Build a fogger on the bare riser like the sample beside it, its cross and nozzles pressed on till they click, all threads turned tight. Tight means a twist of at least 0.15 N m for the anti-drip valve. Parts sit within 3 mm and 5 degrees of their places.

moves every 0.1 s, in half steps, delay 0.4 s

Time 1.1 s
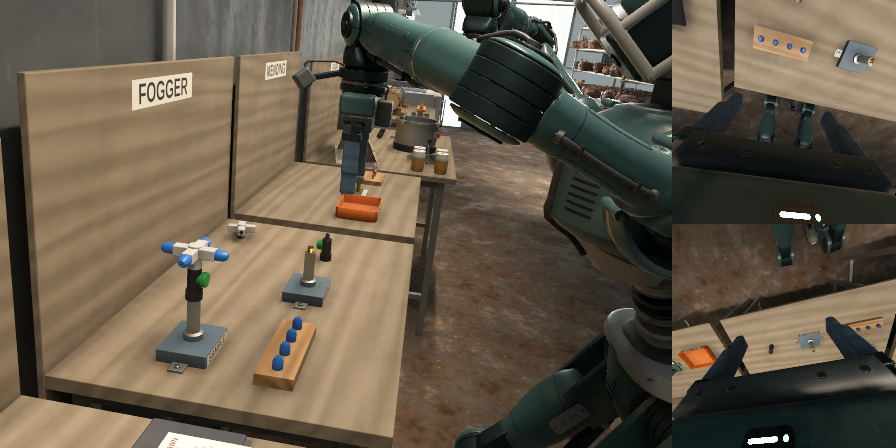C517 R564538533501600500485500401110e607497593 L512554465500600499516501599110e542512398

hold
B502498502
B508493508
B515486517
B523479525
B529473531
B534469536
B536468539
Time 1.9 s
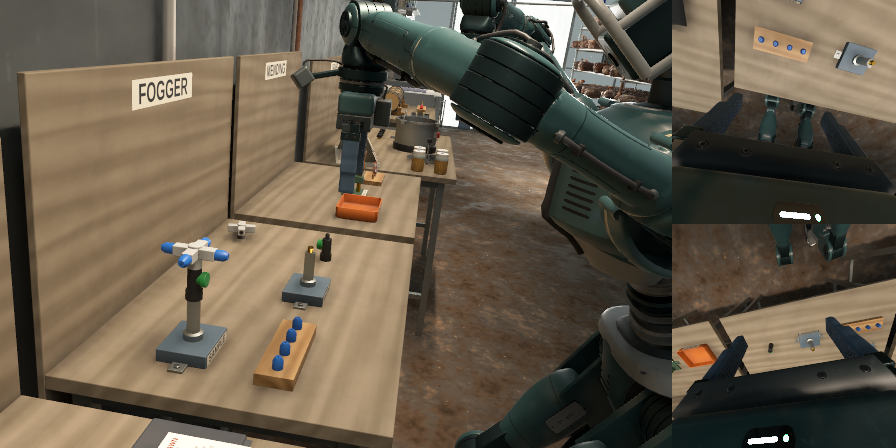C517 R560538535501600500487501401110e601497596 L510554465500600499514501599110e542512399

B537468539
B535469537
B532471534
B526476529
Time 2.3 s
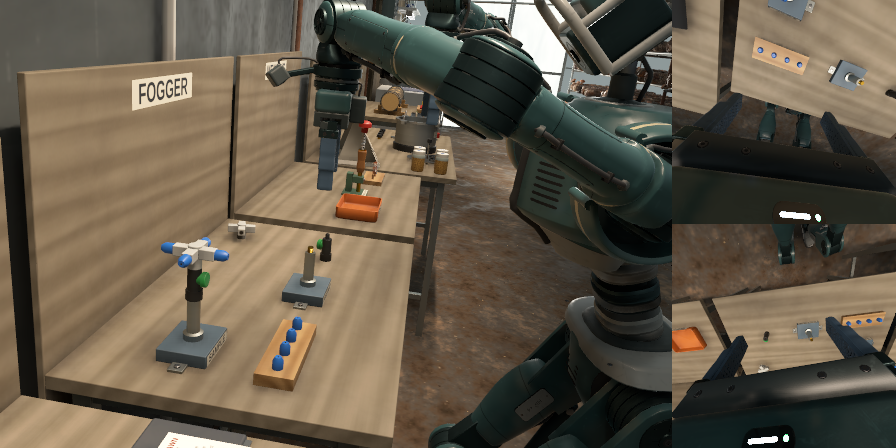C517 R543538541501600500497500400110e577497606 L500554467500600499504501600110e538512404

B520481522
B513488514
B505495506
hold
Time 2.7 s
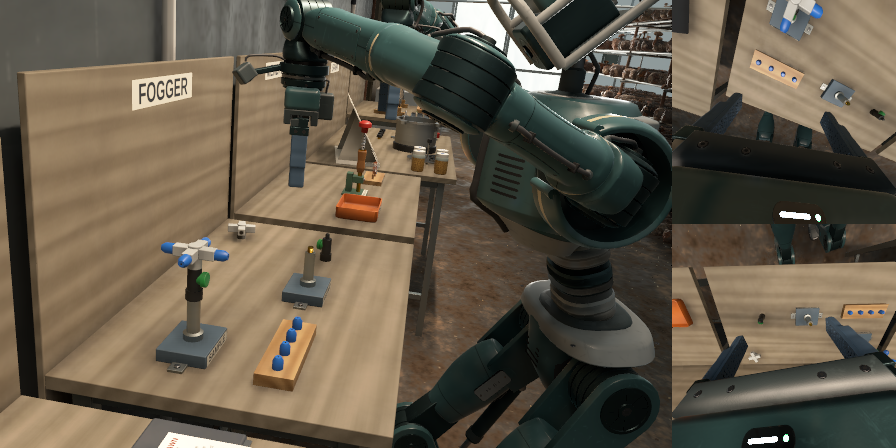C517 R524538546501600500507500400110e553497614 L489555468501600499493501600110e534512409

hold
hold
hold
hold
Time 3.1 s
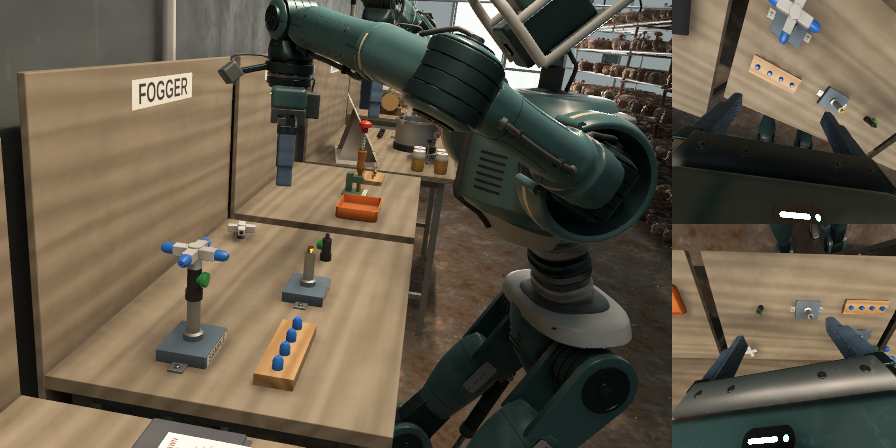C517 R520538547501600500510500400110e546497616 L487555468501600499491501600110e533512410

hold
R497514507500522500460
R494532513500548500460
R491550520500574500460e512510516
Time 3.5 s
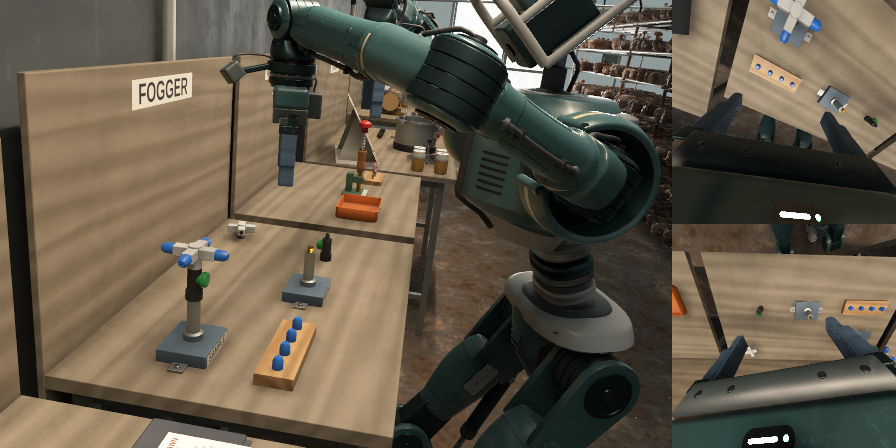C517 R520538547501600500510500400110e547497616 L487554468501600499491501600110e533512410

R487560524500590500460e516512518
R485566525500600500460e511518522
R485566525500602500467e500532523
R486566527498604501500
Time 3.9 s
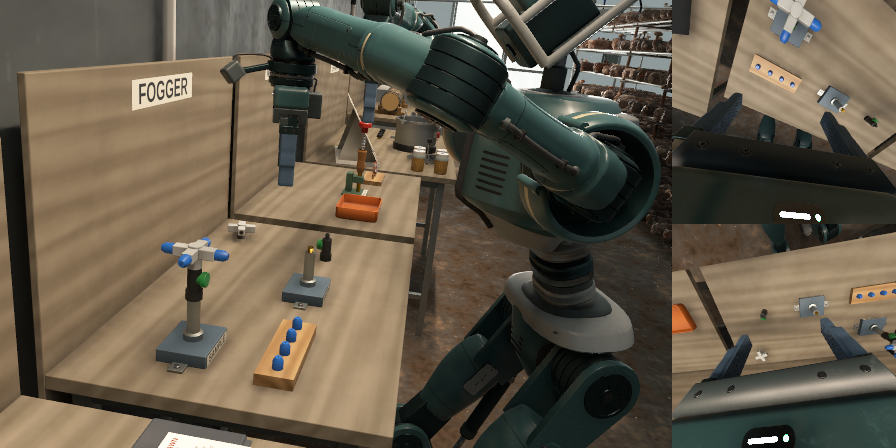C517 R519544549501600501479501402087e548499618 L487554468500600499491501600110e533512410

R486566527498604501500e498542524
R487566524500604500500e496538521
R487568524500604500500e495540519
R485566525500604500500e498542520
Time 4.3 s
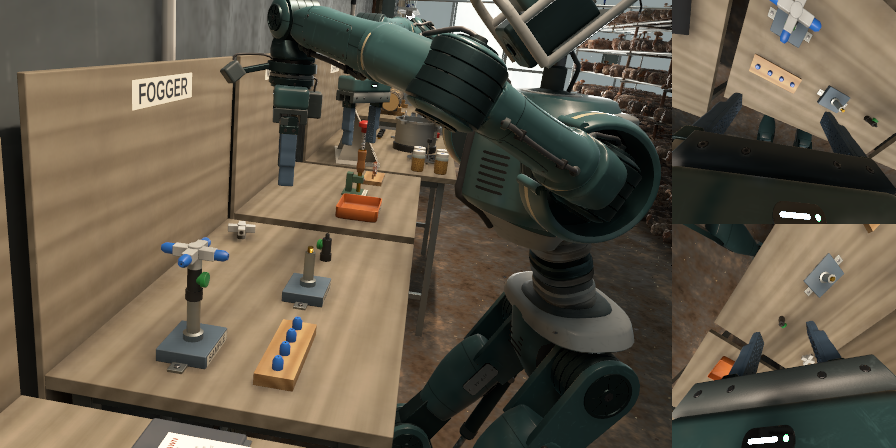C517 R516558555501600500418501443051e549504623 L487555468501600499491501600110e533512410

R486566527500604500500e497552523
R485566525498604501500e500550519
R485566525498604501500e501550518
R485564525499604498500e502544515
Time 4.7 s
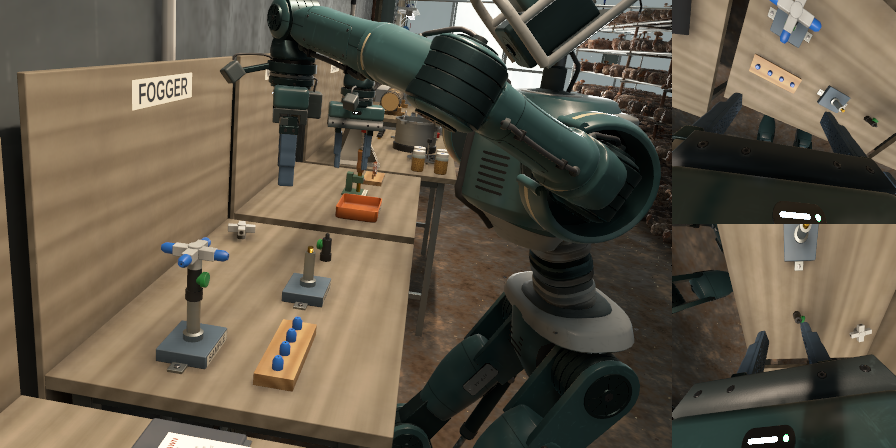C517 R513573561501600500401501515045e548513627 L487554468500600499491501600110e533512410

R485566525499604498500e505542516
R485566525500604500500e506536513
R485564525500602500500e503540510
R485562525500598500500
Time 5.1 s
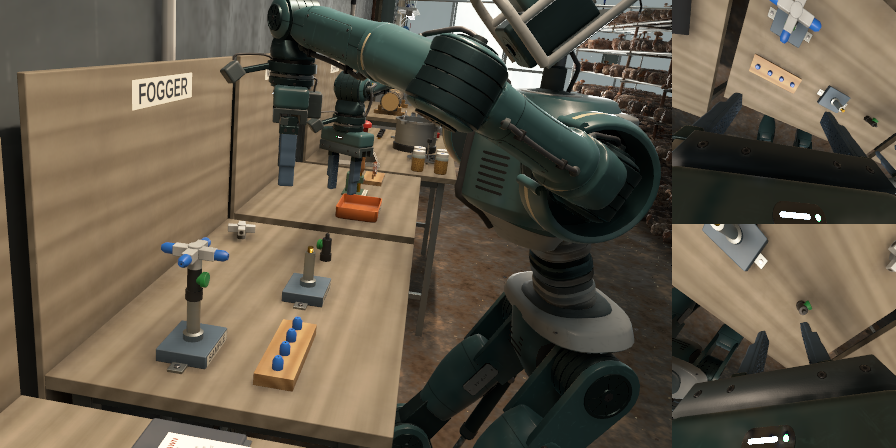C517 R510587566501600500439500579045e548524631 L487554468500600499491501600110e533512410

R487556522498588501500
R492540517498564501500
R495524510499540498500
R496512505500520500500
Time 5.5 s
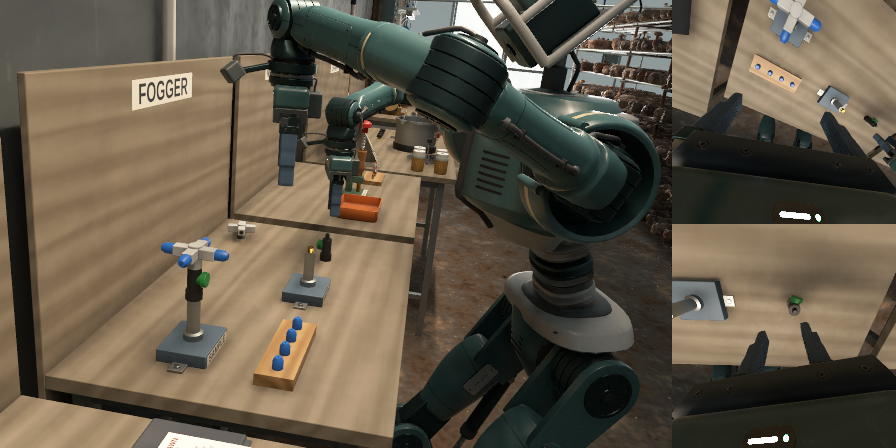C517 R507601572500600500508500600045e549532633 L487554468500600499491501600110e533512410

R498504501500508500500
R500500500500502500500
R500500500
hold
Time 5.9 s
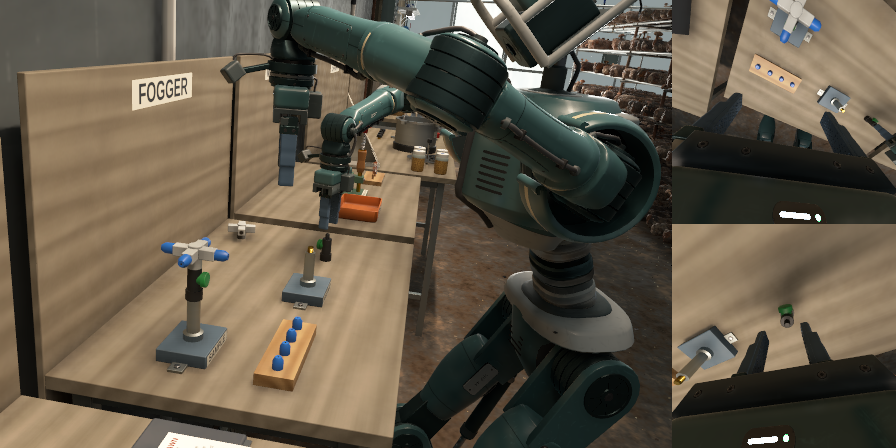C517 R506608575500600500541500591045e549534633 L487554468500600499491501600110e533512410

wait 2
R502516503
R503532505
R503544505
R502546503
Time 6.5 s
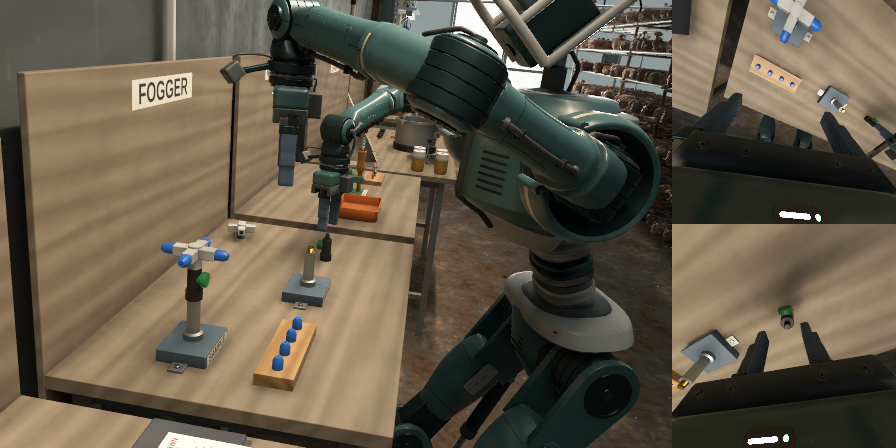C517 R506608575500600500542500591045e549534633 L487554468500600499491501600110e533512410

R501544502
R500540500500502500500
R500528500
R500518500
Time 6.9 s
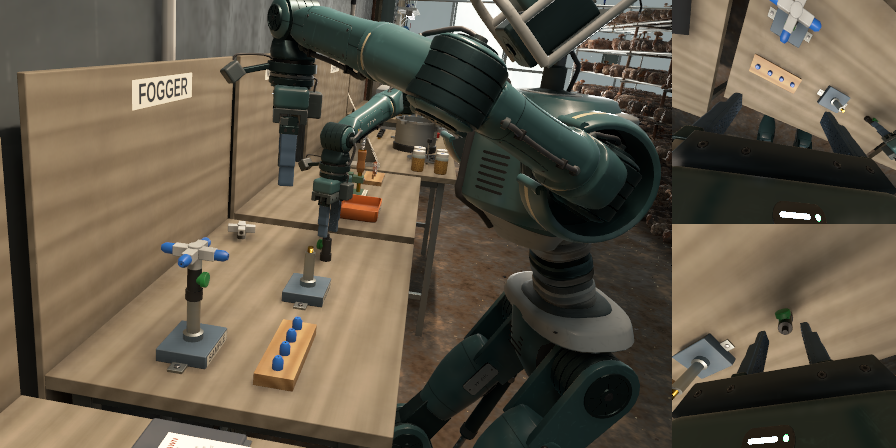C517 R506615576500600500542500591045e548536633 L487554468500600499491501600110e533512410

hold
hold
hold
R500500500500500500460
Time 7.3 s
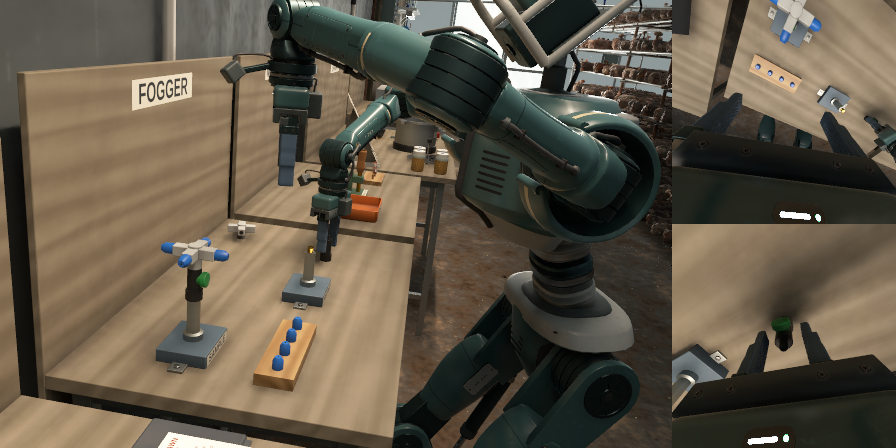C517 R506622576500600500543500590045e547538632 L487554468500600499491501600110e533512410

R500502500500500500460
R500502500500500500460
R500500500500500500467
hold
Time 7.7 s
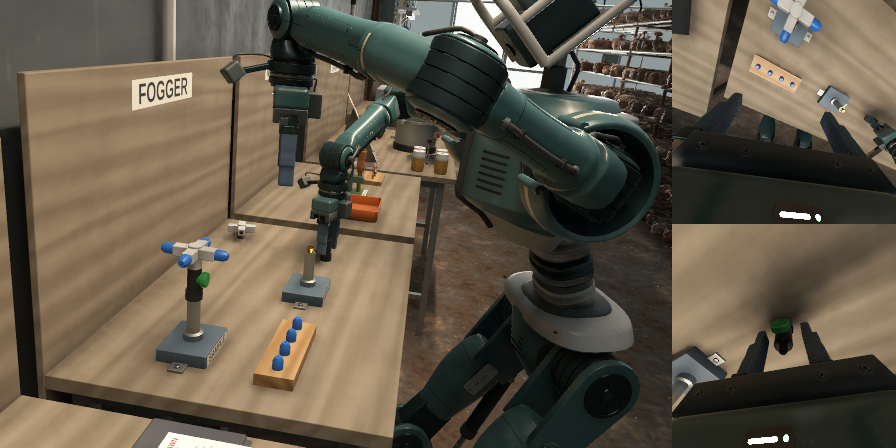C517 R506623576500600500543500590042e547538632 L487554468500600499491501600110e533512410

hold
hold
hold
R501484497500492500500
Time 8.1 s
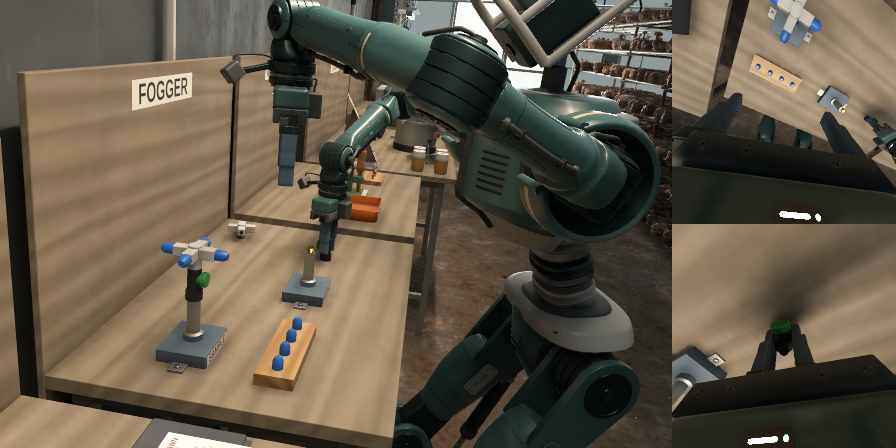C517 R506623576500600500543500590020e546538632 L487554468500600499491501600110e533512410

R499468494500478500500
R498460480501450502500
R496460467501424502500
R494462455501406502500
R493464450500400500500
R492466449500400500500
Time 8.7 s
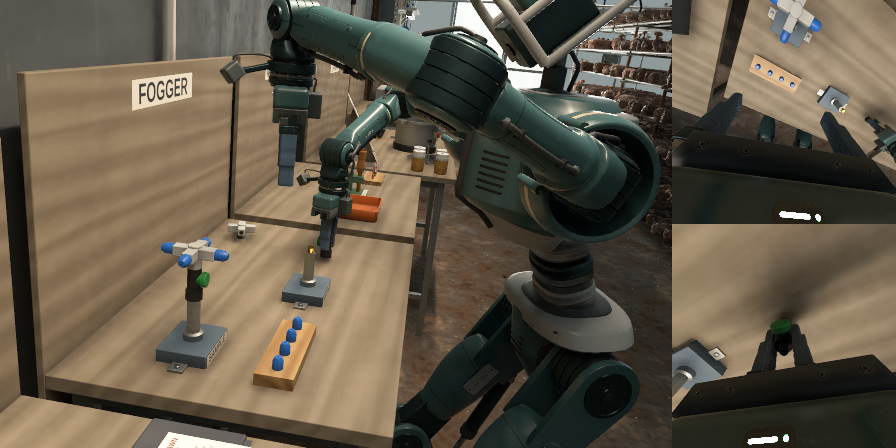C517 R506619575500600500532500595020e547537632 L487554468500600499491501600110e533512410

R491466447501398502500e457478468
R491468447501398502500e458474465
R492468449501400502500e461474463
R492468449500400500500e464478463
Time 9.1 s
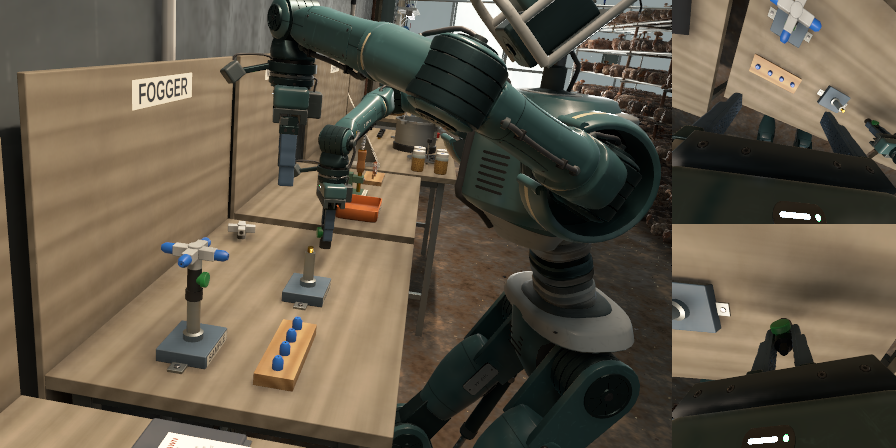C517 R505611565500600500465500594020e539533627 L487554468500600499491501600110e533512410

R491468447500398500500e464478461
R491468447499398503500
R491468447499400503500
R491468447501400502500
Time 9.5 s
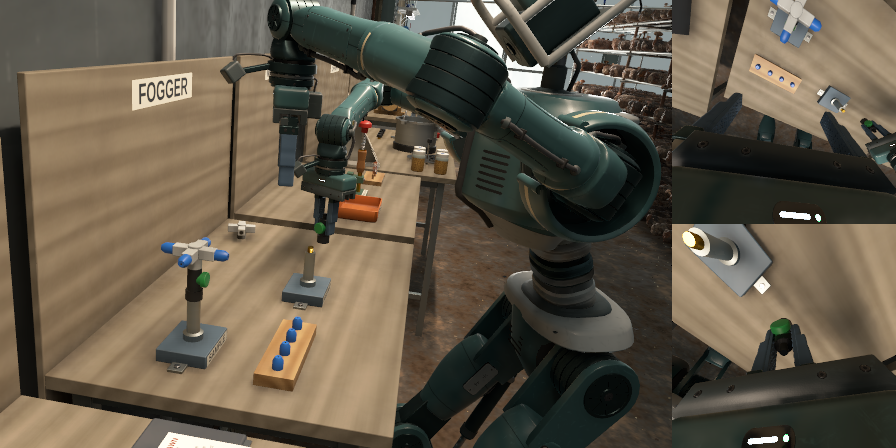C517 R503604554500600500411500546020e530528620 L487555468501600499491501600110e533512410

R491468447500400500500
R491468447500398500500e472484458
R492468449501400502500e474484457
R492470451501406502500e477488458
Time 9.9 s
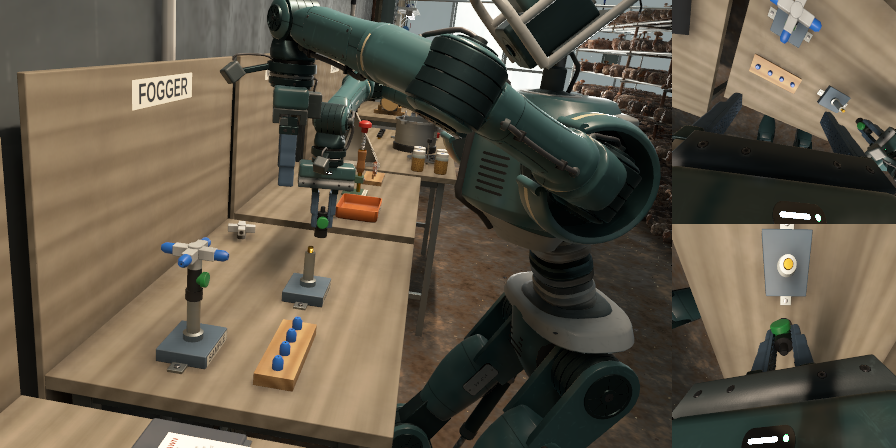C517 R501596542500600500404500474020e523525611 L487554468501600499491501600110e533512410

R493474457500418500500e481492465
R495480468498440501500
R498488480499462503500
R499496491501482502500
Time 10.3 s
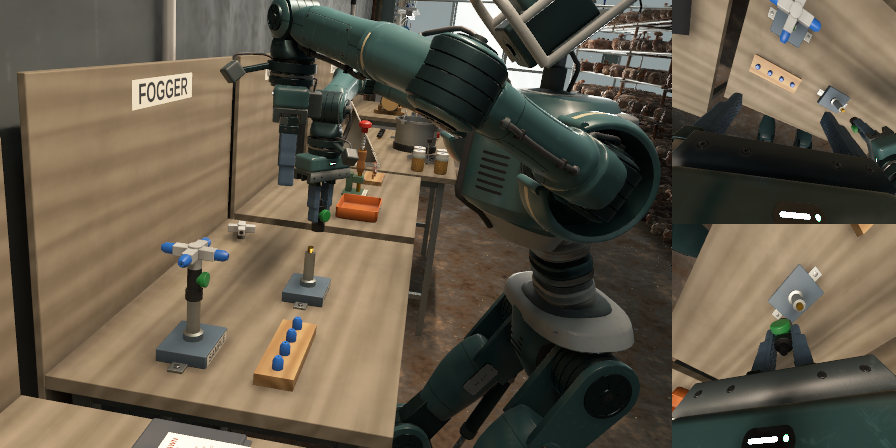C517 R499590531500600500446500416020e518522602 L487554468500600499491501600110e533512410

R498498497500492500500
hold
hold
hold
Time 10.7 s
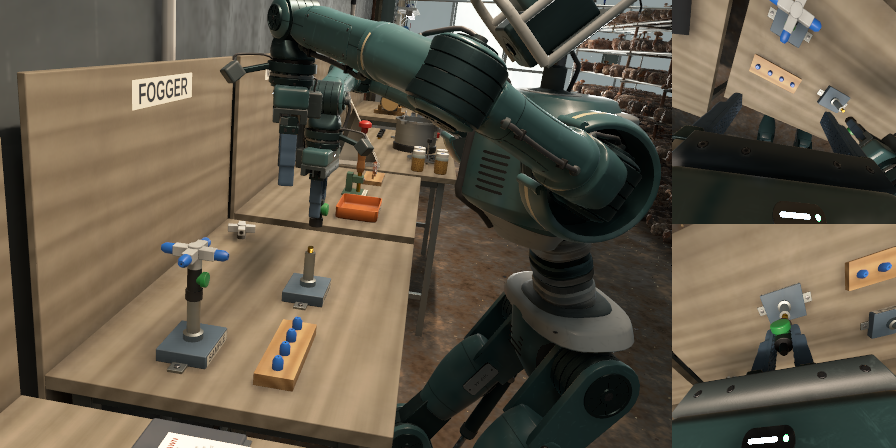C517 R498586525499600500482500402020e516521598 L487554468500600499491501600110e533512410

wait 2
R497518502
R495538503500502500500
R496548505502504499500
R497544502
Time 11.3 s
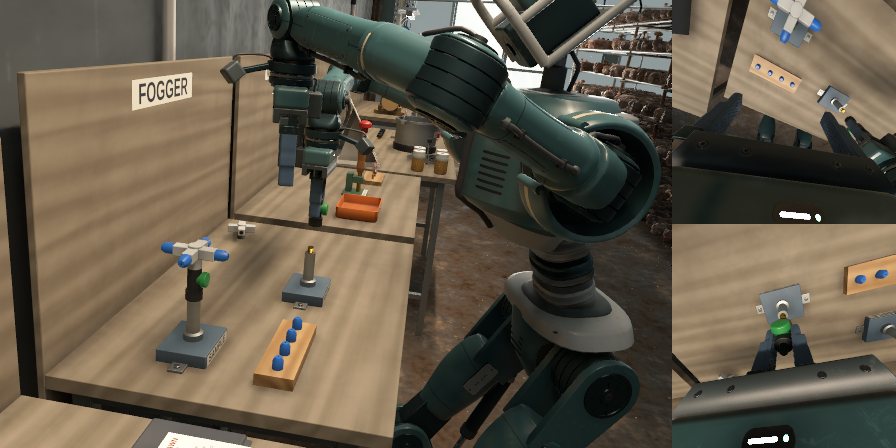C517 R498586525500600500484500401020e516521598 L487554468500600499491501600110e533512410

R498534501500502500500
R498524501
R500518500
R500516500
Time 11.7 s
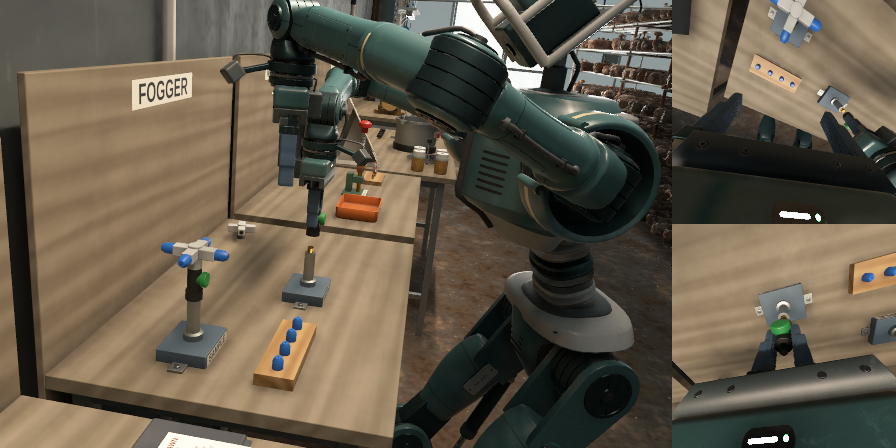C517 R497594525500600501483501402020e514526597 L487554468501600499491501600110e533512410

R500510500
R501506502500504500500
R501506502500524500500
R501506502500548500500e501494497
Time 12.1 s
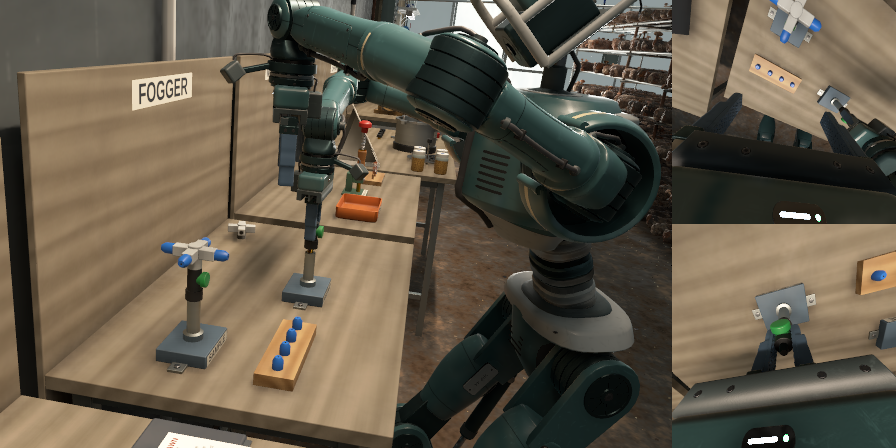C517 R497599525500600500482500402020e514528597 L487554468500600499491501600110e533512410

R501506502499580498500
R500506500499606498500
R500506500499620498500e501492497
R500506500499622498500
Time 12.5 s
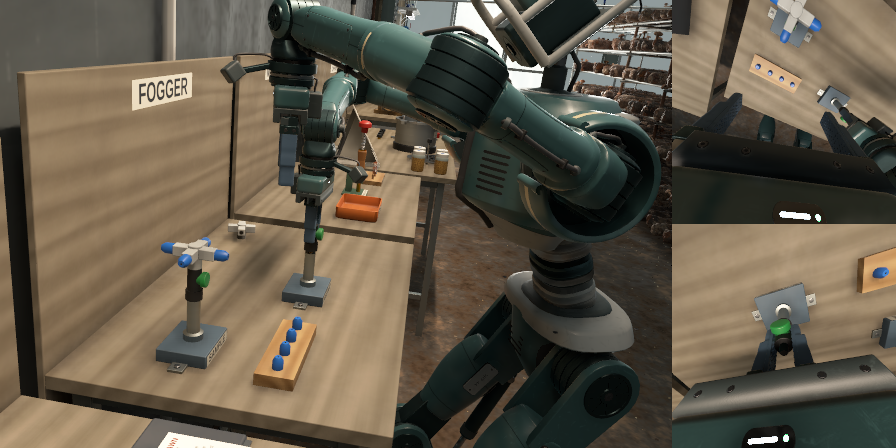C517 R497599525500600501471501404020e514527597 L487554468500600499491501600110e533512410

R500506500499622498500
R500506500499622498500
R500506500499622498500e502490499
R500506500497624499500
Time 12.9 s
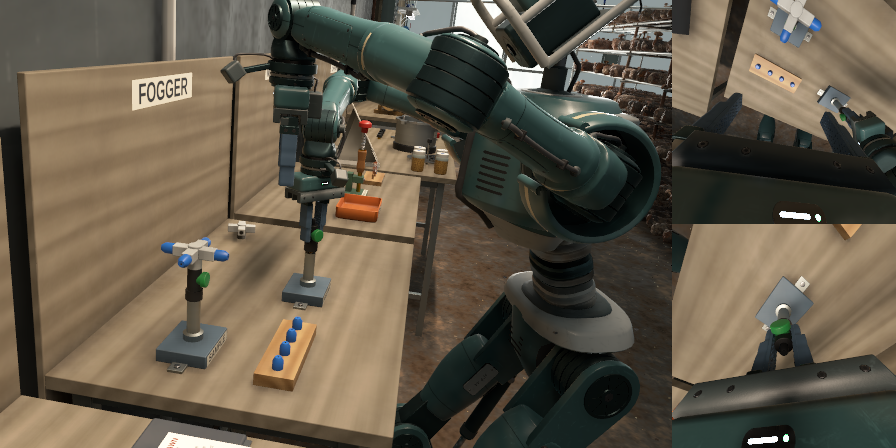C517 R497599525500600501413500450020e514525596 L487554468500600499491501600110e533512410

R498506501497622499500
R498506501499622498500e502490499
R498506501499624498500
R498506501499624498500
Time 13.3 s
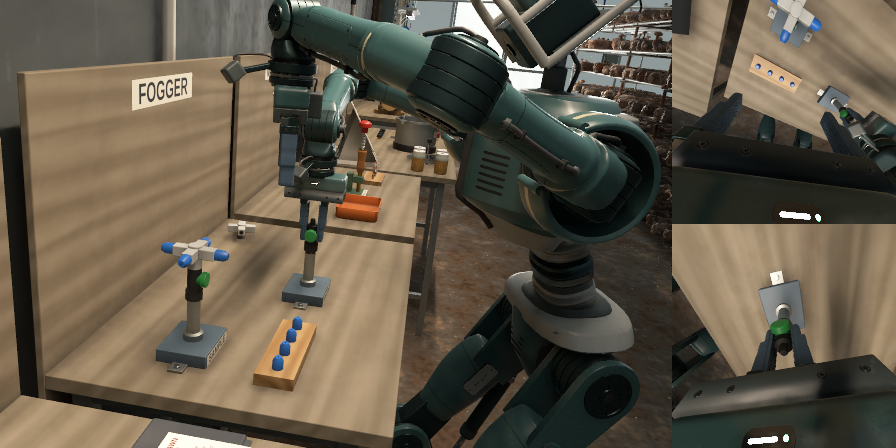C517 R497599526500600501406500535020e514523595 L487554468500600499491501600110e533512410

R498506501499622498500
R498506501497622499500e503488498
R498506501497622499500
R499506503499622498500
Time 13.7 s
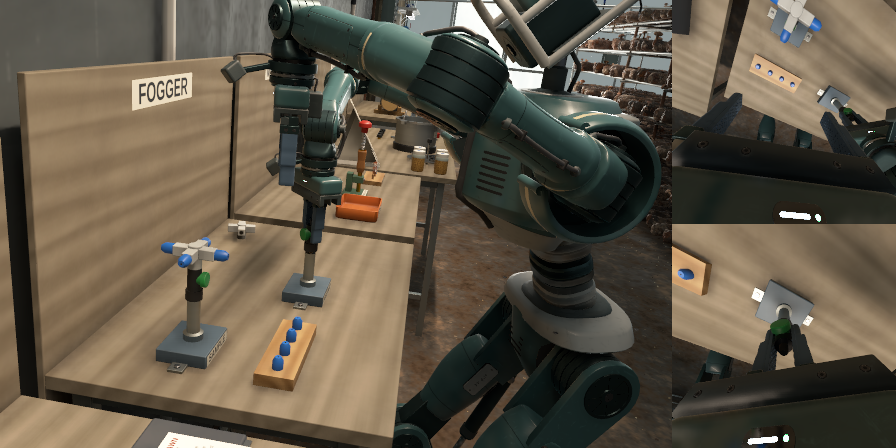C517 R497599525500600501468499595020e514521595 L487554468500600499491501600110e533512410

R499506503497624499500
R499506503497620499500e503486498
R499506503497600499500
R499506503497576499500
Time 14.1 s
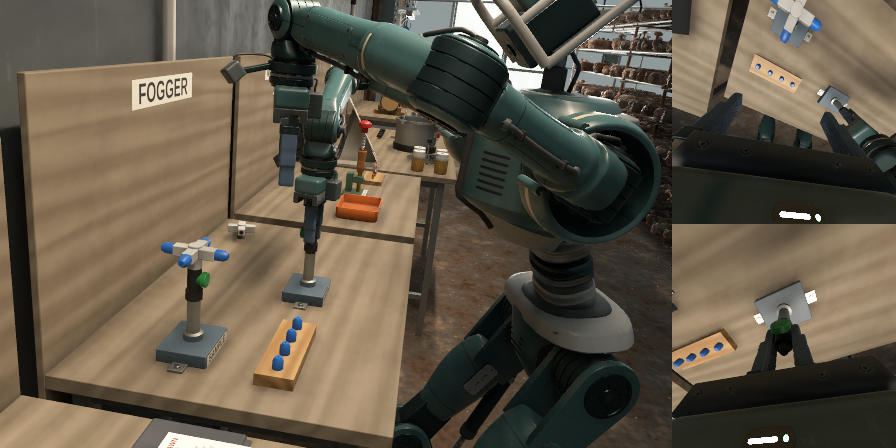C517 R497599525500600501552499586020e515518593 L487554468500600499491501600110e533512410

R499506503497544499500
R499506503497518499500
hold
hold
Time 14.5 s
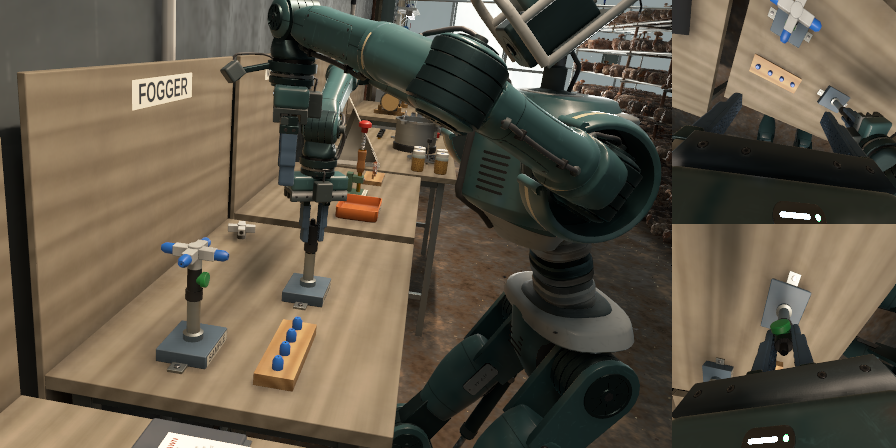C517 R497599525500600501597500525020e515516592 L487554468500600499491501600110e533512410

R500506504497500499510
hold
hold
hold
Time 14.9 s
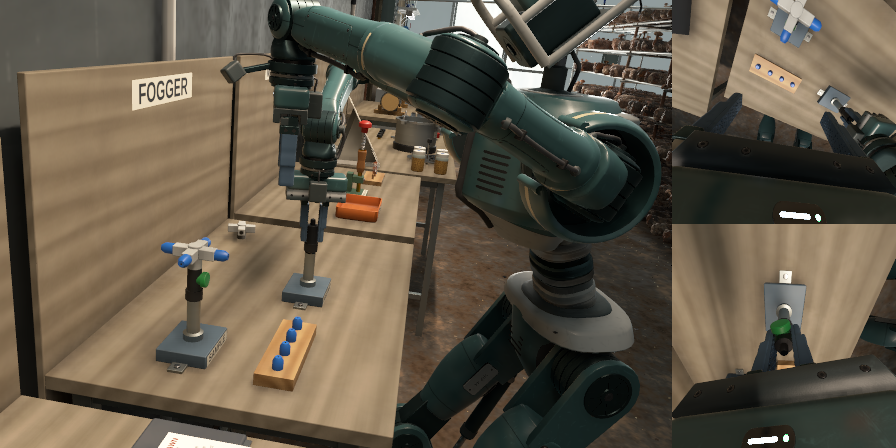C517 R497599525500600501599500512020e515515592 L487554468500600499491501600110e533512410

R501496497
R499482498
R500468500
R500464500500492500500
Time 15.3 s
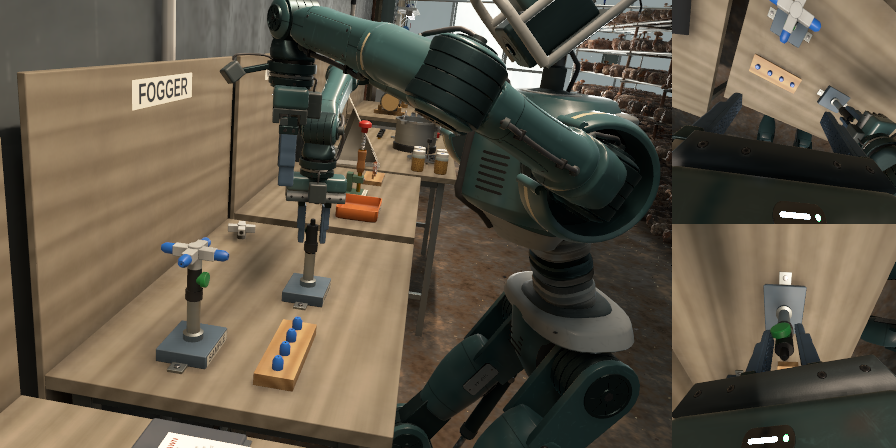C517 R497600526500600500599500512030e515516593 L487554468501600499491501600110e533512410

R500470500500484500500
R499482498500474500500
R500492500501460502500
R500500500501430502500e498504501
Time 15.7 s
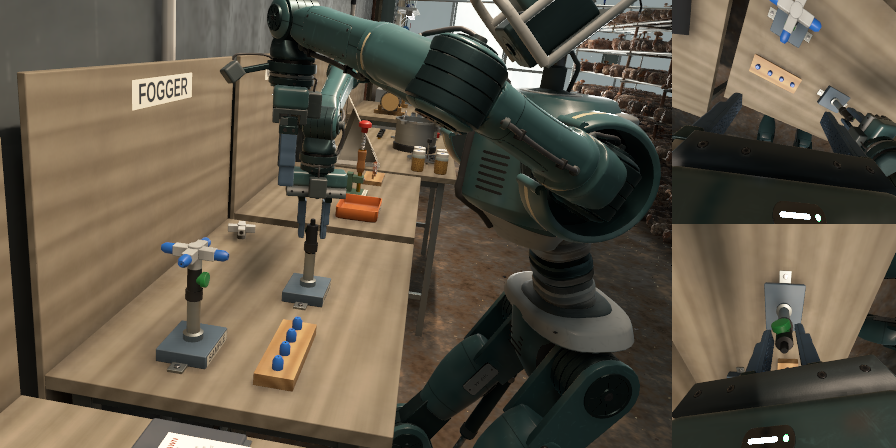C517 R497595526500600500599500513030e517514594 L487554468500600499491501600110e533512410

R500500500501400502500
R500500500500386500500
R500502500500384500500
R500500500501382502500
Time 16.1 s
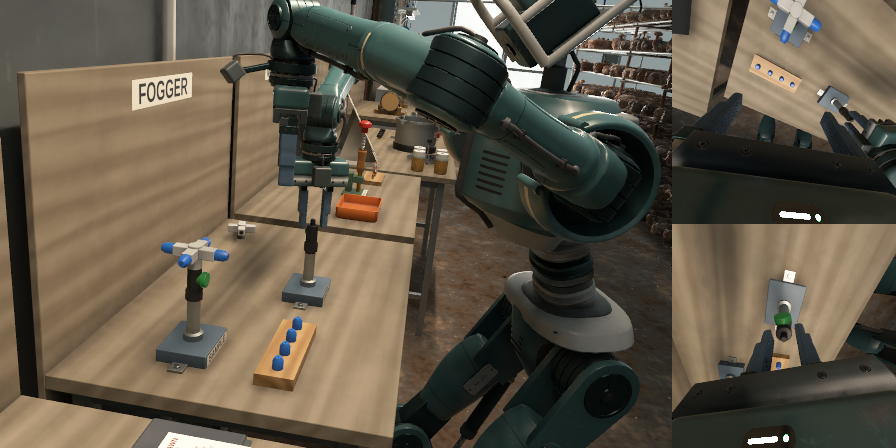C517 R497592526500600500593500537030e517514594 L487554468500600499491501600110e533512410

R500500500501382502500e498512504
R500500500498382501500
R498500501498382501500
R500500500501382502500e498512504
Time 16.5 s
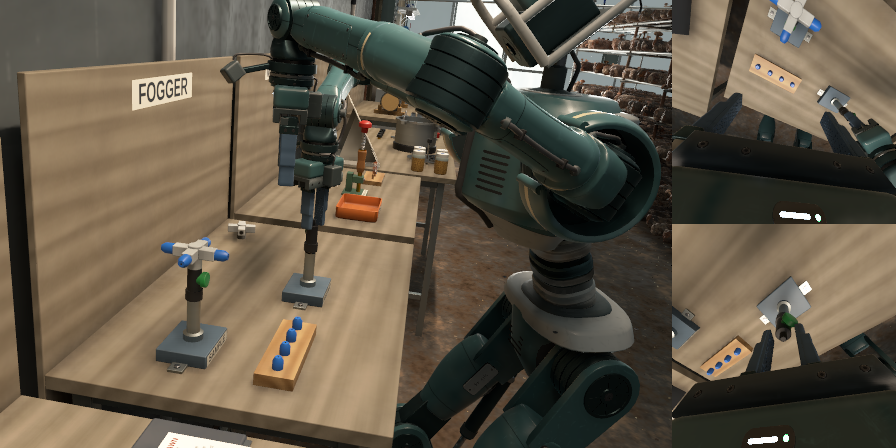C517 R497592525500600500537500593030e516518596 L487554468500600499491501600110e533512410

R500500500501382502500
R501500497500382500500
R500500500500382500500e498508501
R500500500499382503500
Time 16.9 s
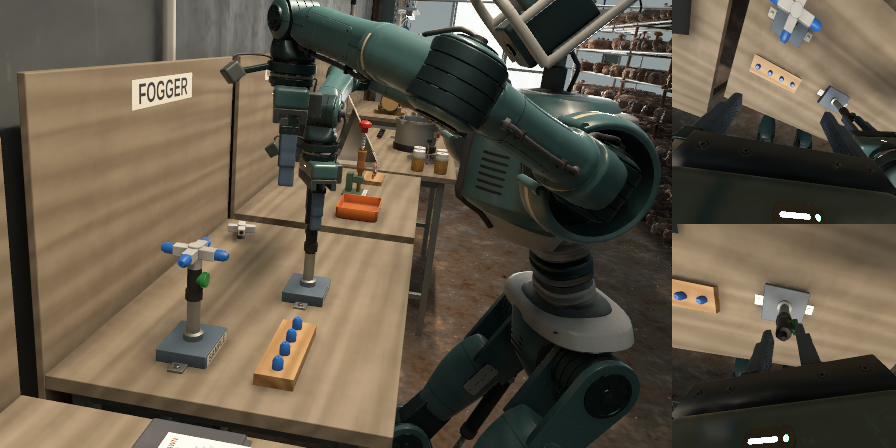C517 R497592526500600500453500588030e515521597 L487554468501600499491501600110e533512410

R500500500499382503500
R500502500500382500500
R498500501500382500500e498508501
R498500501501384502500
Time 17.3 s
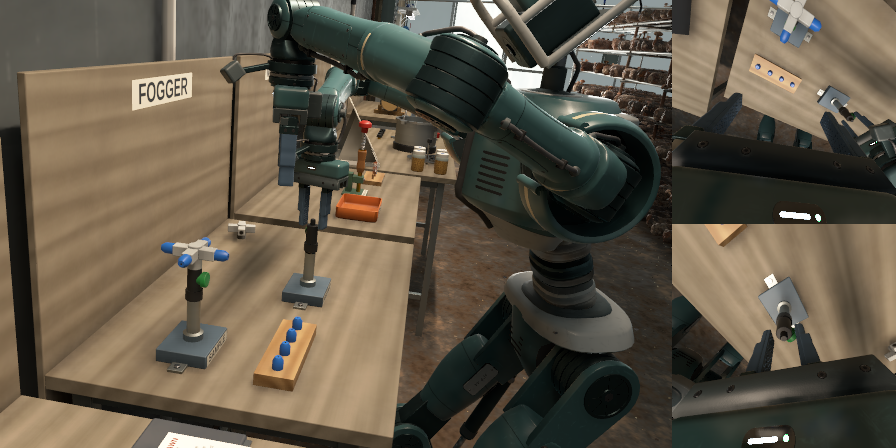C517 R497592525500600500402500522030e515523597 L487554468501600499491501600110e533512410

R500498500499382503500
R500500500501382502500
R500502500501386502500e499508503
R499504498500400500500
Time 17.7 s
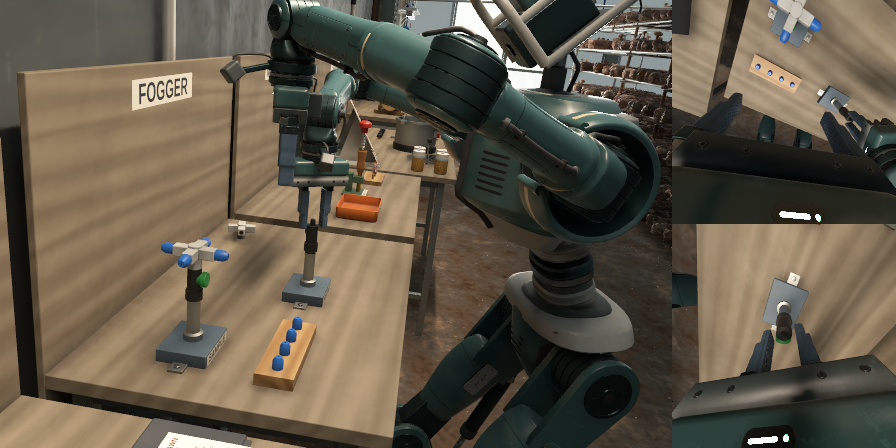C517 R497592526501600500420501441030e515525598 L487554468500600499491501600110e533512410

R500504500500416500500
R500504500500442500500
R500502500500466500469
R500500500500484500500
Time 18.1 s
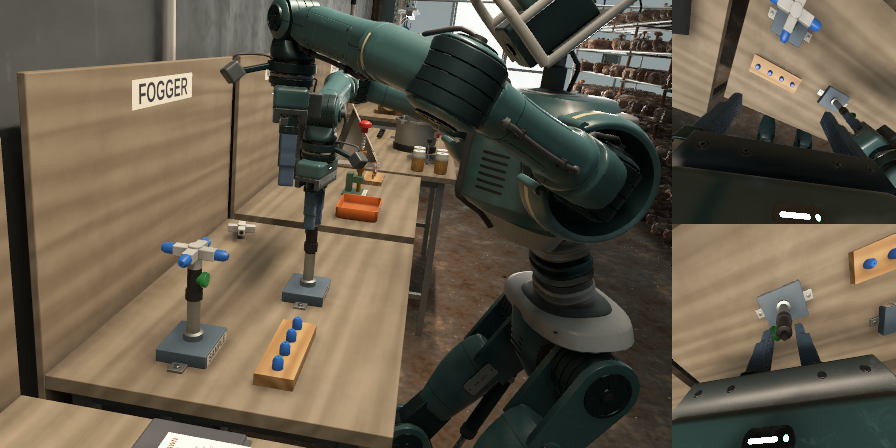C517 R497592525500600500490500400030e514528598 L487555468501600499491501600110e533512410

hold
hold
R501500502501506502500
R501502502500532500500
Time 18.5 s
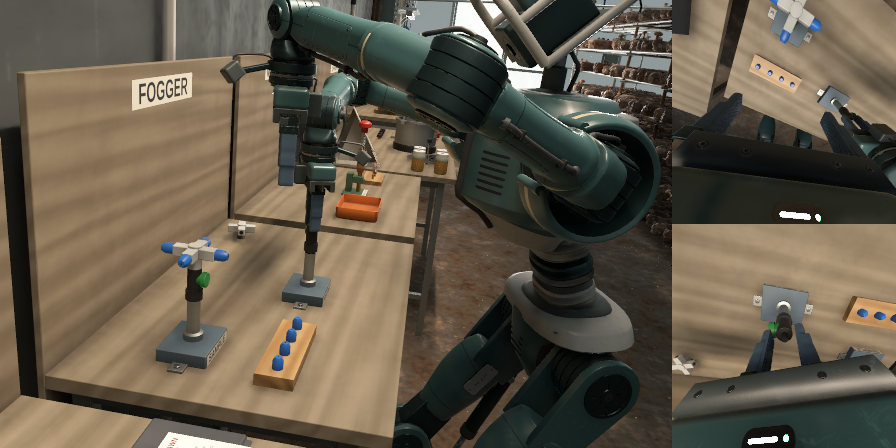C517 R497593526501600500527500404025e514529598 L487554468500600499491501600110e533512410

R501502502502562499500e501490497
R501502502502592499500
R501502502501610497500
R501502502501618497500e501488497
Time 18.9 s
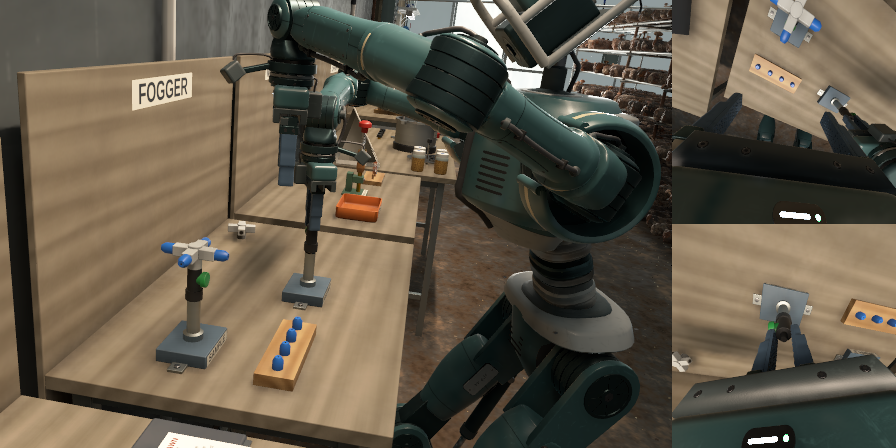C517 R497593525500600500525500403020e514529598 L487554468500600499491501600110e533512410

R500502500501620497500
R500502500499620498500
R500502500499620498500
R500502500501620497500e501490497
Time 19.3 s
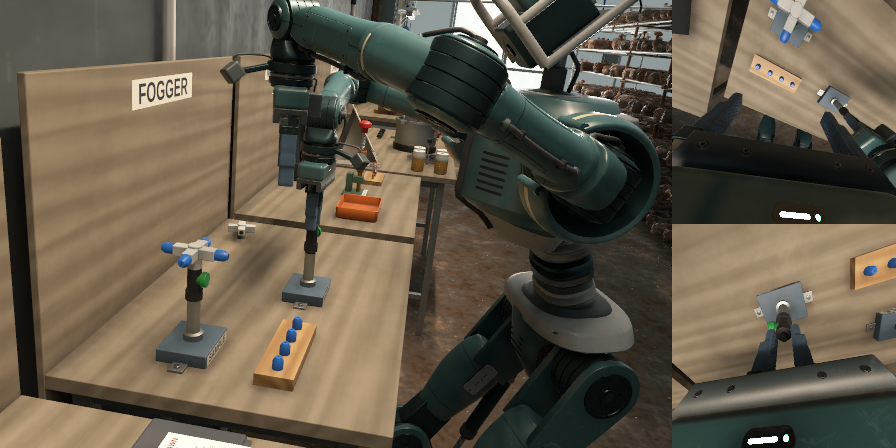C517 R497593525500600500458500409020e514527598 L487554468501600499491501600110e533512410

R500502500501618497500
R500502500499618498500e502486496
R500502500499620498500
R500502500499620498500
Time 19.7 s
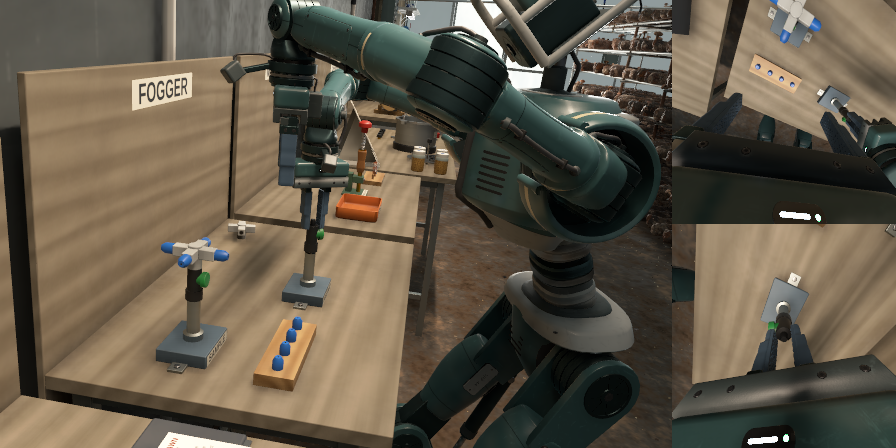C517 R497593525500600500403500474020e515525597 L487554468500600499491501600110e533512410

R500502500499620498500e502486496
R500502500498620497500
R498502501498620497500
R498502501499620498500
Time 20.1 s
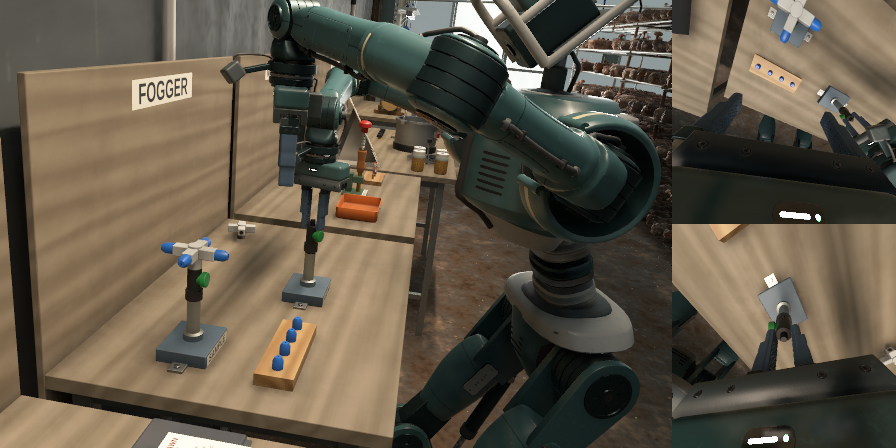C517 R497593525499600501418499557020e515522597 L487554468500600499491501600110e533512410

R498502501499620498500e503484498
R498502501499620498500
R498502501499620498500
R498502501500620500500
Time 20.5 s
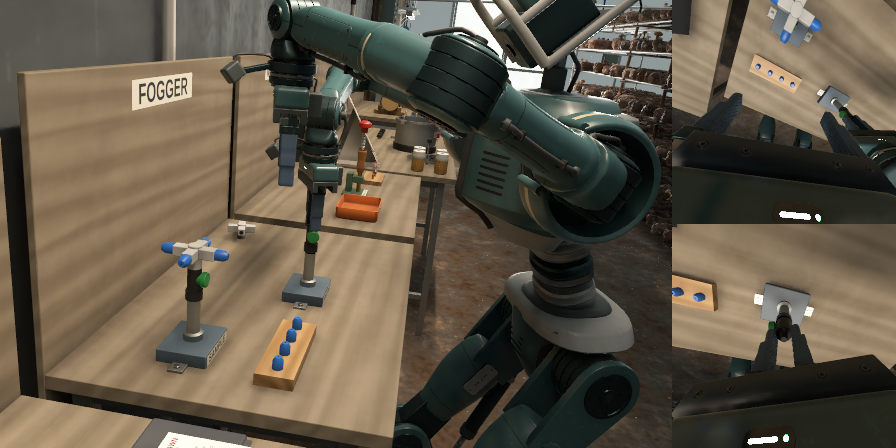C517 R497593525500600501491499600020e515520596 L487554468500600499491501600110e533512410

R499502503502616499500e505480492
R499502503501602497500
R499502503501582497500
R499502503502548499500
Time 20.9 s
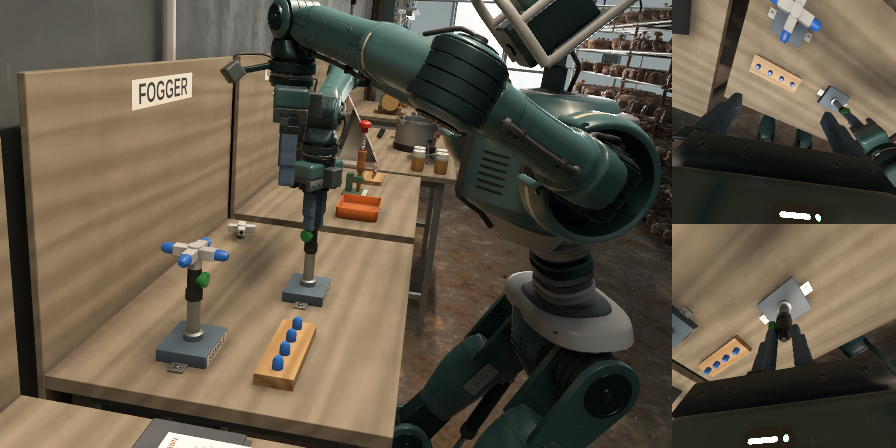C517 R497593525500600500570500571020e516517595 L487554468500600499491501600110e533512410

hold
hold
hold
R499502503500500500511
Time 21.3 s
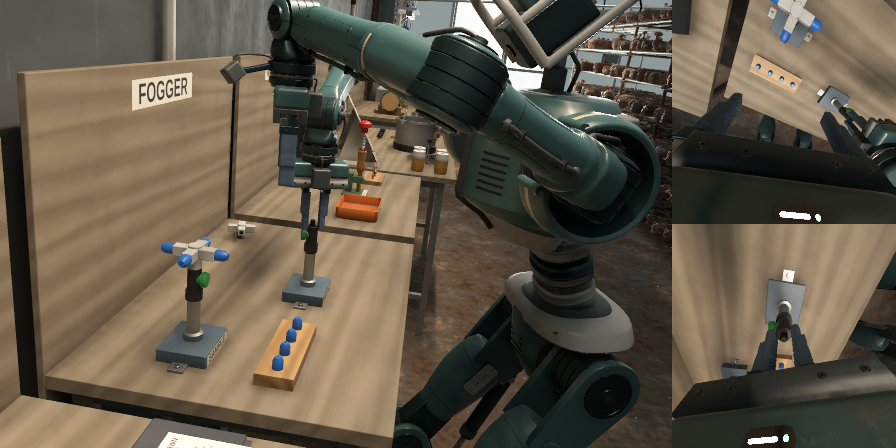C517 R497593525500600500599500511020e517514594 L487554468500600499491501600110e533512410

hold
hold
hold
R500500500502484499500
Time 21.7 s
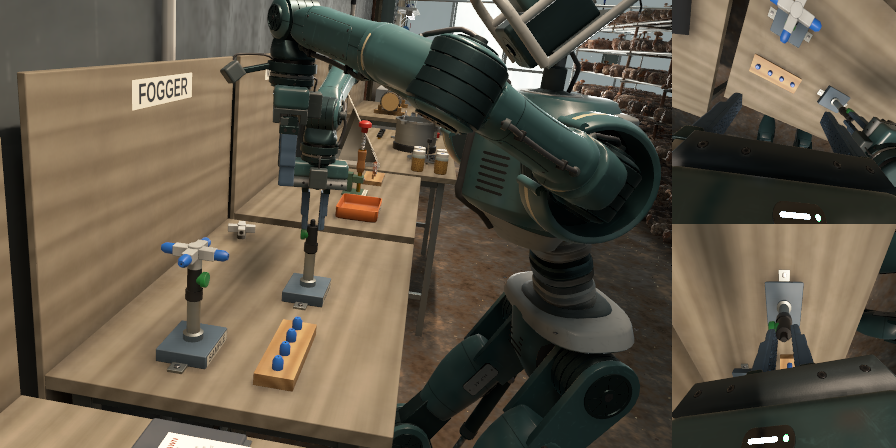C517 R497593525500600500600500508021e517514594 L487554468500600499491501600110e533512410

R500496500500460500500
R500496500500432500500
R500496500500406500500e498510504
R500498500500390500500
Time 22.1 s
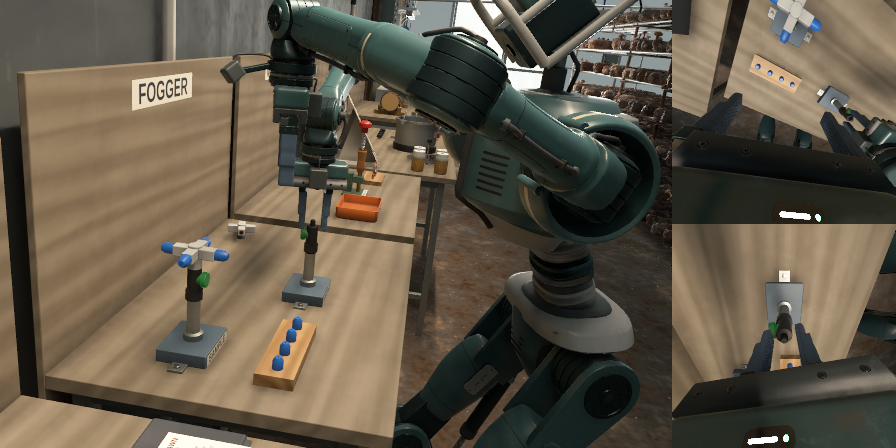C517 R497593526500600500600500509031e517514594 L487554468500600499491501600110e533512410

R500500500499382503500
R500500500499382503500
R500500500501382502500e497512502
R499500498500382500500
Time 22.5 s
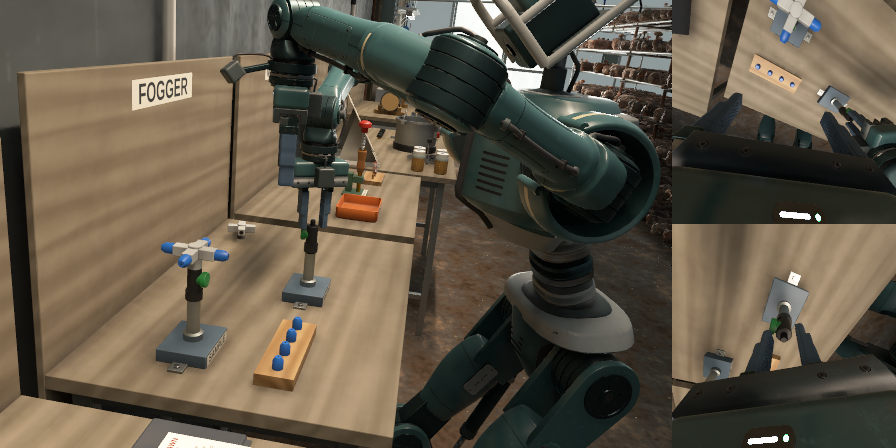C517 R497592526501600501580499560031e516516595 L487554468500600499491501600110e533512410

R499500498500382500500
R500500500499382503500e499512505
R500500500499382503500
R500500500500382500500
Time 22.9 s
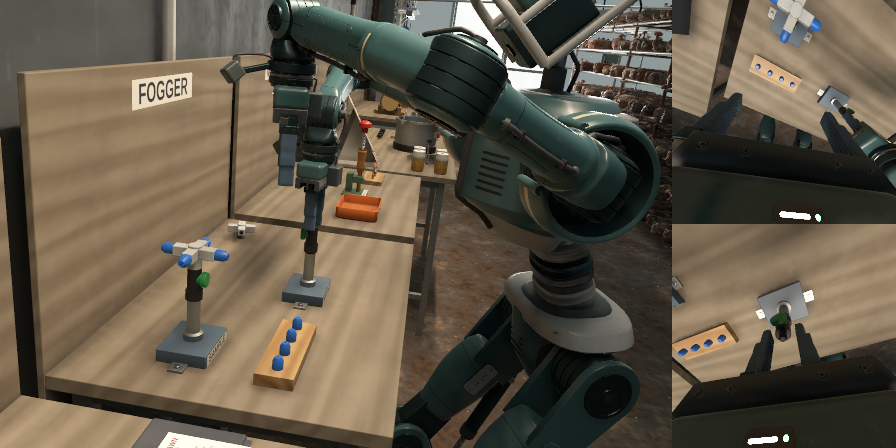C517 R497592526500600501506499600031e515520596 L487554468500600499491501600110e533512410

R500500500500382500500e498510501
R500500500501382502500
R500500500499382503500
R500500500500382500500
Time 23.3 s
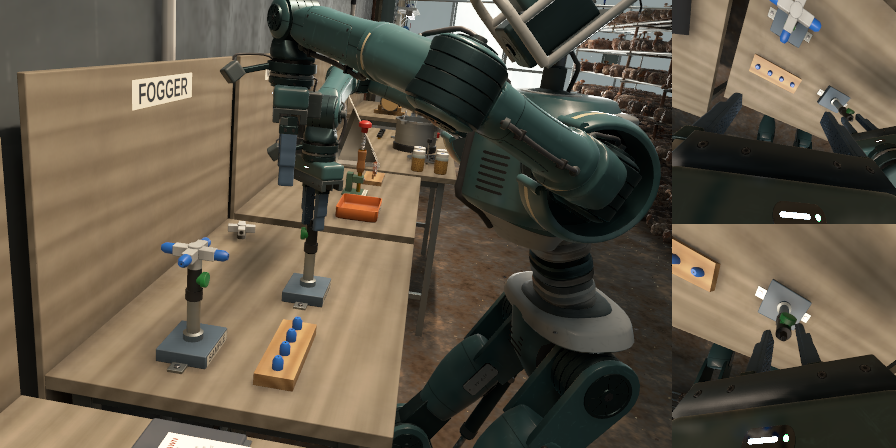C517 R497592525500600500429500570031e515523597 L487554468500600499491501600110e533512410

R500500500500382500500e498508501
R500500500501382502500
R500500500499382503500
R500500500500382500500
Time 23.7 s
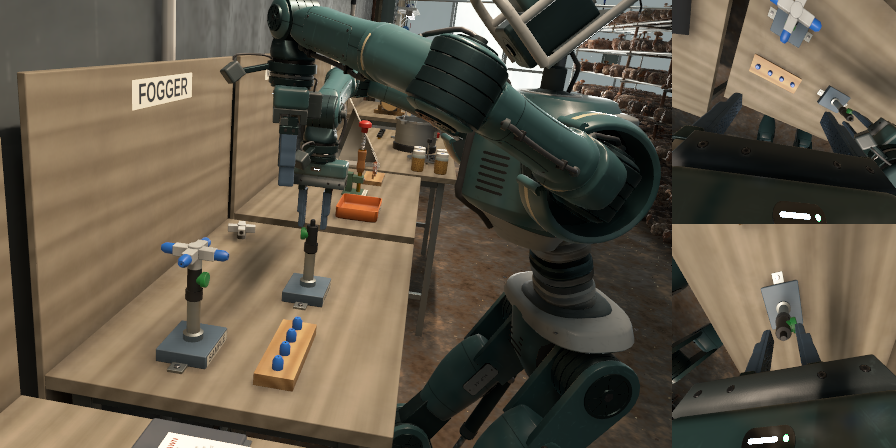C517 R497592525500600500400500492031e515525598 L487554468500600499491501600110e533512410

R500500500500382500500e499508503
R500502500501392502500
R500506500501408502500
R500506500500430500500
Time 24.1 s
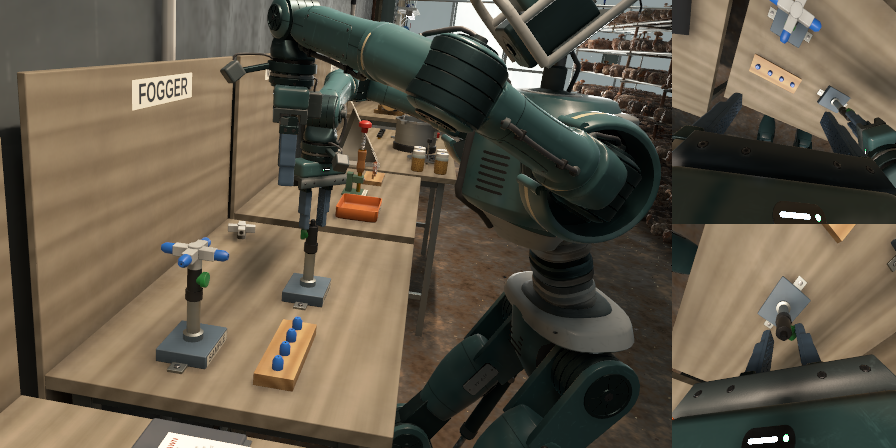C517 R497593525500600500441500419031e514528598 L487554468500600499491501600110e533512410

R500502500500454500500
R500500500500476500469
R500500500
R500500500500498500500
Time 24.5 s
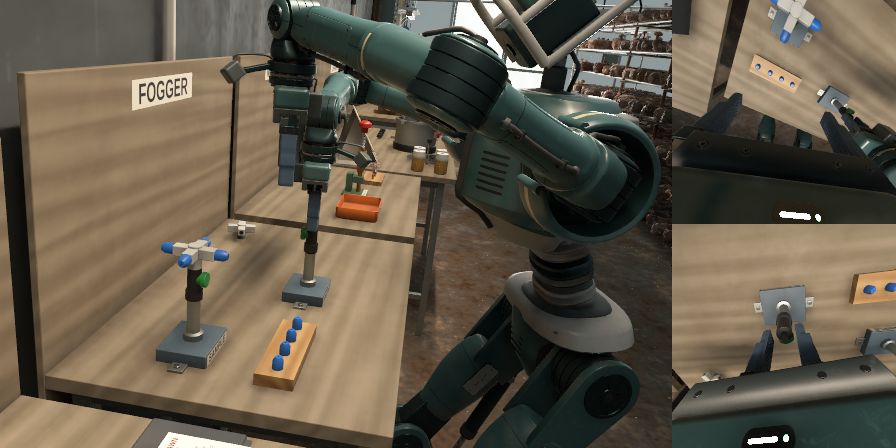C517 R497593525500600500511500401031e514529598 L487554468500600499491501600110e533512410

hold
R498500501500518500500e501492497
R498500501500548500500
R498500501500578500500
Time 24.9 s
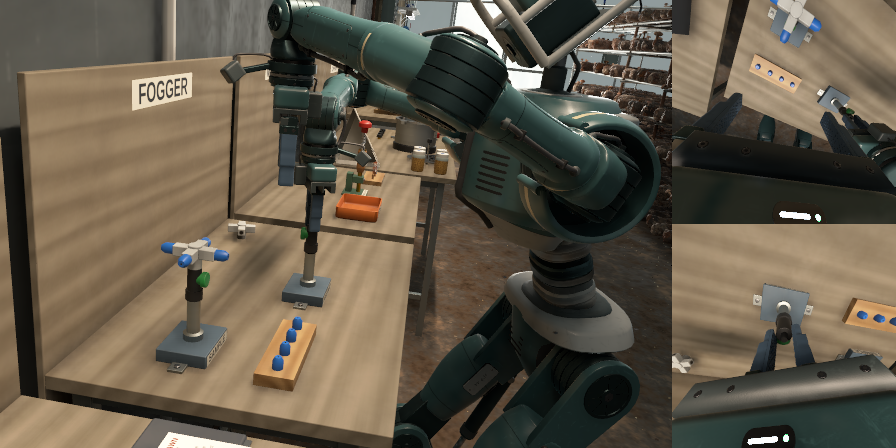C517 R497593525501600500527500404020e514530598 L487554468500600499491501600110e533512410

R499500503500602500500
R501500502500614500500e502488499
R501500502499618498500
R500500500499620498500
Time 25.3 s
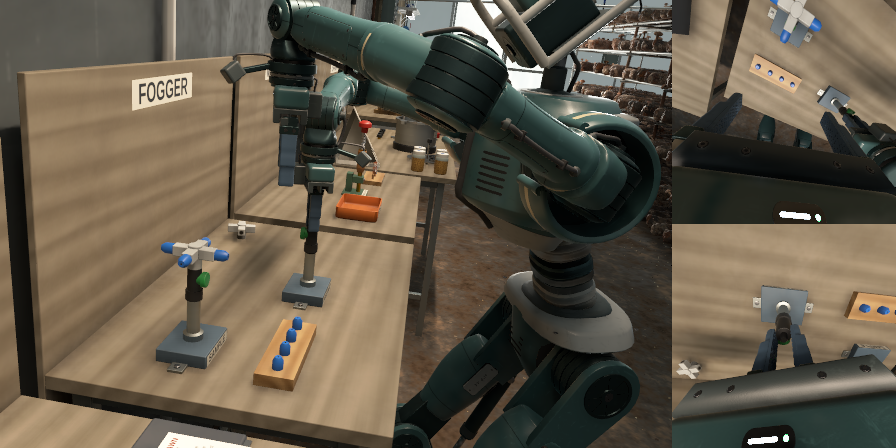C517 R497593525500600500504500400019e514529598 L487554468500600499491501600110e533512410

R500500500499620498500e502490499
R500500500499620498500
R500500500499620498500
R500500500501618497500e501484495
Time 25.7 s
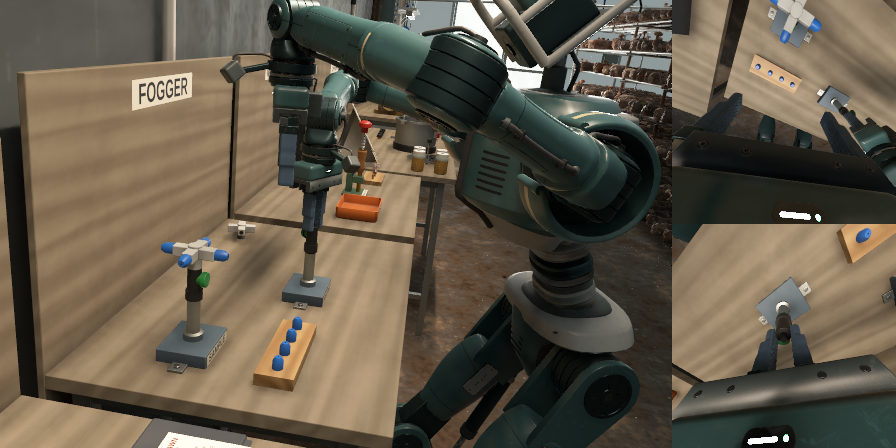C517 R497593525500600500430500429019e514527598 L487554468500600499491501600110e533512410

R500500500501620497500
R500500500499620498500
R500500500499620498500
R500500500499620498500
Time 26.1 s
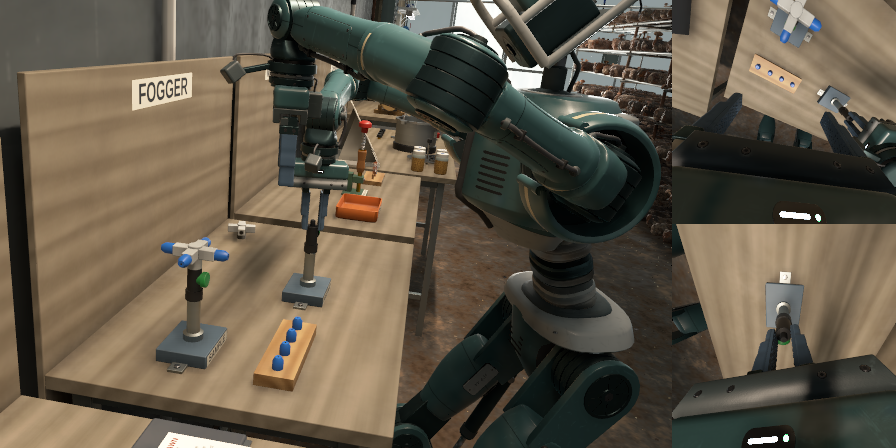C517 R497593525500600500400500508019e515524597 L487554468501600499491501600110e533512410

R500500500499620498500e502484496
R498500501499620498500
R498500501499620498500
R498500501499618498500
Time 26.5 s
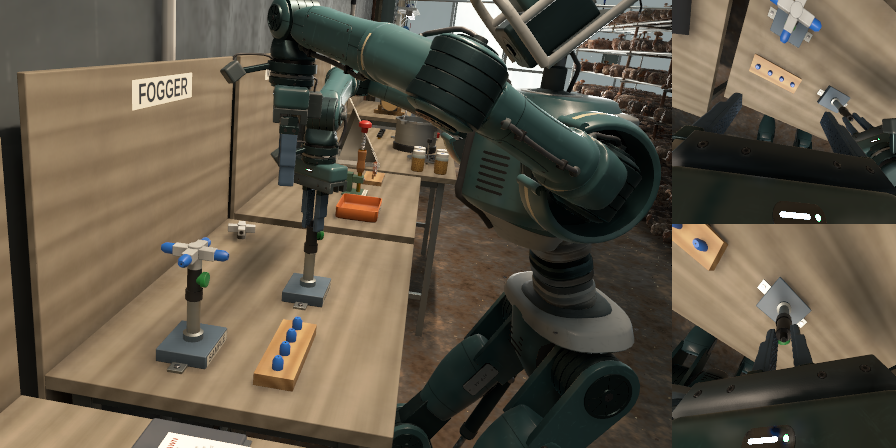C517 R497593525500600501442499581019e515522597 L487554468500600499491501600110e533512410

R498500501499620498500e504484495
R499500503499620498500
R499500503500620500500
R501500502500610500500
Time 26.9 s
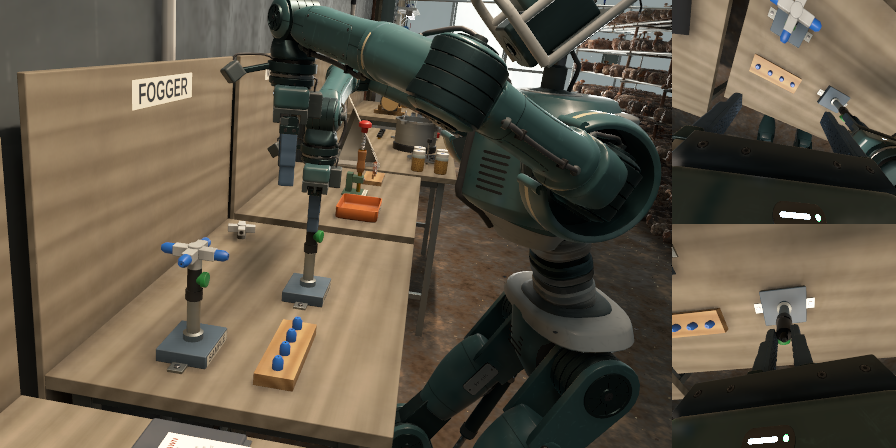C517 R497593525500600501525499597019e515519595 L487554468500600499491501600110e533512410

R501500502500594500500
R501500502500564500500e504486495
R501500502500530500500
hold
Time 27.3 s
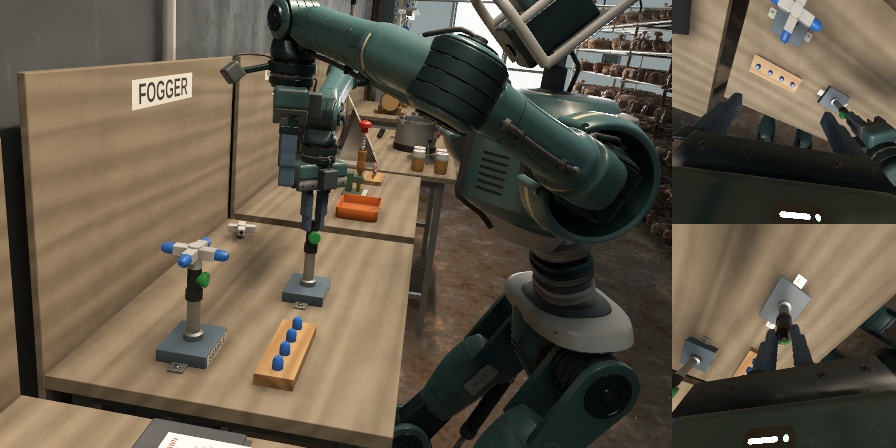C517 R497593525500600500590500544019e516516595 L487555468501600499491501600110e533512410

hold
R501500502500500500511
hold
hold
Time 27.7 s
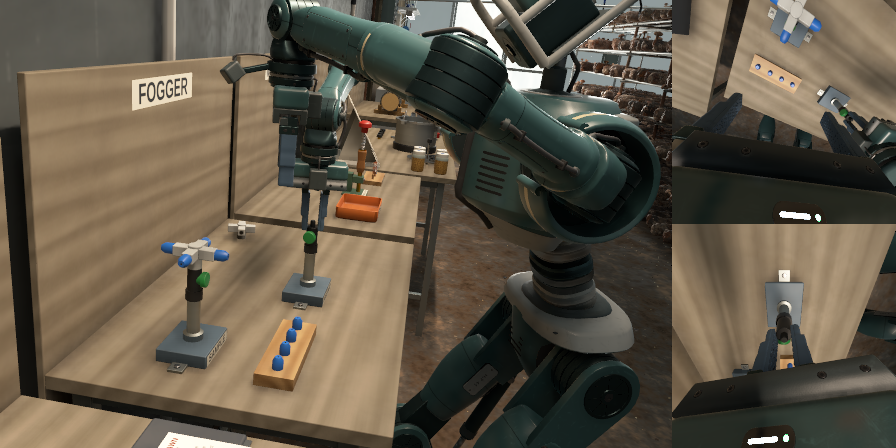C517 R497593525500600500600500507019e517514594 L487555468501600499491501600110e533512410

hold
R500500500500496500500
R500498500500472500500
R500496500500444500500
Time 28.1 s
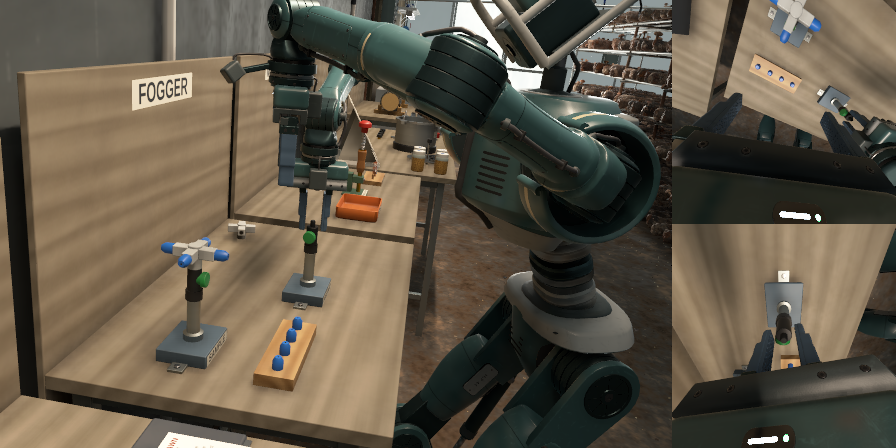C517 R497594526500600500600500507030e517514594 L487554468500600499491501600110e533512410

R500496500500416500500
R500498500501394502500
R499500498501384502500e496512505
R500500500500382500500
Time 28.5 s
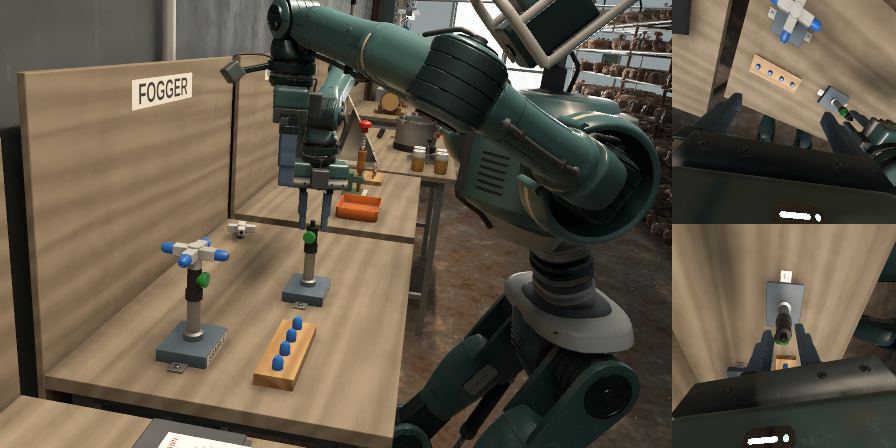C517 R497593525500600500596500527030e516515595 L487554468500600499491501600110e533512410

R498500501500382500500
R498500501499382503500e499512505
R500500500499382503500
R502500499500382500500
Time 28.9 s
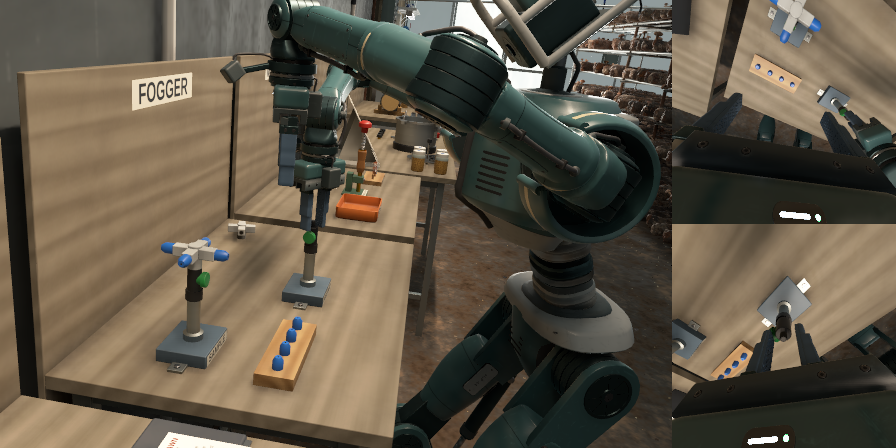C517 R497593525500600501547499588030e516519596 L487554468500600499491501600110e533512410

R500500500500382500500
R498500501499382503500e500508504
R500500500499382503500
R500500500501382502500
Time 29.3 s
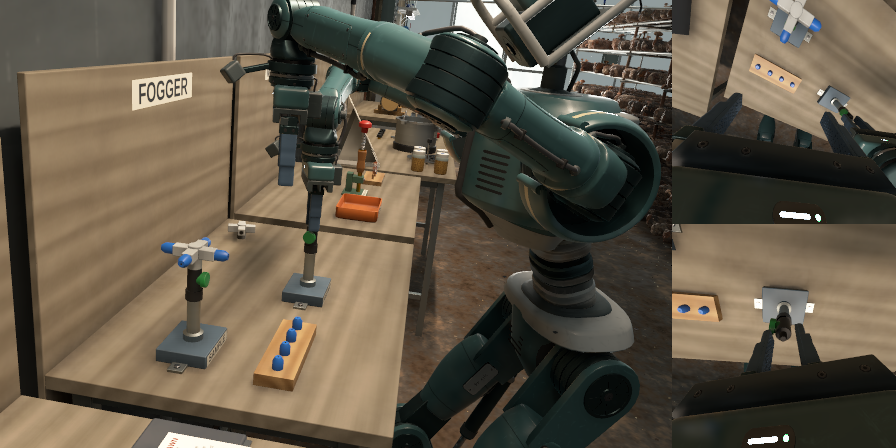C517 R497593525500600500464500593030e515522597 L487554468500600499491501600110e533512410

R500500500500382500500
R500500500500382500500e498508501
R500500500501384502500
R499500498499384503500
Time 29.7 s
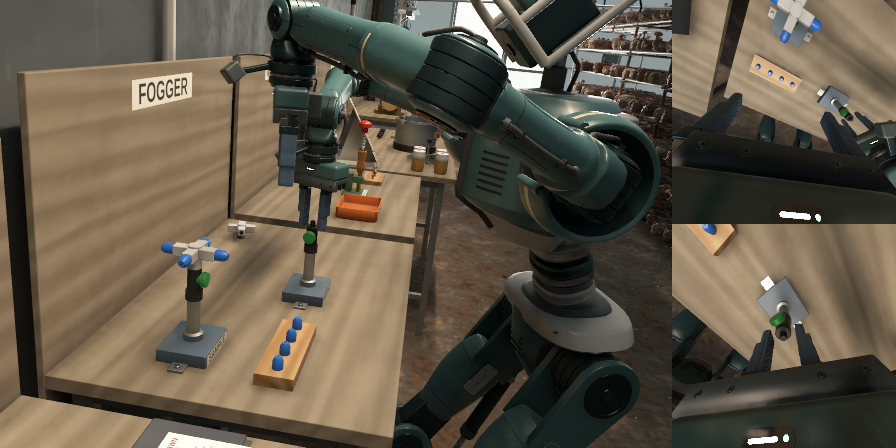C517 R497593526500600500406500533030e515524597 L487554468500600499491501600110e533512410

R500500500500382500500
R500500500500380500500e499506498
R500500500501380502500
R500500500501386502500
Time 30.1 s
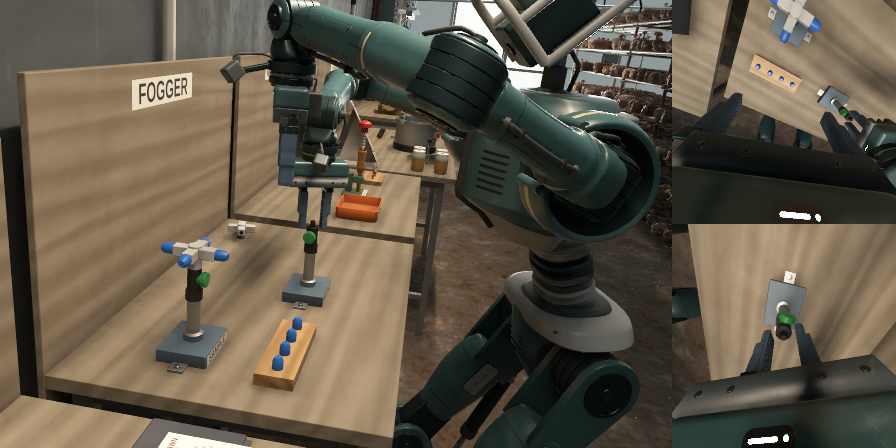C517 R497593525500600500413500451030e514526598 L487554468500600499491501600110e533512410

R500502500500400500500
R500506500500418500500
R500504500500442500500
R500500500500466500469
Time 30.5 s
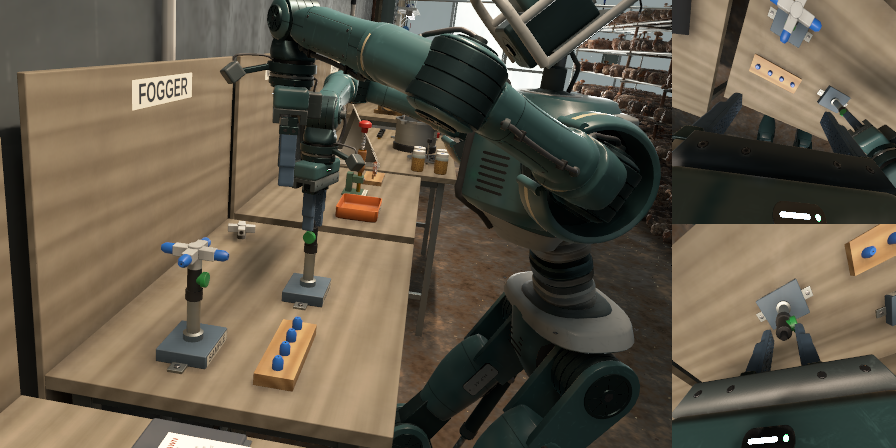C517 R497593525500600501480501402030e514528598 L487554468501600499491501600110e533512410

R500500500500484500500
Re501494502
hold
R500502500500506500500
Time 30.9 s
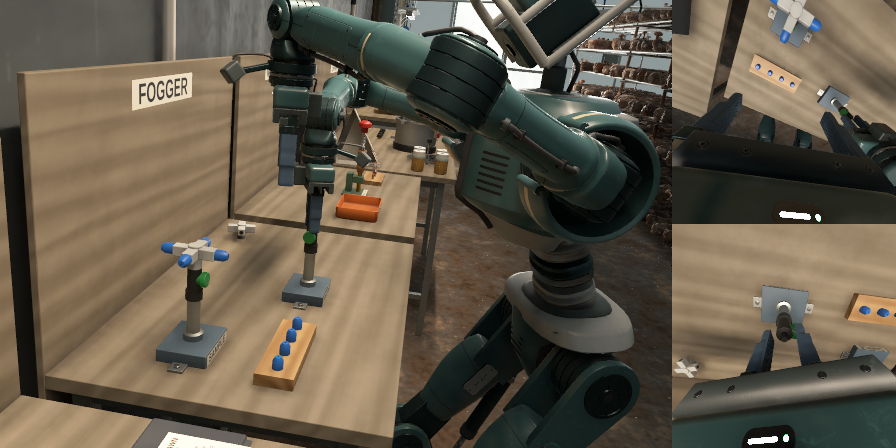C517 R497593525501600500525500403030e514530598 L487554468500600499491501600110e533512410

R500502500500532500500
R500502500500562500500
R501502502500590500500
R501502502500608500500e502490499
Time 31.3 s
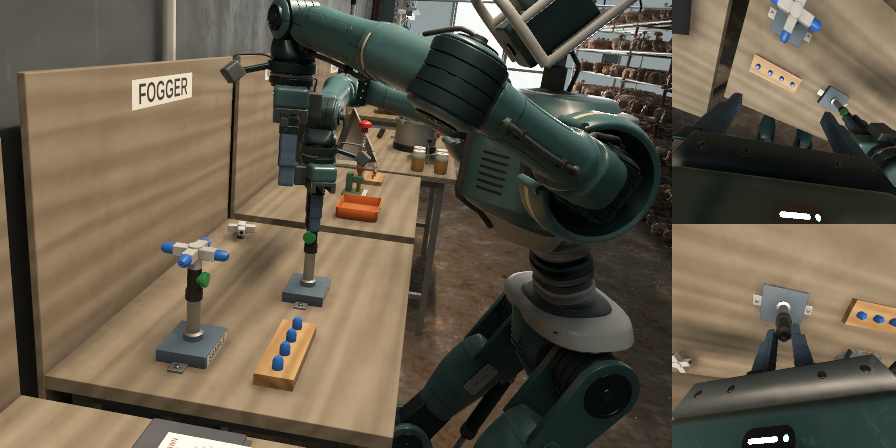C517 R497593525501600500526500403020e514530598 L487554468500600499491501600110e533512410

R500502500499614498500
R500502500499616498500
R500502500499616498500e501490497
R500502500499614498500
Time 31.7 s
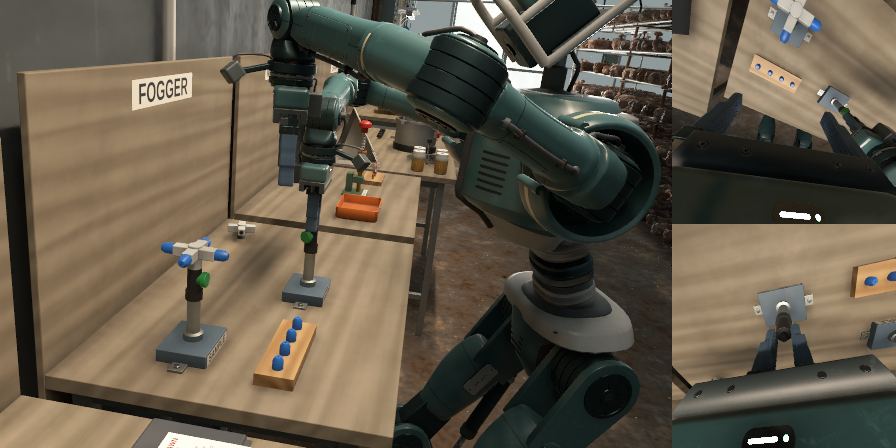C517 R497593525500600500468500405020e514529598 L487555468501600499491501600110e533512410

R500502500499614498500
R500502500499616498500
R500502500499616498500e501488495
R500502500501614497500
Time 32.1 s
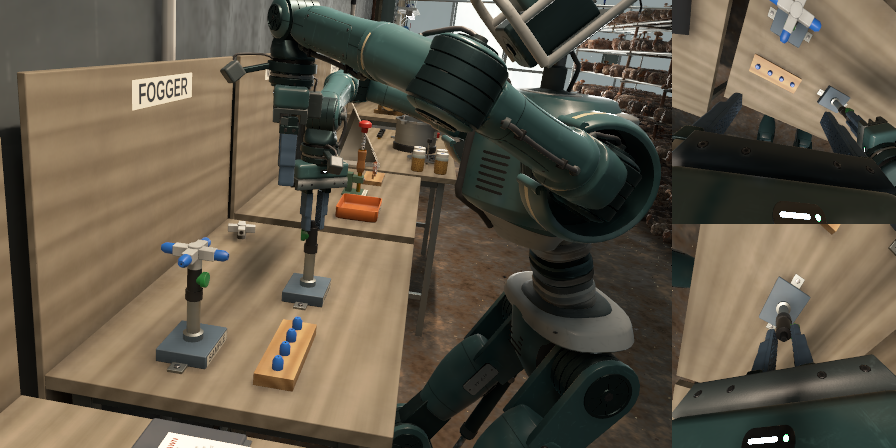C517 R497594525500600500408500461020e514526598 L487554468500600499491501600110e533511410

R500502500501616497500
R500502500499616498500
R500502500499614498500e502484496
R498502501498614497500
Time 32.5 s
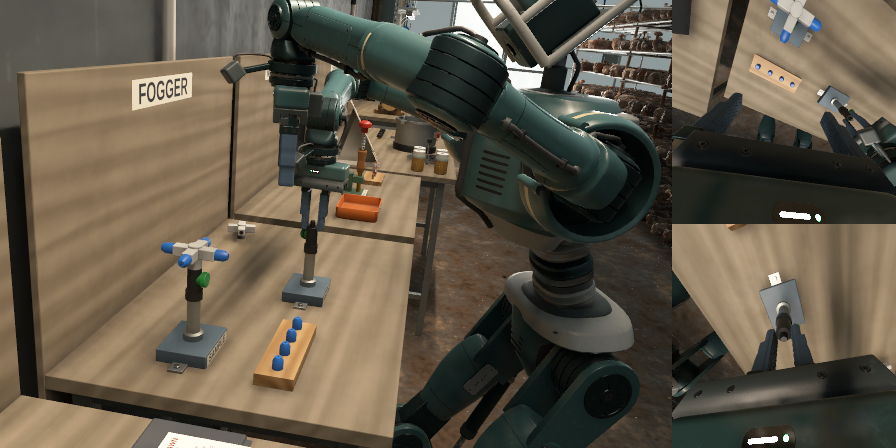C517 R497594525500600501409499542020e515524597 L487555468500600499491501600110e533512410

R498502501499616498500
R498502501499616498500
R498502501499616498500
R498502501500616500500e503484498
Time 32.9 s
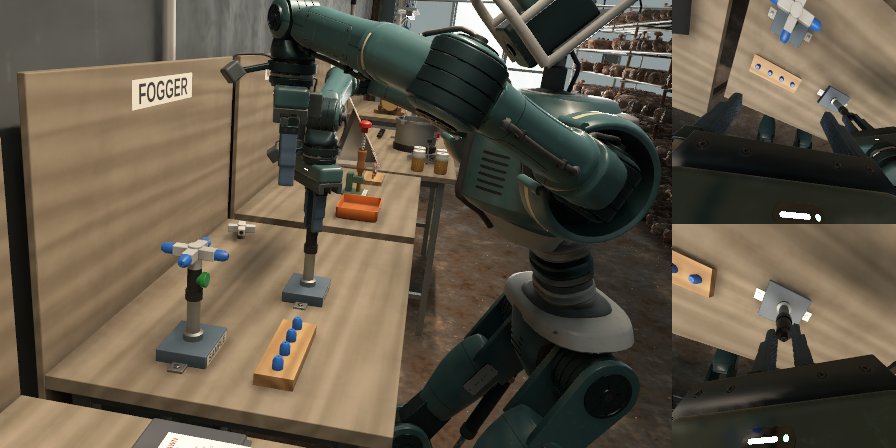C517 R497594525500600501471499596020e515522596 L487554468500600499491501600110e533512410

R498502501500614500500
R498502501500612500500
R499502503500600500500
R499502503500584500500
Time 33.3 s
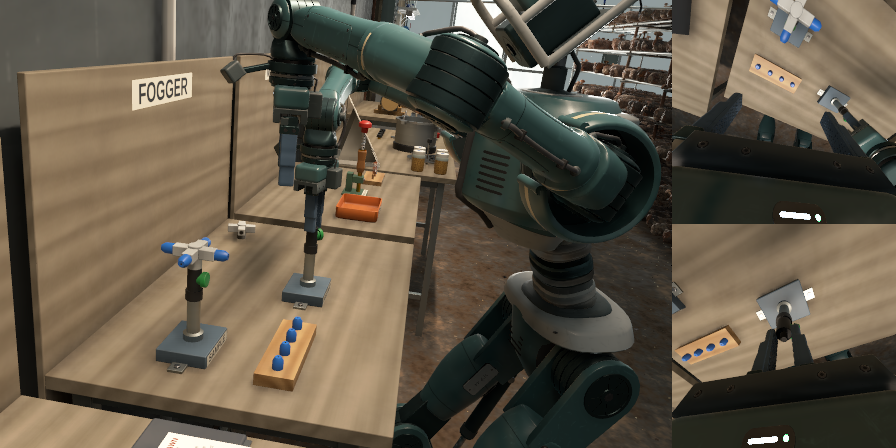C517 R497594525500600500552499585020e515519596 L487554468500600499491501600110e533512410

R499502503499566498500e504486495
R501502502499550498500
R500502500500530500500
hold
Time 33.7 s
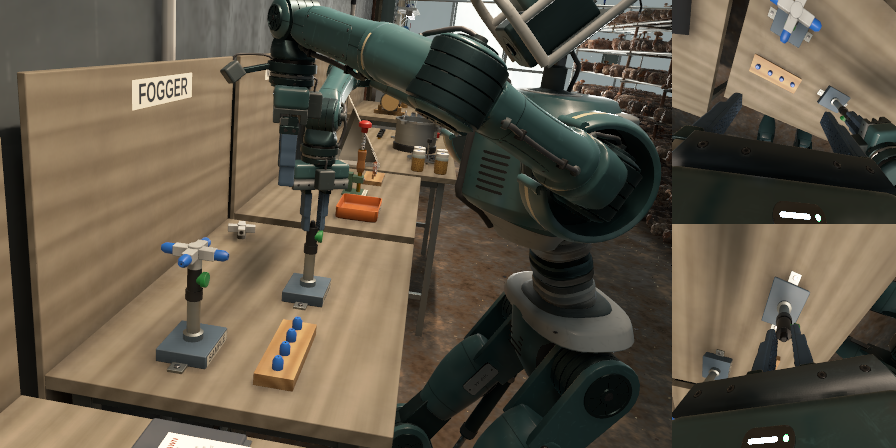C517 R497594525500600500595500530020e516517595 L487554468500600499491501600110e533512410

hold
R500502500500500500511
hold
hold
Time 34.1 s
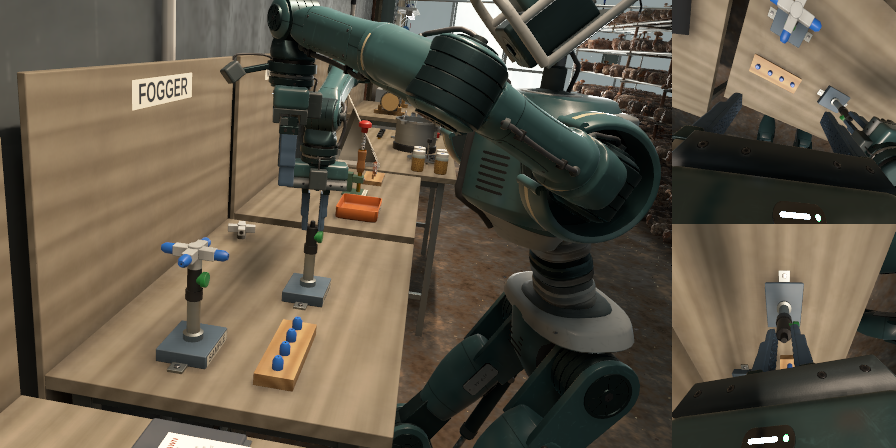C517 R497594525500600500600500507020e516515595 L487554468500600499491501600110e533512410

hold
R500500500500496500500
R500498500500474500500
R500494500500448500500
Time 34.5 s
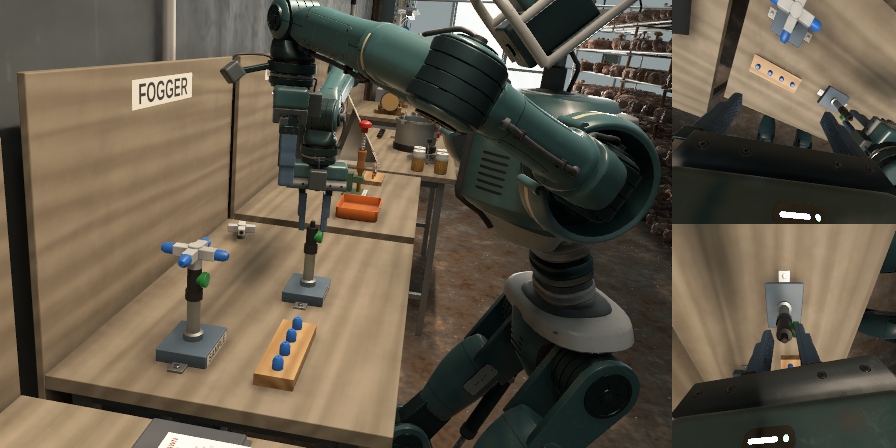C517 R497594526500600500600500507031e516515595 L487554468500600499491501600110e533512410

R500496500500432500500
R500498500501428502500
R500502500501428502500
R500504500500430500500
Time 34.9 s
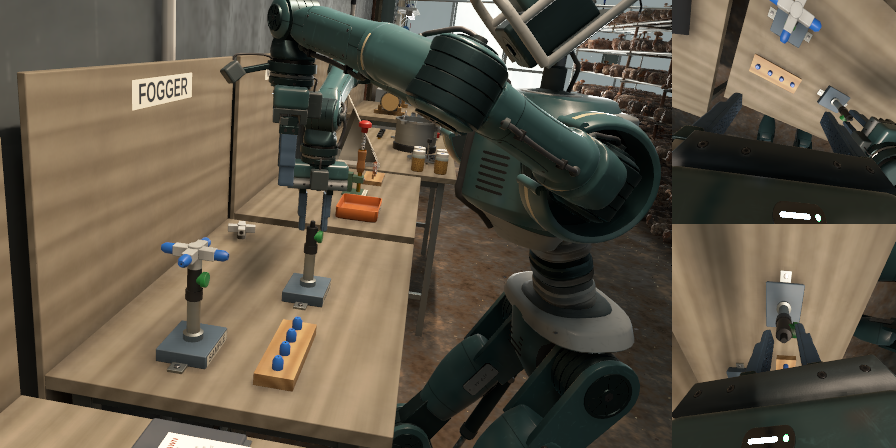C517 R497593525500600500597500526031e516516595 L487554468500600499491501600110e533512410

R500504500500446500500
R500502500500466500469
R500500500498484501500
hold
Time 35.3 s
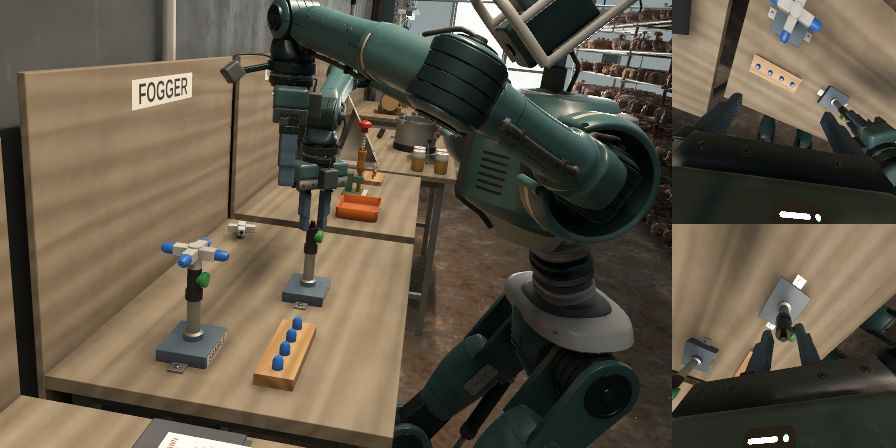C517 R497594525500600501571499571031e516519596 L487554468500600499491501600110e533512410

R500500500500500500500
R500500500500504500500
R500500500500524500500
R500500500500548500500e502488496
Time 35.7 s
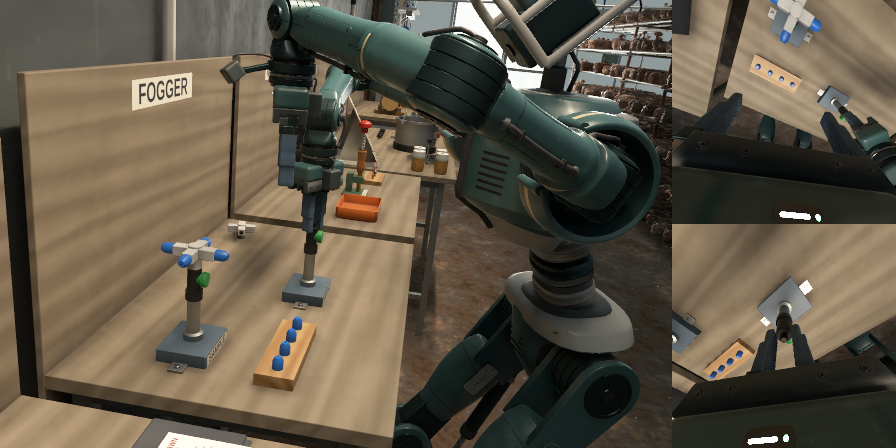C517 R497594525500600500559500581020e515520596 L487554468501600499491501600110e533512410

R500500500500560500500
R501502502500562500500
R501502502499562498500
R501502502501562497500
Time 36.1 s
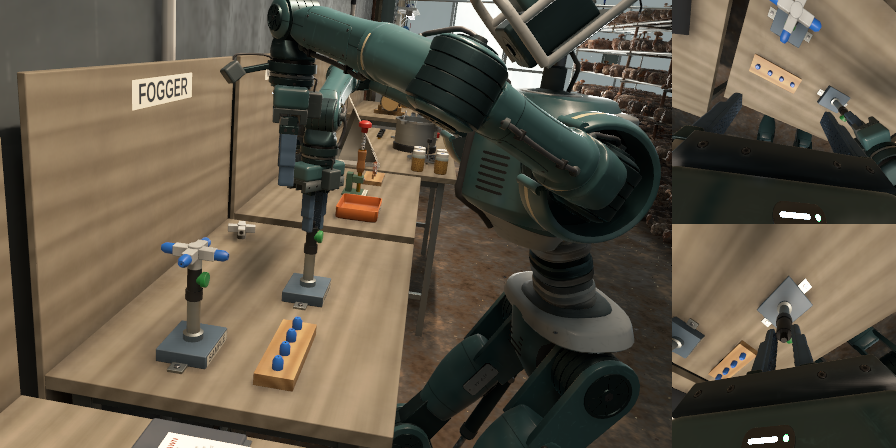C517 R497594525500600500571500571020e516519596 L487554468500600499491501600110e533512410

R501502502502562499500
R500502500500558500500
R500502500500538500500
hold
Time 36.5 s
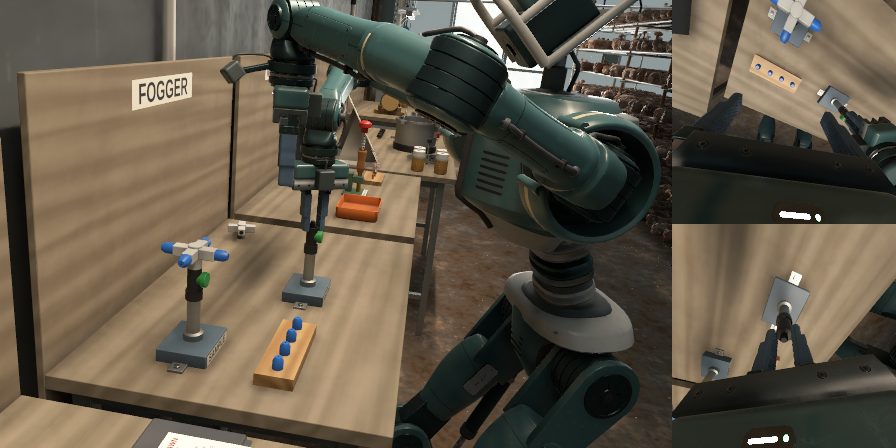C517 R497594525500600500594500534020e516517595 L487554468501600499491501600110e533512410

hold
hold
R500502500500502500511
hold
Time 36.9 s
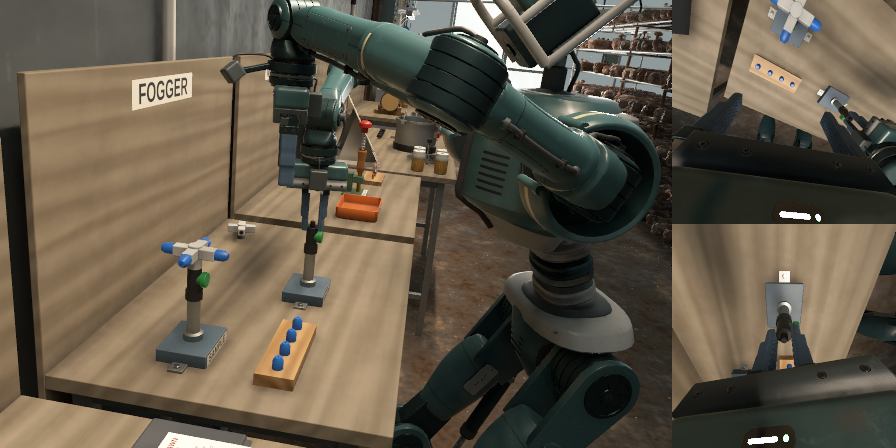C517 R497594526500600501600500508020e516516595 L487554468500600499491501600110e533512410

hold
hold
R500500500500484500513
R502496499500458500500e501498502
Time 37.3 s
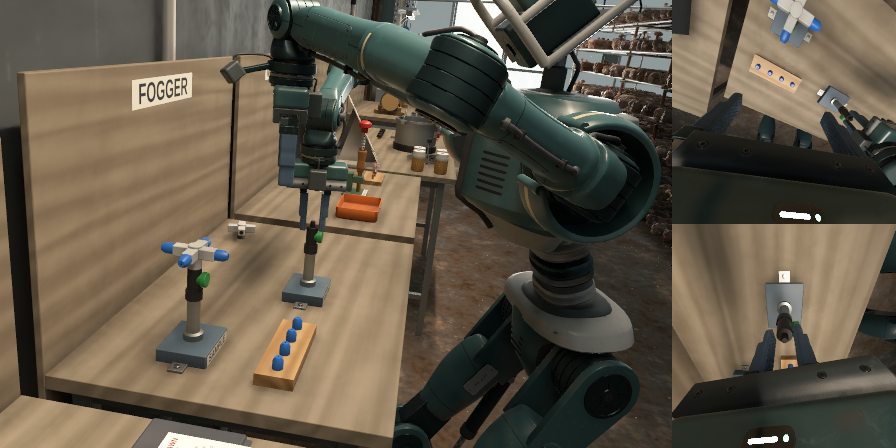C517 R497594525500600500600500506031e516516595 L487555468501600499491501600110e533512410

R500494500500432500500
R502496499498410501500
R500500500498398501500
R500500500501394502500
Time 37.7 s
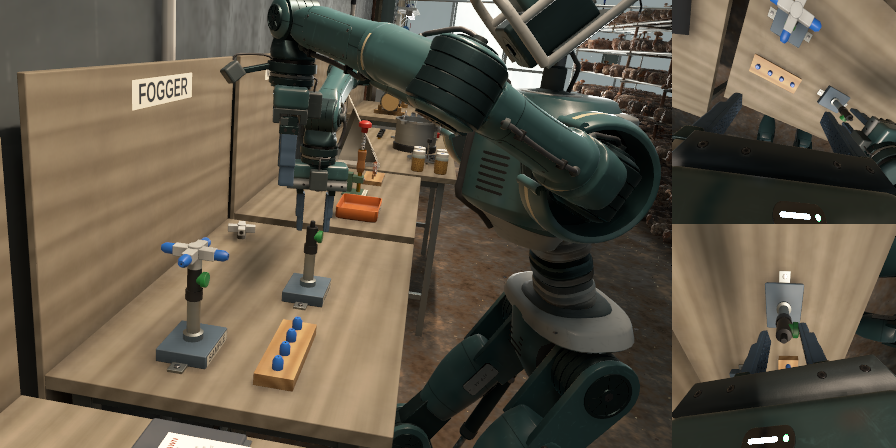C517 R497594525500600500598500520044e516516595 L487554468501600499491501600110e533512410

R500500500501394502500e497508499
R502500499499392503500
R502500499498392501500
R503500501500394500500
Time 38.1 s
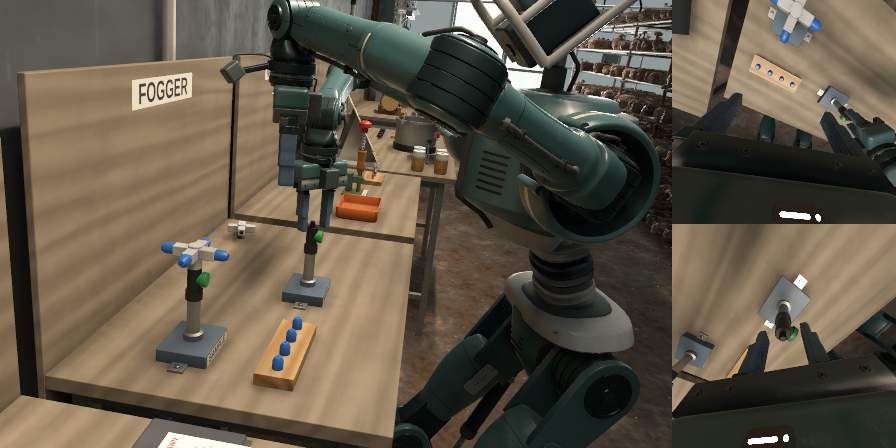C517 R497593526500600500562499579044e515519596 L487554468500600499491501600110e533512410

R502500499501394502500e498508501
R502500499501392502500
R502500499501392502500
R500500500500394500500
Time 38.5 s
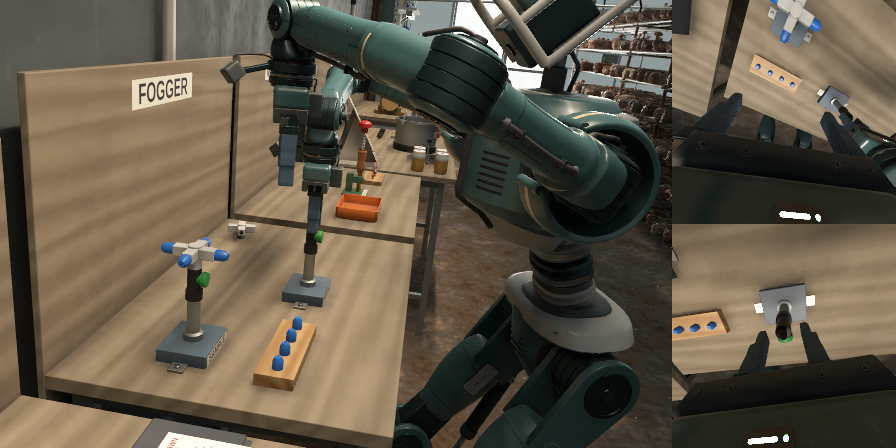C517 R498593525501600500488500599044e515522597 L487554468500600499491501600110e533512410

R500500500500402500500e499506503
R500502500498416501500
R503506501498438501500
R503516501500462500500
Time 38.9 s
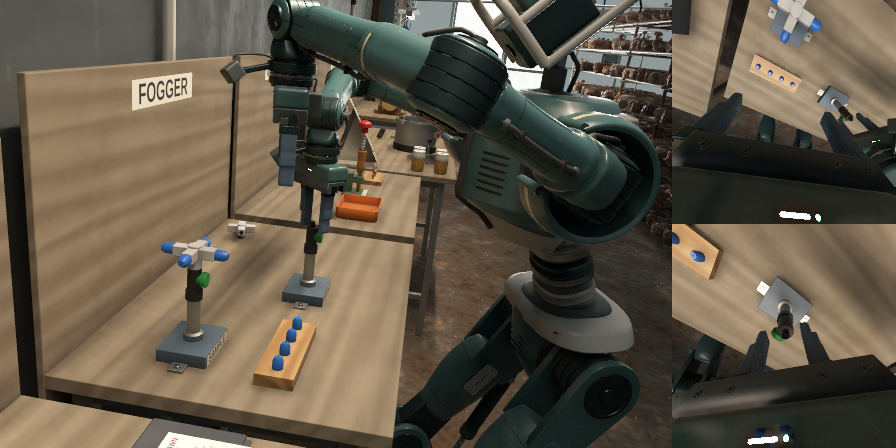C517 R498593525500600501422500562044e515524597 L487554468500600499491501600110e533512410

R500522500500482500500
R500526500500494500500
R500522500500498500460
R500512500500500500460
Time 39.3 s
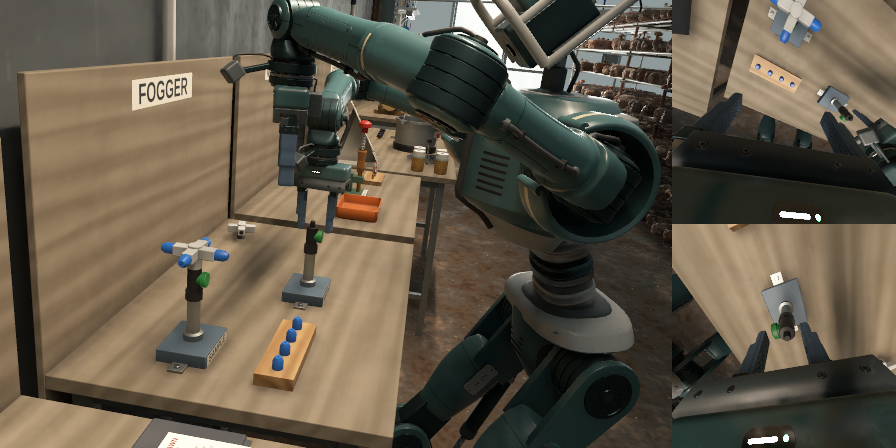C517 R498595525500600500402500520044e514526598 L487554468500600499491501600110e533512410

R500502500500500500460
hold
hold
hold
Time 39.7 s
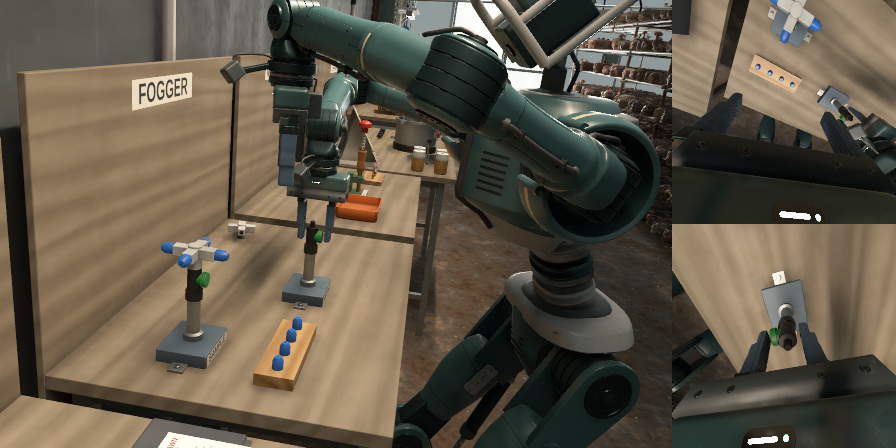C517 R498599525500600500401500516032e514528597 L487554468500600499491501600110e533512410

R500500500500502500500
R500500500500504500500
R499500498500508500500
R499500498500510500500
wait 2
R499500498500508500514
hold
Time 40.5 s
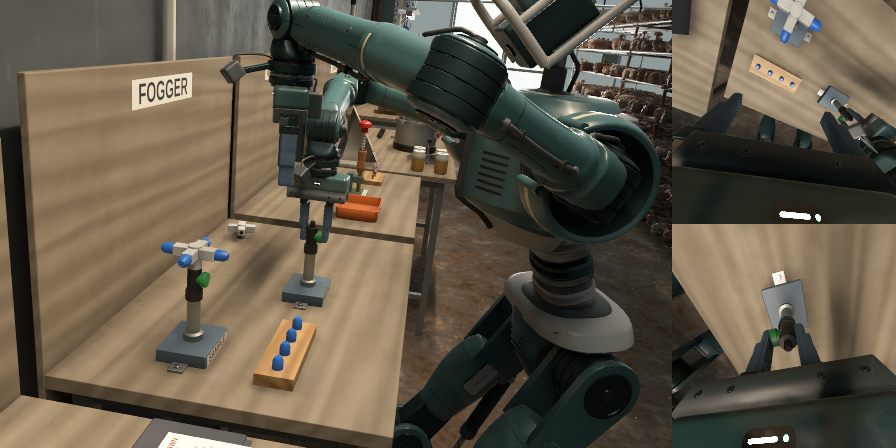C517 R498599525501600500402501518030e514528597 L487554468500600499491501600110e533512410

R500500500
hold
R500496500500500500515 L500504500500500500460
R500482500 L502520492500502500460
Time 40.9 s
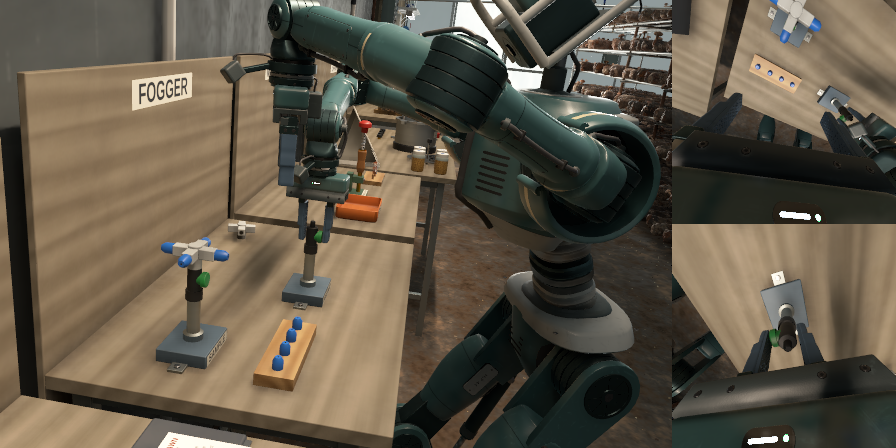C517 R498599525501600500402501520044e514528597 L487554468500600499491501600110e533512410

R500464500 L504544484500506500460
R500454500 L505570474500510500460
R496452505501498502500e509470504 L505588466500512500460
R482456525501488502500 L506598464500512500460
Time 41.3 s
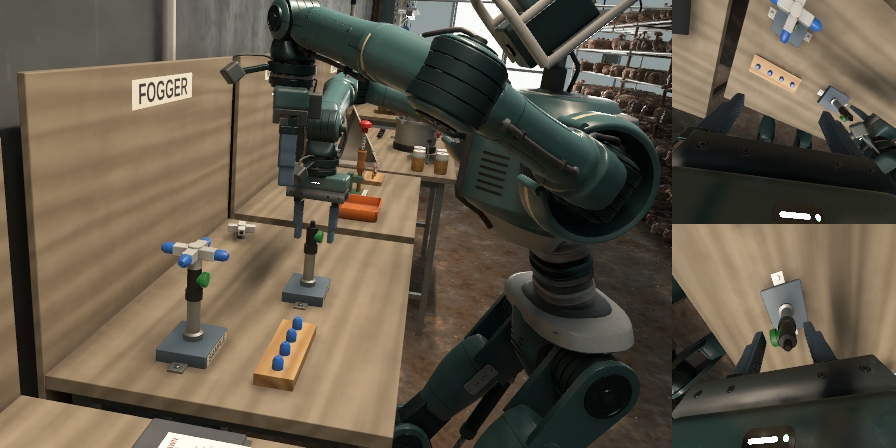C517 R498598525501600500402501521059e514528597 L487556468500600499491501600096e533513410

R469466549500476500500 L508600463500512500461
R456492571500468500500 L508600463500512500500e514542468
R448518583500464500500 L505598462501512502500
R446534589500460500500 L505600462501512502500
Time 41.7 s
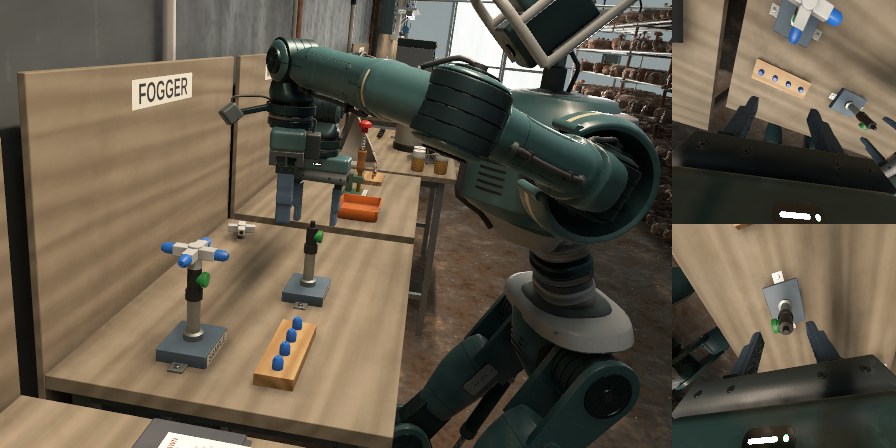C517 R497588527500600501402500517059e516523599 L488573461500600500500500600060e535521402

R446536589501460502500 L506600464500512500500
R445538587501460502500 L507590465500512500500
R443538588501460502500 L506576471500510500500
R443538588501462502500 L504554479500508500500
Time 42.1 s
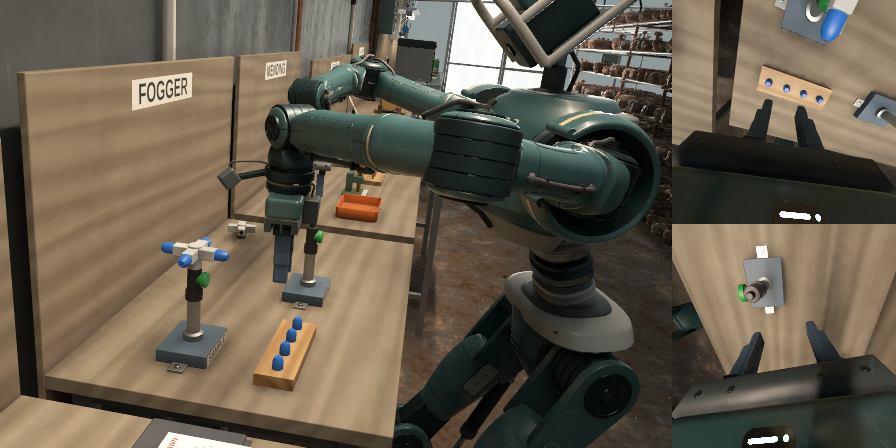C517 R487590544501600500400501492059e522527610 L490595453500600500508500600030e538531396

R444538590501462502500e516514518 L502532487
R445536587501460502500 L500514493
R445536587501460502500 L501508497
R445538587501460502500
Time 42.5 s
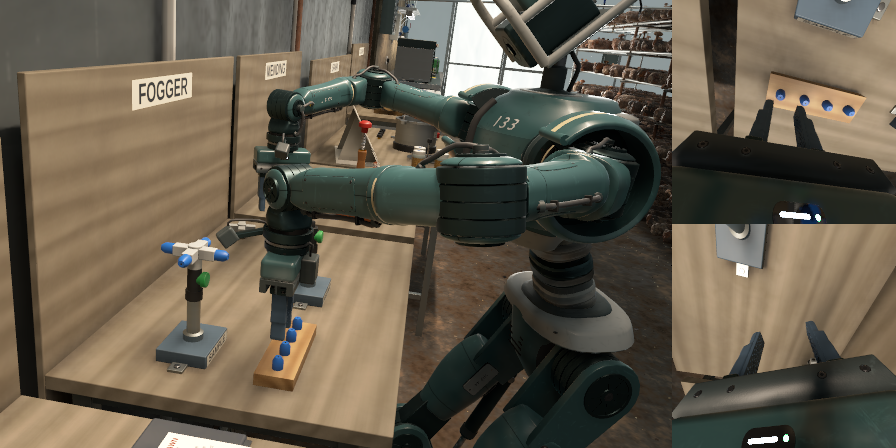C517 R475598563500600500407500464059e527533617 L491611447500600500516500599030e540539393

R445536587501460502500
R448534580501462502500
R453532573501468502500
R466522551501476502500
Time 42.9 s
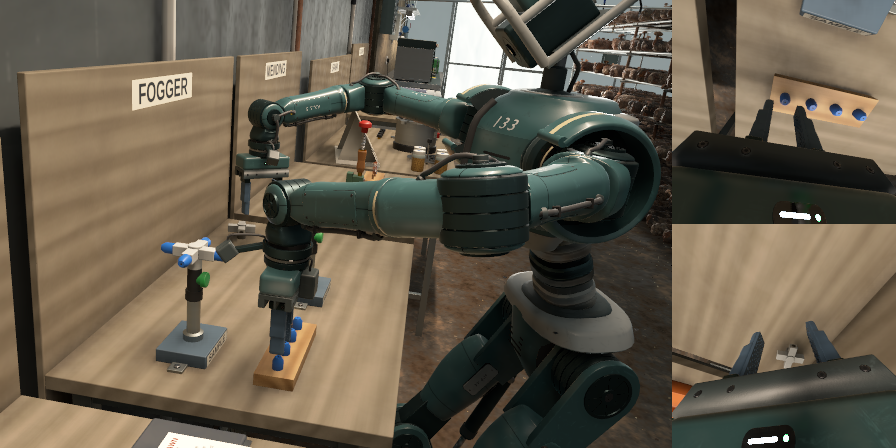C517 R464606582500600500421500439059e528537619 L491613446500600500516500599030e540540392

R479514531500484500500
R489506513
R496502505
R498500501501500502500
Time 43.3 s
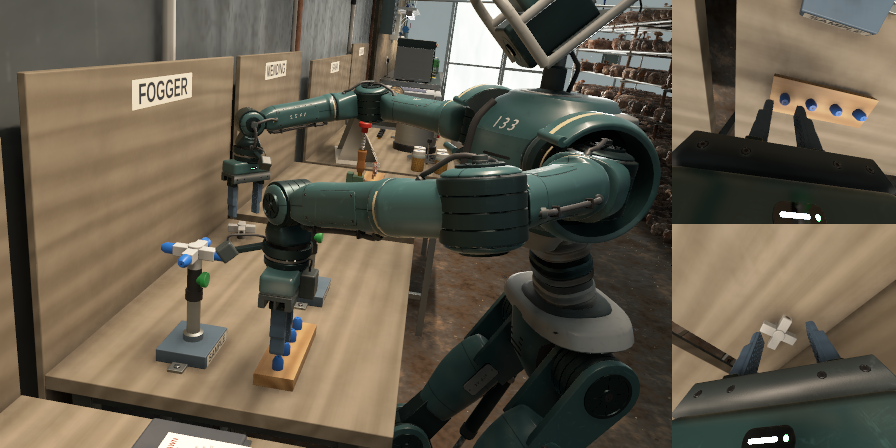C517 R455612597500600500437500423059e526541617 L491613446500600500516500599030e540540392

hold
hold
hold
hold
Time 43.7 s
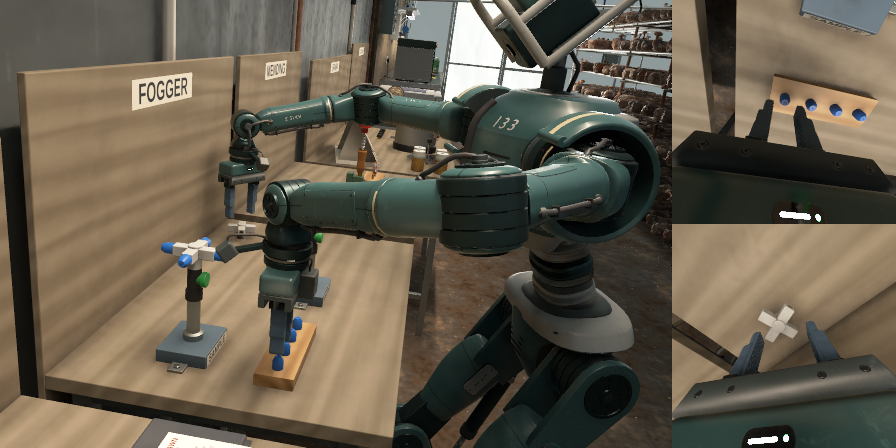C517 R453613599500600500439500420059e525542616 L491613446500600500516500599030e540540392

R504520507 L498514501498502501500e494496506
R507540512 L497528502e492502507
R507554512 L497534502
R503552505 L498534501
R503542501 L500526500
R500528500 L500516500
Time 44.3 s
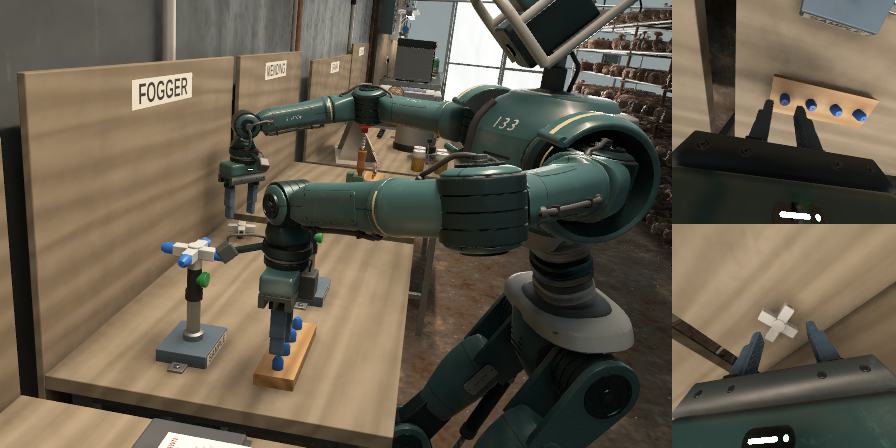C517 R454616600500600500439500420059e526544616 L491615446500600500517500599030e539540393

R500512500
hold
R500500500 L500500500
R500500500500500500460 L500500500500500500470
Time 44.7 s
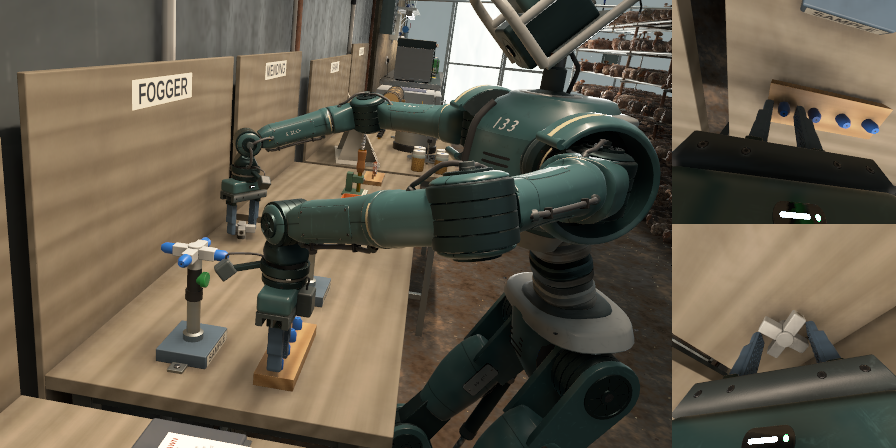C517 R455626601500600500439500420059e525547616 L491621447500600500517500599030e539542394

R500502500500500500460
R500500500500500500460 L500502500
R500500500500500500460e496494498
R500500500500500500490
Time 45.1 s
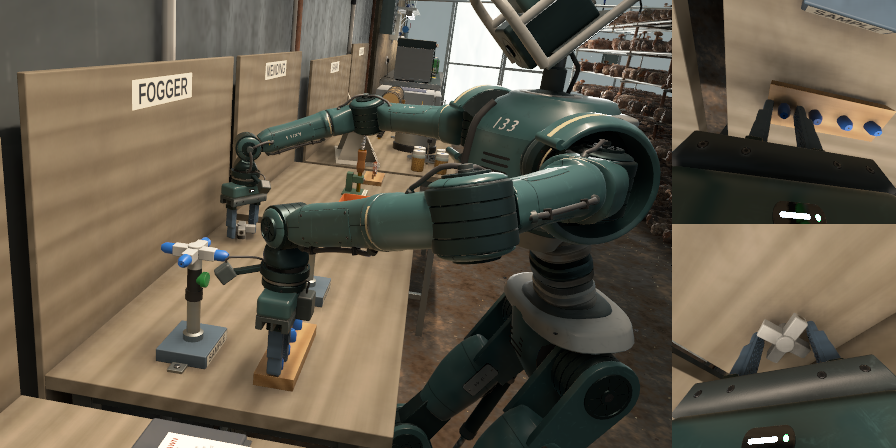C517 R455627601500600500439500420056e525548615 L491622447500600500517501598029e539542394

R499500498500500500490
R500500500500500500490
hold
hold
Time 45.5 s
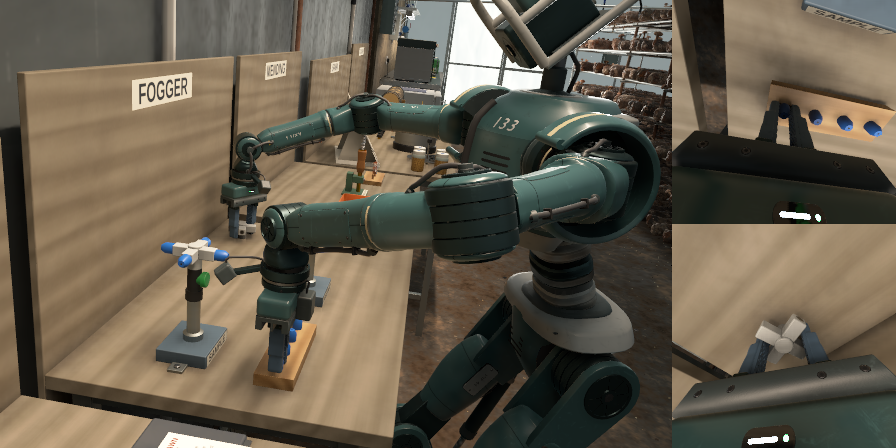C517 R455627601500600500439500420043e525547615 L491622447500600500517501599015e539542394

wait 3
R501484497497500499500 L501482502
R502466487492500498500 L498462508
R507460458477502497500 L490440530
R513464429465502496500 L484432554
R516472411457500495500 L479428573
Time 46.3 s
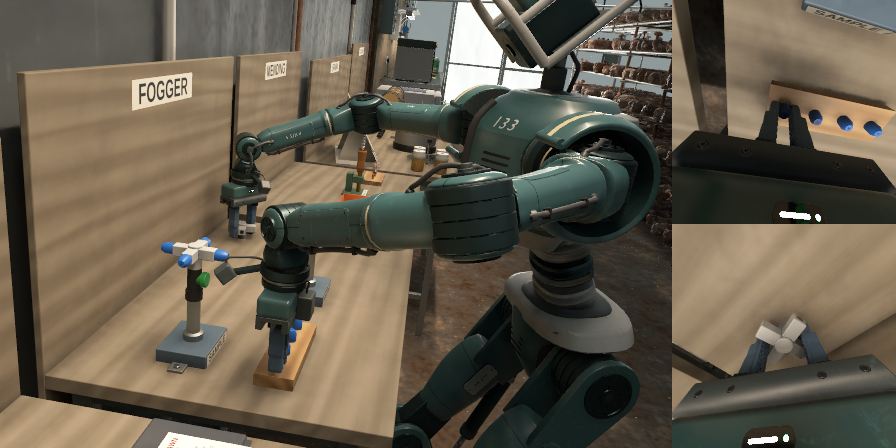C517 R455626601500600500439500420042e525546615 L491621447500600500517500598015e539542394

R516474404455500495500 L477430582
R518476403452500494500 L476430584
R518474403452500494500 L475432586
R518474403453502496500e504516502 L476432587
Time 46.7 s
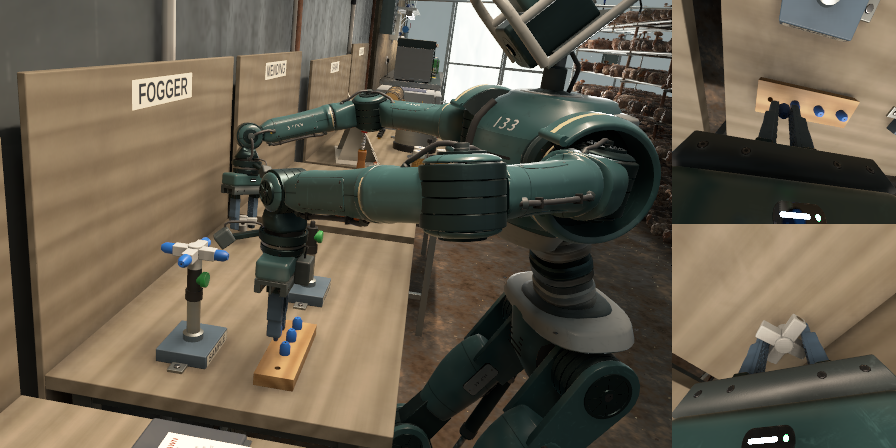C517 R457618588502597477439484423042e527546617 L488607457500600499517501599015e534536399

R518474403453502496500 L475432586
R518472403453500496500 L474434588
R518474403454500493500 L473442591
R516472404454500493500 L472452597
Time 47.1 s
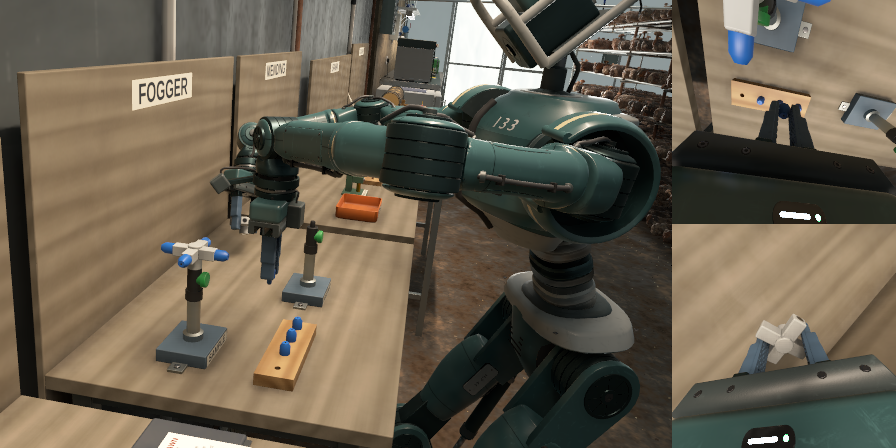C517 R461613567506584446437461433042e528550618 L482593475500600499517501599015e525530414

R517470405452500494500 L470464598e483480604
R518470407453500496500 L472482597
R518470410453502496500e496540481 L475496586
R517470408452500494500 L481508561503500501500
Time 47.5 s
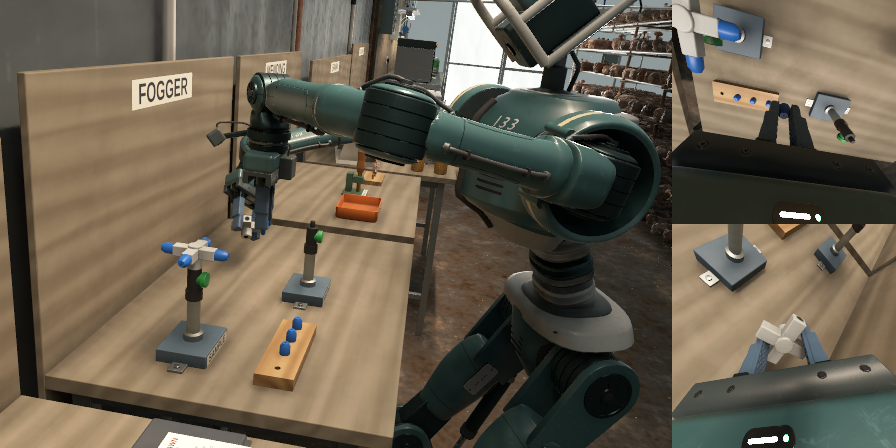C517 R464608546508561421434443450042e528556617 L476580494500600499517501599015e519525432

R516470411455500495500 L488510535
R514472419459500494500 L496510512
R511474430465500496500 L499506503
R509484453475500497500
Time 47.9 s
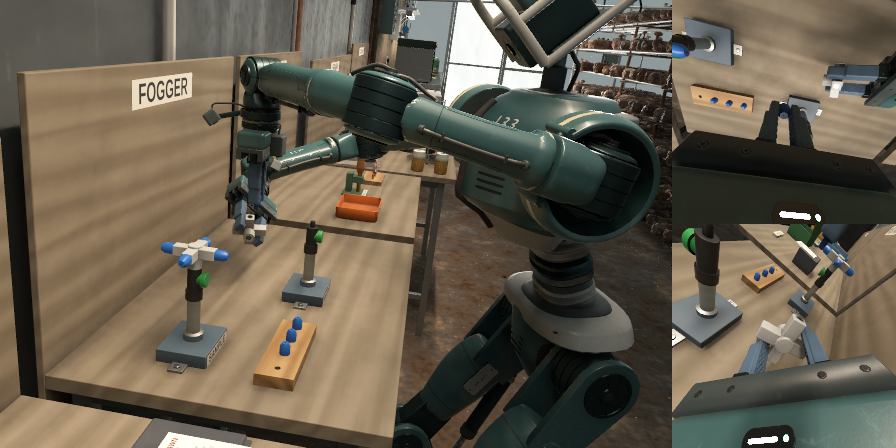C517 R468601526509529405432432472042e527565612 L471578512500600499517501598015e517525452

R507490473485500498500
R503494486492500498500
L500500500
hold
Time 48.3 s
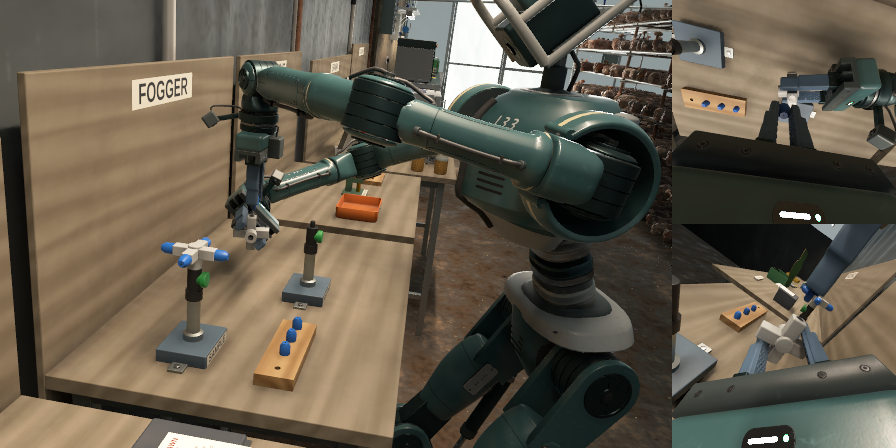C517 R470596511510504401430429490042e526575605 L471579513500600500517500599015e517526454

R500500500
hold
hold
hold
L500504500
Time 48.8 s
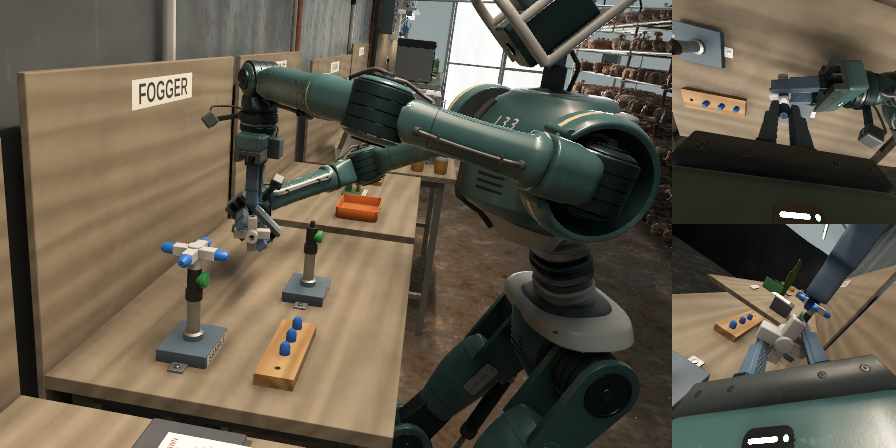C517 R471596509510500400429430493042e526576604 L471579513500600500517500599015e517526454

L500508500498500501500
L497512499
L498512501
L500514500
L500518500
L499522498
R500498500498500501500 L500526500
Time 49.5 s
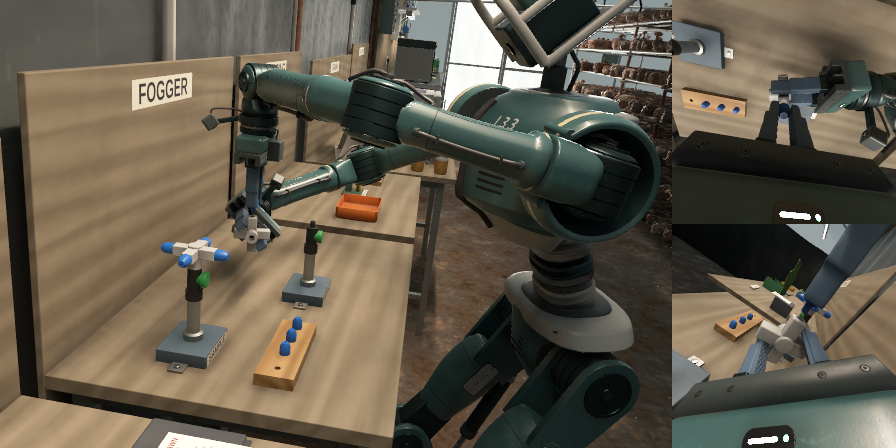C517 R471596509510500400429430493042e526576604 L471581513499600499517501599015e517527454

hold
L501514497
hold
hold
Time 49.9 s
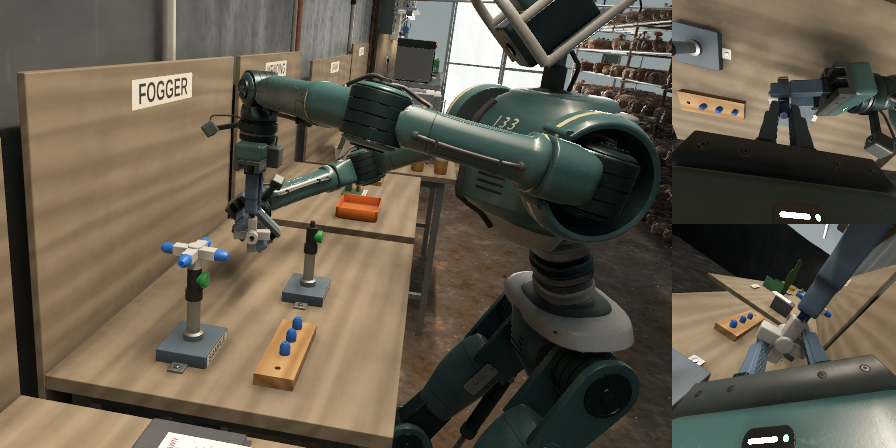C517 R471597509510501400429430493042e526577604 L471584514499600500517501598015e517528454

L500502500500500500510
L500494500
L500496500
hold
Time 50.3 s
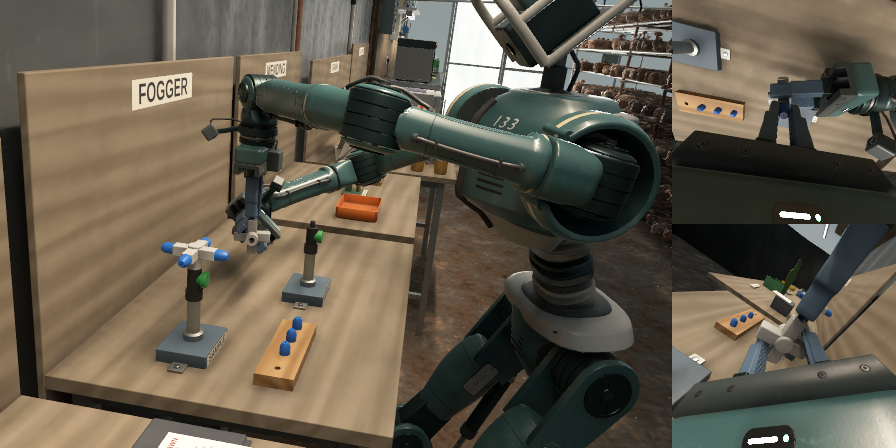C517 R471597509510501400429430493042e526577604 L471585514499600500517500599015e517528454

hold
L500494500
L499480498
R500502500 L499468494
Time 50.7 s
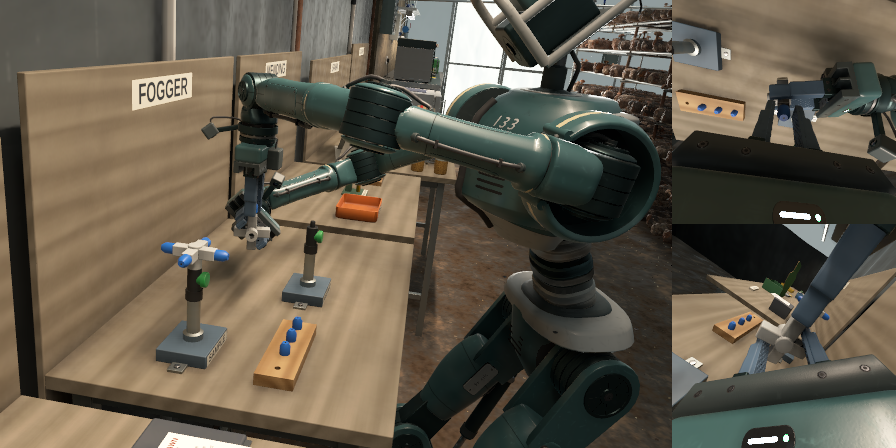C517 R471595509510499400430429493042e526576604 L471584513499600500517500598025e517528454

L497474483
L495488473
R500498500 L495506477
R500496500 L499520491
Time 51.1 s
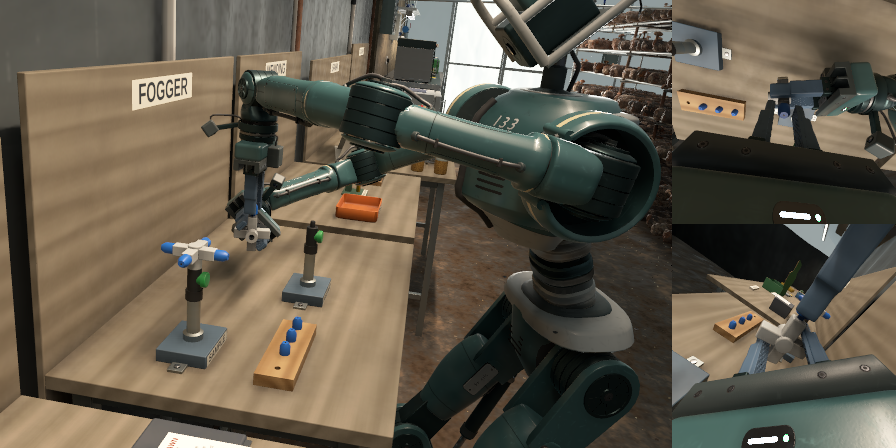C517 R471596509510500400429429493042e526576604 L470581513499600500517500598025e517526454

R500490500 L500528500
R500478500 L500532500
R501470497 L501536497
R501470497 L501538497
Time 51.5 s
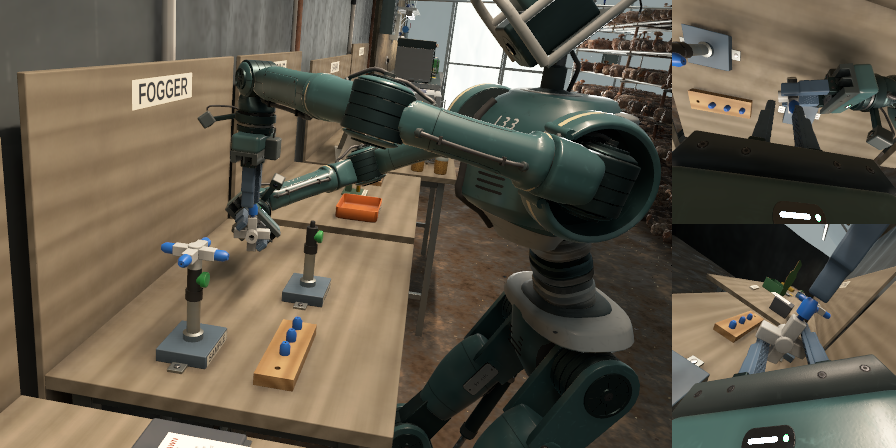C517 R471596509510500400429430493042e526576604 L470580509499600500517500598025e517526450

R500468496 L501538497
R500466496 L501538497
hold
hold
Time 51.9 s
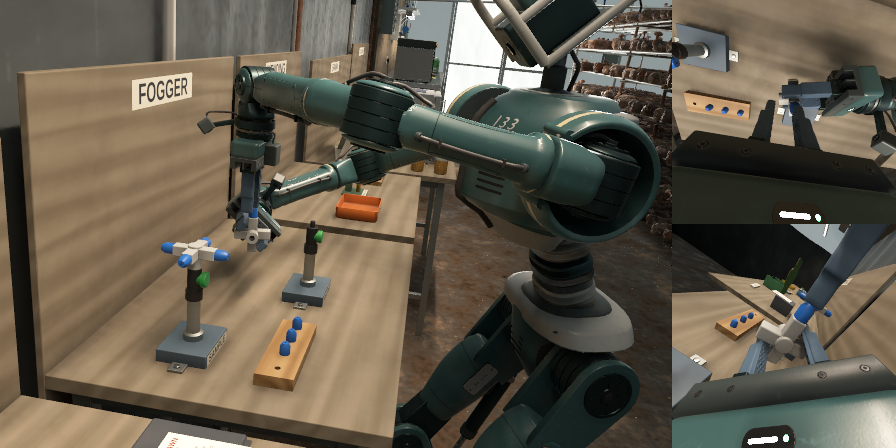C517 R471596510509502400429431492042e526576605 L470582509499600502517499598025e517527449

R499480494 L501514497
R499492494 L501494495493498500505
R499500498 L508490486
L515496475
L522516444
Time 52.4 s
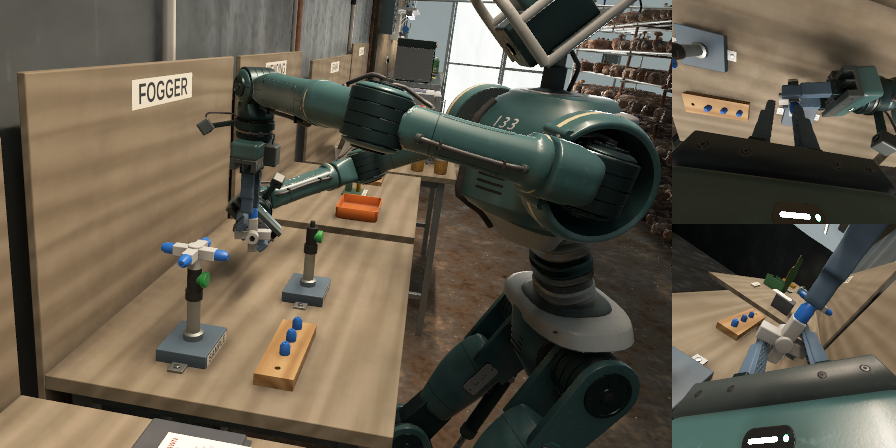C517 R471596510509502400428431492042e526576605 L470582510499600502517498598025e517527449

R502506499502500496500e498492504 L531540423
R502506499504500479500 L538558412
R500502500505500457500 L539562411
R500502500506500433500 L538562412
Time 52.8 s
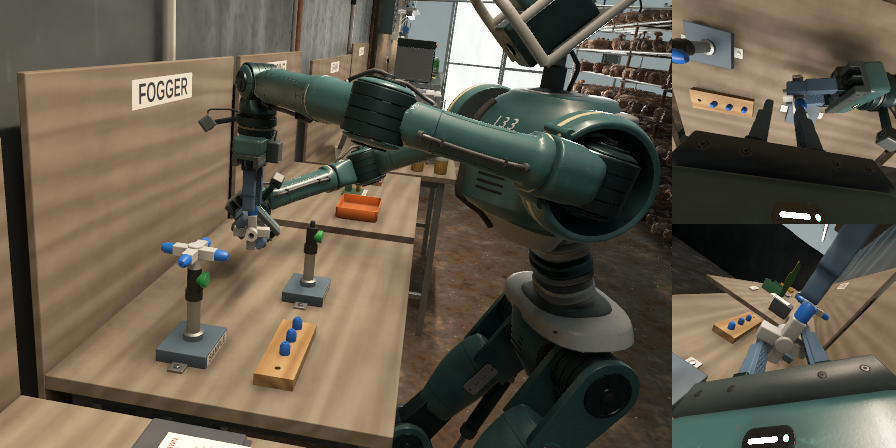C517 R471595509510499400430429494042e526577604 L472580505499600500517501599030e517526442

R500502500509500418500 L538562412e531516416
R500502500508500409500 L538562412
R500500500508500406500 L539560413
R500500500508500406500e490474503 L536558417
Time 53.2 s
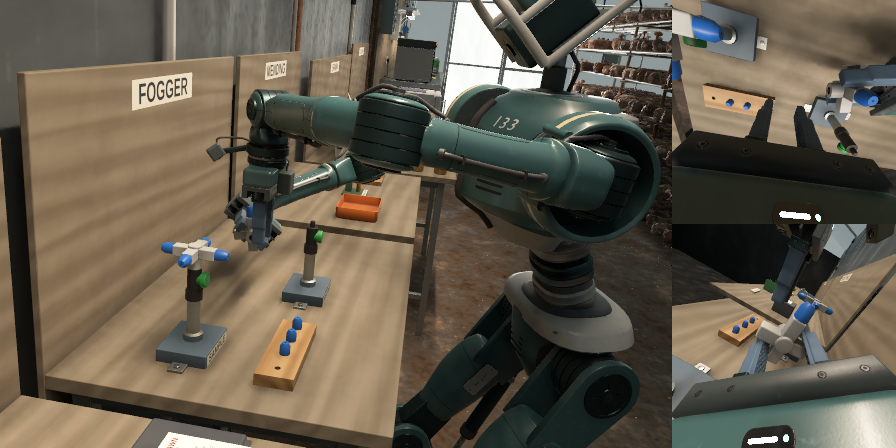C517 R471595509510500400416446492042e525574605 L480592487499600499517501599030e521531421

R500500500510500408500 L532552425
R500502500508498413500 L523538446
R500502500507498426500 L514522468
R500500500504500449500 L505510485
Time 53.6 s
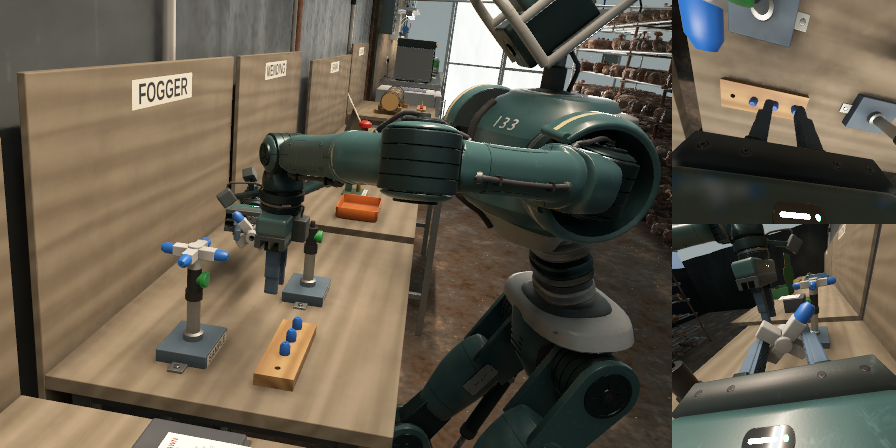C517 R471596509509500400401510491042e523570605 L488605468499600500517500599030e530535405

R500498500503500470500 L503504493
R500500500502500487500
hold
L500500500
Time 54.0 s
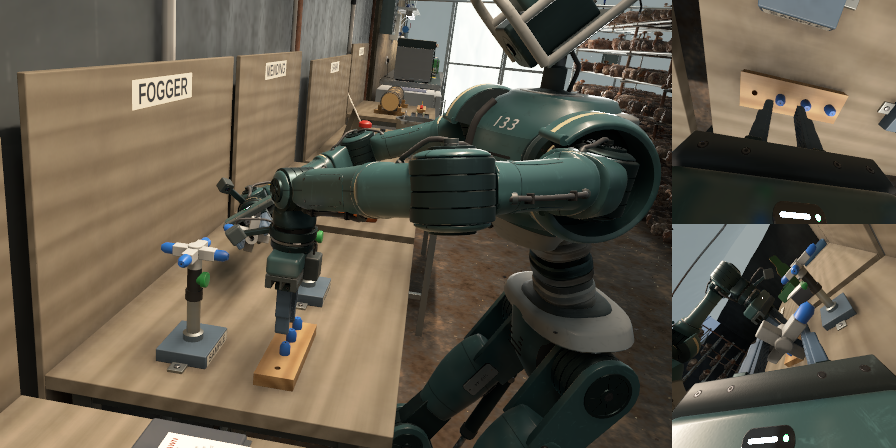C517 R471596509509500400423564493042e522567605 L492612458499600500517500599030e534538399

hold
hold
L500514500
L500530500502500499500
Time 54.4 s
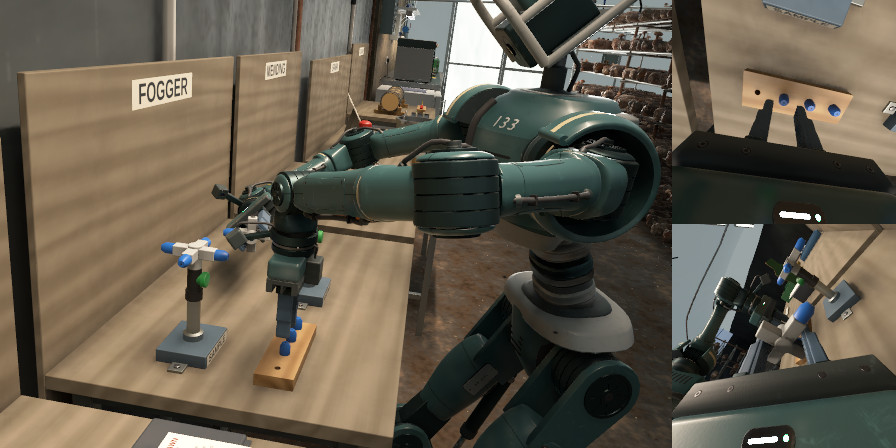C517 R471596509509500400429570494042e522567605 L492613457500600500517501599030e535538398

L499538498
L501536497
L500528500
L500518500
hold
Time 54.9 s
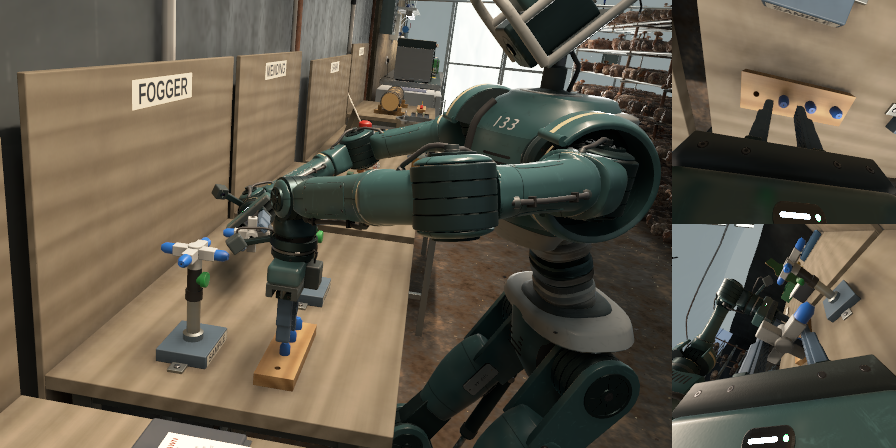C517 R471596509509500400429570494042e522567605 L492617457500600500517500599030e534540399

hold
L501500502500500500470
hold
hold
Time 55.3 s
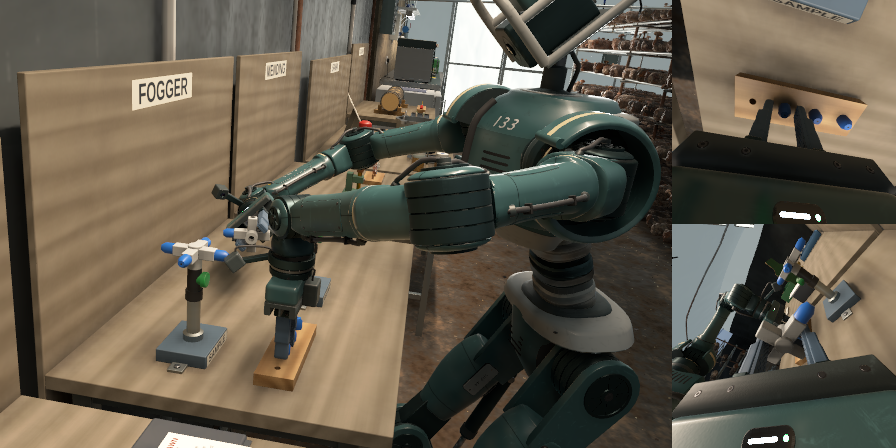C517 R471596509509500400429570493042e522567605 L492622457500600500517500599030e534542399

hold
hold
hold
L500484500
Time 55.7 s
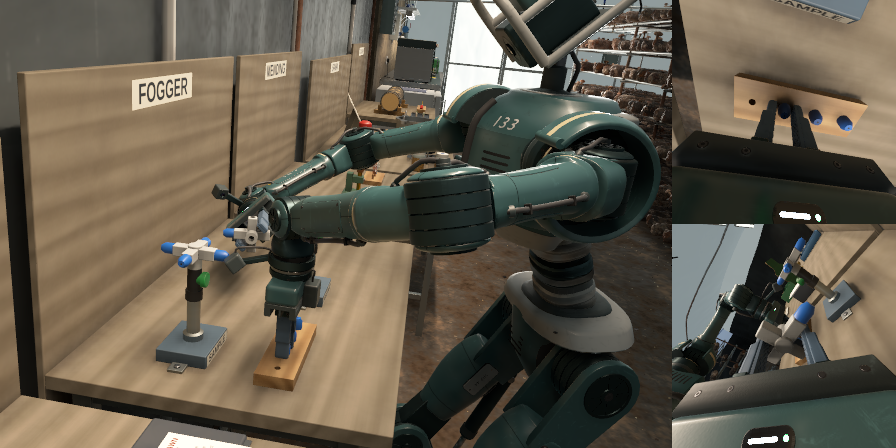C517 R471596509509500400429570493042e522567605 L492622457500600500517500599016e534542399

L498464504
L490444522
L483434541
L479428557
L475426567e467462553
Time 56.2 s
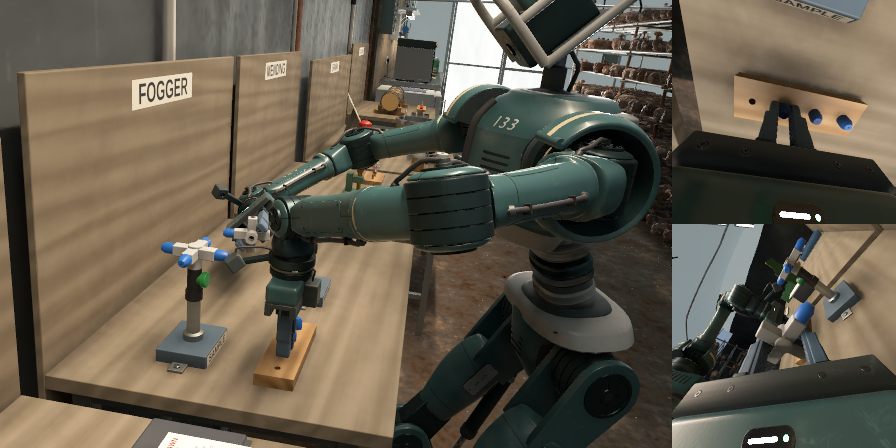C517 R471596509509500400429570493042e522567605 L492620457500600500517500599015e534541399

L474426572e466460560
L472428573
L472428573
L472430573
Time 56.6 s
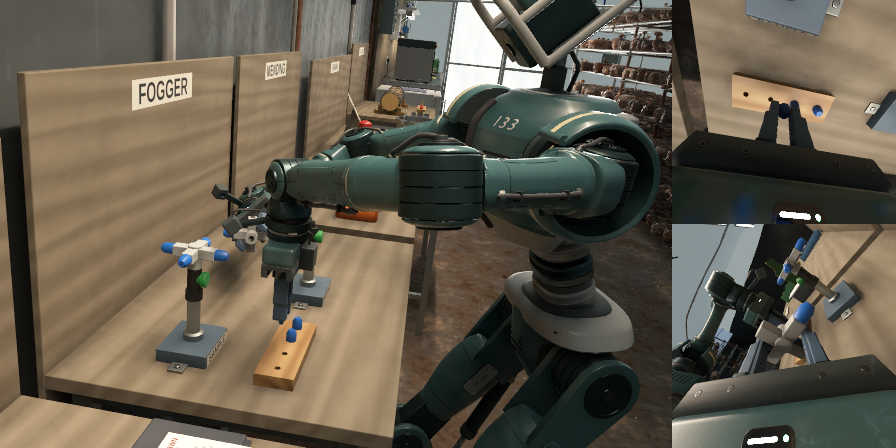C517 R471596509509500400429570493042e522567605 L489606467500600500517500599015e528534407

L471432576
L471436579
L468448582
L466462586501502502500
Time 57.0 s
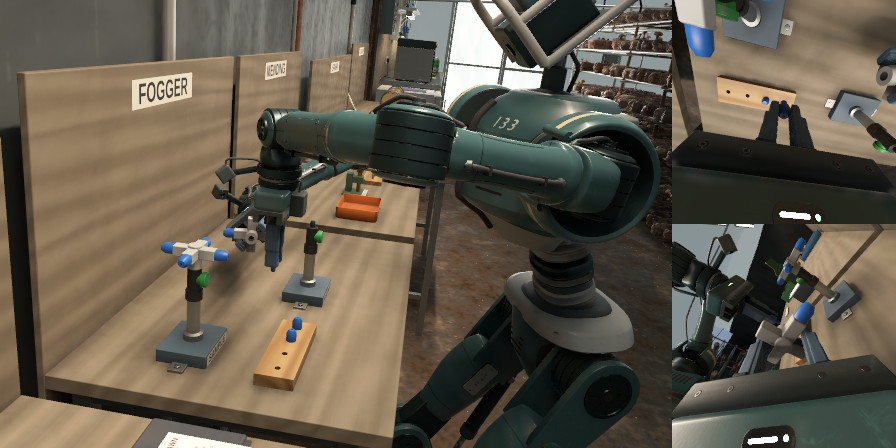C517 R471596509509500400429570493042e522567605 L483590482500600500517500599015e522527421

L469480584
L473496575501500502500
L481508549
L488510523
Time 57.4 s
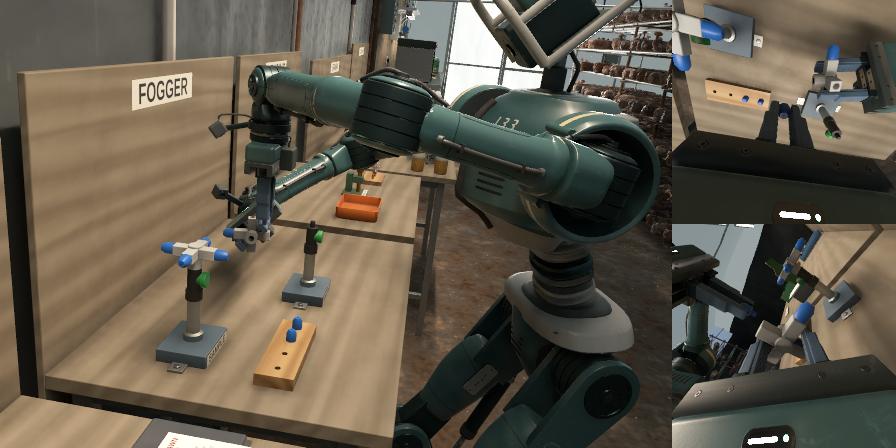C517 R471596509509500400429570493042e522567605 L476578499500600500517500599015e518524440

L495508508
L498506501
hold
hold
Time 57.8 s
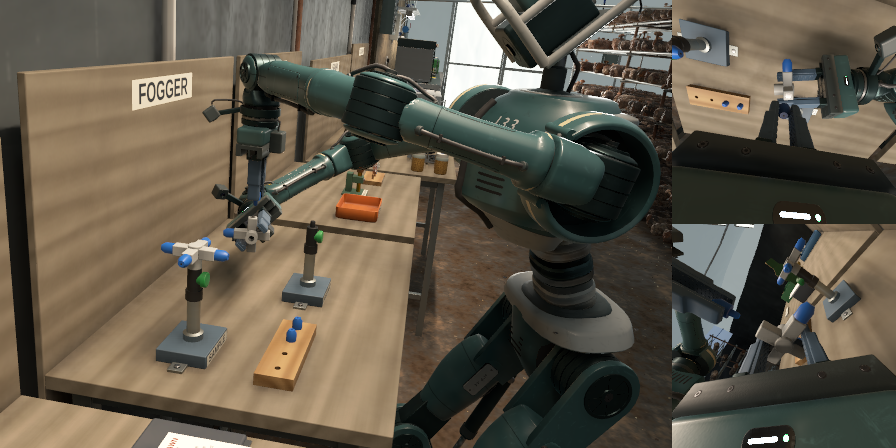C517 R471596509509500400429570493042e522567605 L471577513500600500517500599015e517525453

L500500500
hold
hold
L500508500498500501500
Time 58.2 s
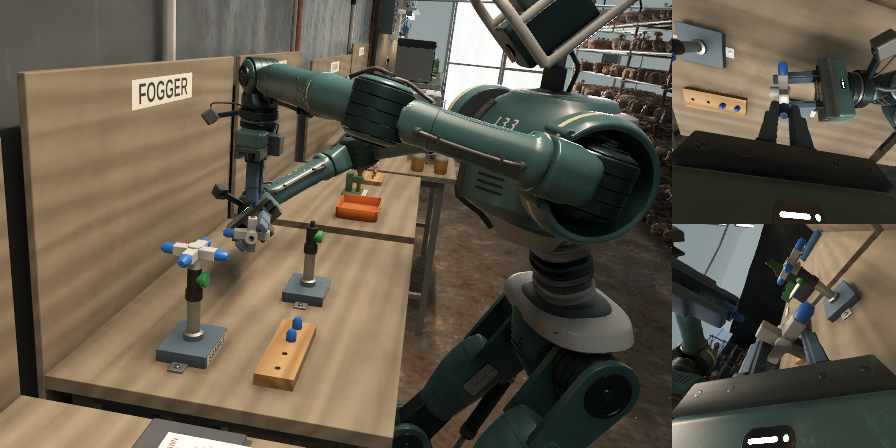C517 R471596509509500400429570493042e522567605 L471578513499600500517500599015e517526453

L500516500496500500500
L501520502
L498518501
L500518500
L500520500
L500524500
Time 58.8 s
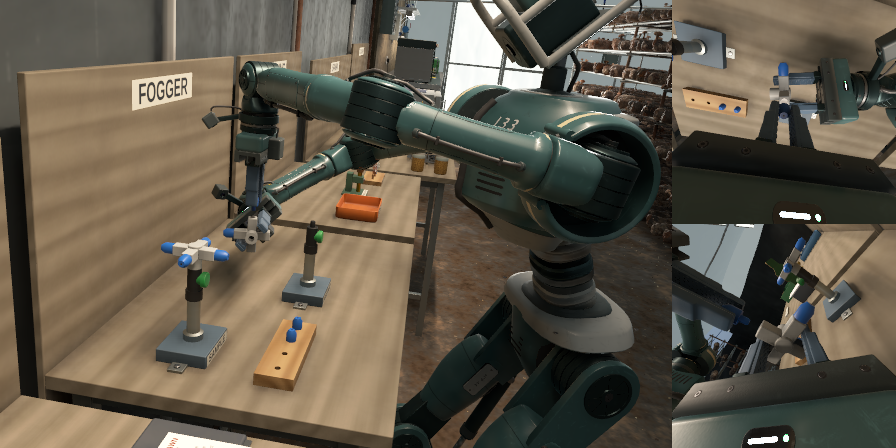C517 R471596509509500400429570493042e522567605 L471581513499600498517502599015e517527454

L500526500
hold
L501514497
hold
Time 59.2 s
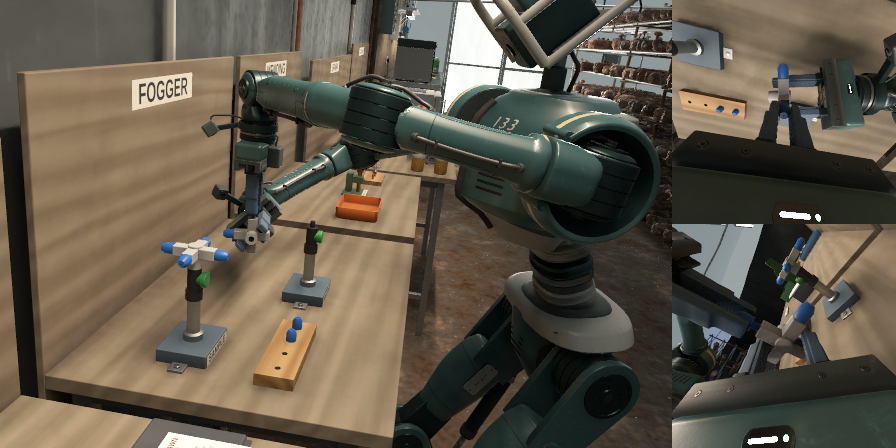C517 R471597509509501400429570494042e522567605 L471584513499600499517502599015e517529454

hold
L500502500500500500510
L500494500
L500494500
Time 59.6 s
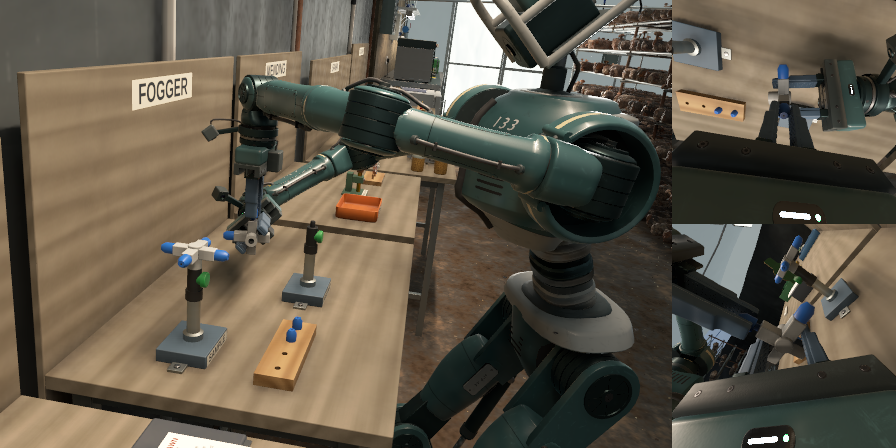C517 R471597509509501400429570494042e522567605 L471585513499600499517501599015e517529454

L500490500
L500480500
L500468496
L497472483
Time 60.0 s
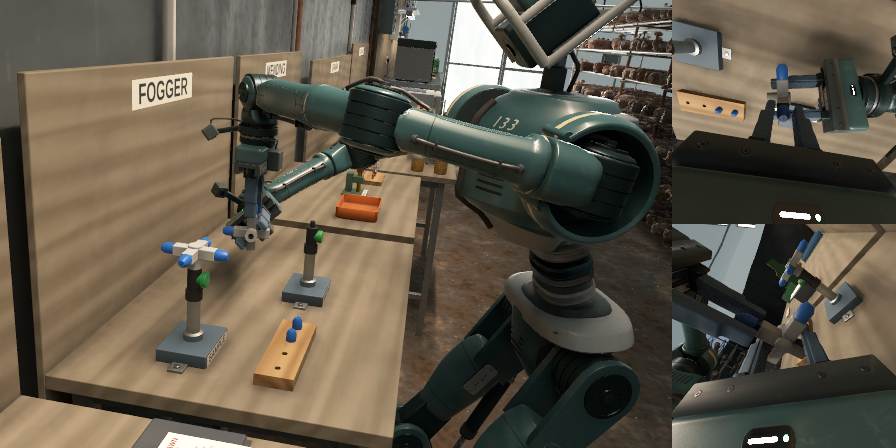C517 R471595509509500400429570493042e522567605 L471584513499600499517501599025e517529454

L494486471
R500500500 L495506477
R500496500 L499522491
R500490500 L500528500
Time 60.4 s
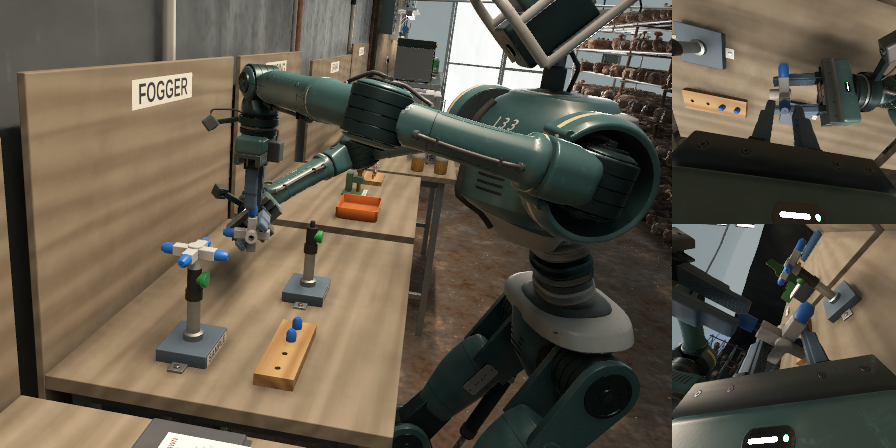C517 R471596509509500400429570493042e522567605 L470580512499600499517501599025e517526453

R500478500 L499530498
R501470497 L501536497
R501466497 L501542497e498508504
R500468496 L501538497e498510504
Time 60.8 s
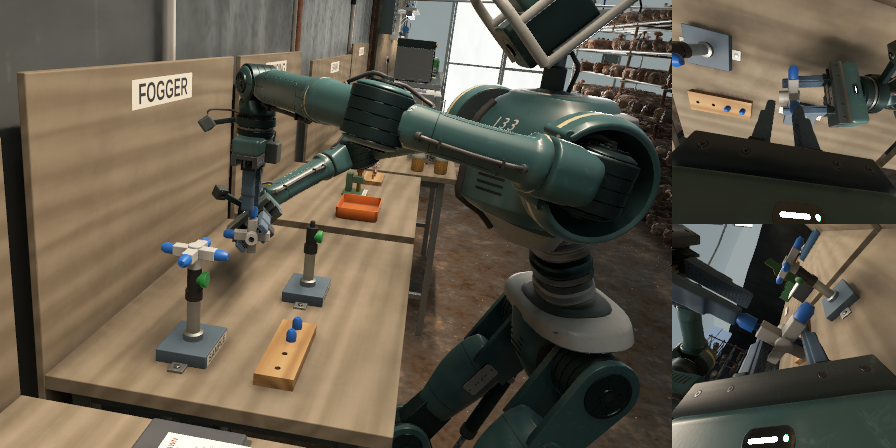C517 R471597509509501400429571495042e522567605 L470581509499600500517501599025e517527450

hold
hold
R499480494 L501514497
R499492494e496500493 L502492496493498500505
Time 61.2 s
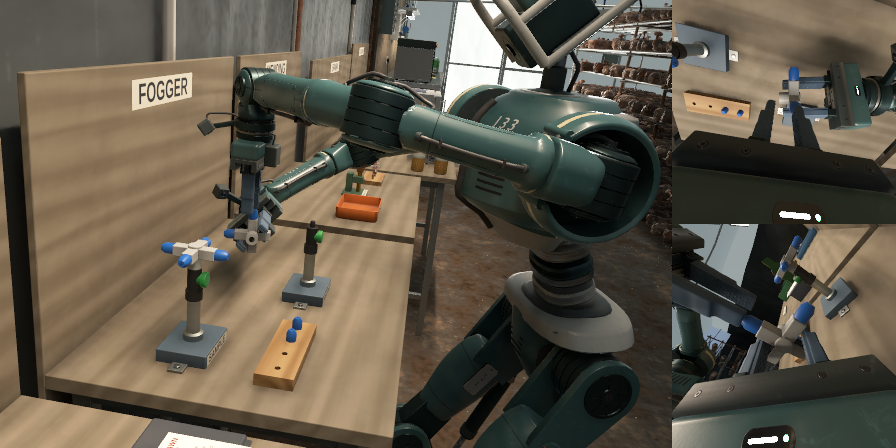C517 R471596510508503400430571496042e522566606 L470582509499600501517499598025e517527450

R501500497 L507480489
L515474479
L530486449
R500506500502500496500 L543508425500500500500
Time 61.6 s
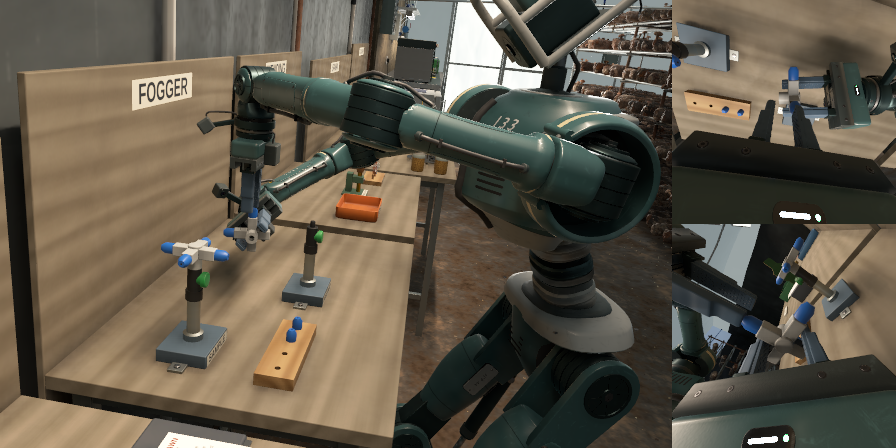C517 R471595509509500400429570493042e522566605 L470580509499600500516500599029e517526450

R500504500501500483500 L546538418
R500502500503500466500 L545560424
R500502500505500446500 L544574429
R500500500507500430500 L541578433
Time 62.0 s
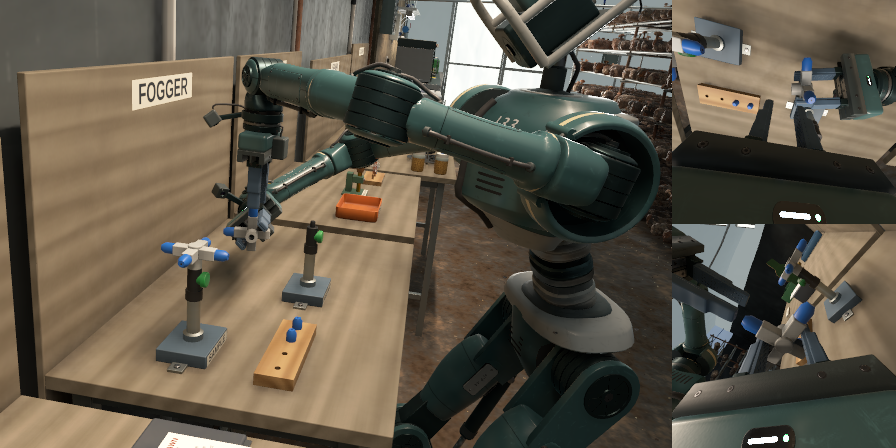C517 R471595509509500400430571493042e521566605 L476579499499600499517502599030e519524438

R502500499507498423500 L538582435502500499500e524530432
R500502500508498420500 L537580438e525528441
R500502500509500418500 L535574442
R500500500509500418500e491478496 L532566448
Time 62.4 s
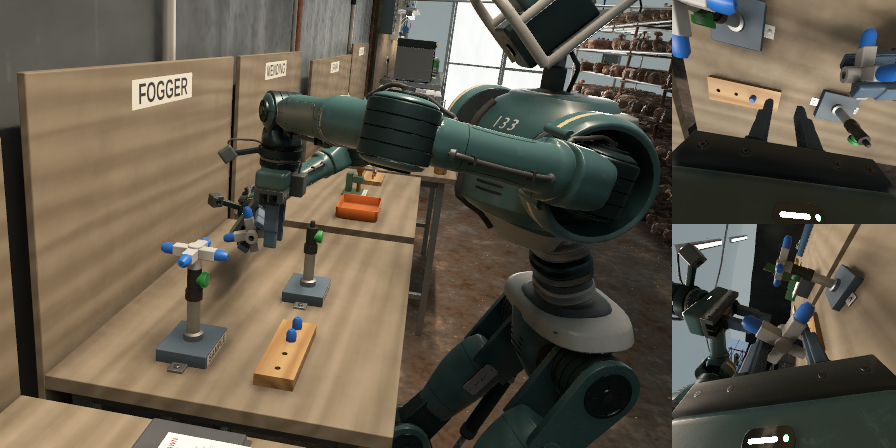C517 R471595509509499400460591496042e521564605 L485593484499600499516501599030e523529419

R501500502507500419500 L522546463
R500500500506498421500 L514528477499500498500
R500500500507498430500 L505514490
R500500500506500445500 L501506495
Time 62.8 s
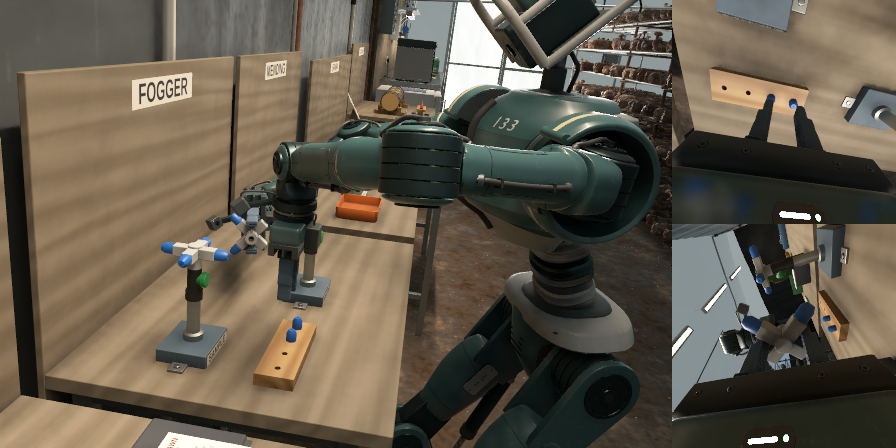C517 R471596509509500400518598502042e519560604 L492609472499600500517500599030e528535407

R500500500503500463500e495486496
R500500500501500478500
hold
R500500500501500497500
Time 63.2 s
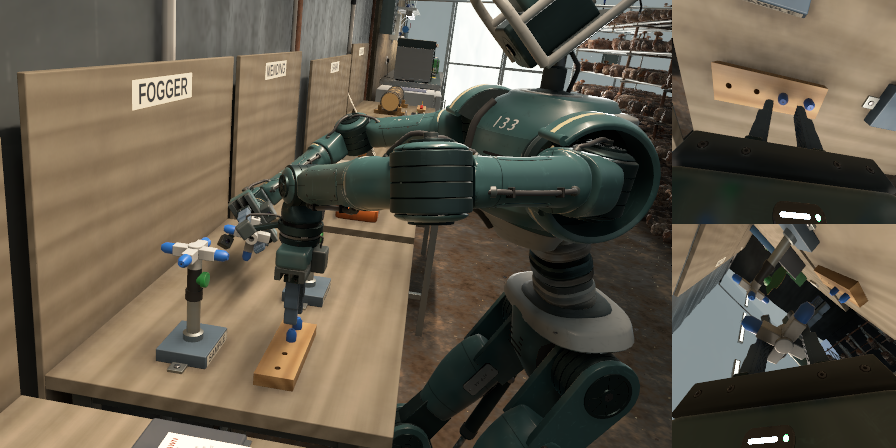C517 R471596509509500400563577506042e517557603 L494613468500600500517500599030e529537405

R500500500
L500500500
hold
hold
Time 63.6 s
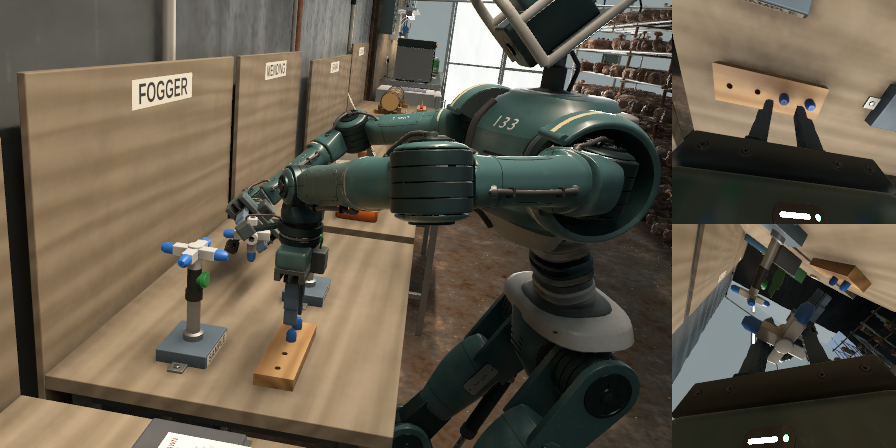C517 R471595509509500400571571506042e517556603 L494613468500600500517500599030e529537405

L500514500
L500530500503500501500
L500538500
L500534500
L500524500
L500516500
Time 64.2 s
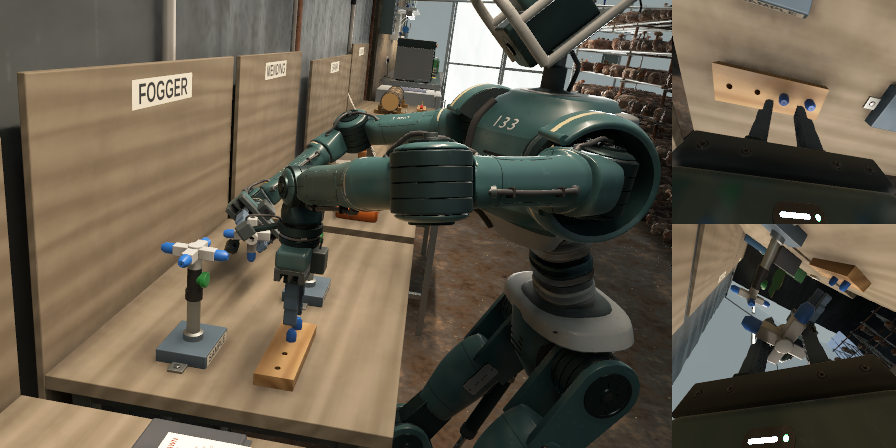C517 R471596509509500400570571506042e517556603 L494615468500600500517500599030e529539405

L500508500
hold
hold
L500500500500500500470
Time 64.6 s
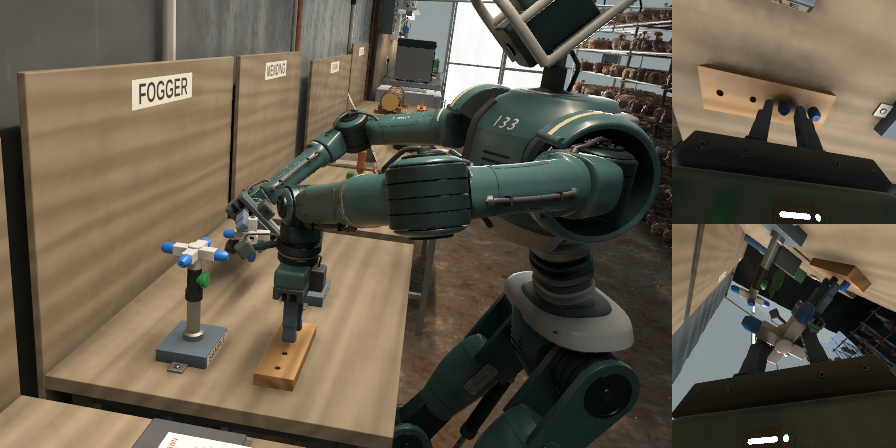C517 R471596509509500400570571506042e517556603 L494621468500600501517499599030e529542405

hold
hold
hold
hold
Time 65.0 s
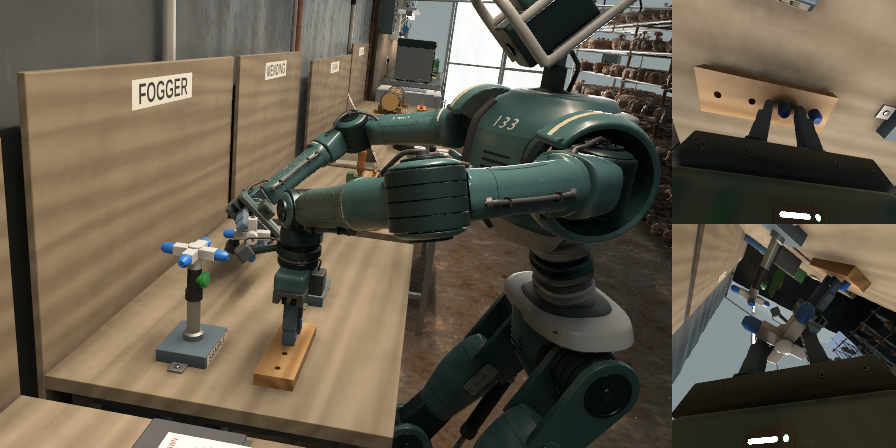C517 R471596509509500400570571506042e517556603 L494622468500600501517499599029e529542406

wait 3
L498482501
L496464505
L488446523
L479436546
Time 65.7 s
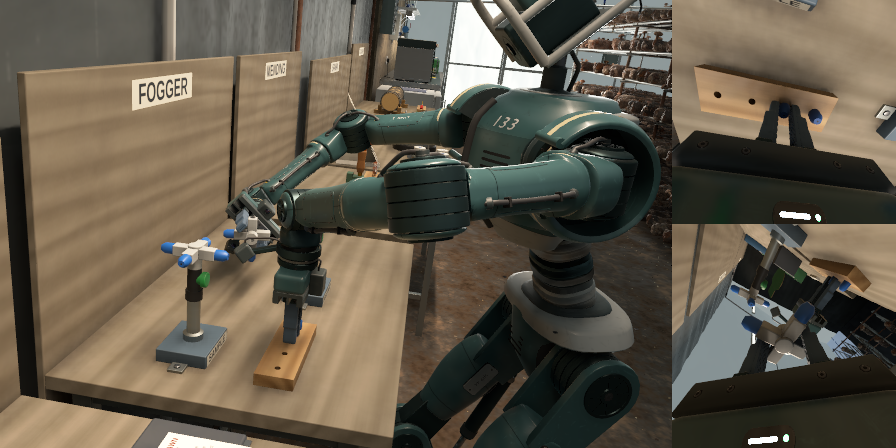C517 R471596509509500400570571506042e517556603 L494622468500600501517499599015e529542406

L469432561
L464434568
L462434572
L461434575
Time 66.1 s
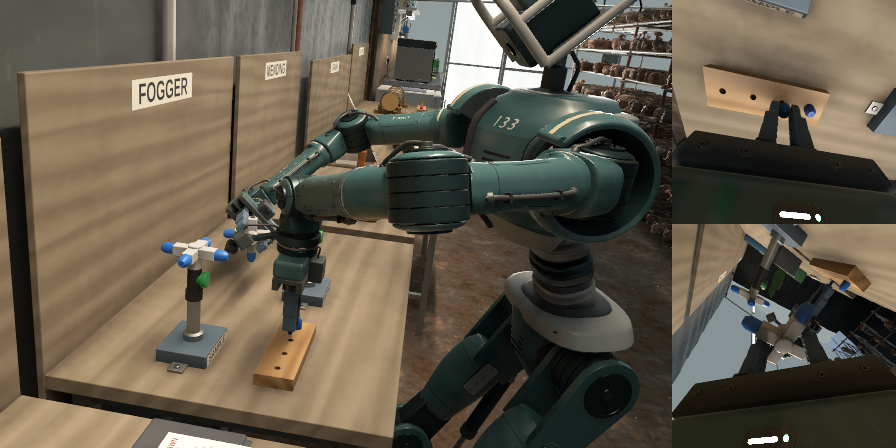C517 R471596509509500400570571506042e517556603 L493613471500600501517499599015e527538409

L461434575
L461436575
L463436574
L464438571500502500500
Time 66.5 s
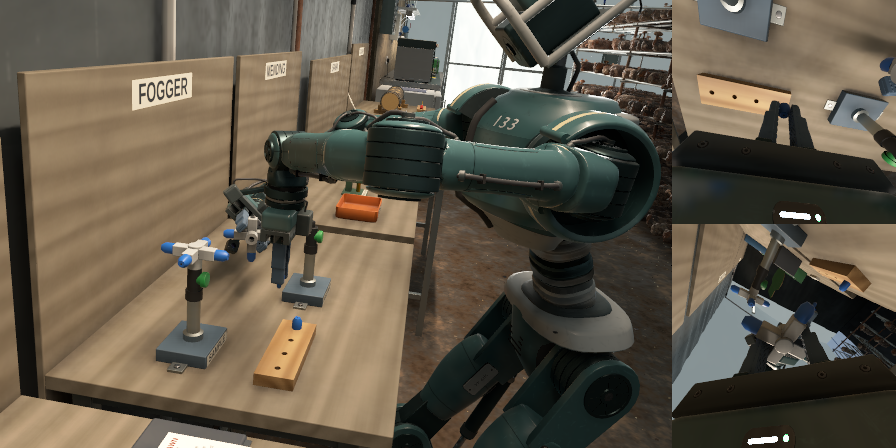C517 R471596509509500400570571506042e517556603 L485599486500600500517500599015e521532423

L466444567
L470454558502500499500
L479472539
L486490520
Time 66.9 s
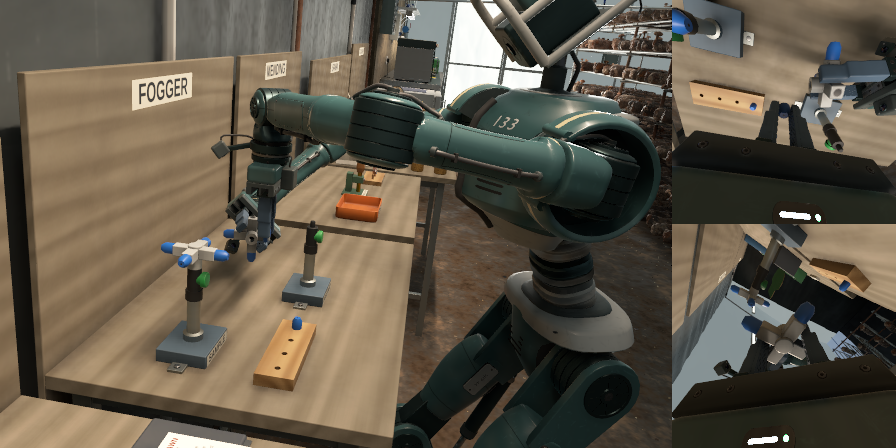C517 R471596509509500400570571506042e517556603 L477585502500600500517500599015e517527441

L494500509
L499504503
hold
L499502498
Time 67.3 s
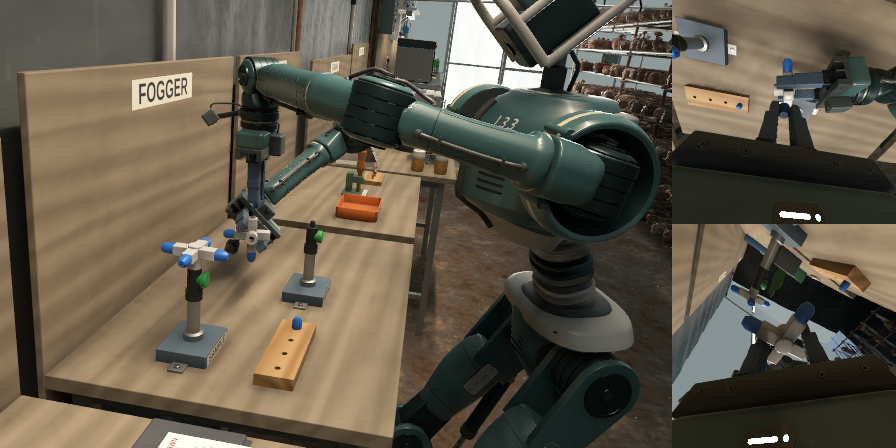C517 R471596509509500400570571506042e517556603 L471577512501600501517499599015e517526453

hold
hold
hold
L500508500498500501500
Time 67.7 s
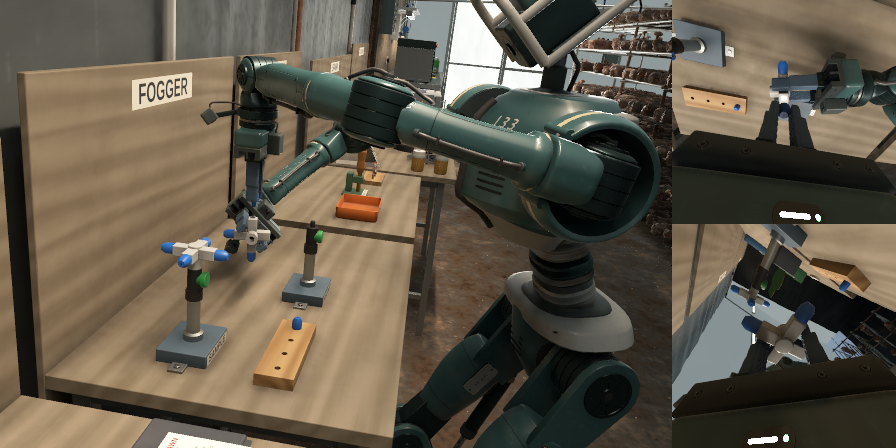C517 R471596509509500400570571506042e517556603 L471578513501600501517499599015e517526453

L500516500497500502500
L501520502
L501520502
L502520499
L501520497
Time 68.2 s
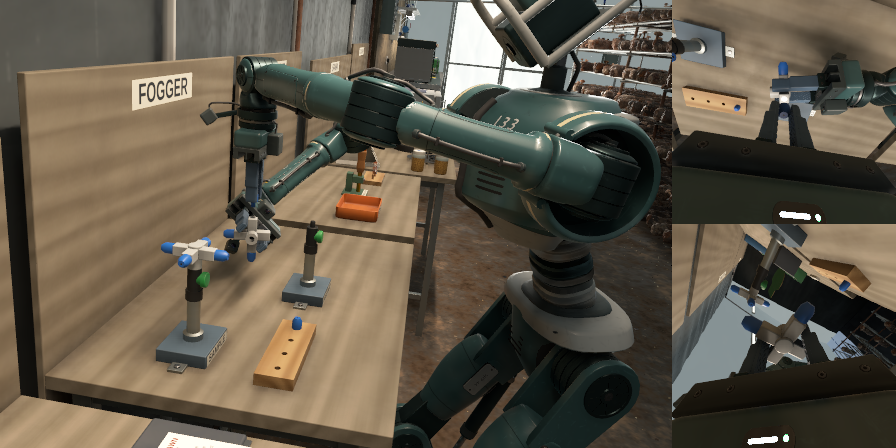C517 R471596509509500400570571506042e517556603 L471579513500600500517500599015e517527454

L499522498
L500524500
hold
hold
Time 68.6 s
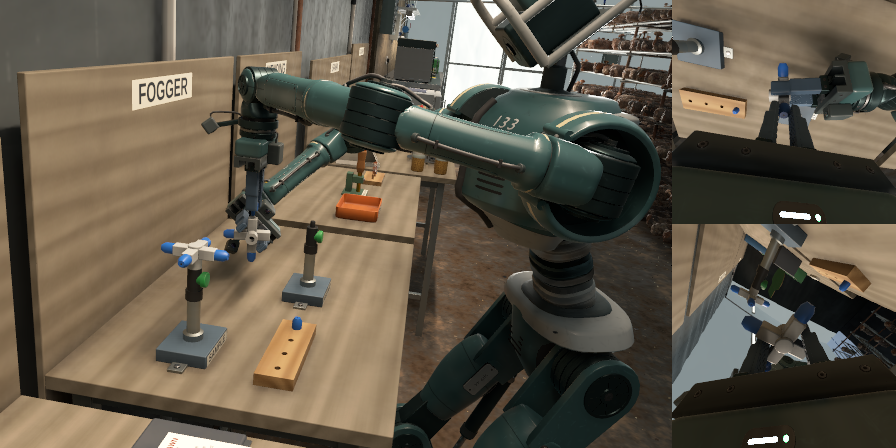C517 R471596509509500400570571506042e517556603 L471583513500600500517501599015e517529453

L501510497
hold
L499510498499500498510
L500502500497500499507e503494505
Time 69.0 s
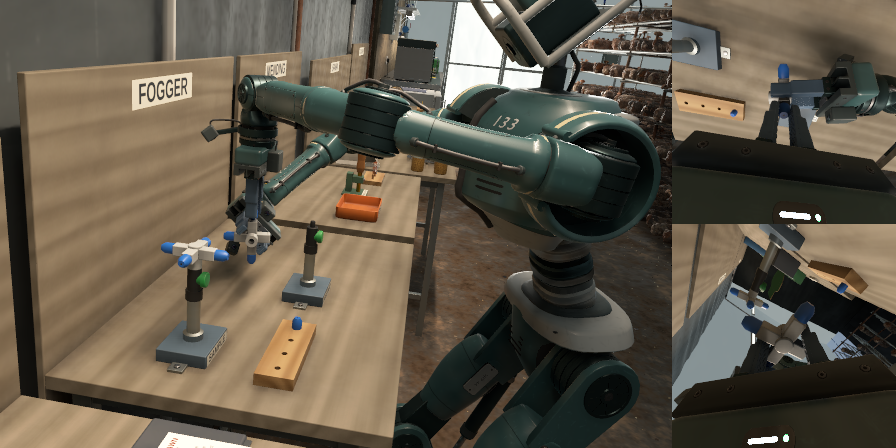C517 R471597509509501400571570507042e517556603 L471585513500600500517500599015e516530453

L500494500498500501508
L500486500
L500490500
L499482498
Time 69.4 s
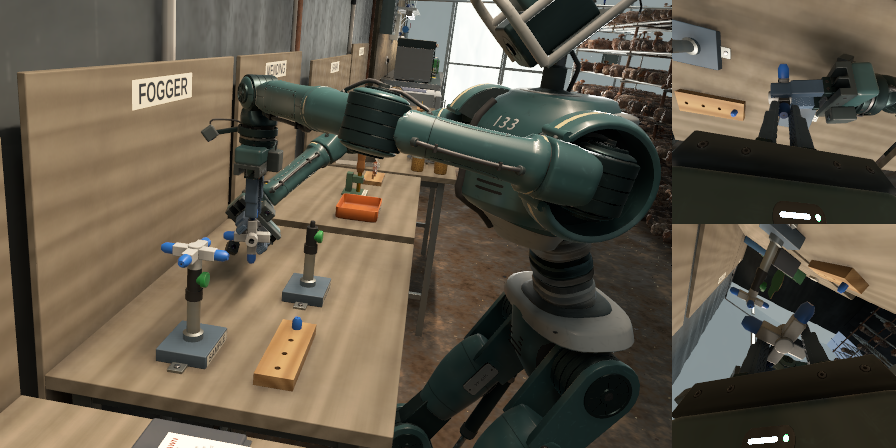C517 R470595509509499400570571506042e517556603 L471586513500600500517500599022e516529453

L500470496
L497472483
L494486471
R500498500 L495506477
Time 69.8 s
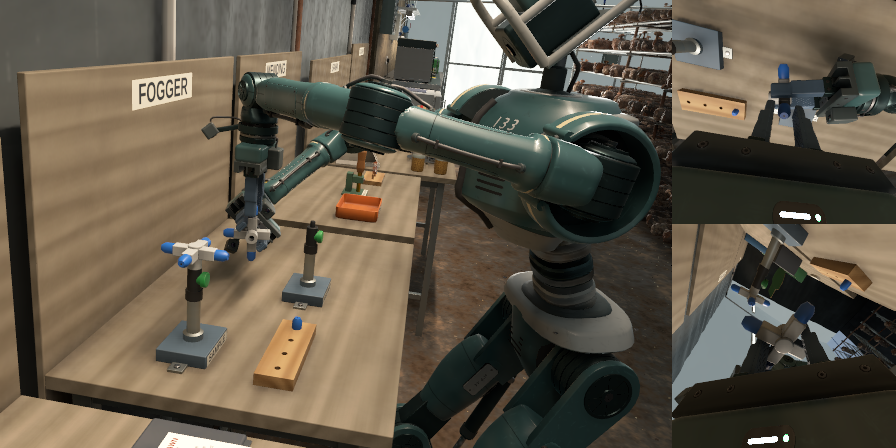C517 R471595509509500400570571506042e517556603 L471584513500600499517501599026e517528453

R500496500 L499520491
R500490500 L502526499
R500480500 L502530499
R499470498 L502536499
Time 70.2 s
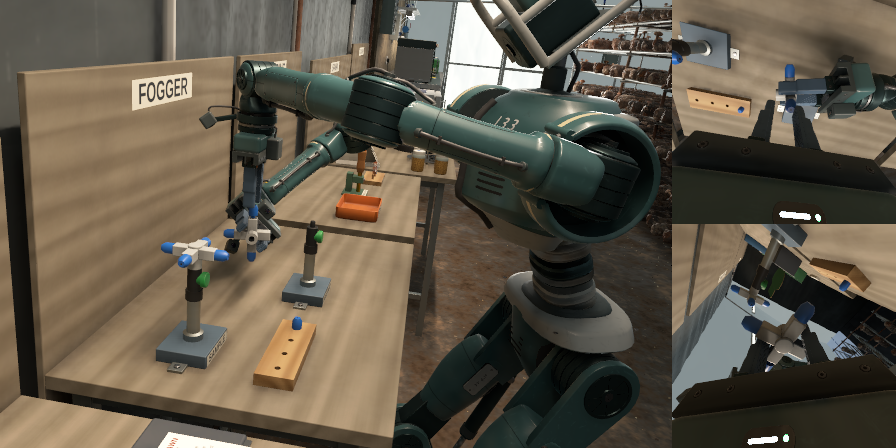C517 R471596509509500400570571506042e517556603 L470579509499600499517501599026e517526450

R498466497 L501540497
L501538497
hold
hold
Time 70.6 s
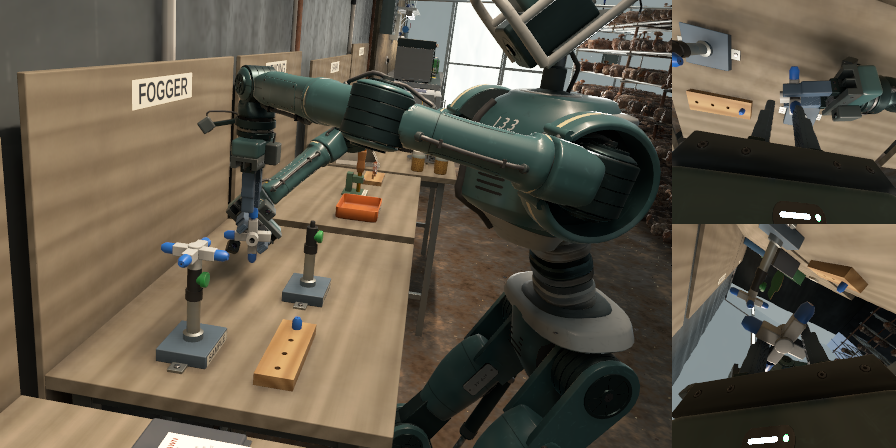C517 R471596509509501400571570507042e517555604 L470582509499600501517500599026e517527449

R500482496 L502514496
R500494496 L501492495495500499504
R499502498 L506480491
L517476485
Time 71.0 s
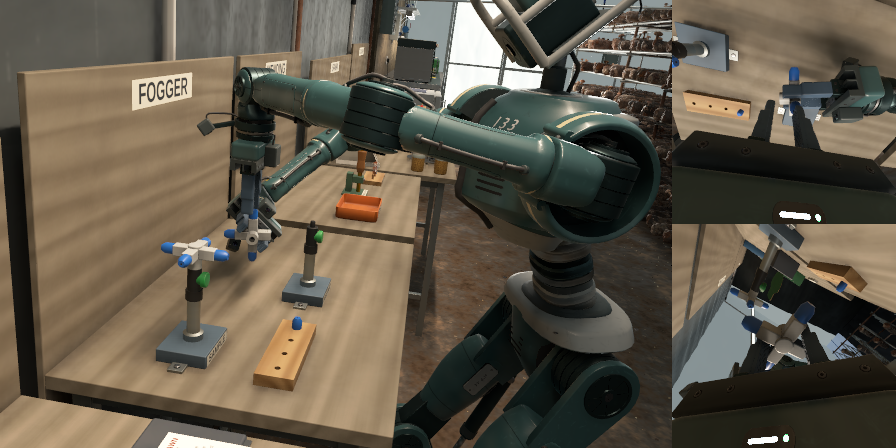C517 R471596510509503400571570508042e517555604 L470582509499600502517498598026e517527449

L534488463
R502508499502500496500 L549512442
R500506500504500484500 L553542437
R500504500504500467500 L549562442e513514422
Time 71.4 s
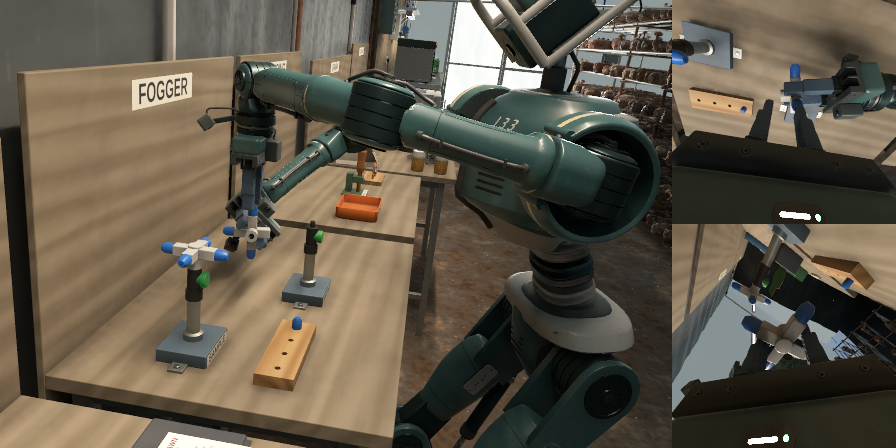C517 R470595509509499400570571506042e517556603 L472578507500600500517500598030e517525447

R501502502506500447500 L546576449
R500502500507500430500 L543580451
R500502500507500423500e493480492 L541582452
R500502500507500419500 L539580453
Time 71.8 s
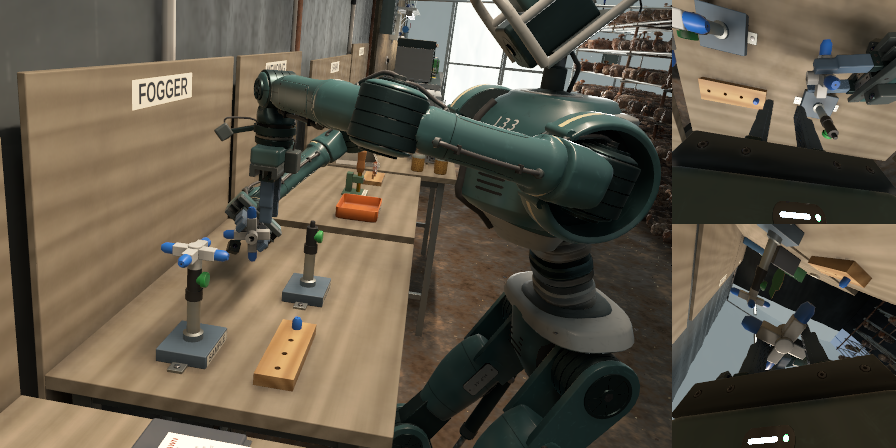C517 R471595509509500400578562507042e517556603 L482585495499600500517500598030e520526430

R501500502507498419500 L536572459
R500500500507498419500 L530560465
R500500500508500420500 L520542476
R500500500507500423500 L512524486
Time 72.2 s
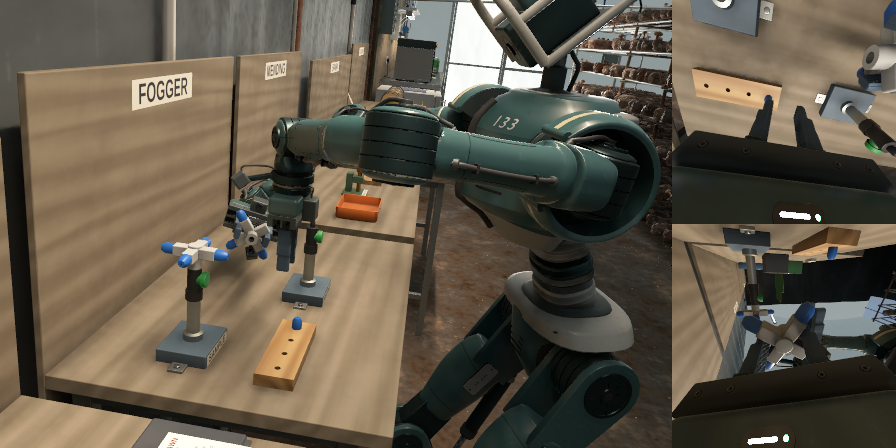C517 R471596509509500400599512509042e515552601 L491602485500600500517500599030e523533418

R501500502507500430500e501498502 L505512492
R500502500505500443500e502508503
R500500500503500463500 L500500500
R500500500501500478500
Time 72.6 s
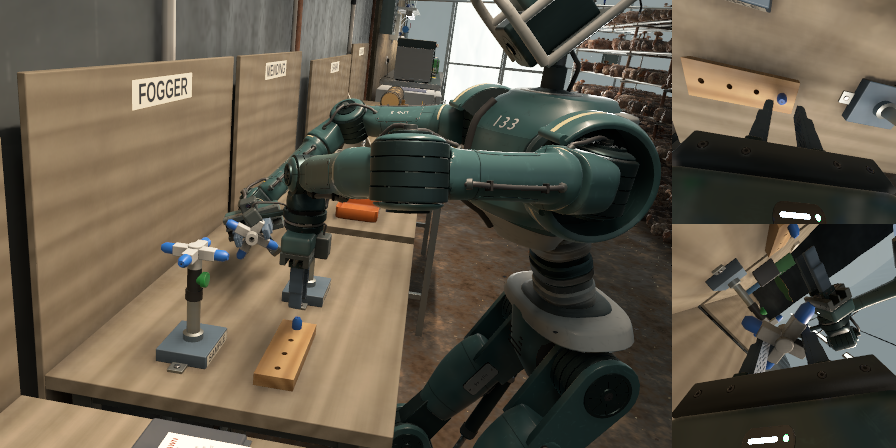C517 R471596509509500400589455508042e514550600 L496612479500600500517500598030e525537413

R500498500501500490500
L500500500
hold
hold
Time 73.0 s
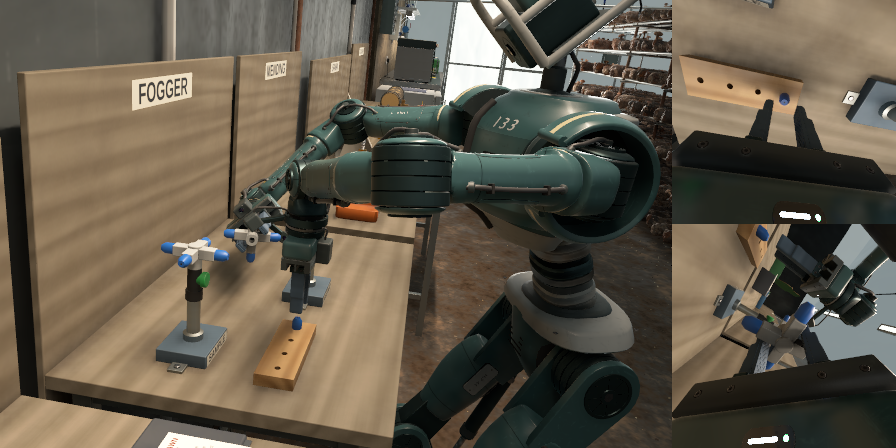C517 R471596509509500400571430507042e514550600 L496613479500600500517500599030e525538412

hold
L500516500500498500500
L498530501
L498536501
L500534500501500502500
L500528500
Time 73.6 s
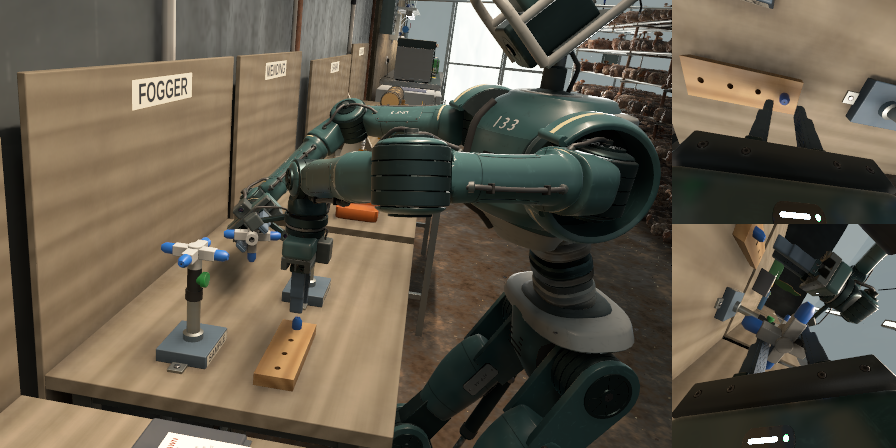C517 R471596509509500400570429506042e514550600 L496613479500600500517500599030e525538413

L500518500
hold
L500502500
L500500500500500500470
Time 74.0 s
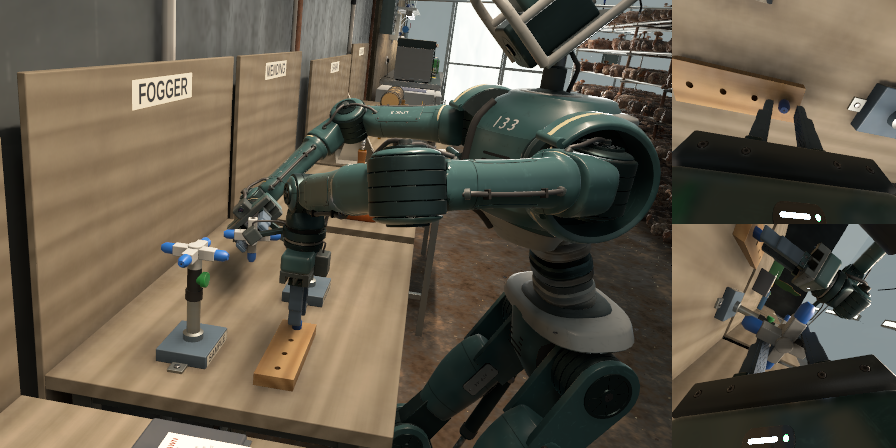C517 R471596509509500400571429506042e514550600 L496620479500600500516500599030e524542413

hold
hold
hold
hold
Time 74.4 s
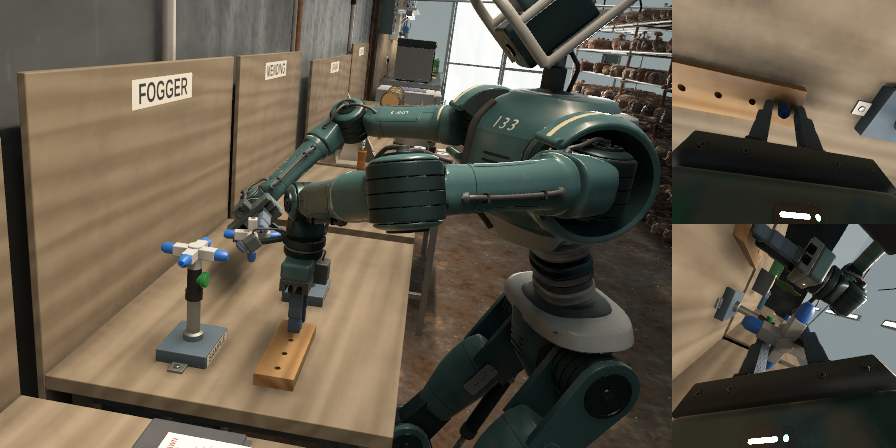C517 R471596509509500400571429506042e514550600 L496622479499600500516500599030e524543413

hold
L500484500
L499464503
L489444513
L481432526502500499500e493462519
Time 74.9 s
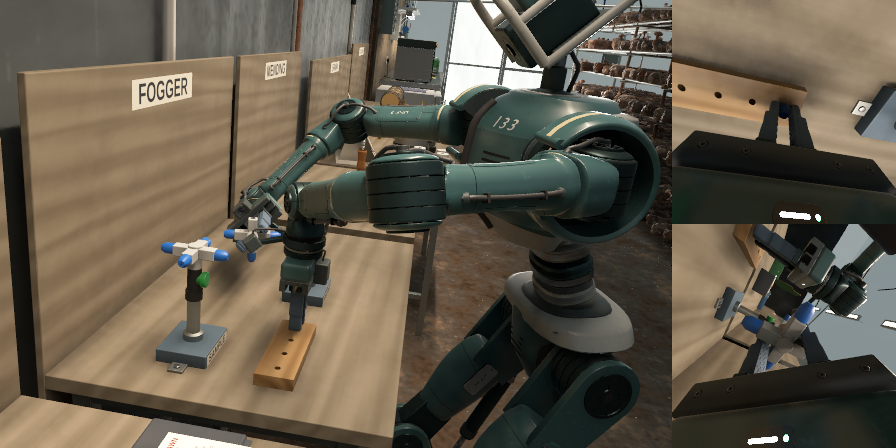C517 R471596509509500400571429506042e514550600 L496622479499600500516500599015e524543413

L472422538
L465418547
L463418551
L463418551
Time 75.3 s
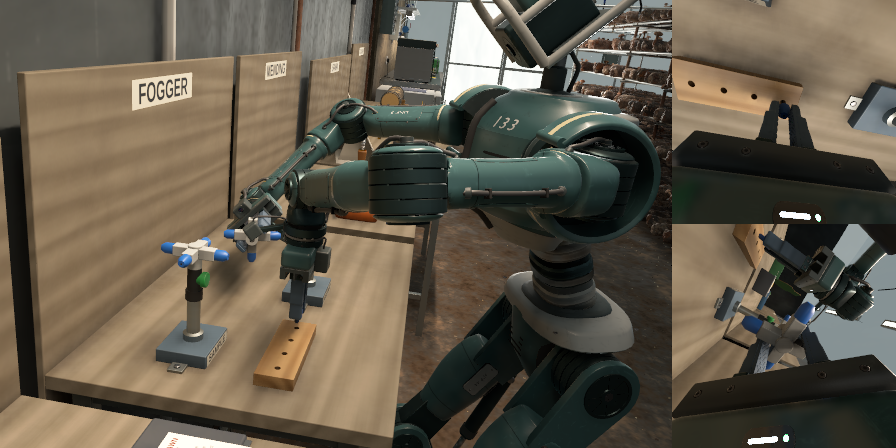C517 R471596509509500400571429506042e514550600 L494613481499600500516500599015e524537415

L463420551502500499500
L462422553
L458430558
L454440563
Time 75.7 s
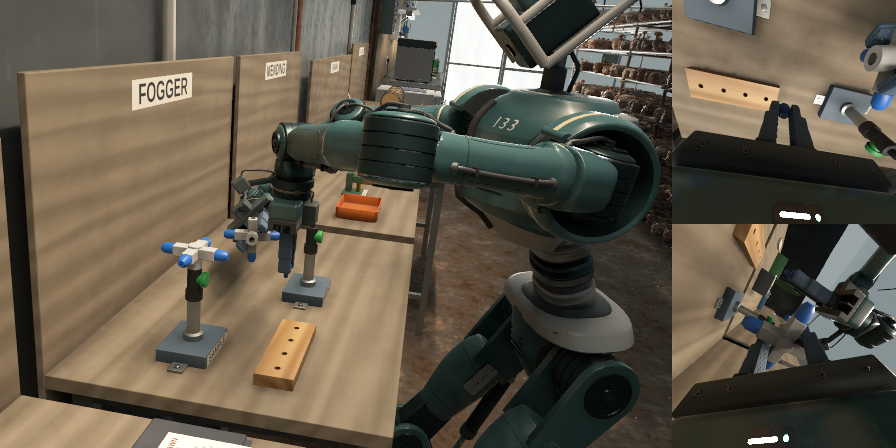C517 R471596509509500400571429506042e514550600 L487596491500600501516499599015e520530425

L453462561
L458486554503500501500
L471504536
R500500500 L484512519
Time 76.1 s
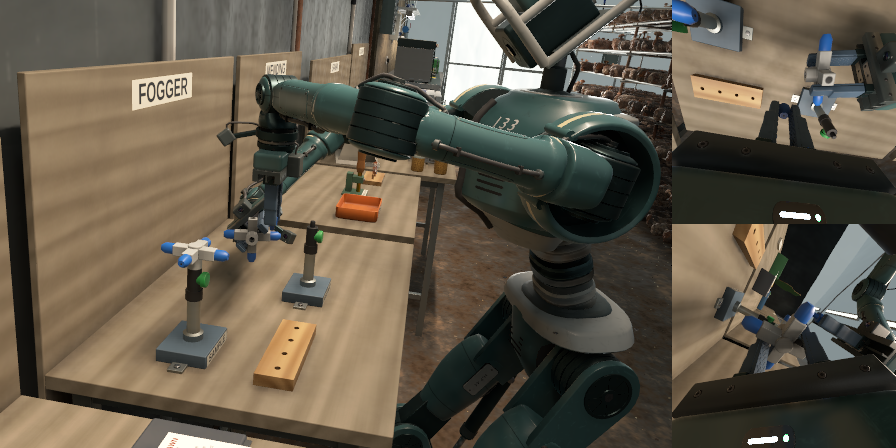C517 R471596509509500400571429506042e514550600 L478580502501600501516499599015e518525440

L492510507
L498506501
hold
hold
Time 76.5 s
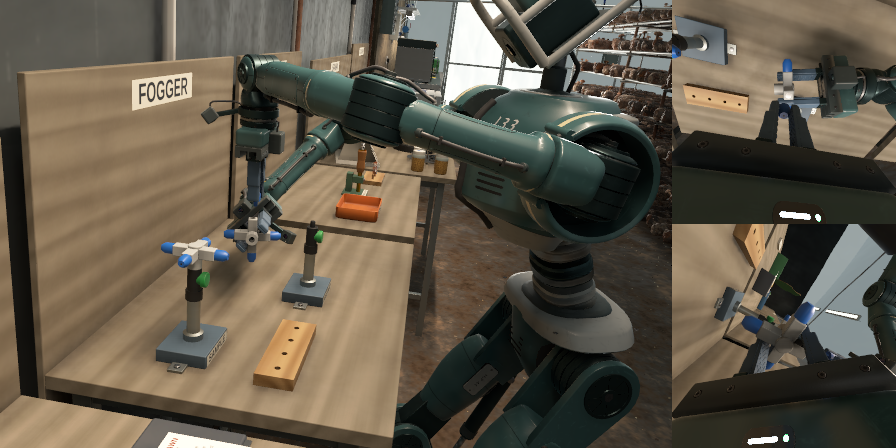C517 R471596509509500400571429506042e514550600 L471577512501600502516498599015e517526452

hold
hold
hold
L501506502498500501500
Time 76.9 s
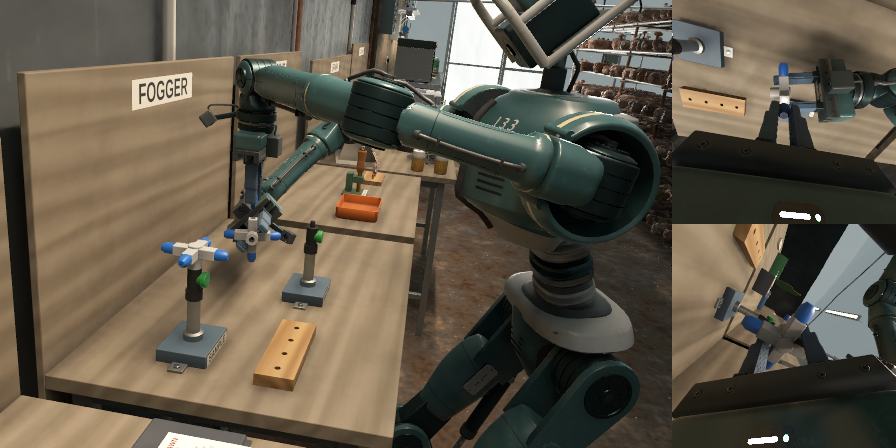C517 R471596509509500400571429506042e514550600 L470579513500600502516497599015e517526452

L502514503498500504500
L502518503498502504500
L501516502
L500518500498500501500
L500520500
L500522500
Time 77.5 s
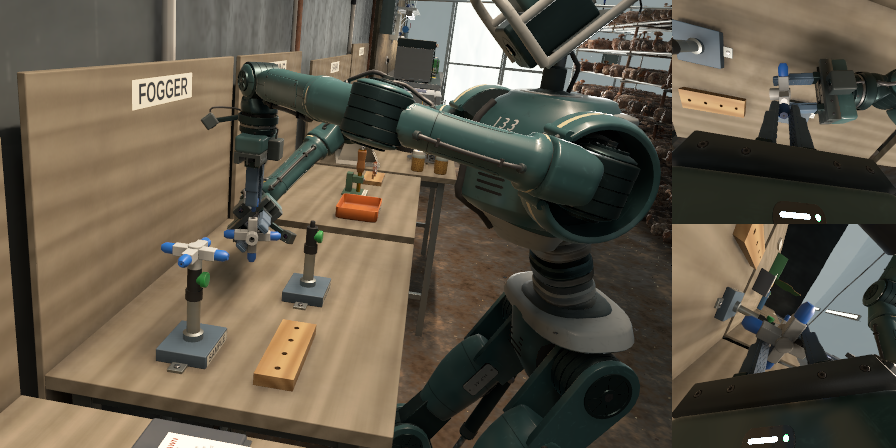C517 R471596509509500400571429506042e514550600 L471581513499600501517499599015e517527452

L500524500
hold
L501512497
hold
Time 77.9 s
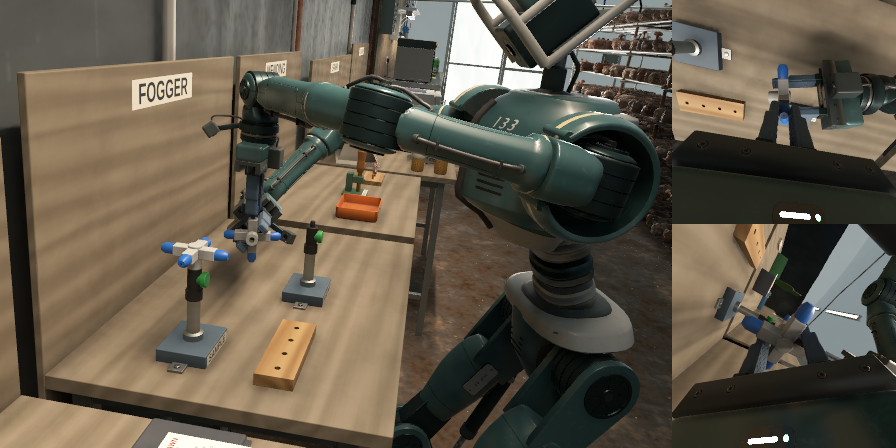C517 R471596509509501400570429506042e514550600 L471584513498600501517500599015e517529452

hold
L500502500500500500510
L500494500
L500492500
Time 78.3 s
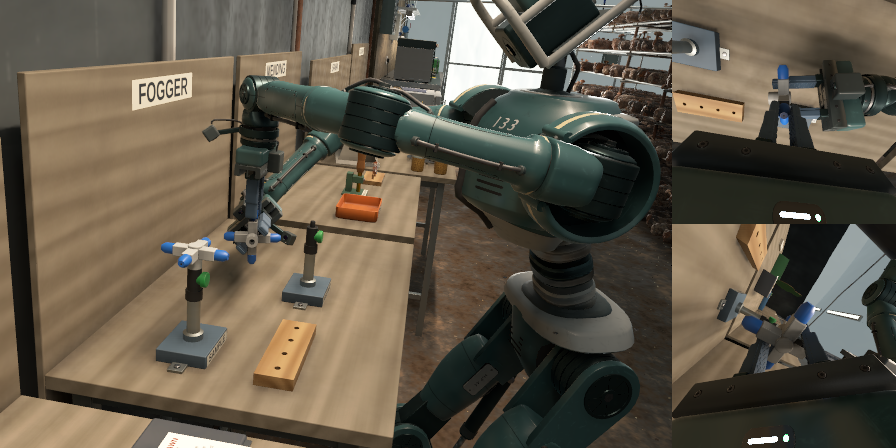C517 R471597509509501400570429506042e514550600 L471585513498600501517500599015e516529452

L500490500
L499480498
L499468494
L496474481
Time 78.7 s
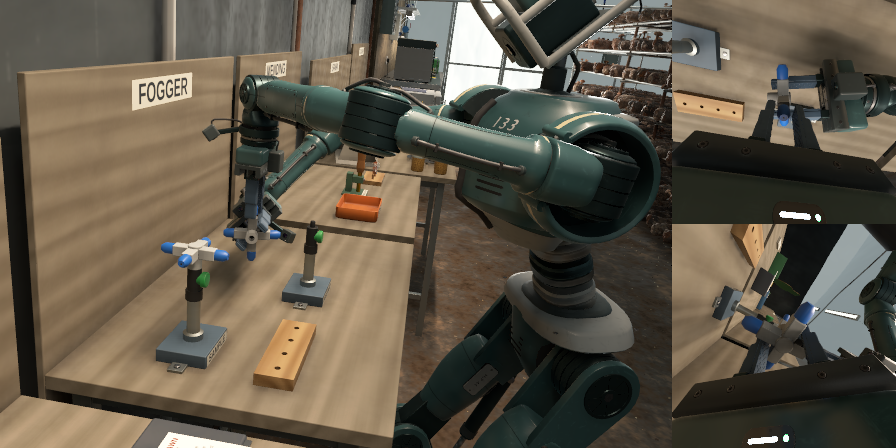C517 R471595509509500400571430507042e514550600 L471585513498600501517500599025e517529452

L495488473
R500500500 L496506479
R500496500 L499520491
R500490500 L500526500
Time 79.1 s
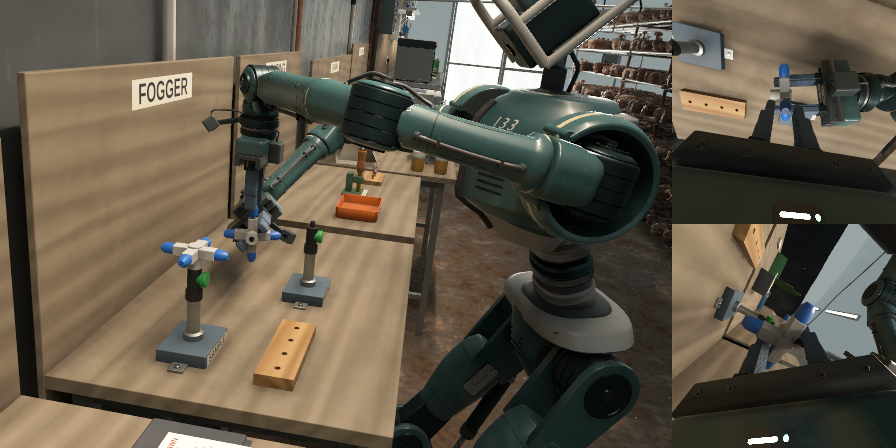C517 R471595509509500400571429506042e514550600 L471580512498600501517500599025e517527451

R500478500 L499530498
R501470497 L501536497
R500468496 L501540497
R500470496 L501538497
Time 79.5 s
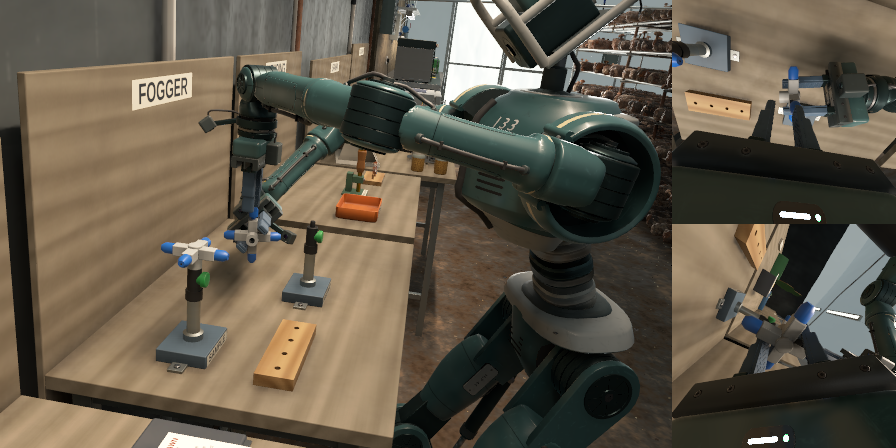C517 R471596510509501400570429505042e514550600 L470581509498600501517499599025e517527448

hold
hold
R499482494 L500512496
R499494494 L500490496e504484507
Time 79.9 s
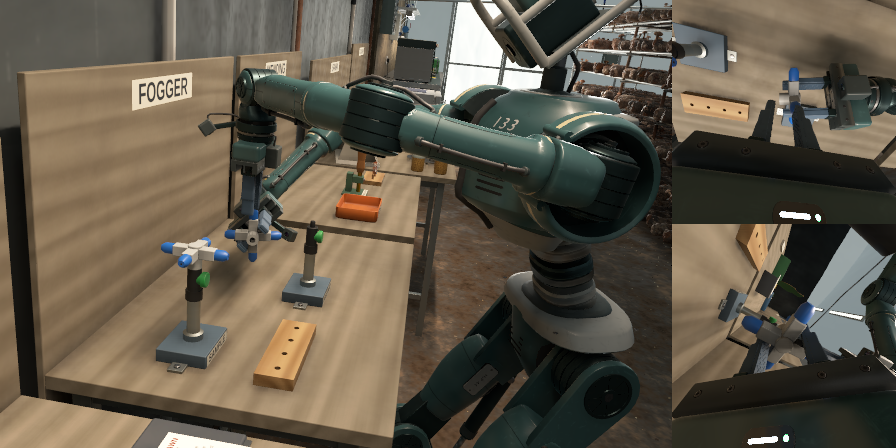C517 R471596510508503400570428504042e515549601 L470582509498600503517497598025e517528448

R498502497 L496478493
L486468488
R501508502 L463460473
R504504502504500502500 L443460460
R509496504515498514500 L439466457
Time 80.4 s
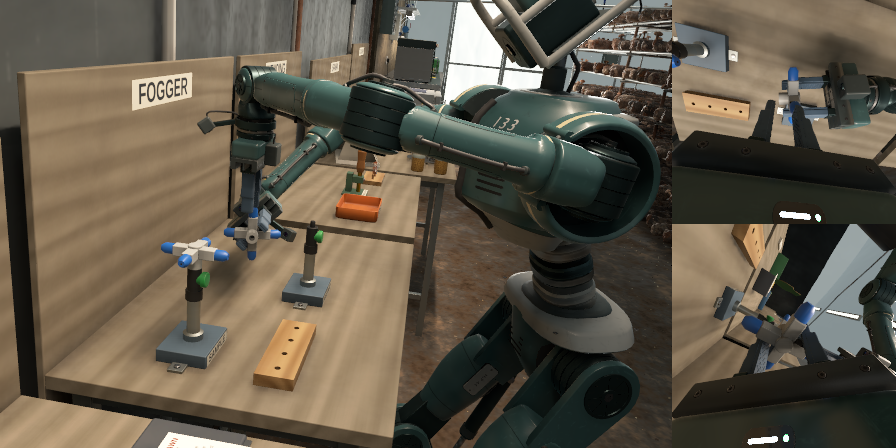C517 R471594509509500400571430507042e514550600 L470580509499600502517498599025e517526448

R516484507530496531500e513446529 L447472462
R524472509548492548500e524416539 L465480472
R532462514562484560500e527396533 L479488485
R534458517567476565500e529384517 L489496493
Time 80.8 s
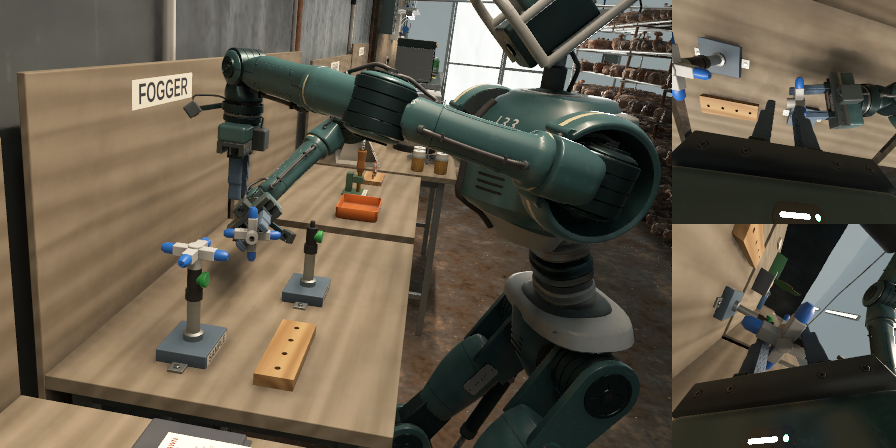C517 R471595509509502400572431505042e515548601 L461573502498600501517499599025e517524452

R533456520569468563500e529386501 L495498496
R538460524570458558500e524400485
R540460527572452553500e519412474
R546468533572448545500e515422463
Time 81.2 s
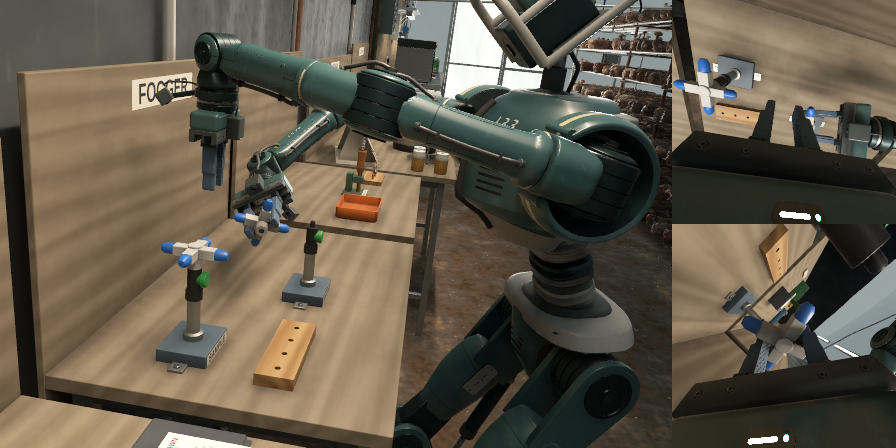C517 R476589512509542410592462492042e520528608 L454569498498600501517499599025e518524457

R551476537573444540500e512424451
R553490538570444527500
R551500534563448518500
R537504527546462510500
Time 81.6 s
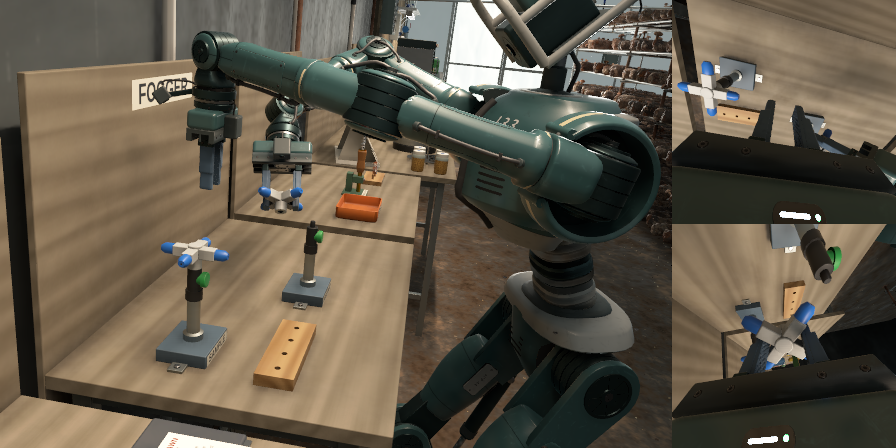C517 R484580517506583445599502514042e525508603 L454569497498600501517499599025e518524457

R522502517528476504500 L498500501
R512502509514488501500
hold
R503500501503498501500
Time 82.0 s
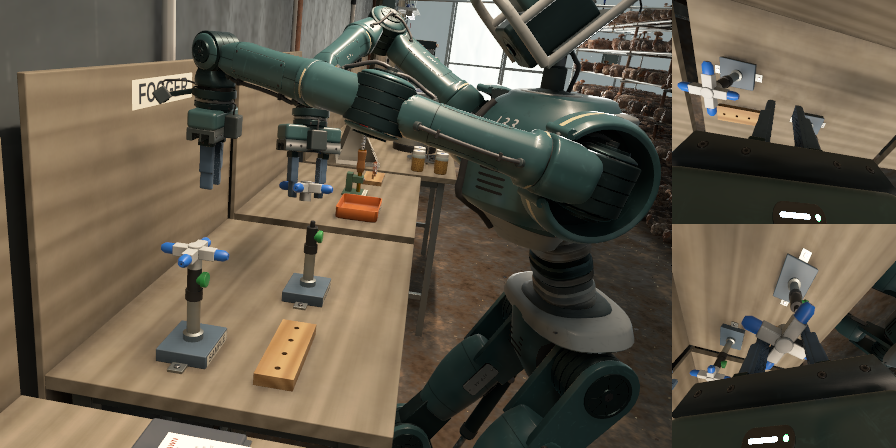C517 R495577524501600490585504552042e527496592 L454569497498600501517499599025e518524457

hold
R500500500500500500500
hold
hold
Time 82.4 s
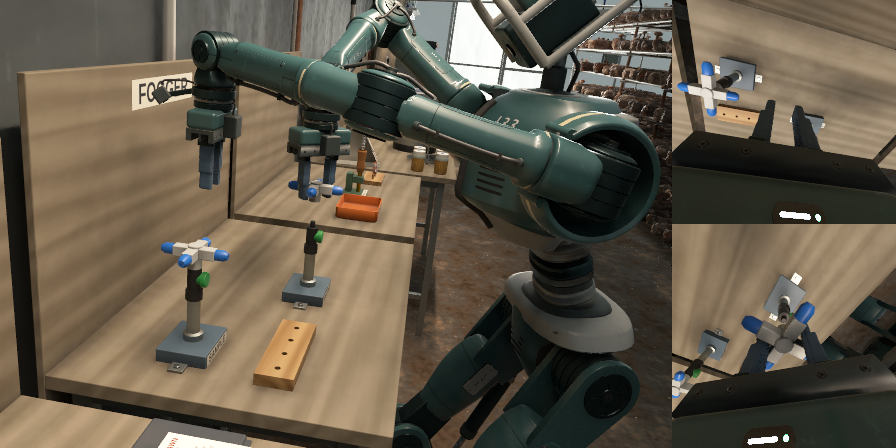C517 R497578526500600500581500559042e526495589 L454569497498600501517499599025e518524457

hold
R499516498
R498532497499500498500
R501540497
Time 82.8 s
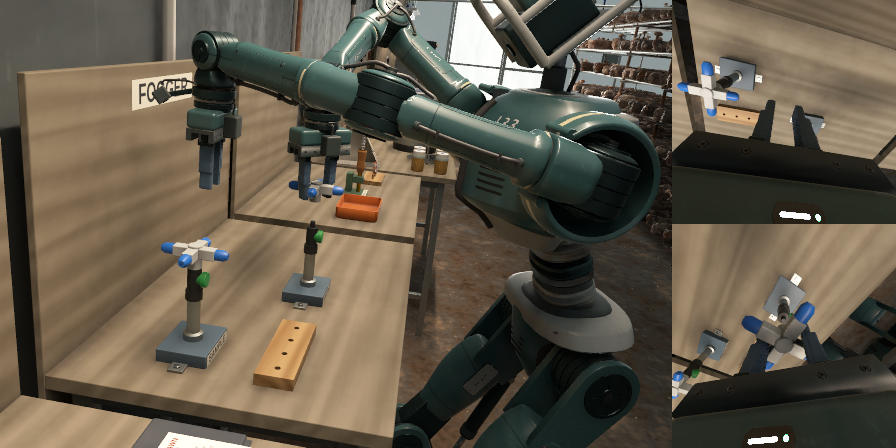C517 R497578526500600500581500559042e526495589 L454569497498600501517499599025e518524457

R499536498e482522501
R502528499e484526508
R500520500497500499500e488522507
R500516500e493514504
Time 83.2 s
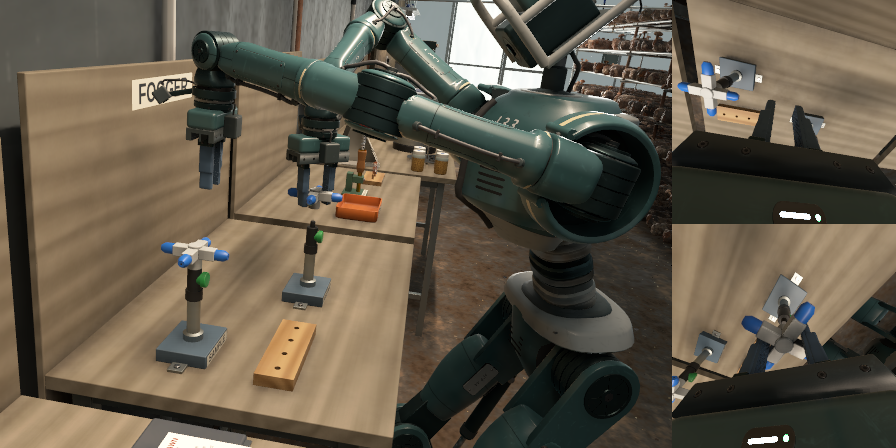C517 R497583525501600500581499559042e524497588 L454569497498600501517499599025e518524457

R500516500500500500500e493510500
R500522500
R500524500
R500524500
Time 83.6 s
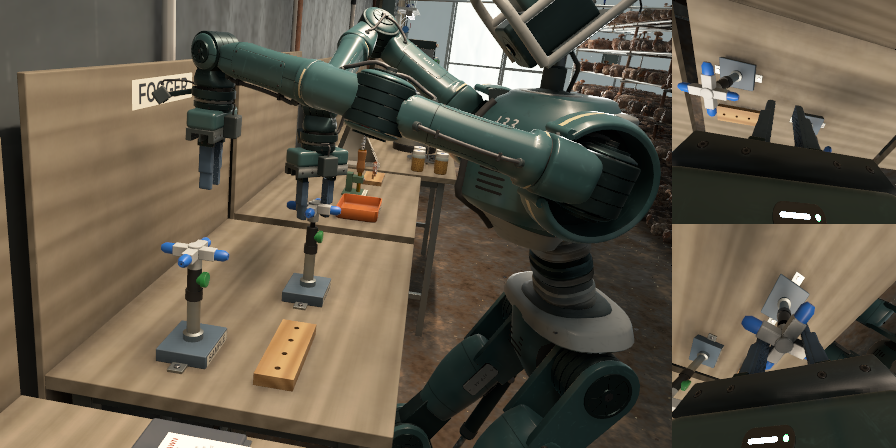C517 R497588525501600499581500559042e522501589 L454569497498600501517499599025e518524457

R500534500
R499536498
R499540498e487526501
hold
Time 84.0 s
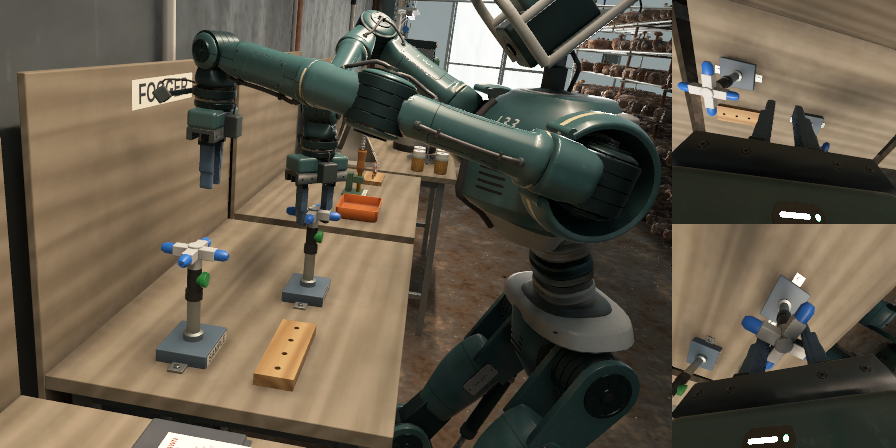C517 R497591525500600500581500559042e520502589 L454568497498600501517500599025e518524457

hold
hold
R499526498
R499514498
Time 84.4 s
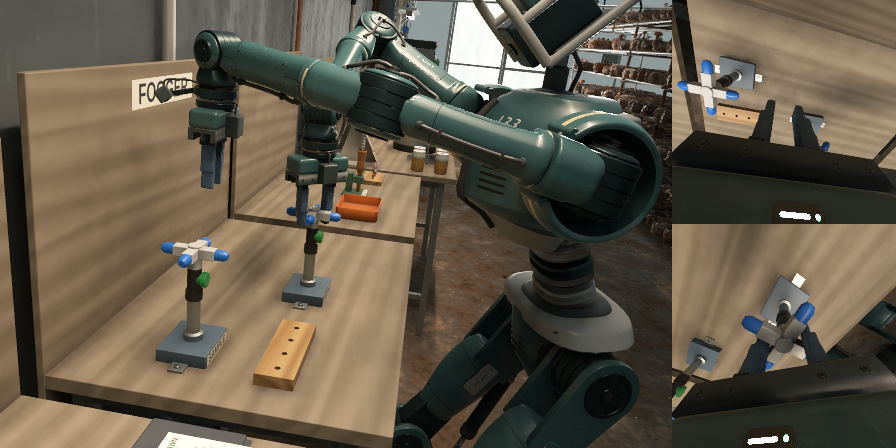C517 R497591525500600500581499559042e520503589 L454569497498600501517500599025e518524457

R499504498
R499496498
hold
hold
hold
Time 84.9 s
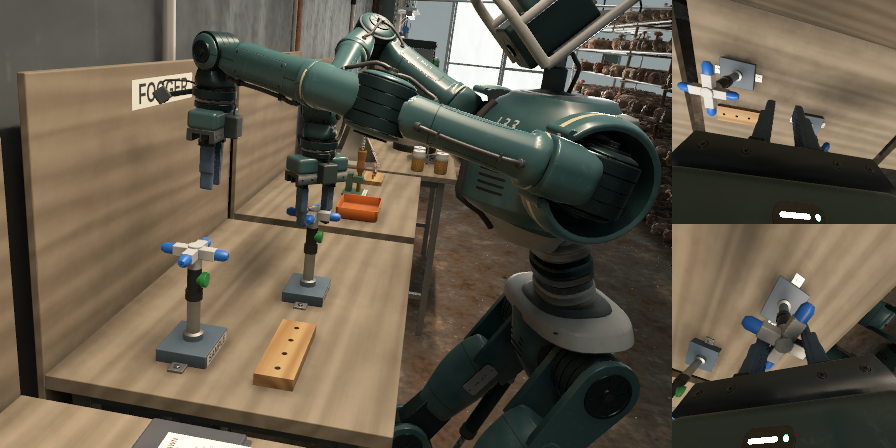C517 R497591525501600501581499559042e520503589 L454569497498600501517500599025e518524457

hold
R499496498497500499518
hold
hold
hold
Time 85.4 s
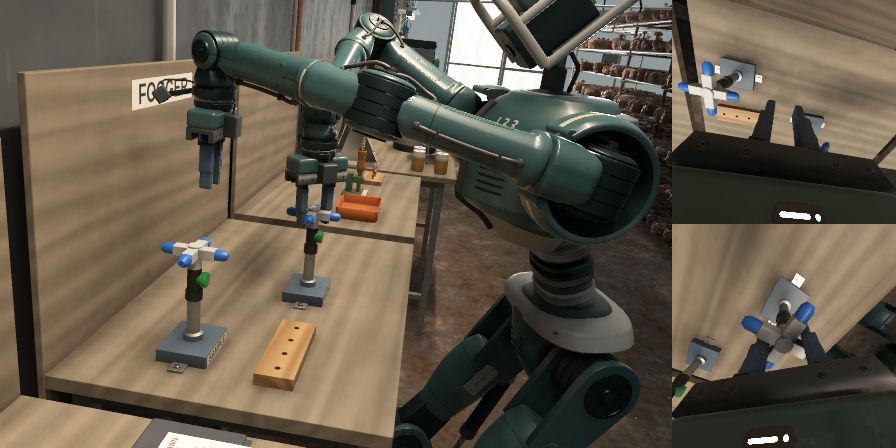C517 R497591525501600500581499559042e520503589 L454569497498600501517499599025e518524457

R503498501
R502484499
R500470500
R498460501
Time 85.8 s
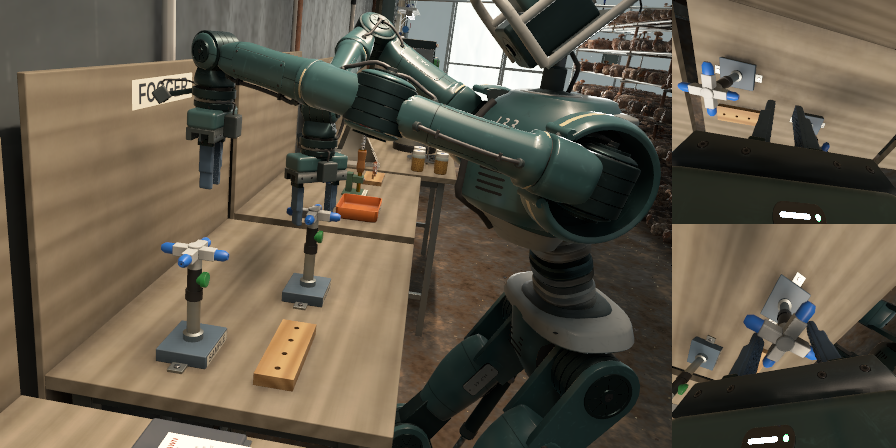C517 R497590525501600499581500559060e520503590 L454569497498600501517499599025e518524457

R502454503
R508446509
R518438517
R534436533
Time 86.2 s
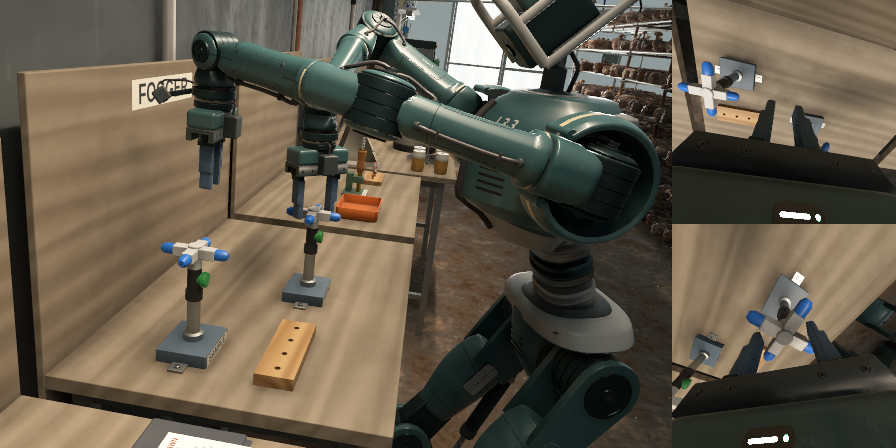C517 R497584525501600499581500559060e522501591 L454569497498600501517499599025e518524457

R548442548
R549452550
R542464542
R529478529
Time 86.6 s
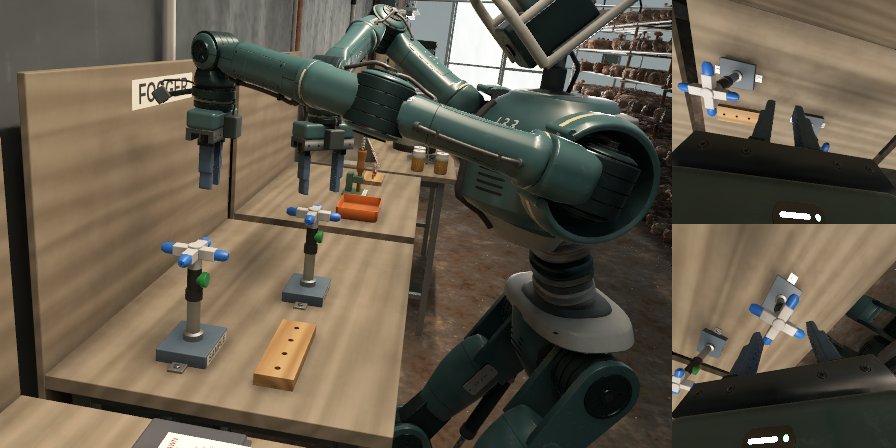C517 R501572529501600499581500559060e529497597 L454569497498600501517499599025e518524457

R518488517
R508494509
hold
R500500500
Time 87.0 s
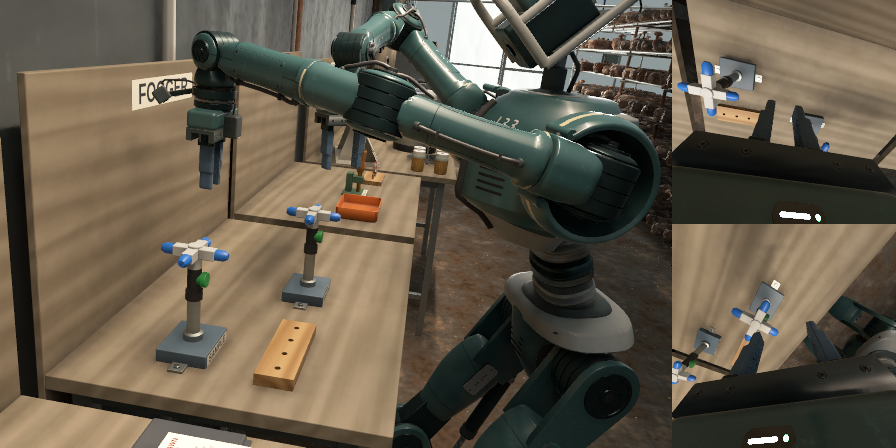C517 R509563538501600499581500559060e538496607 L454569497498600501517499599025e518524457

hold
hold
hold
hold
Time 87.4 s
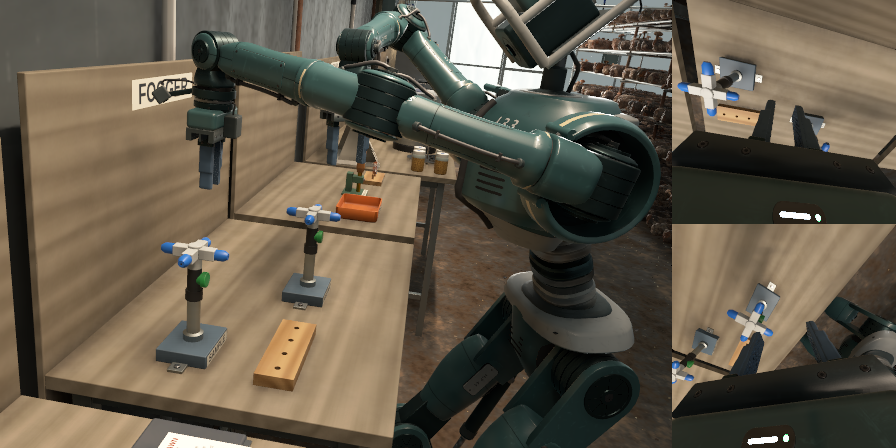C517 R510562539501600499581500559060e539496608 L454569497498600501517499599025e518524457

hold
hold
hold
hold
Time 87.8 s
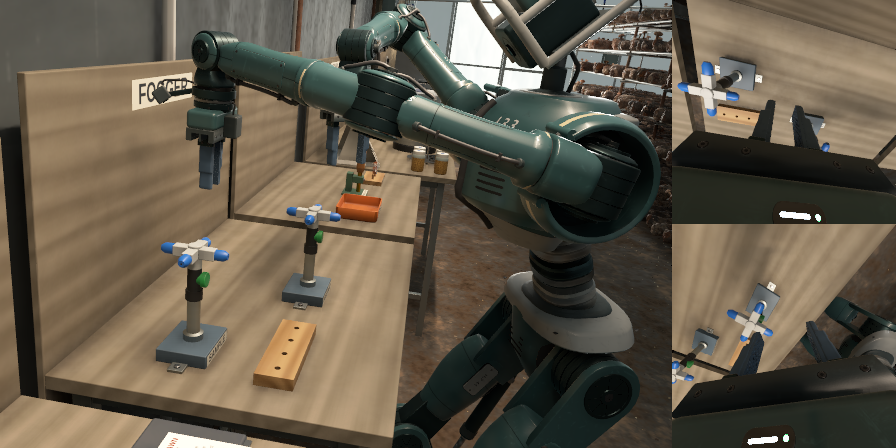C517 R510563539501600499581499559060e539496608 L454569497498600501517499599025e518524457

hold
hold
hold
hold
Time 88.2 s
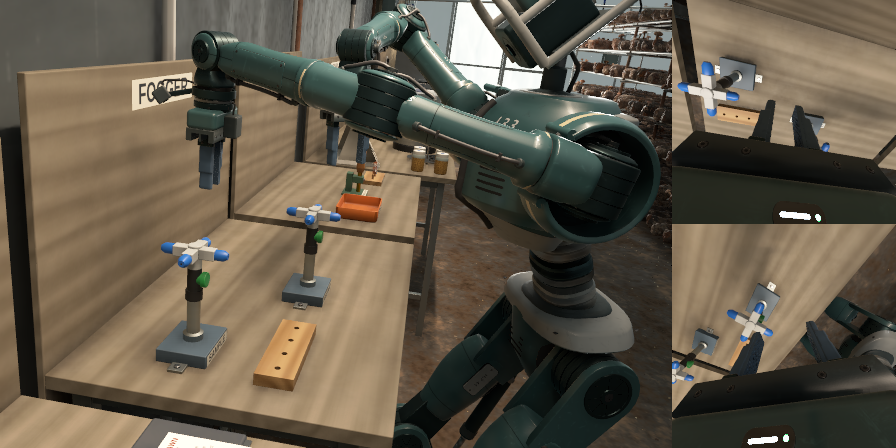C517 R510563539501600499581499559060e539496608 L454569497498600501517499599025e518524457

done
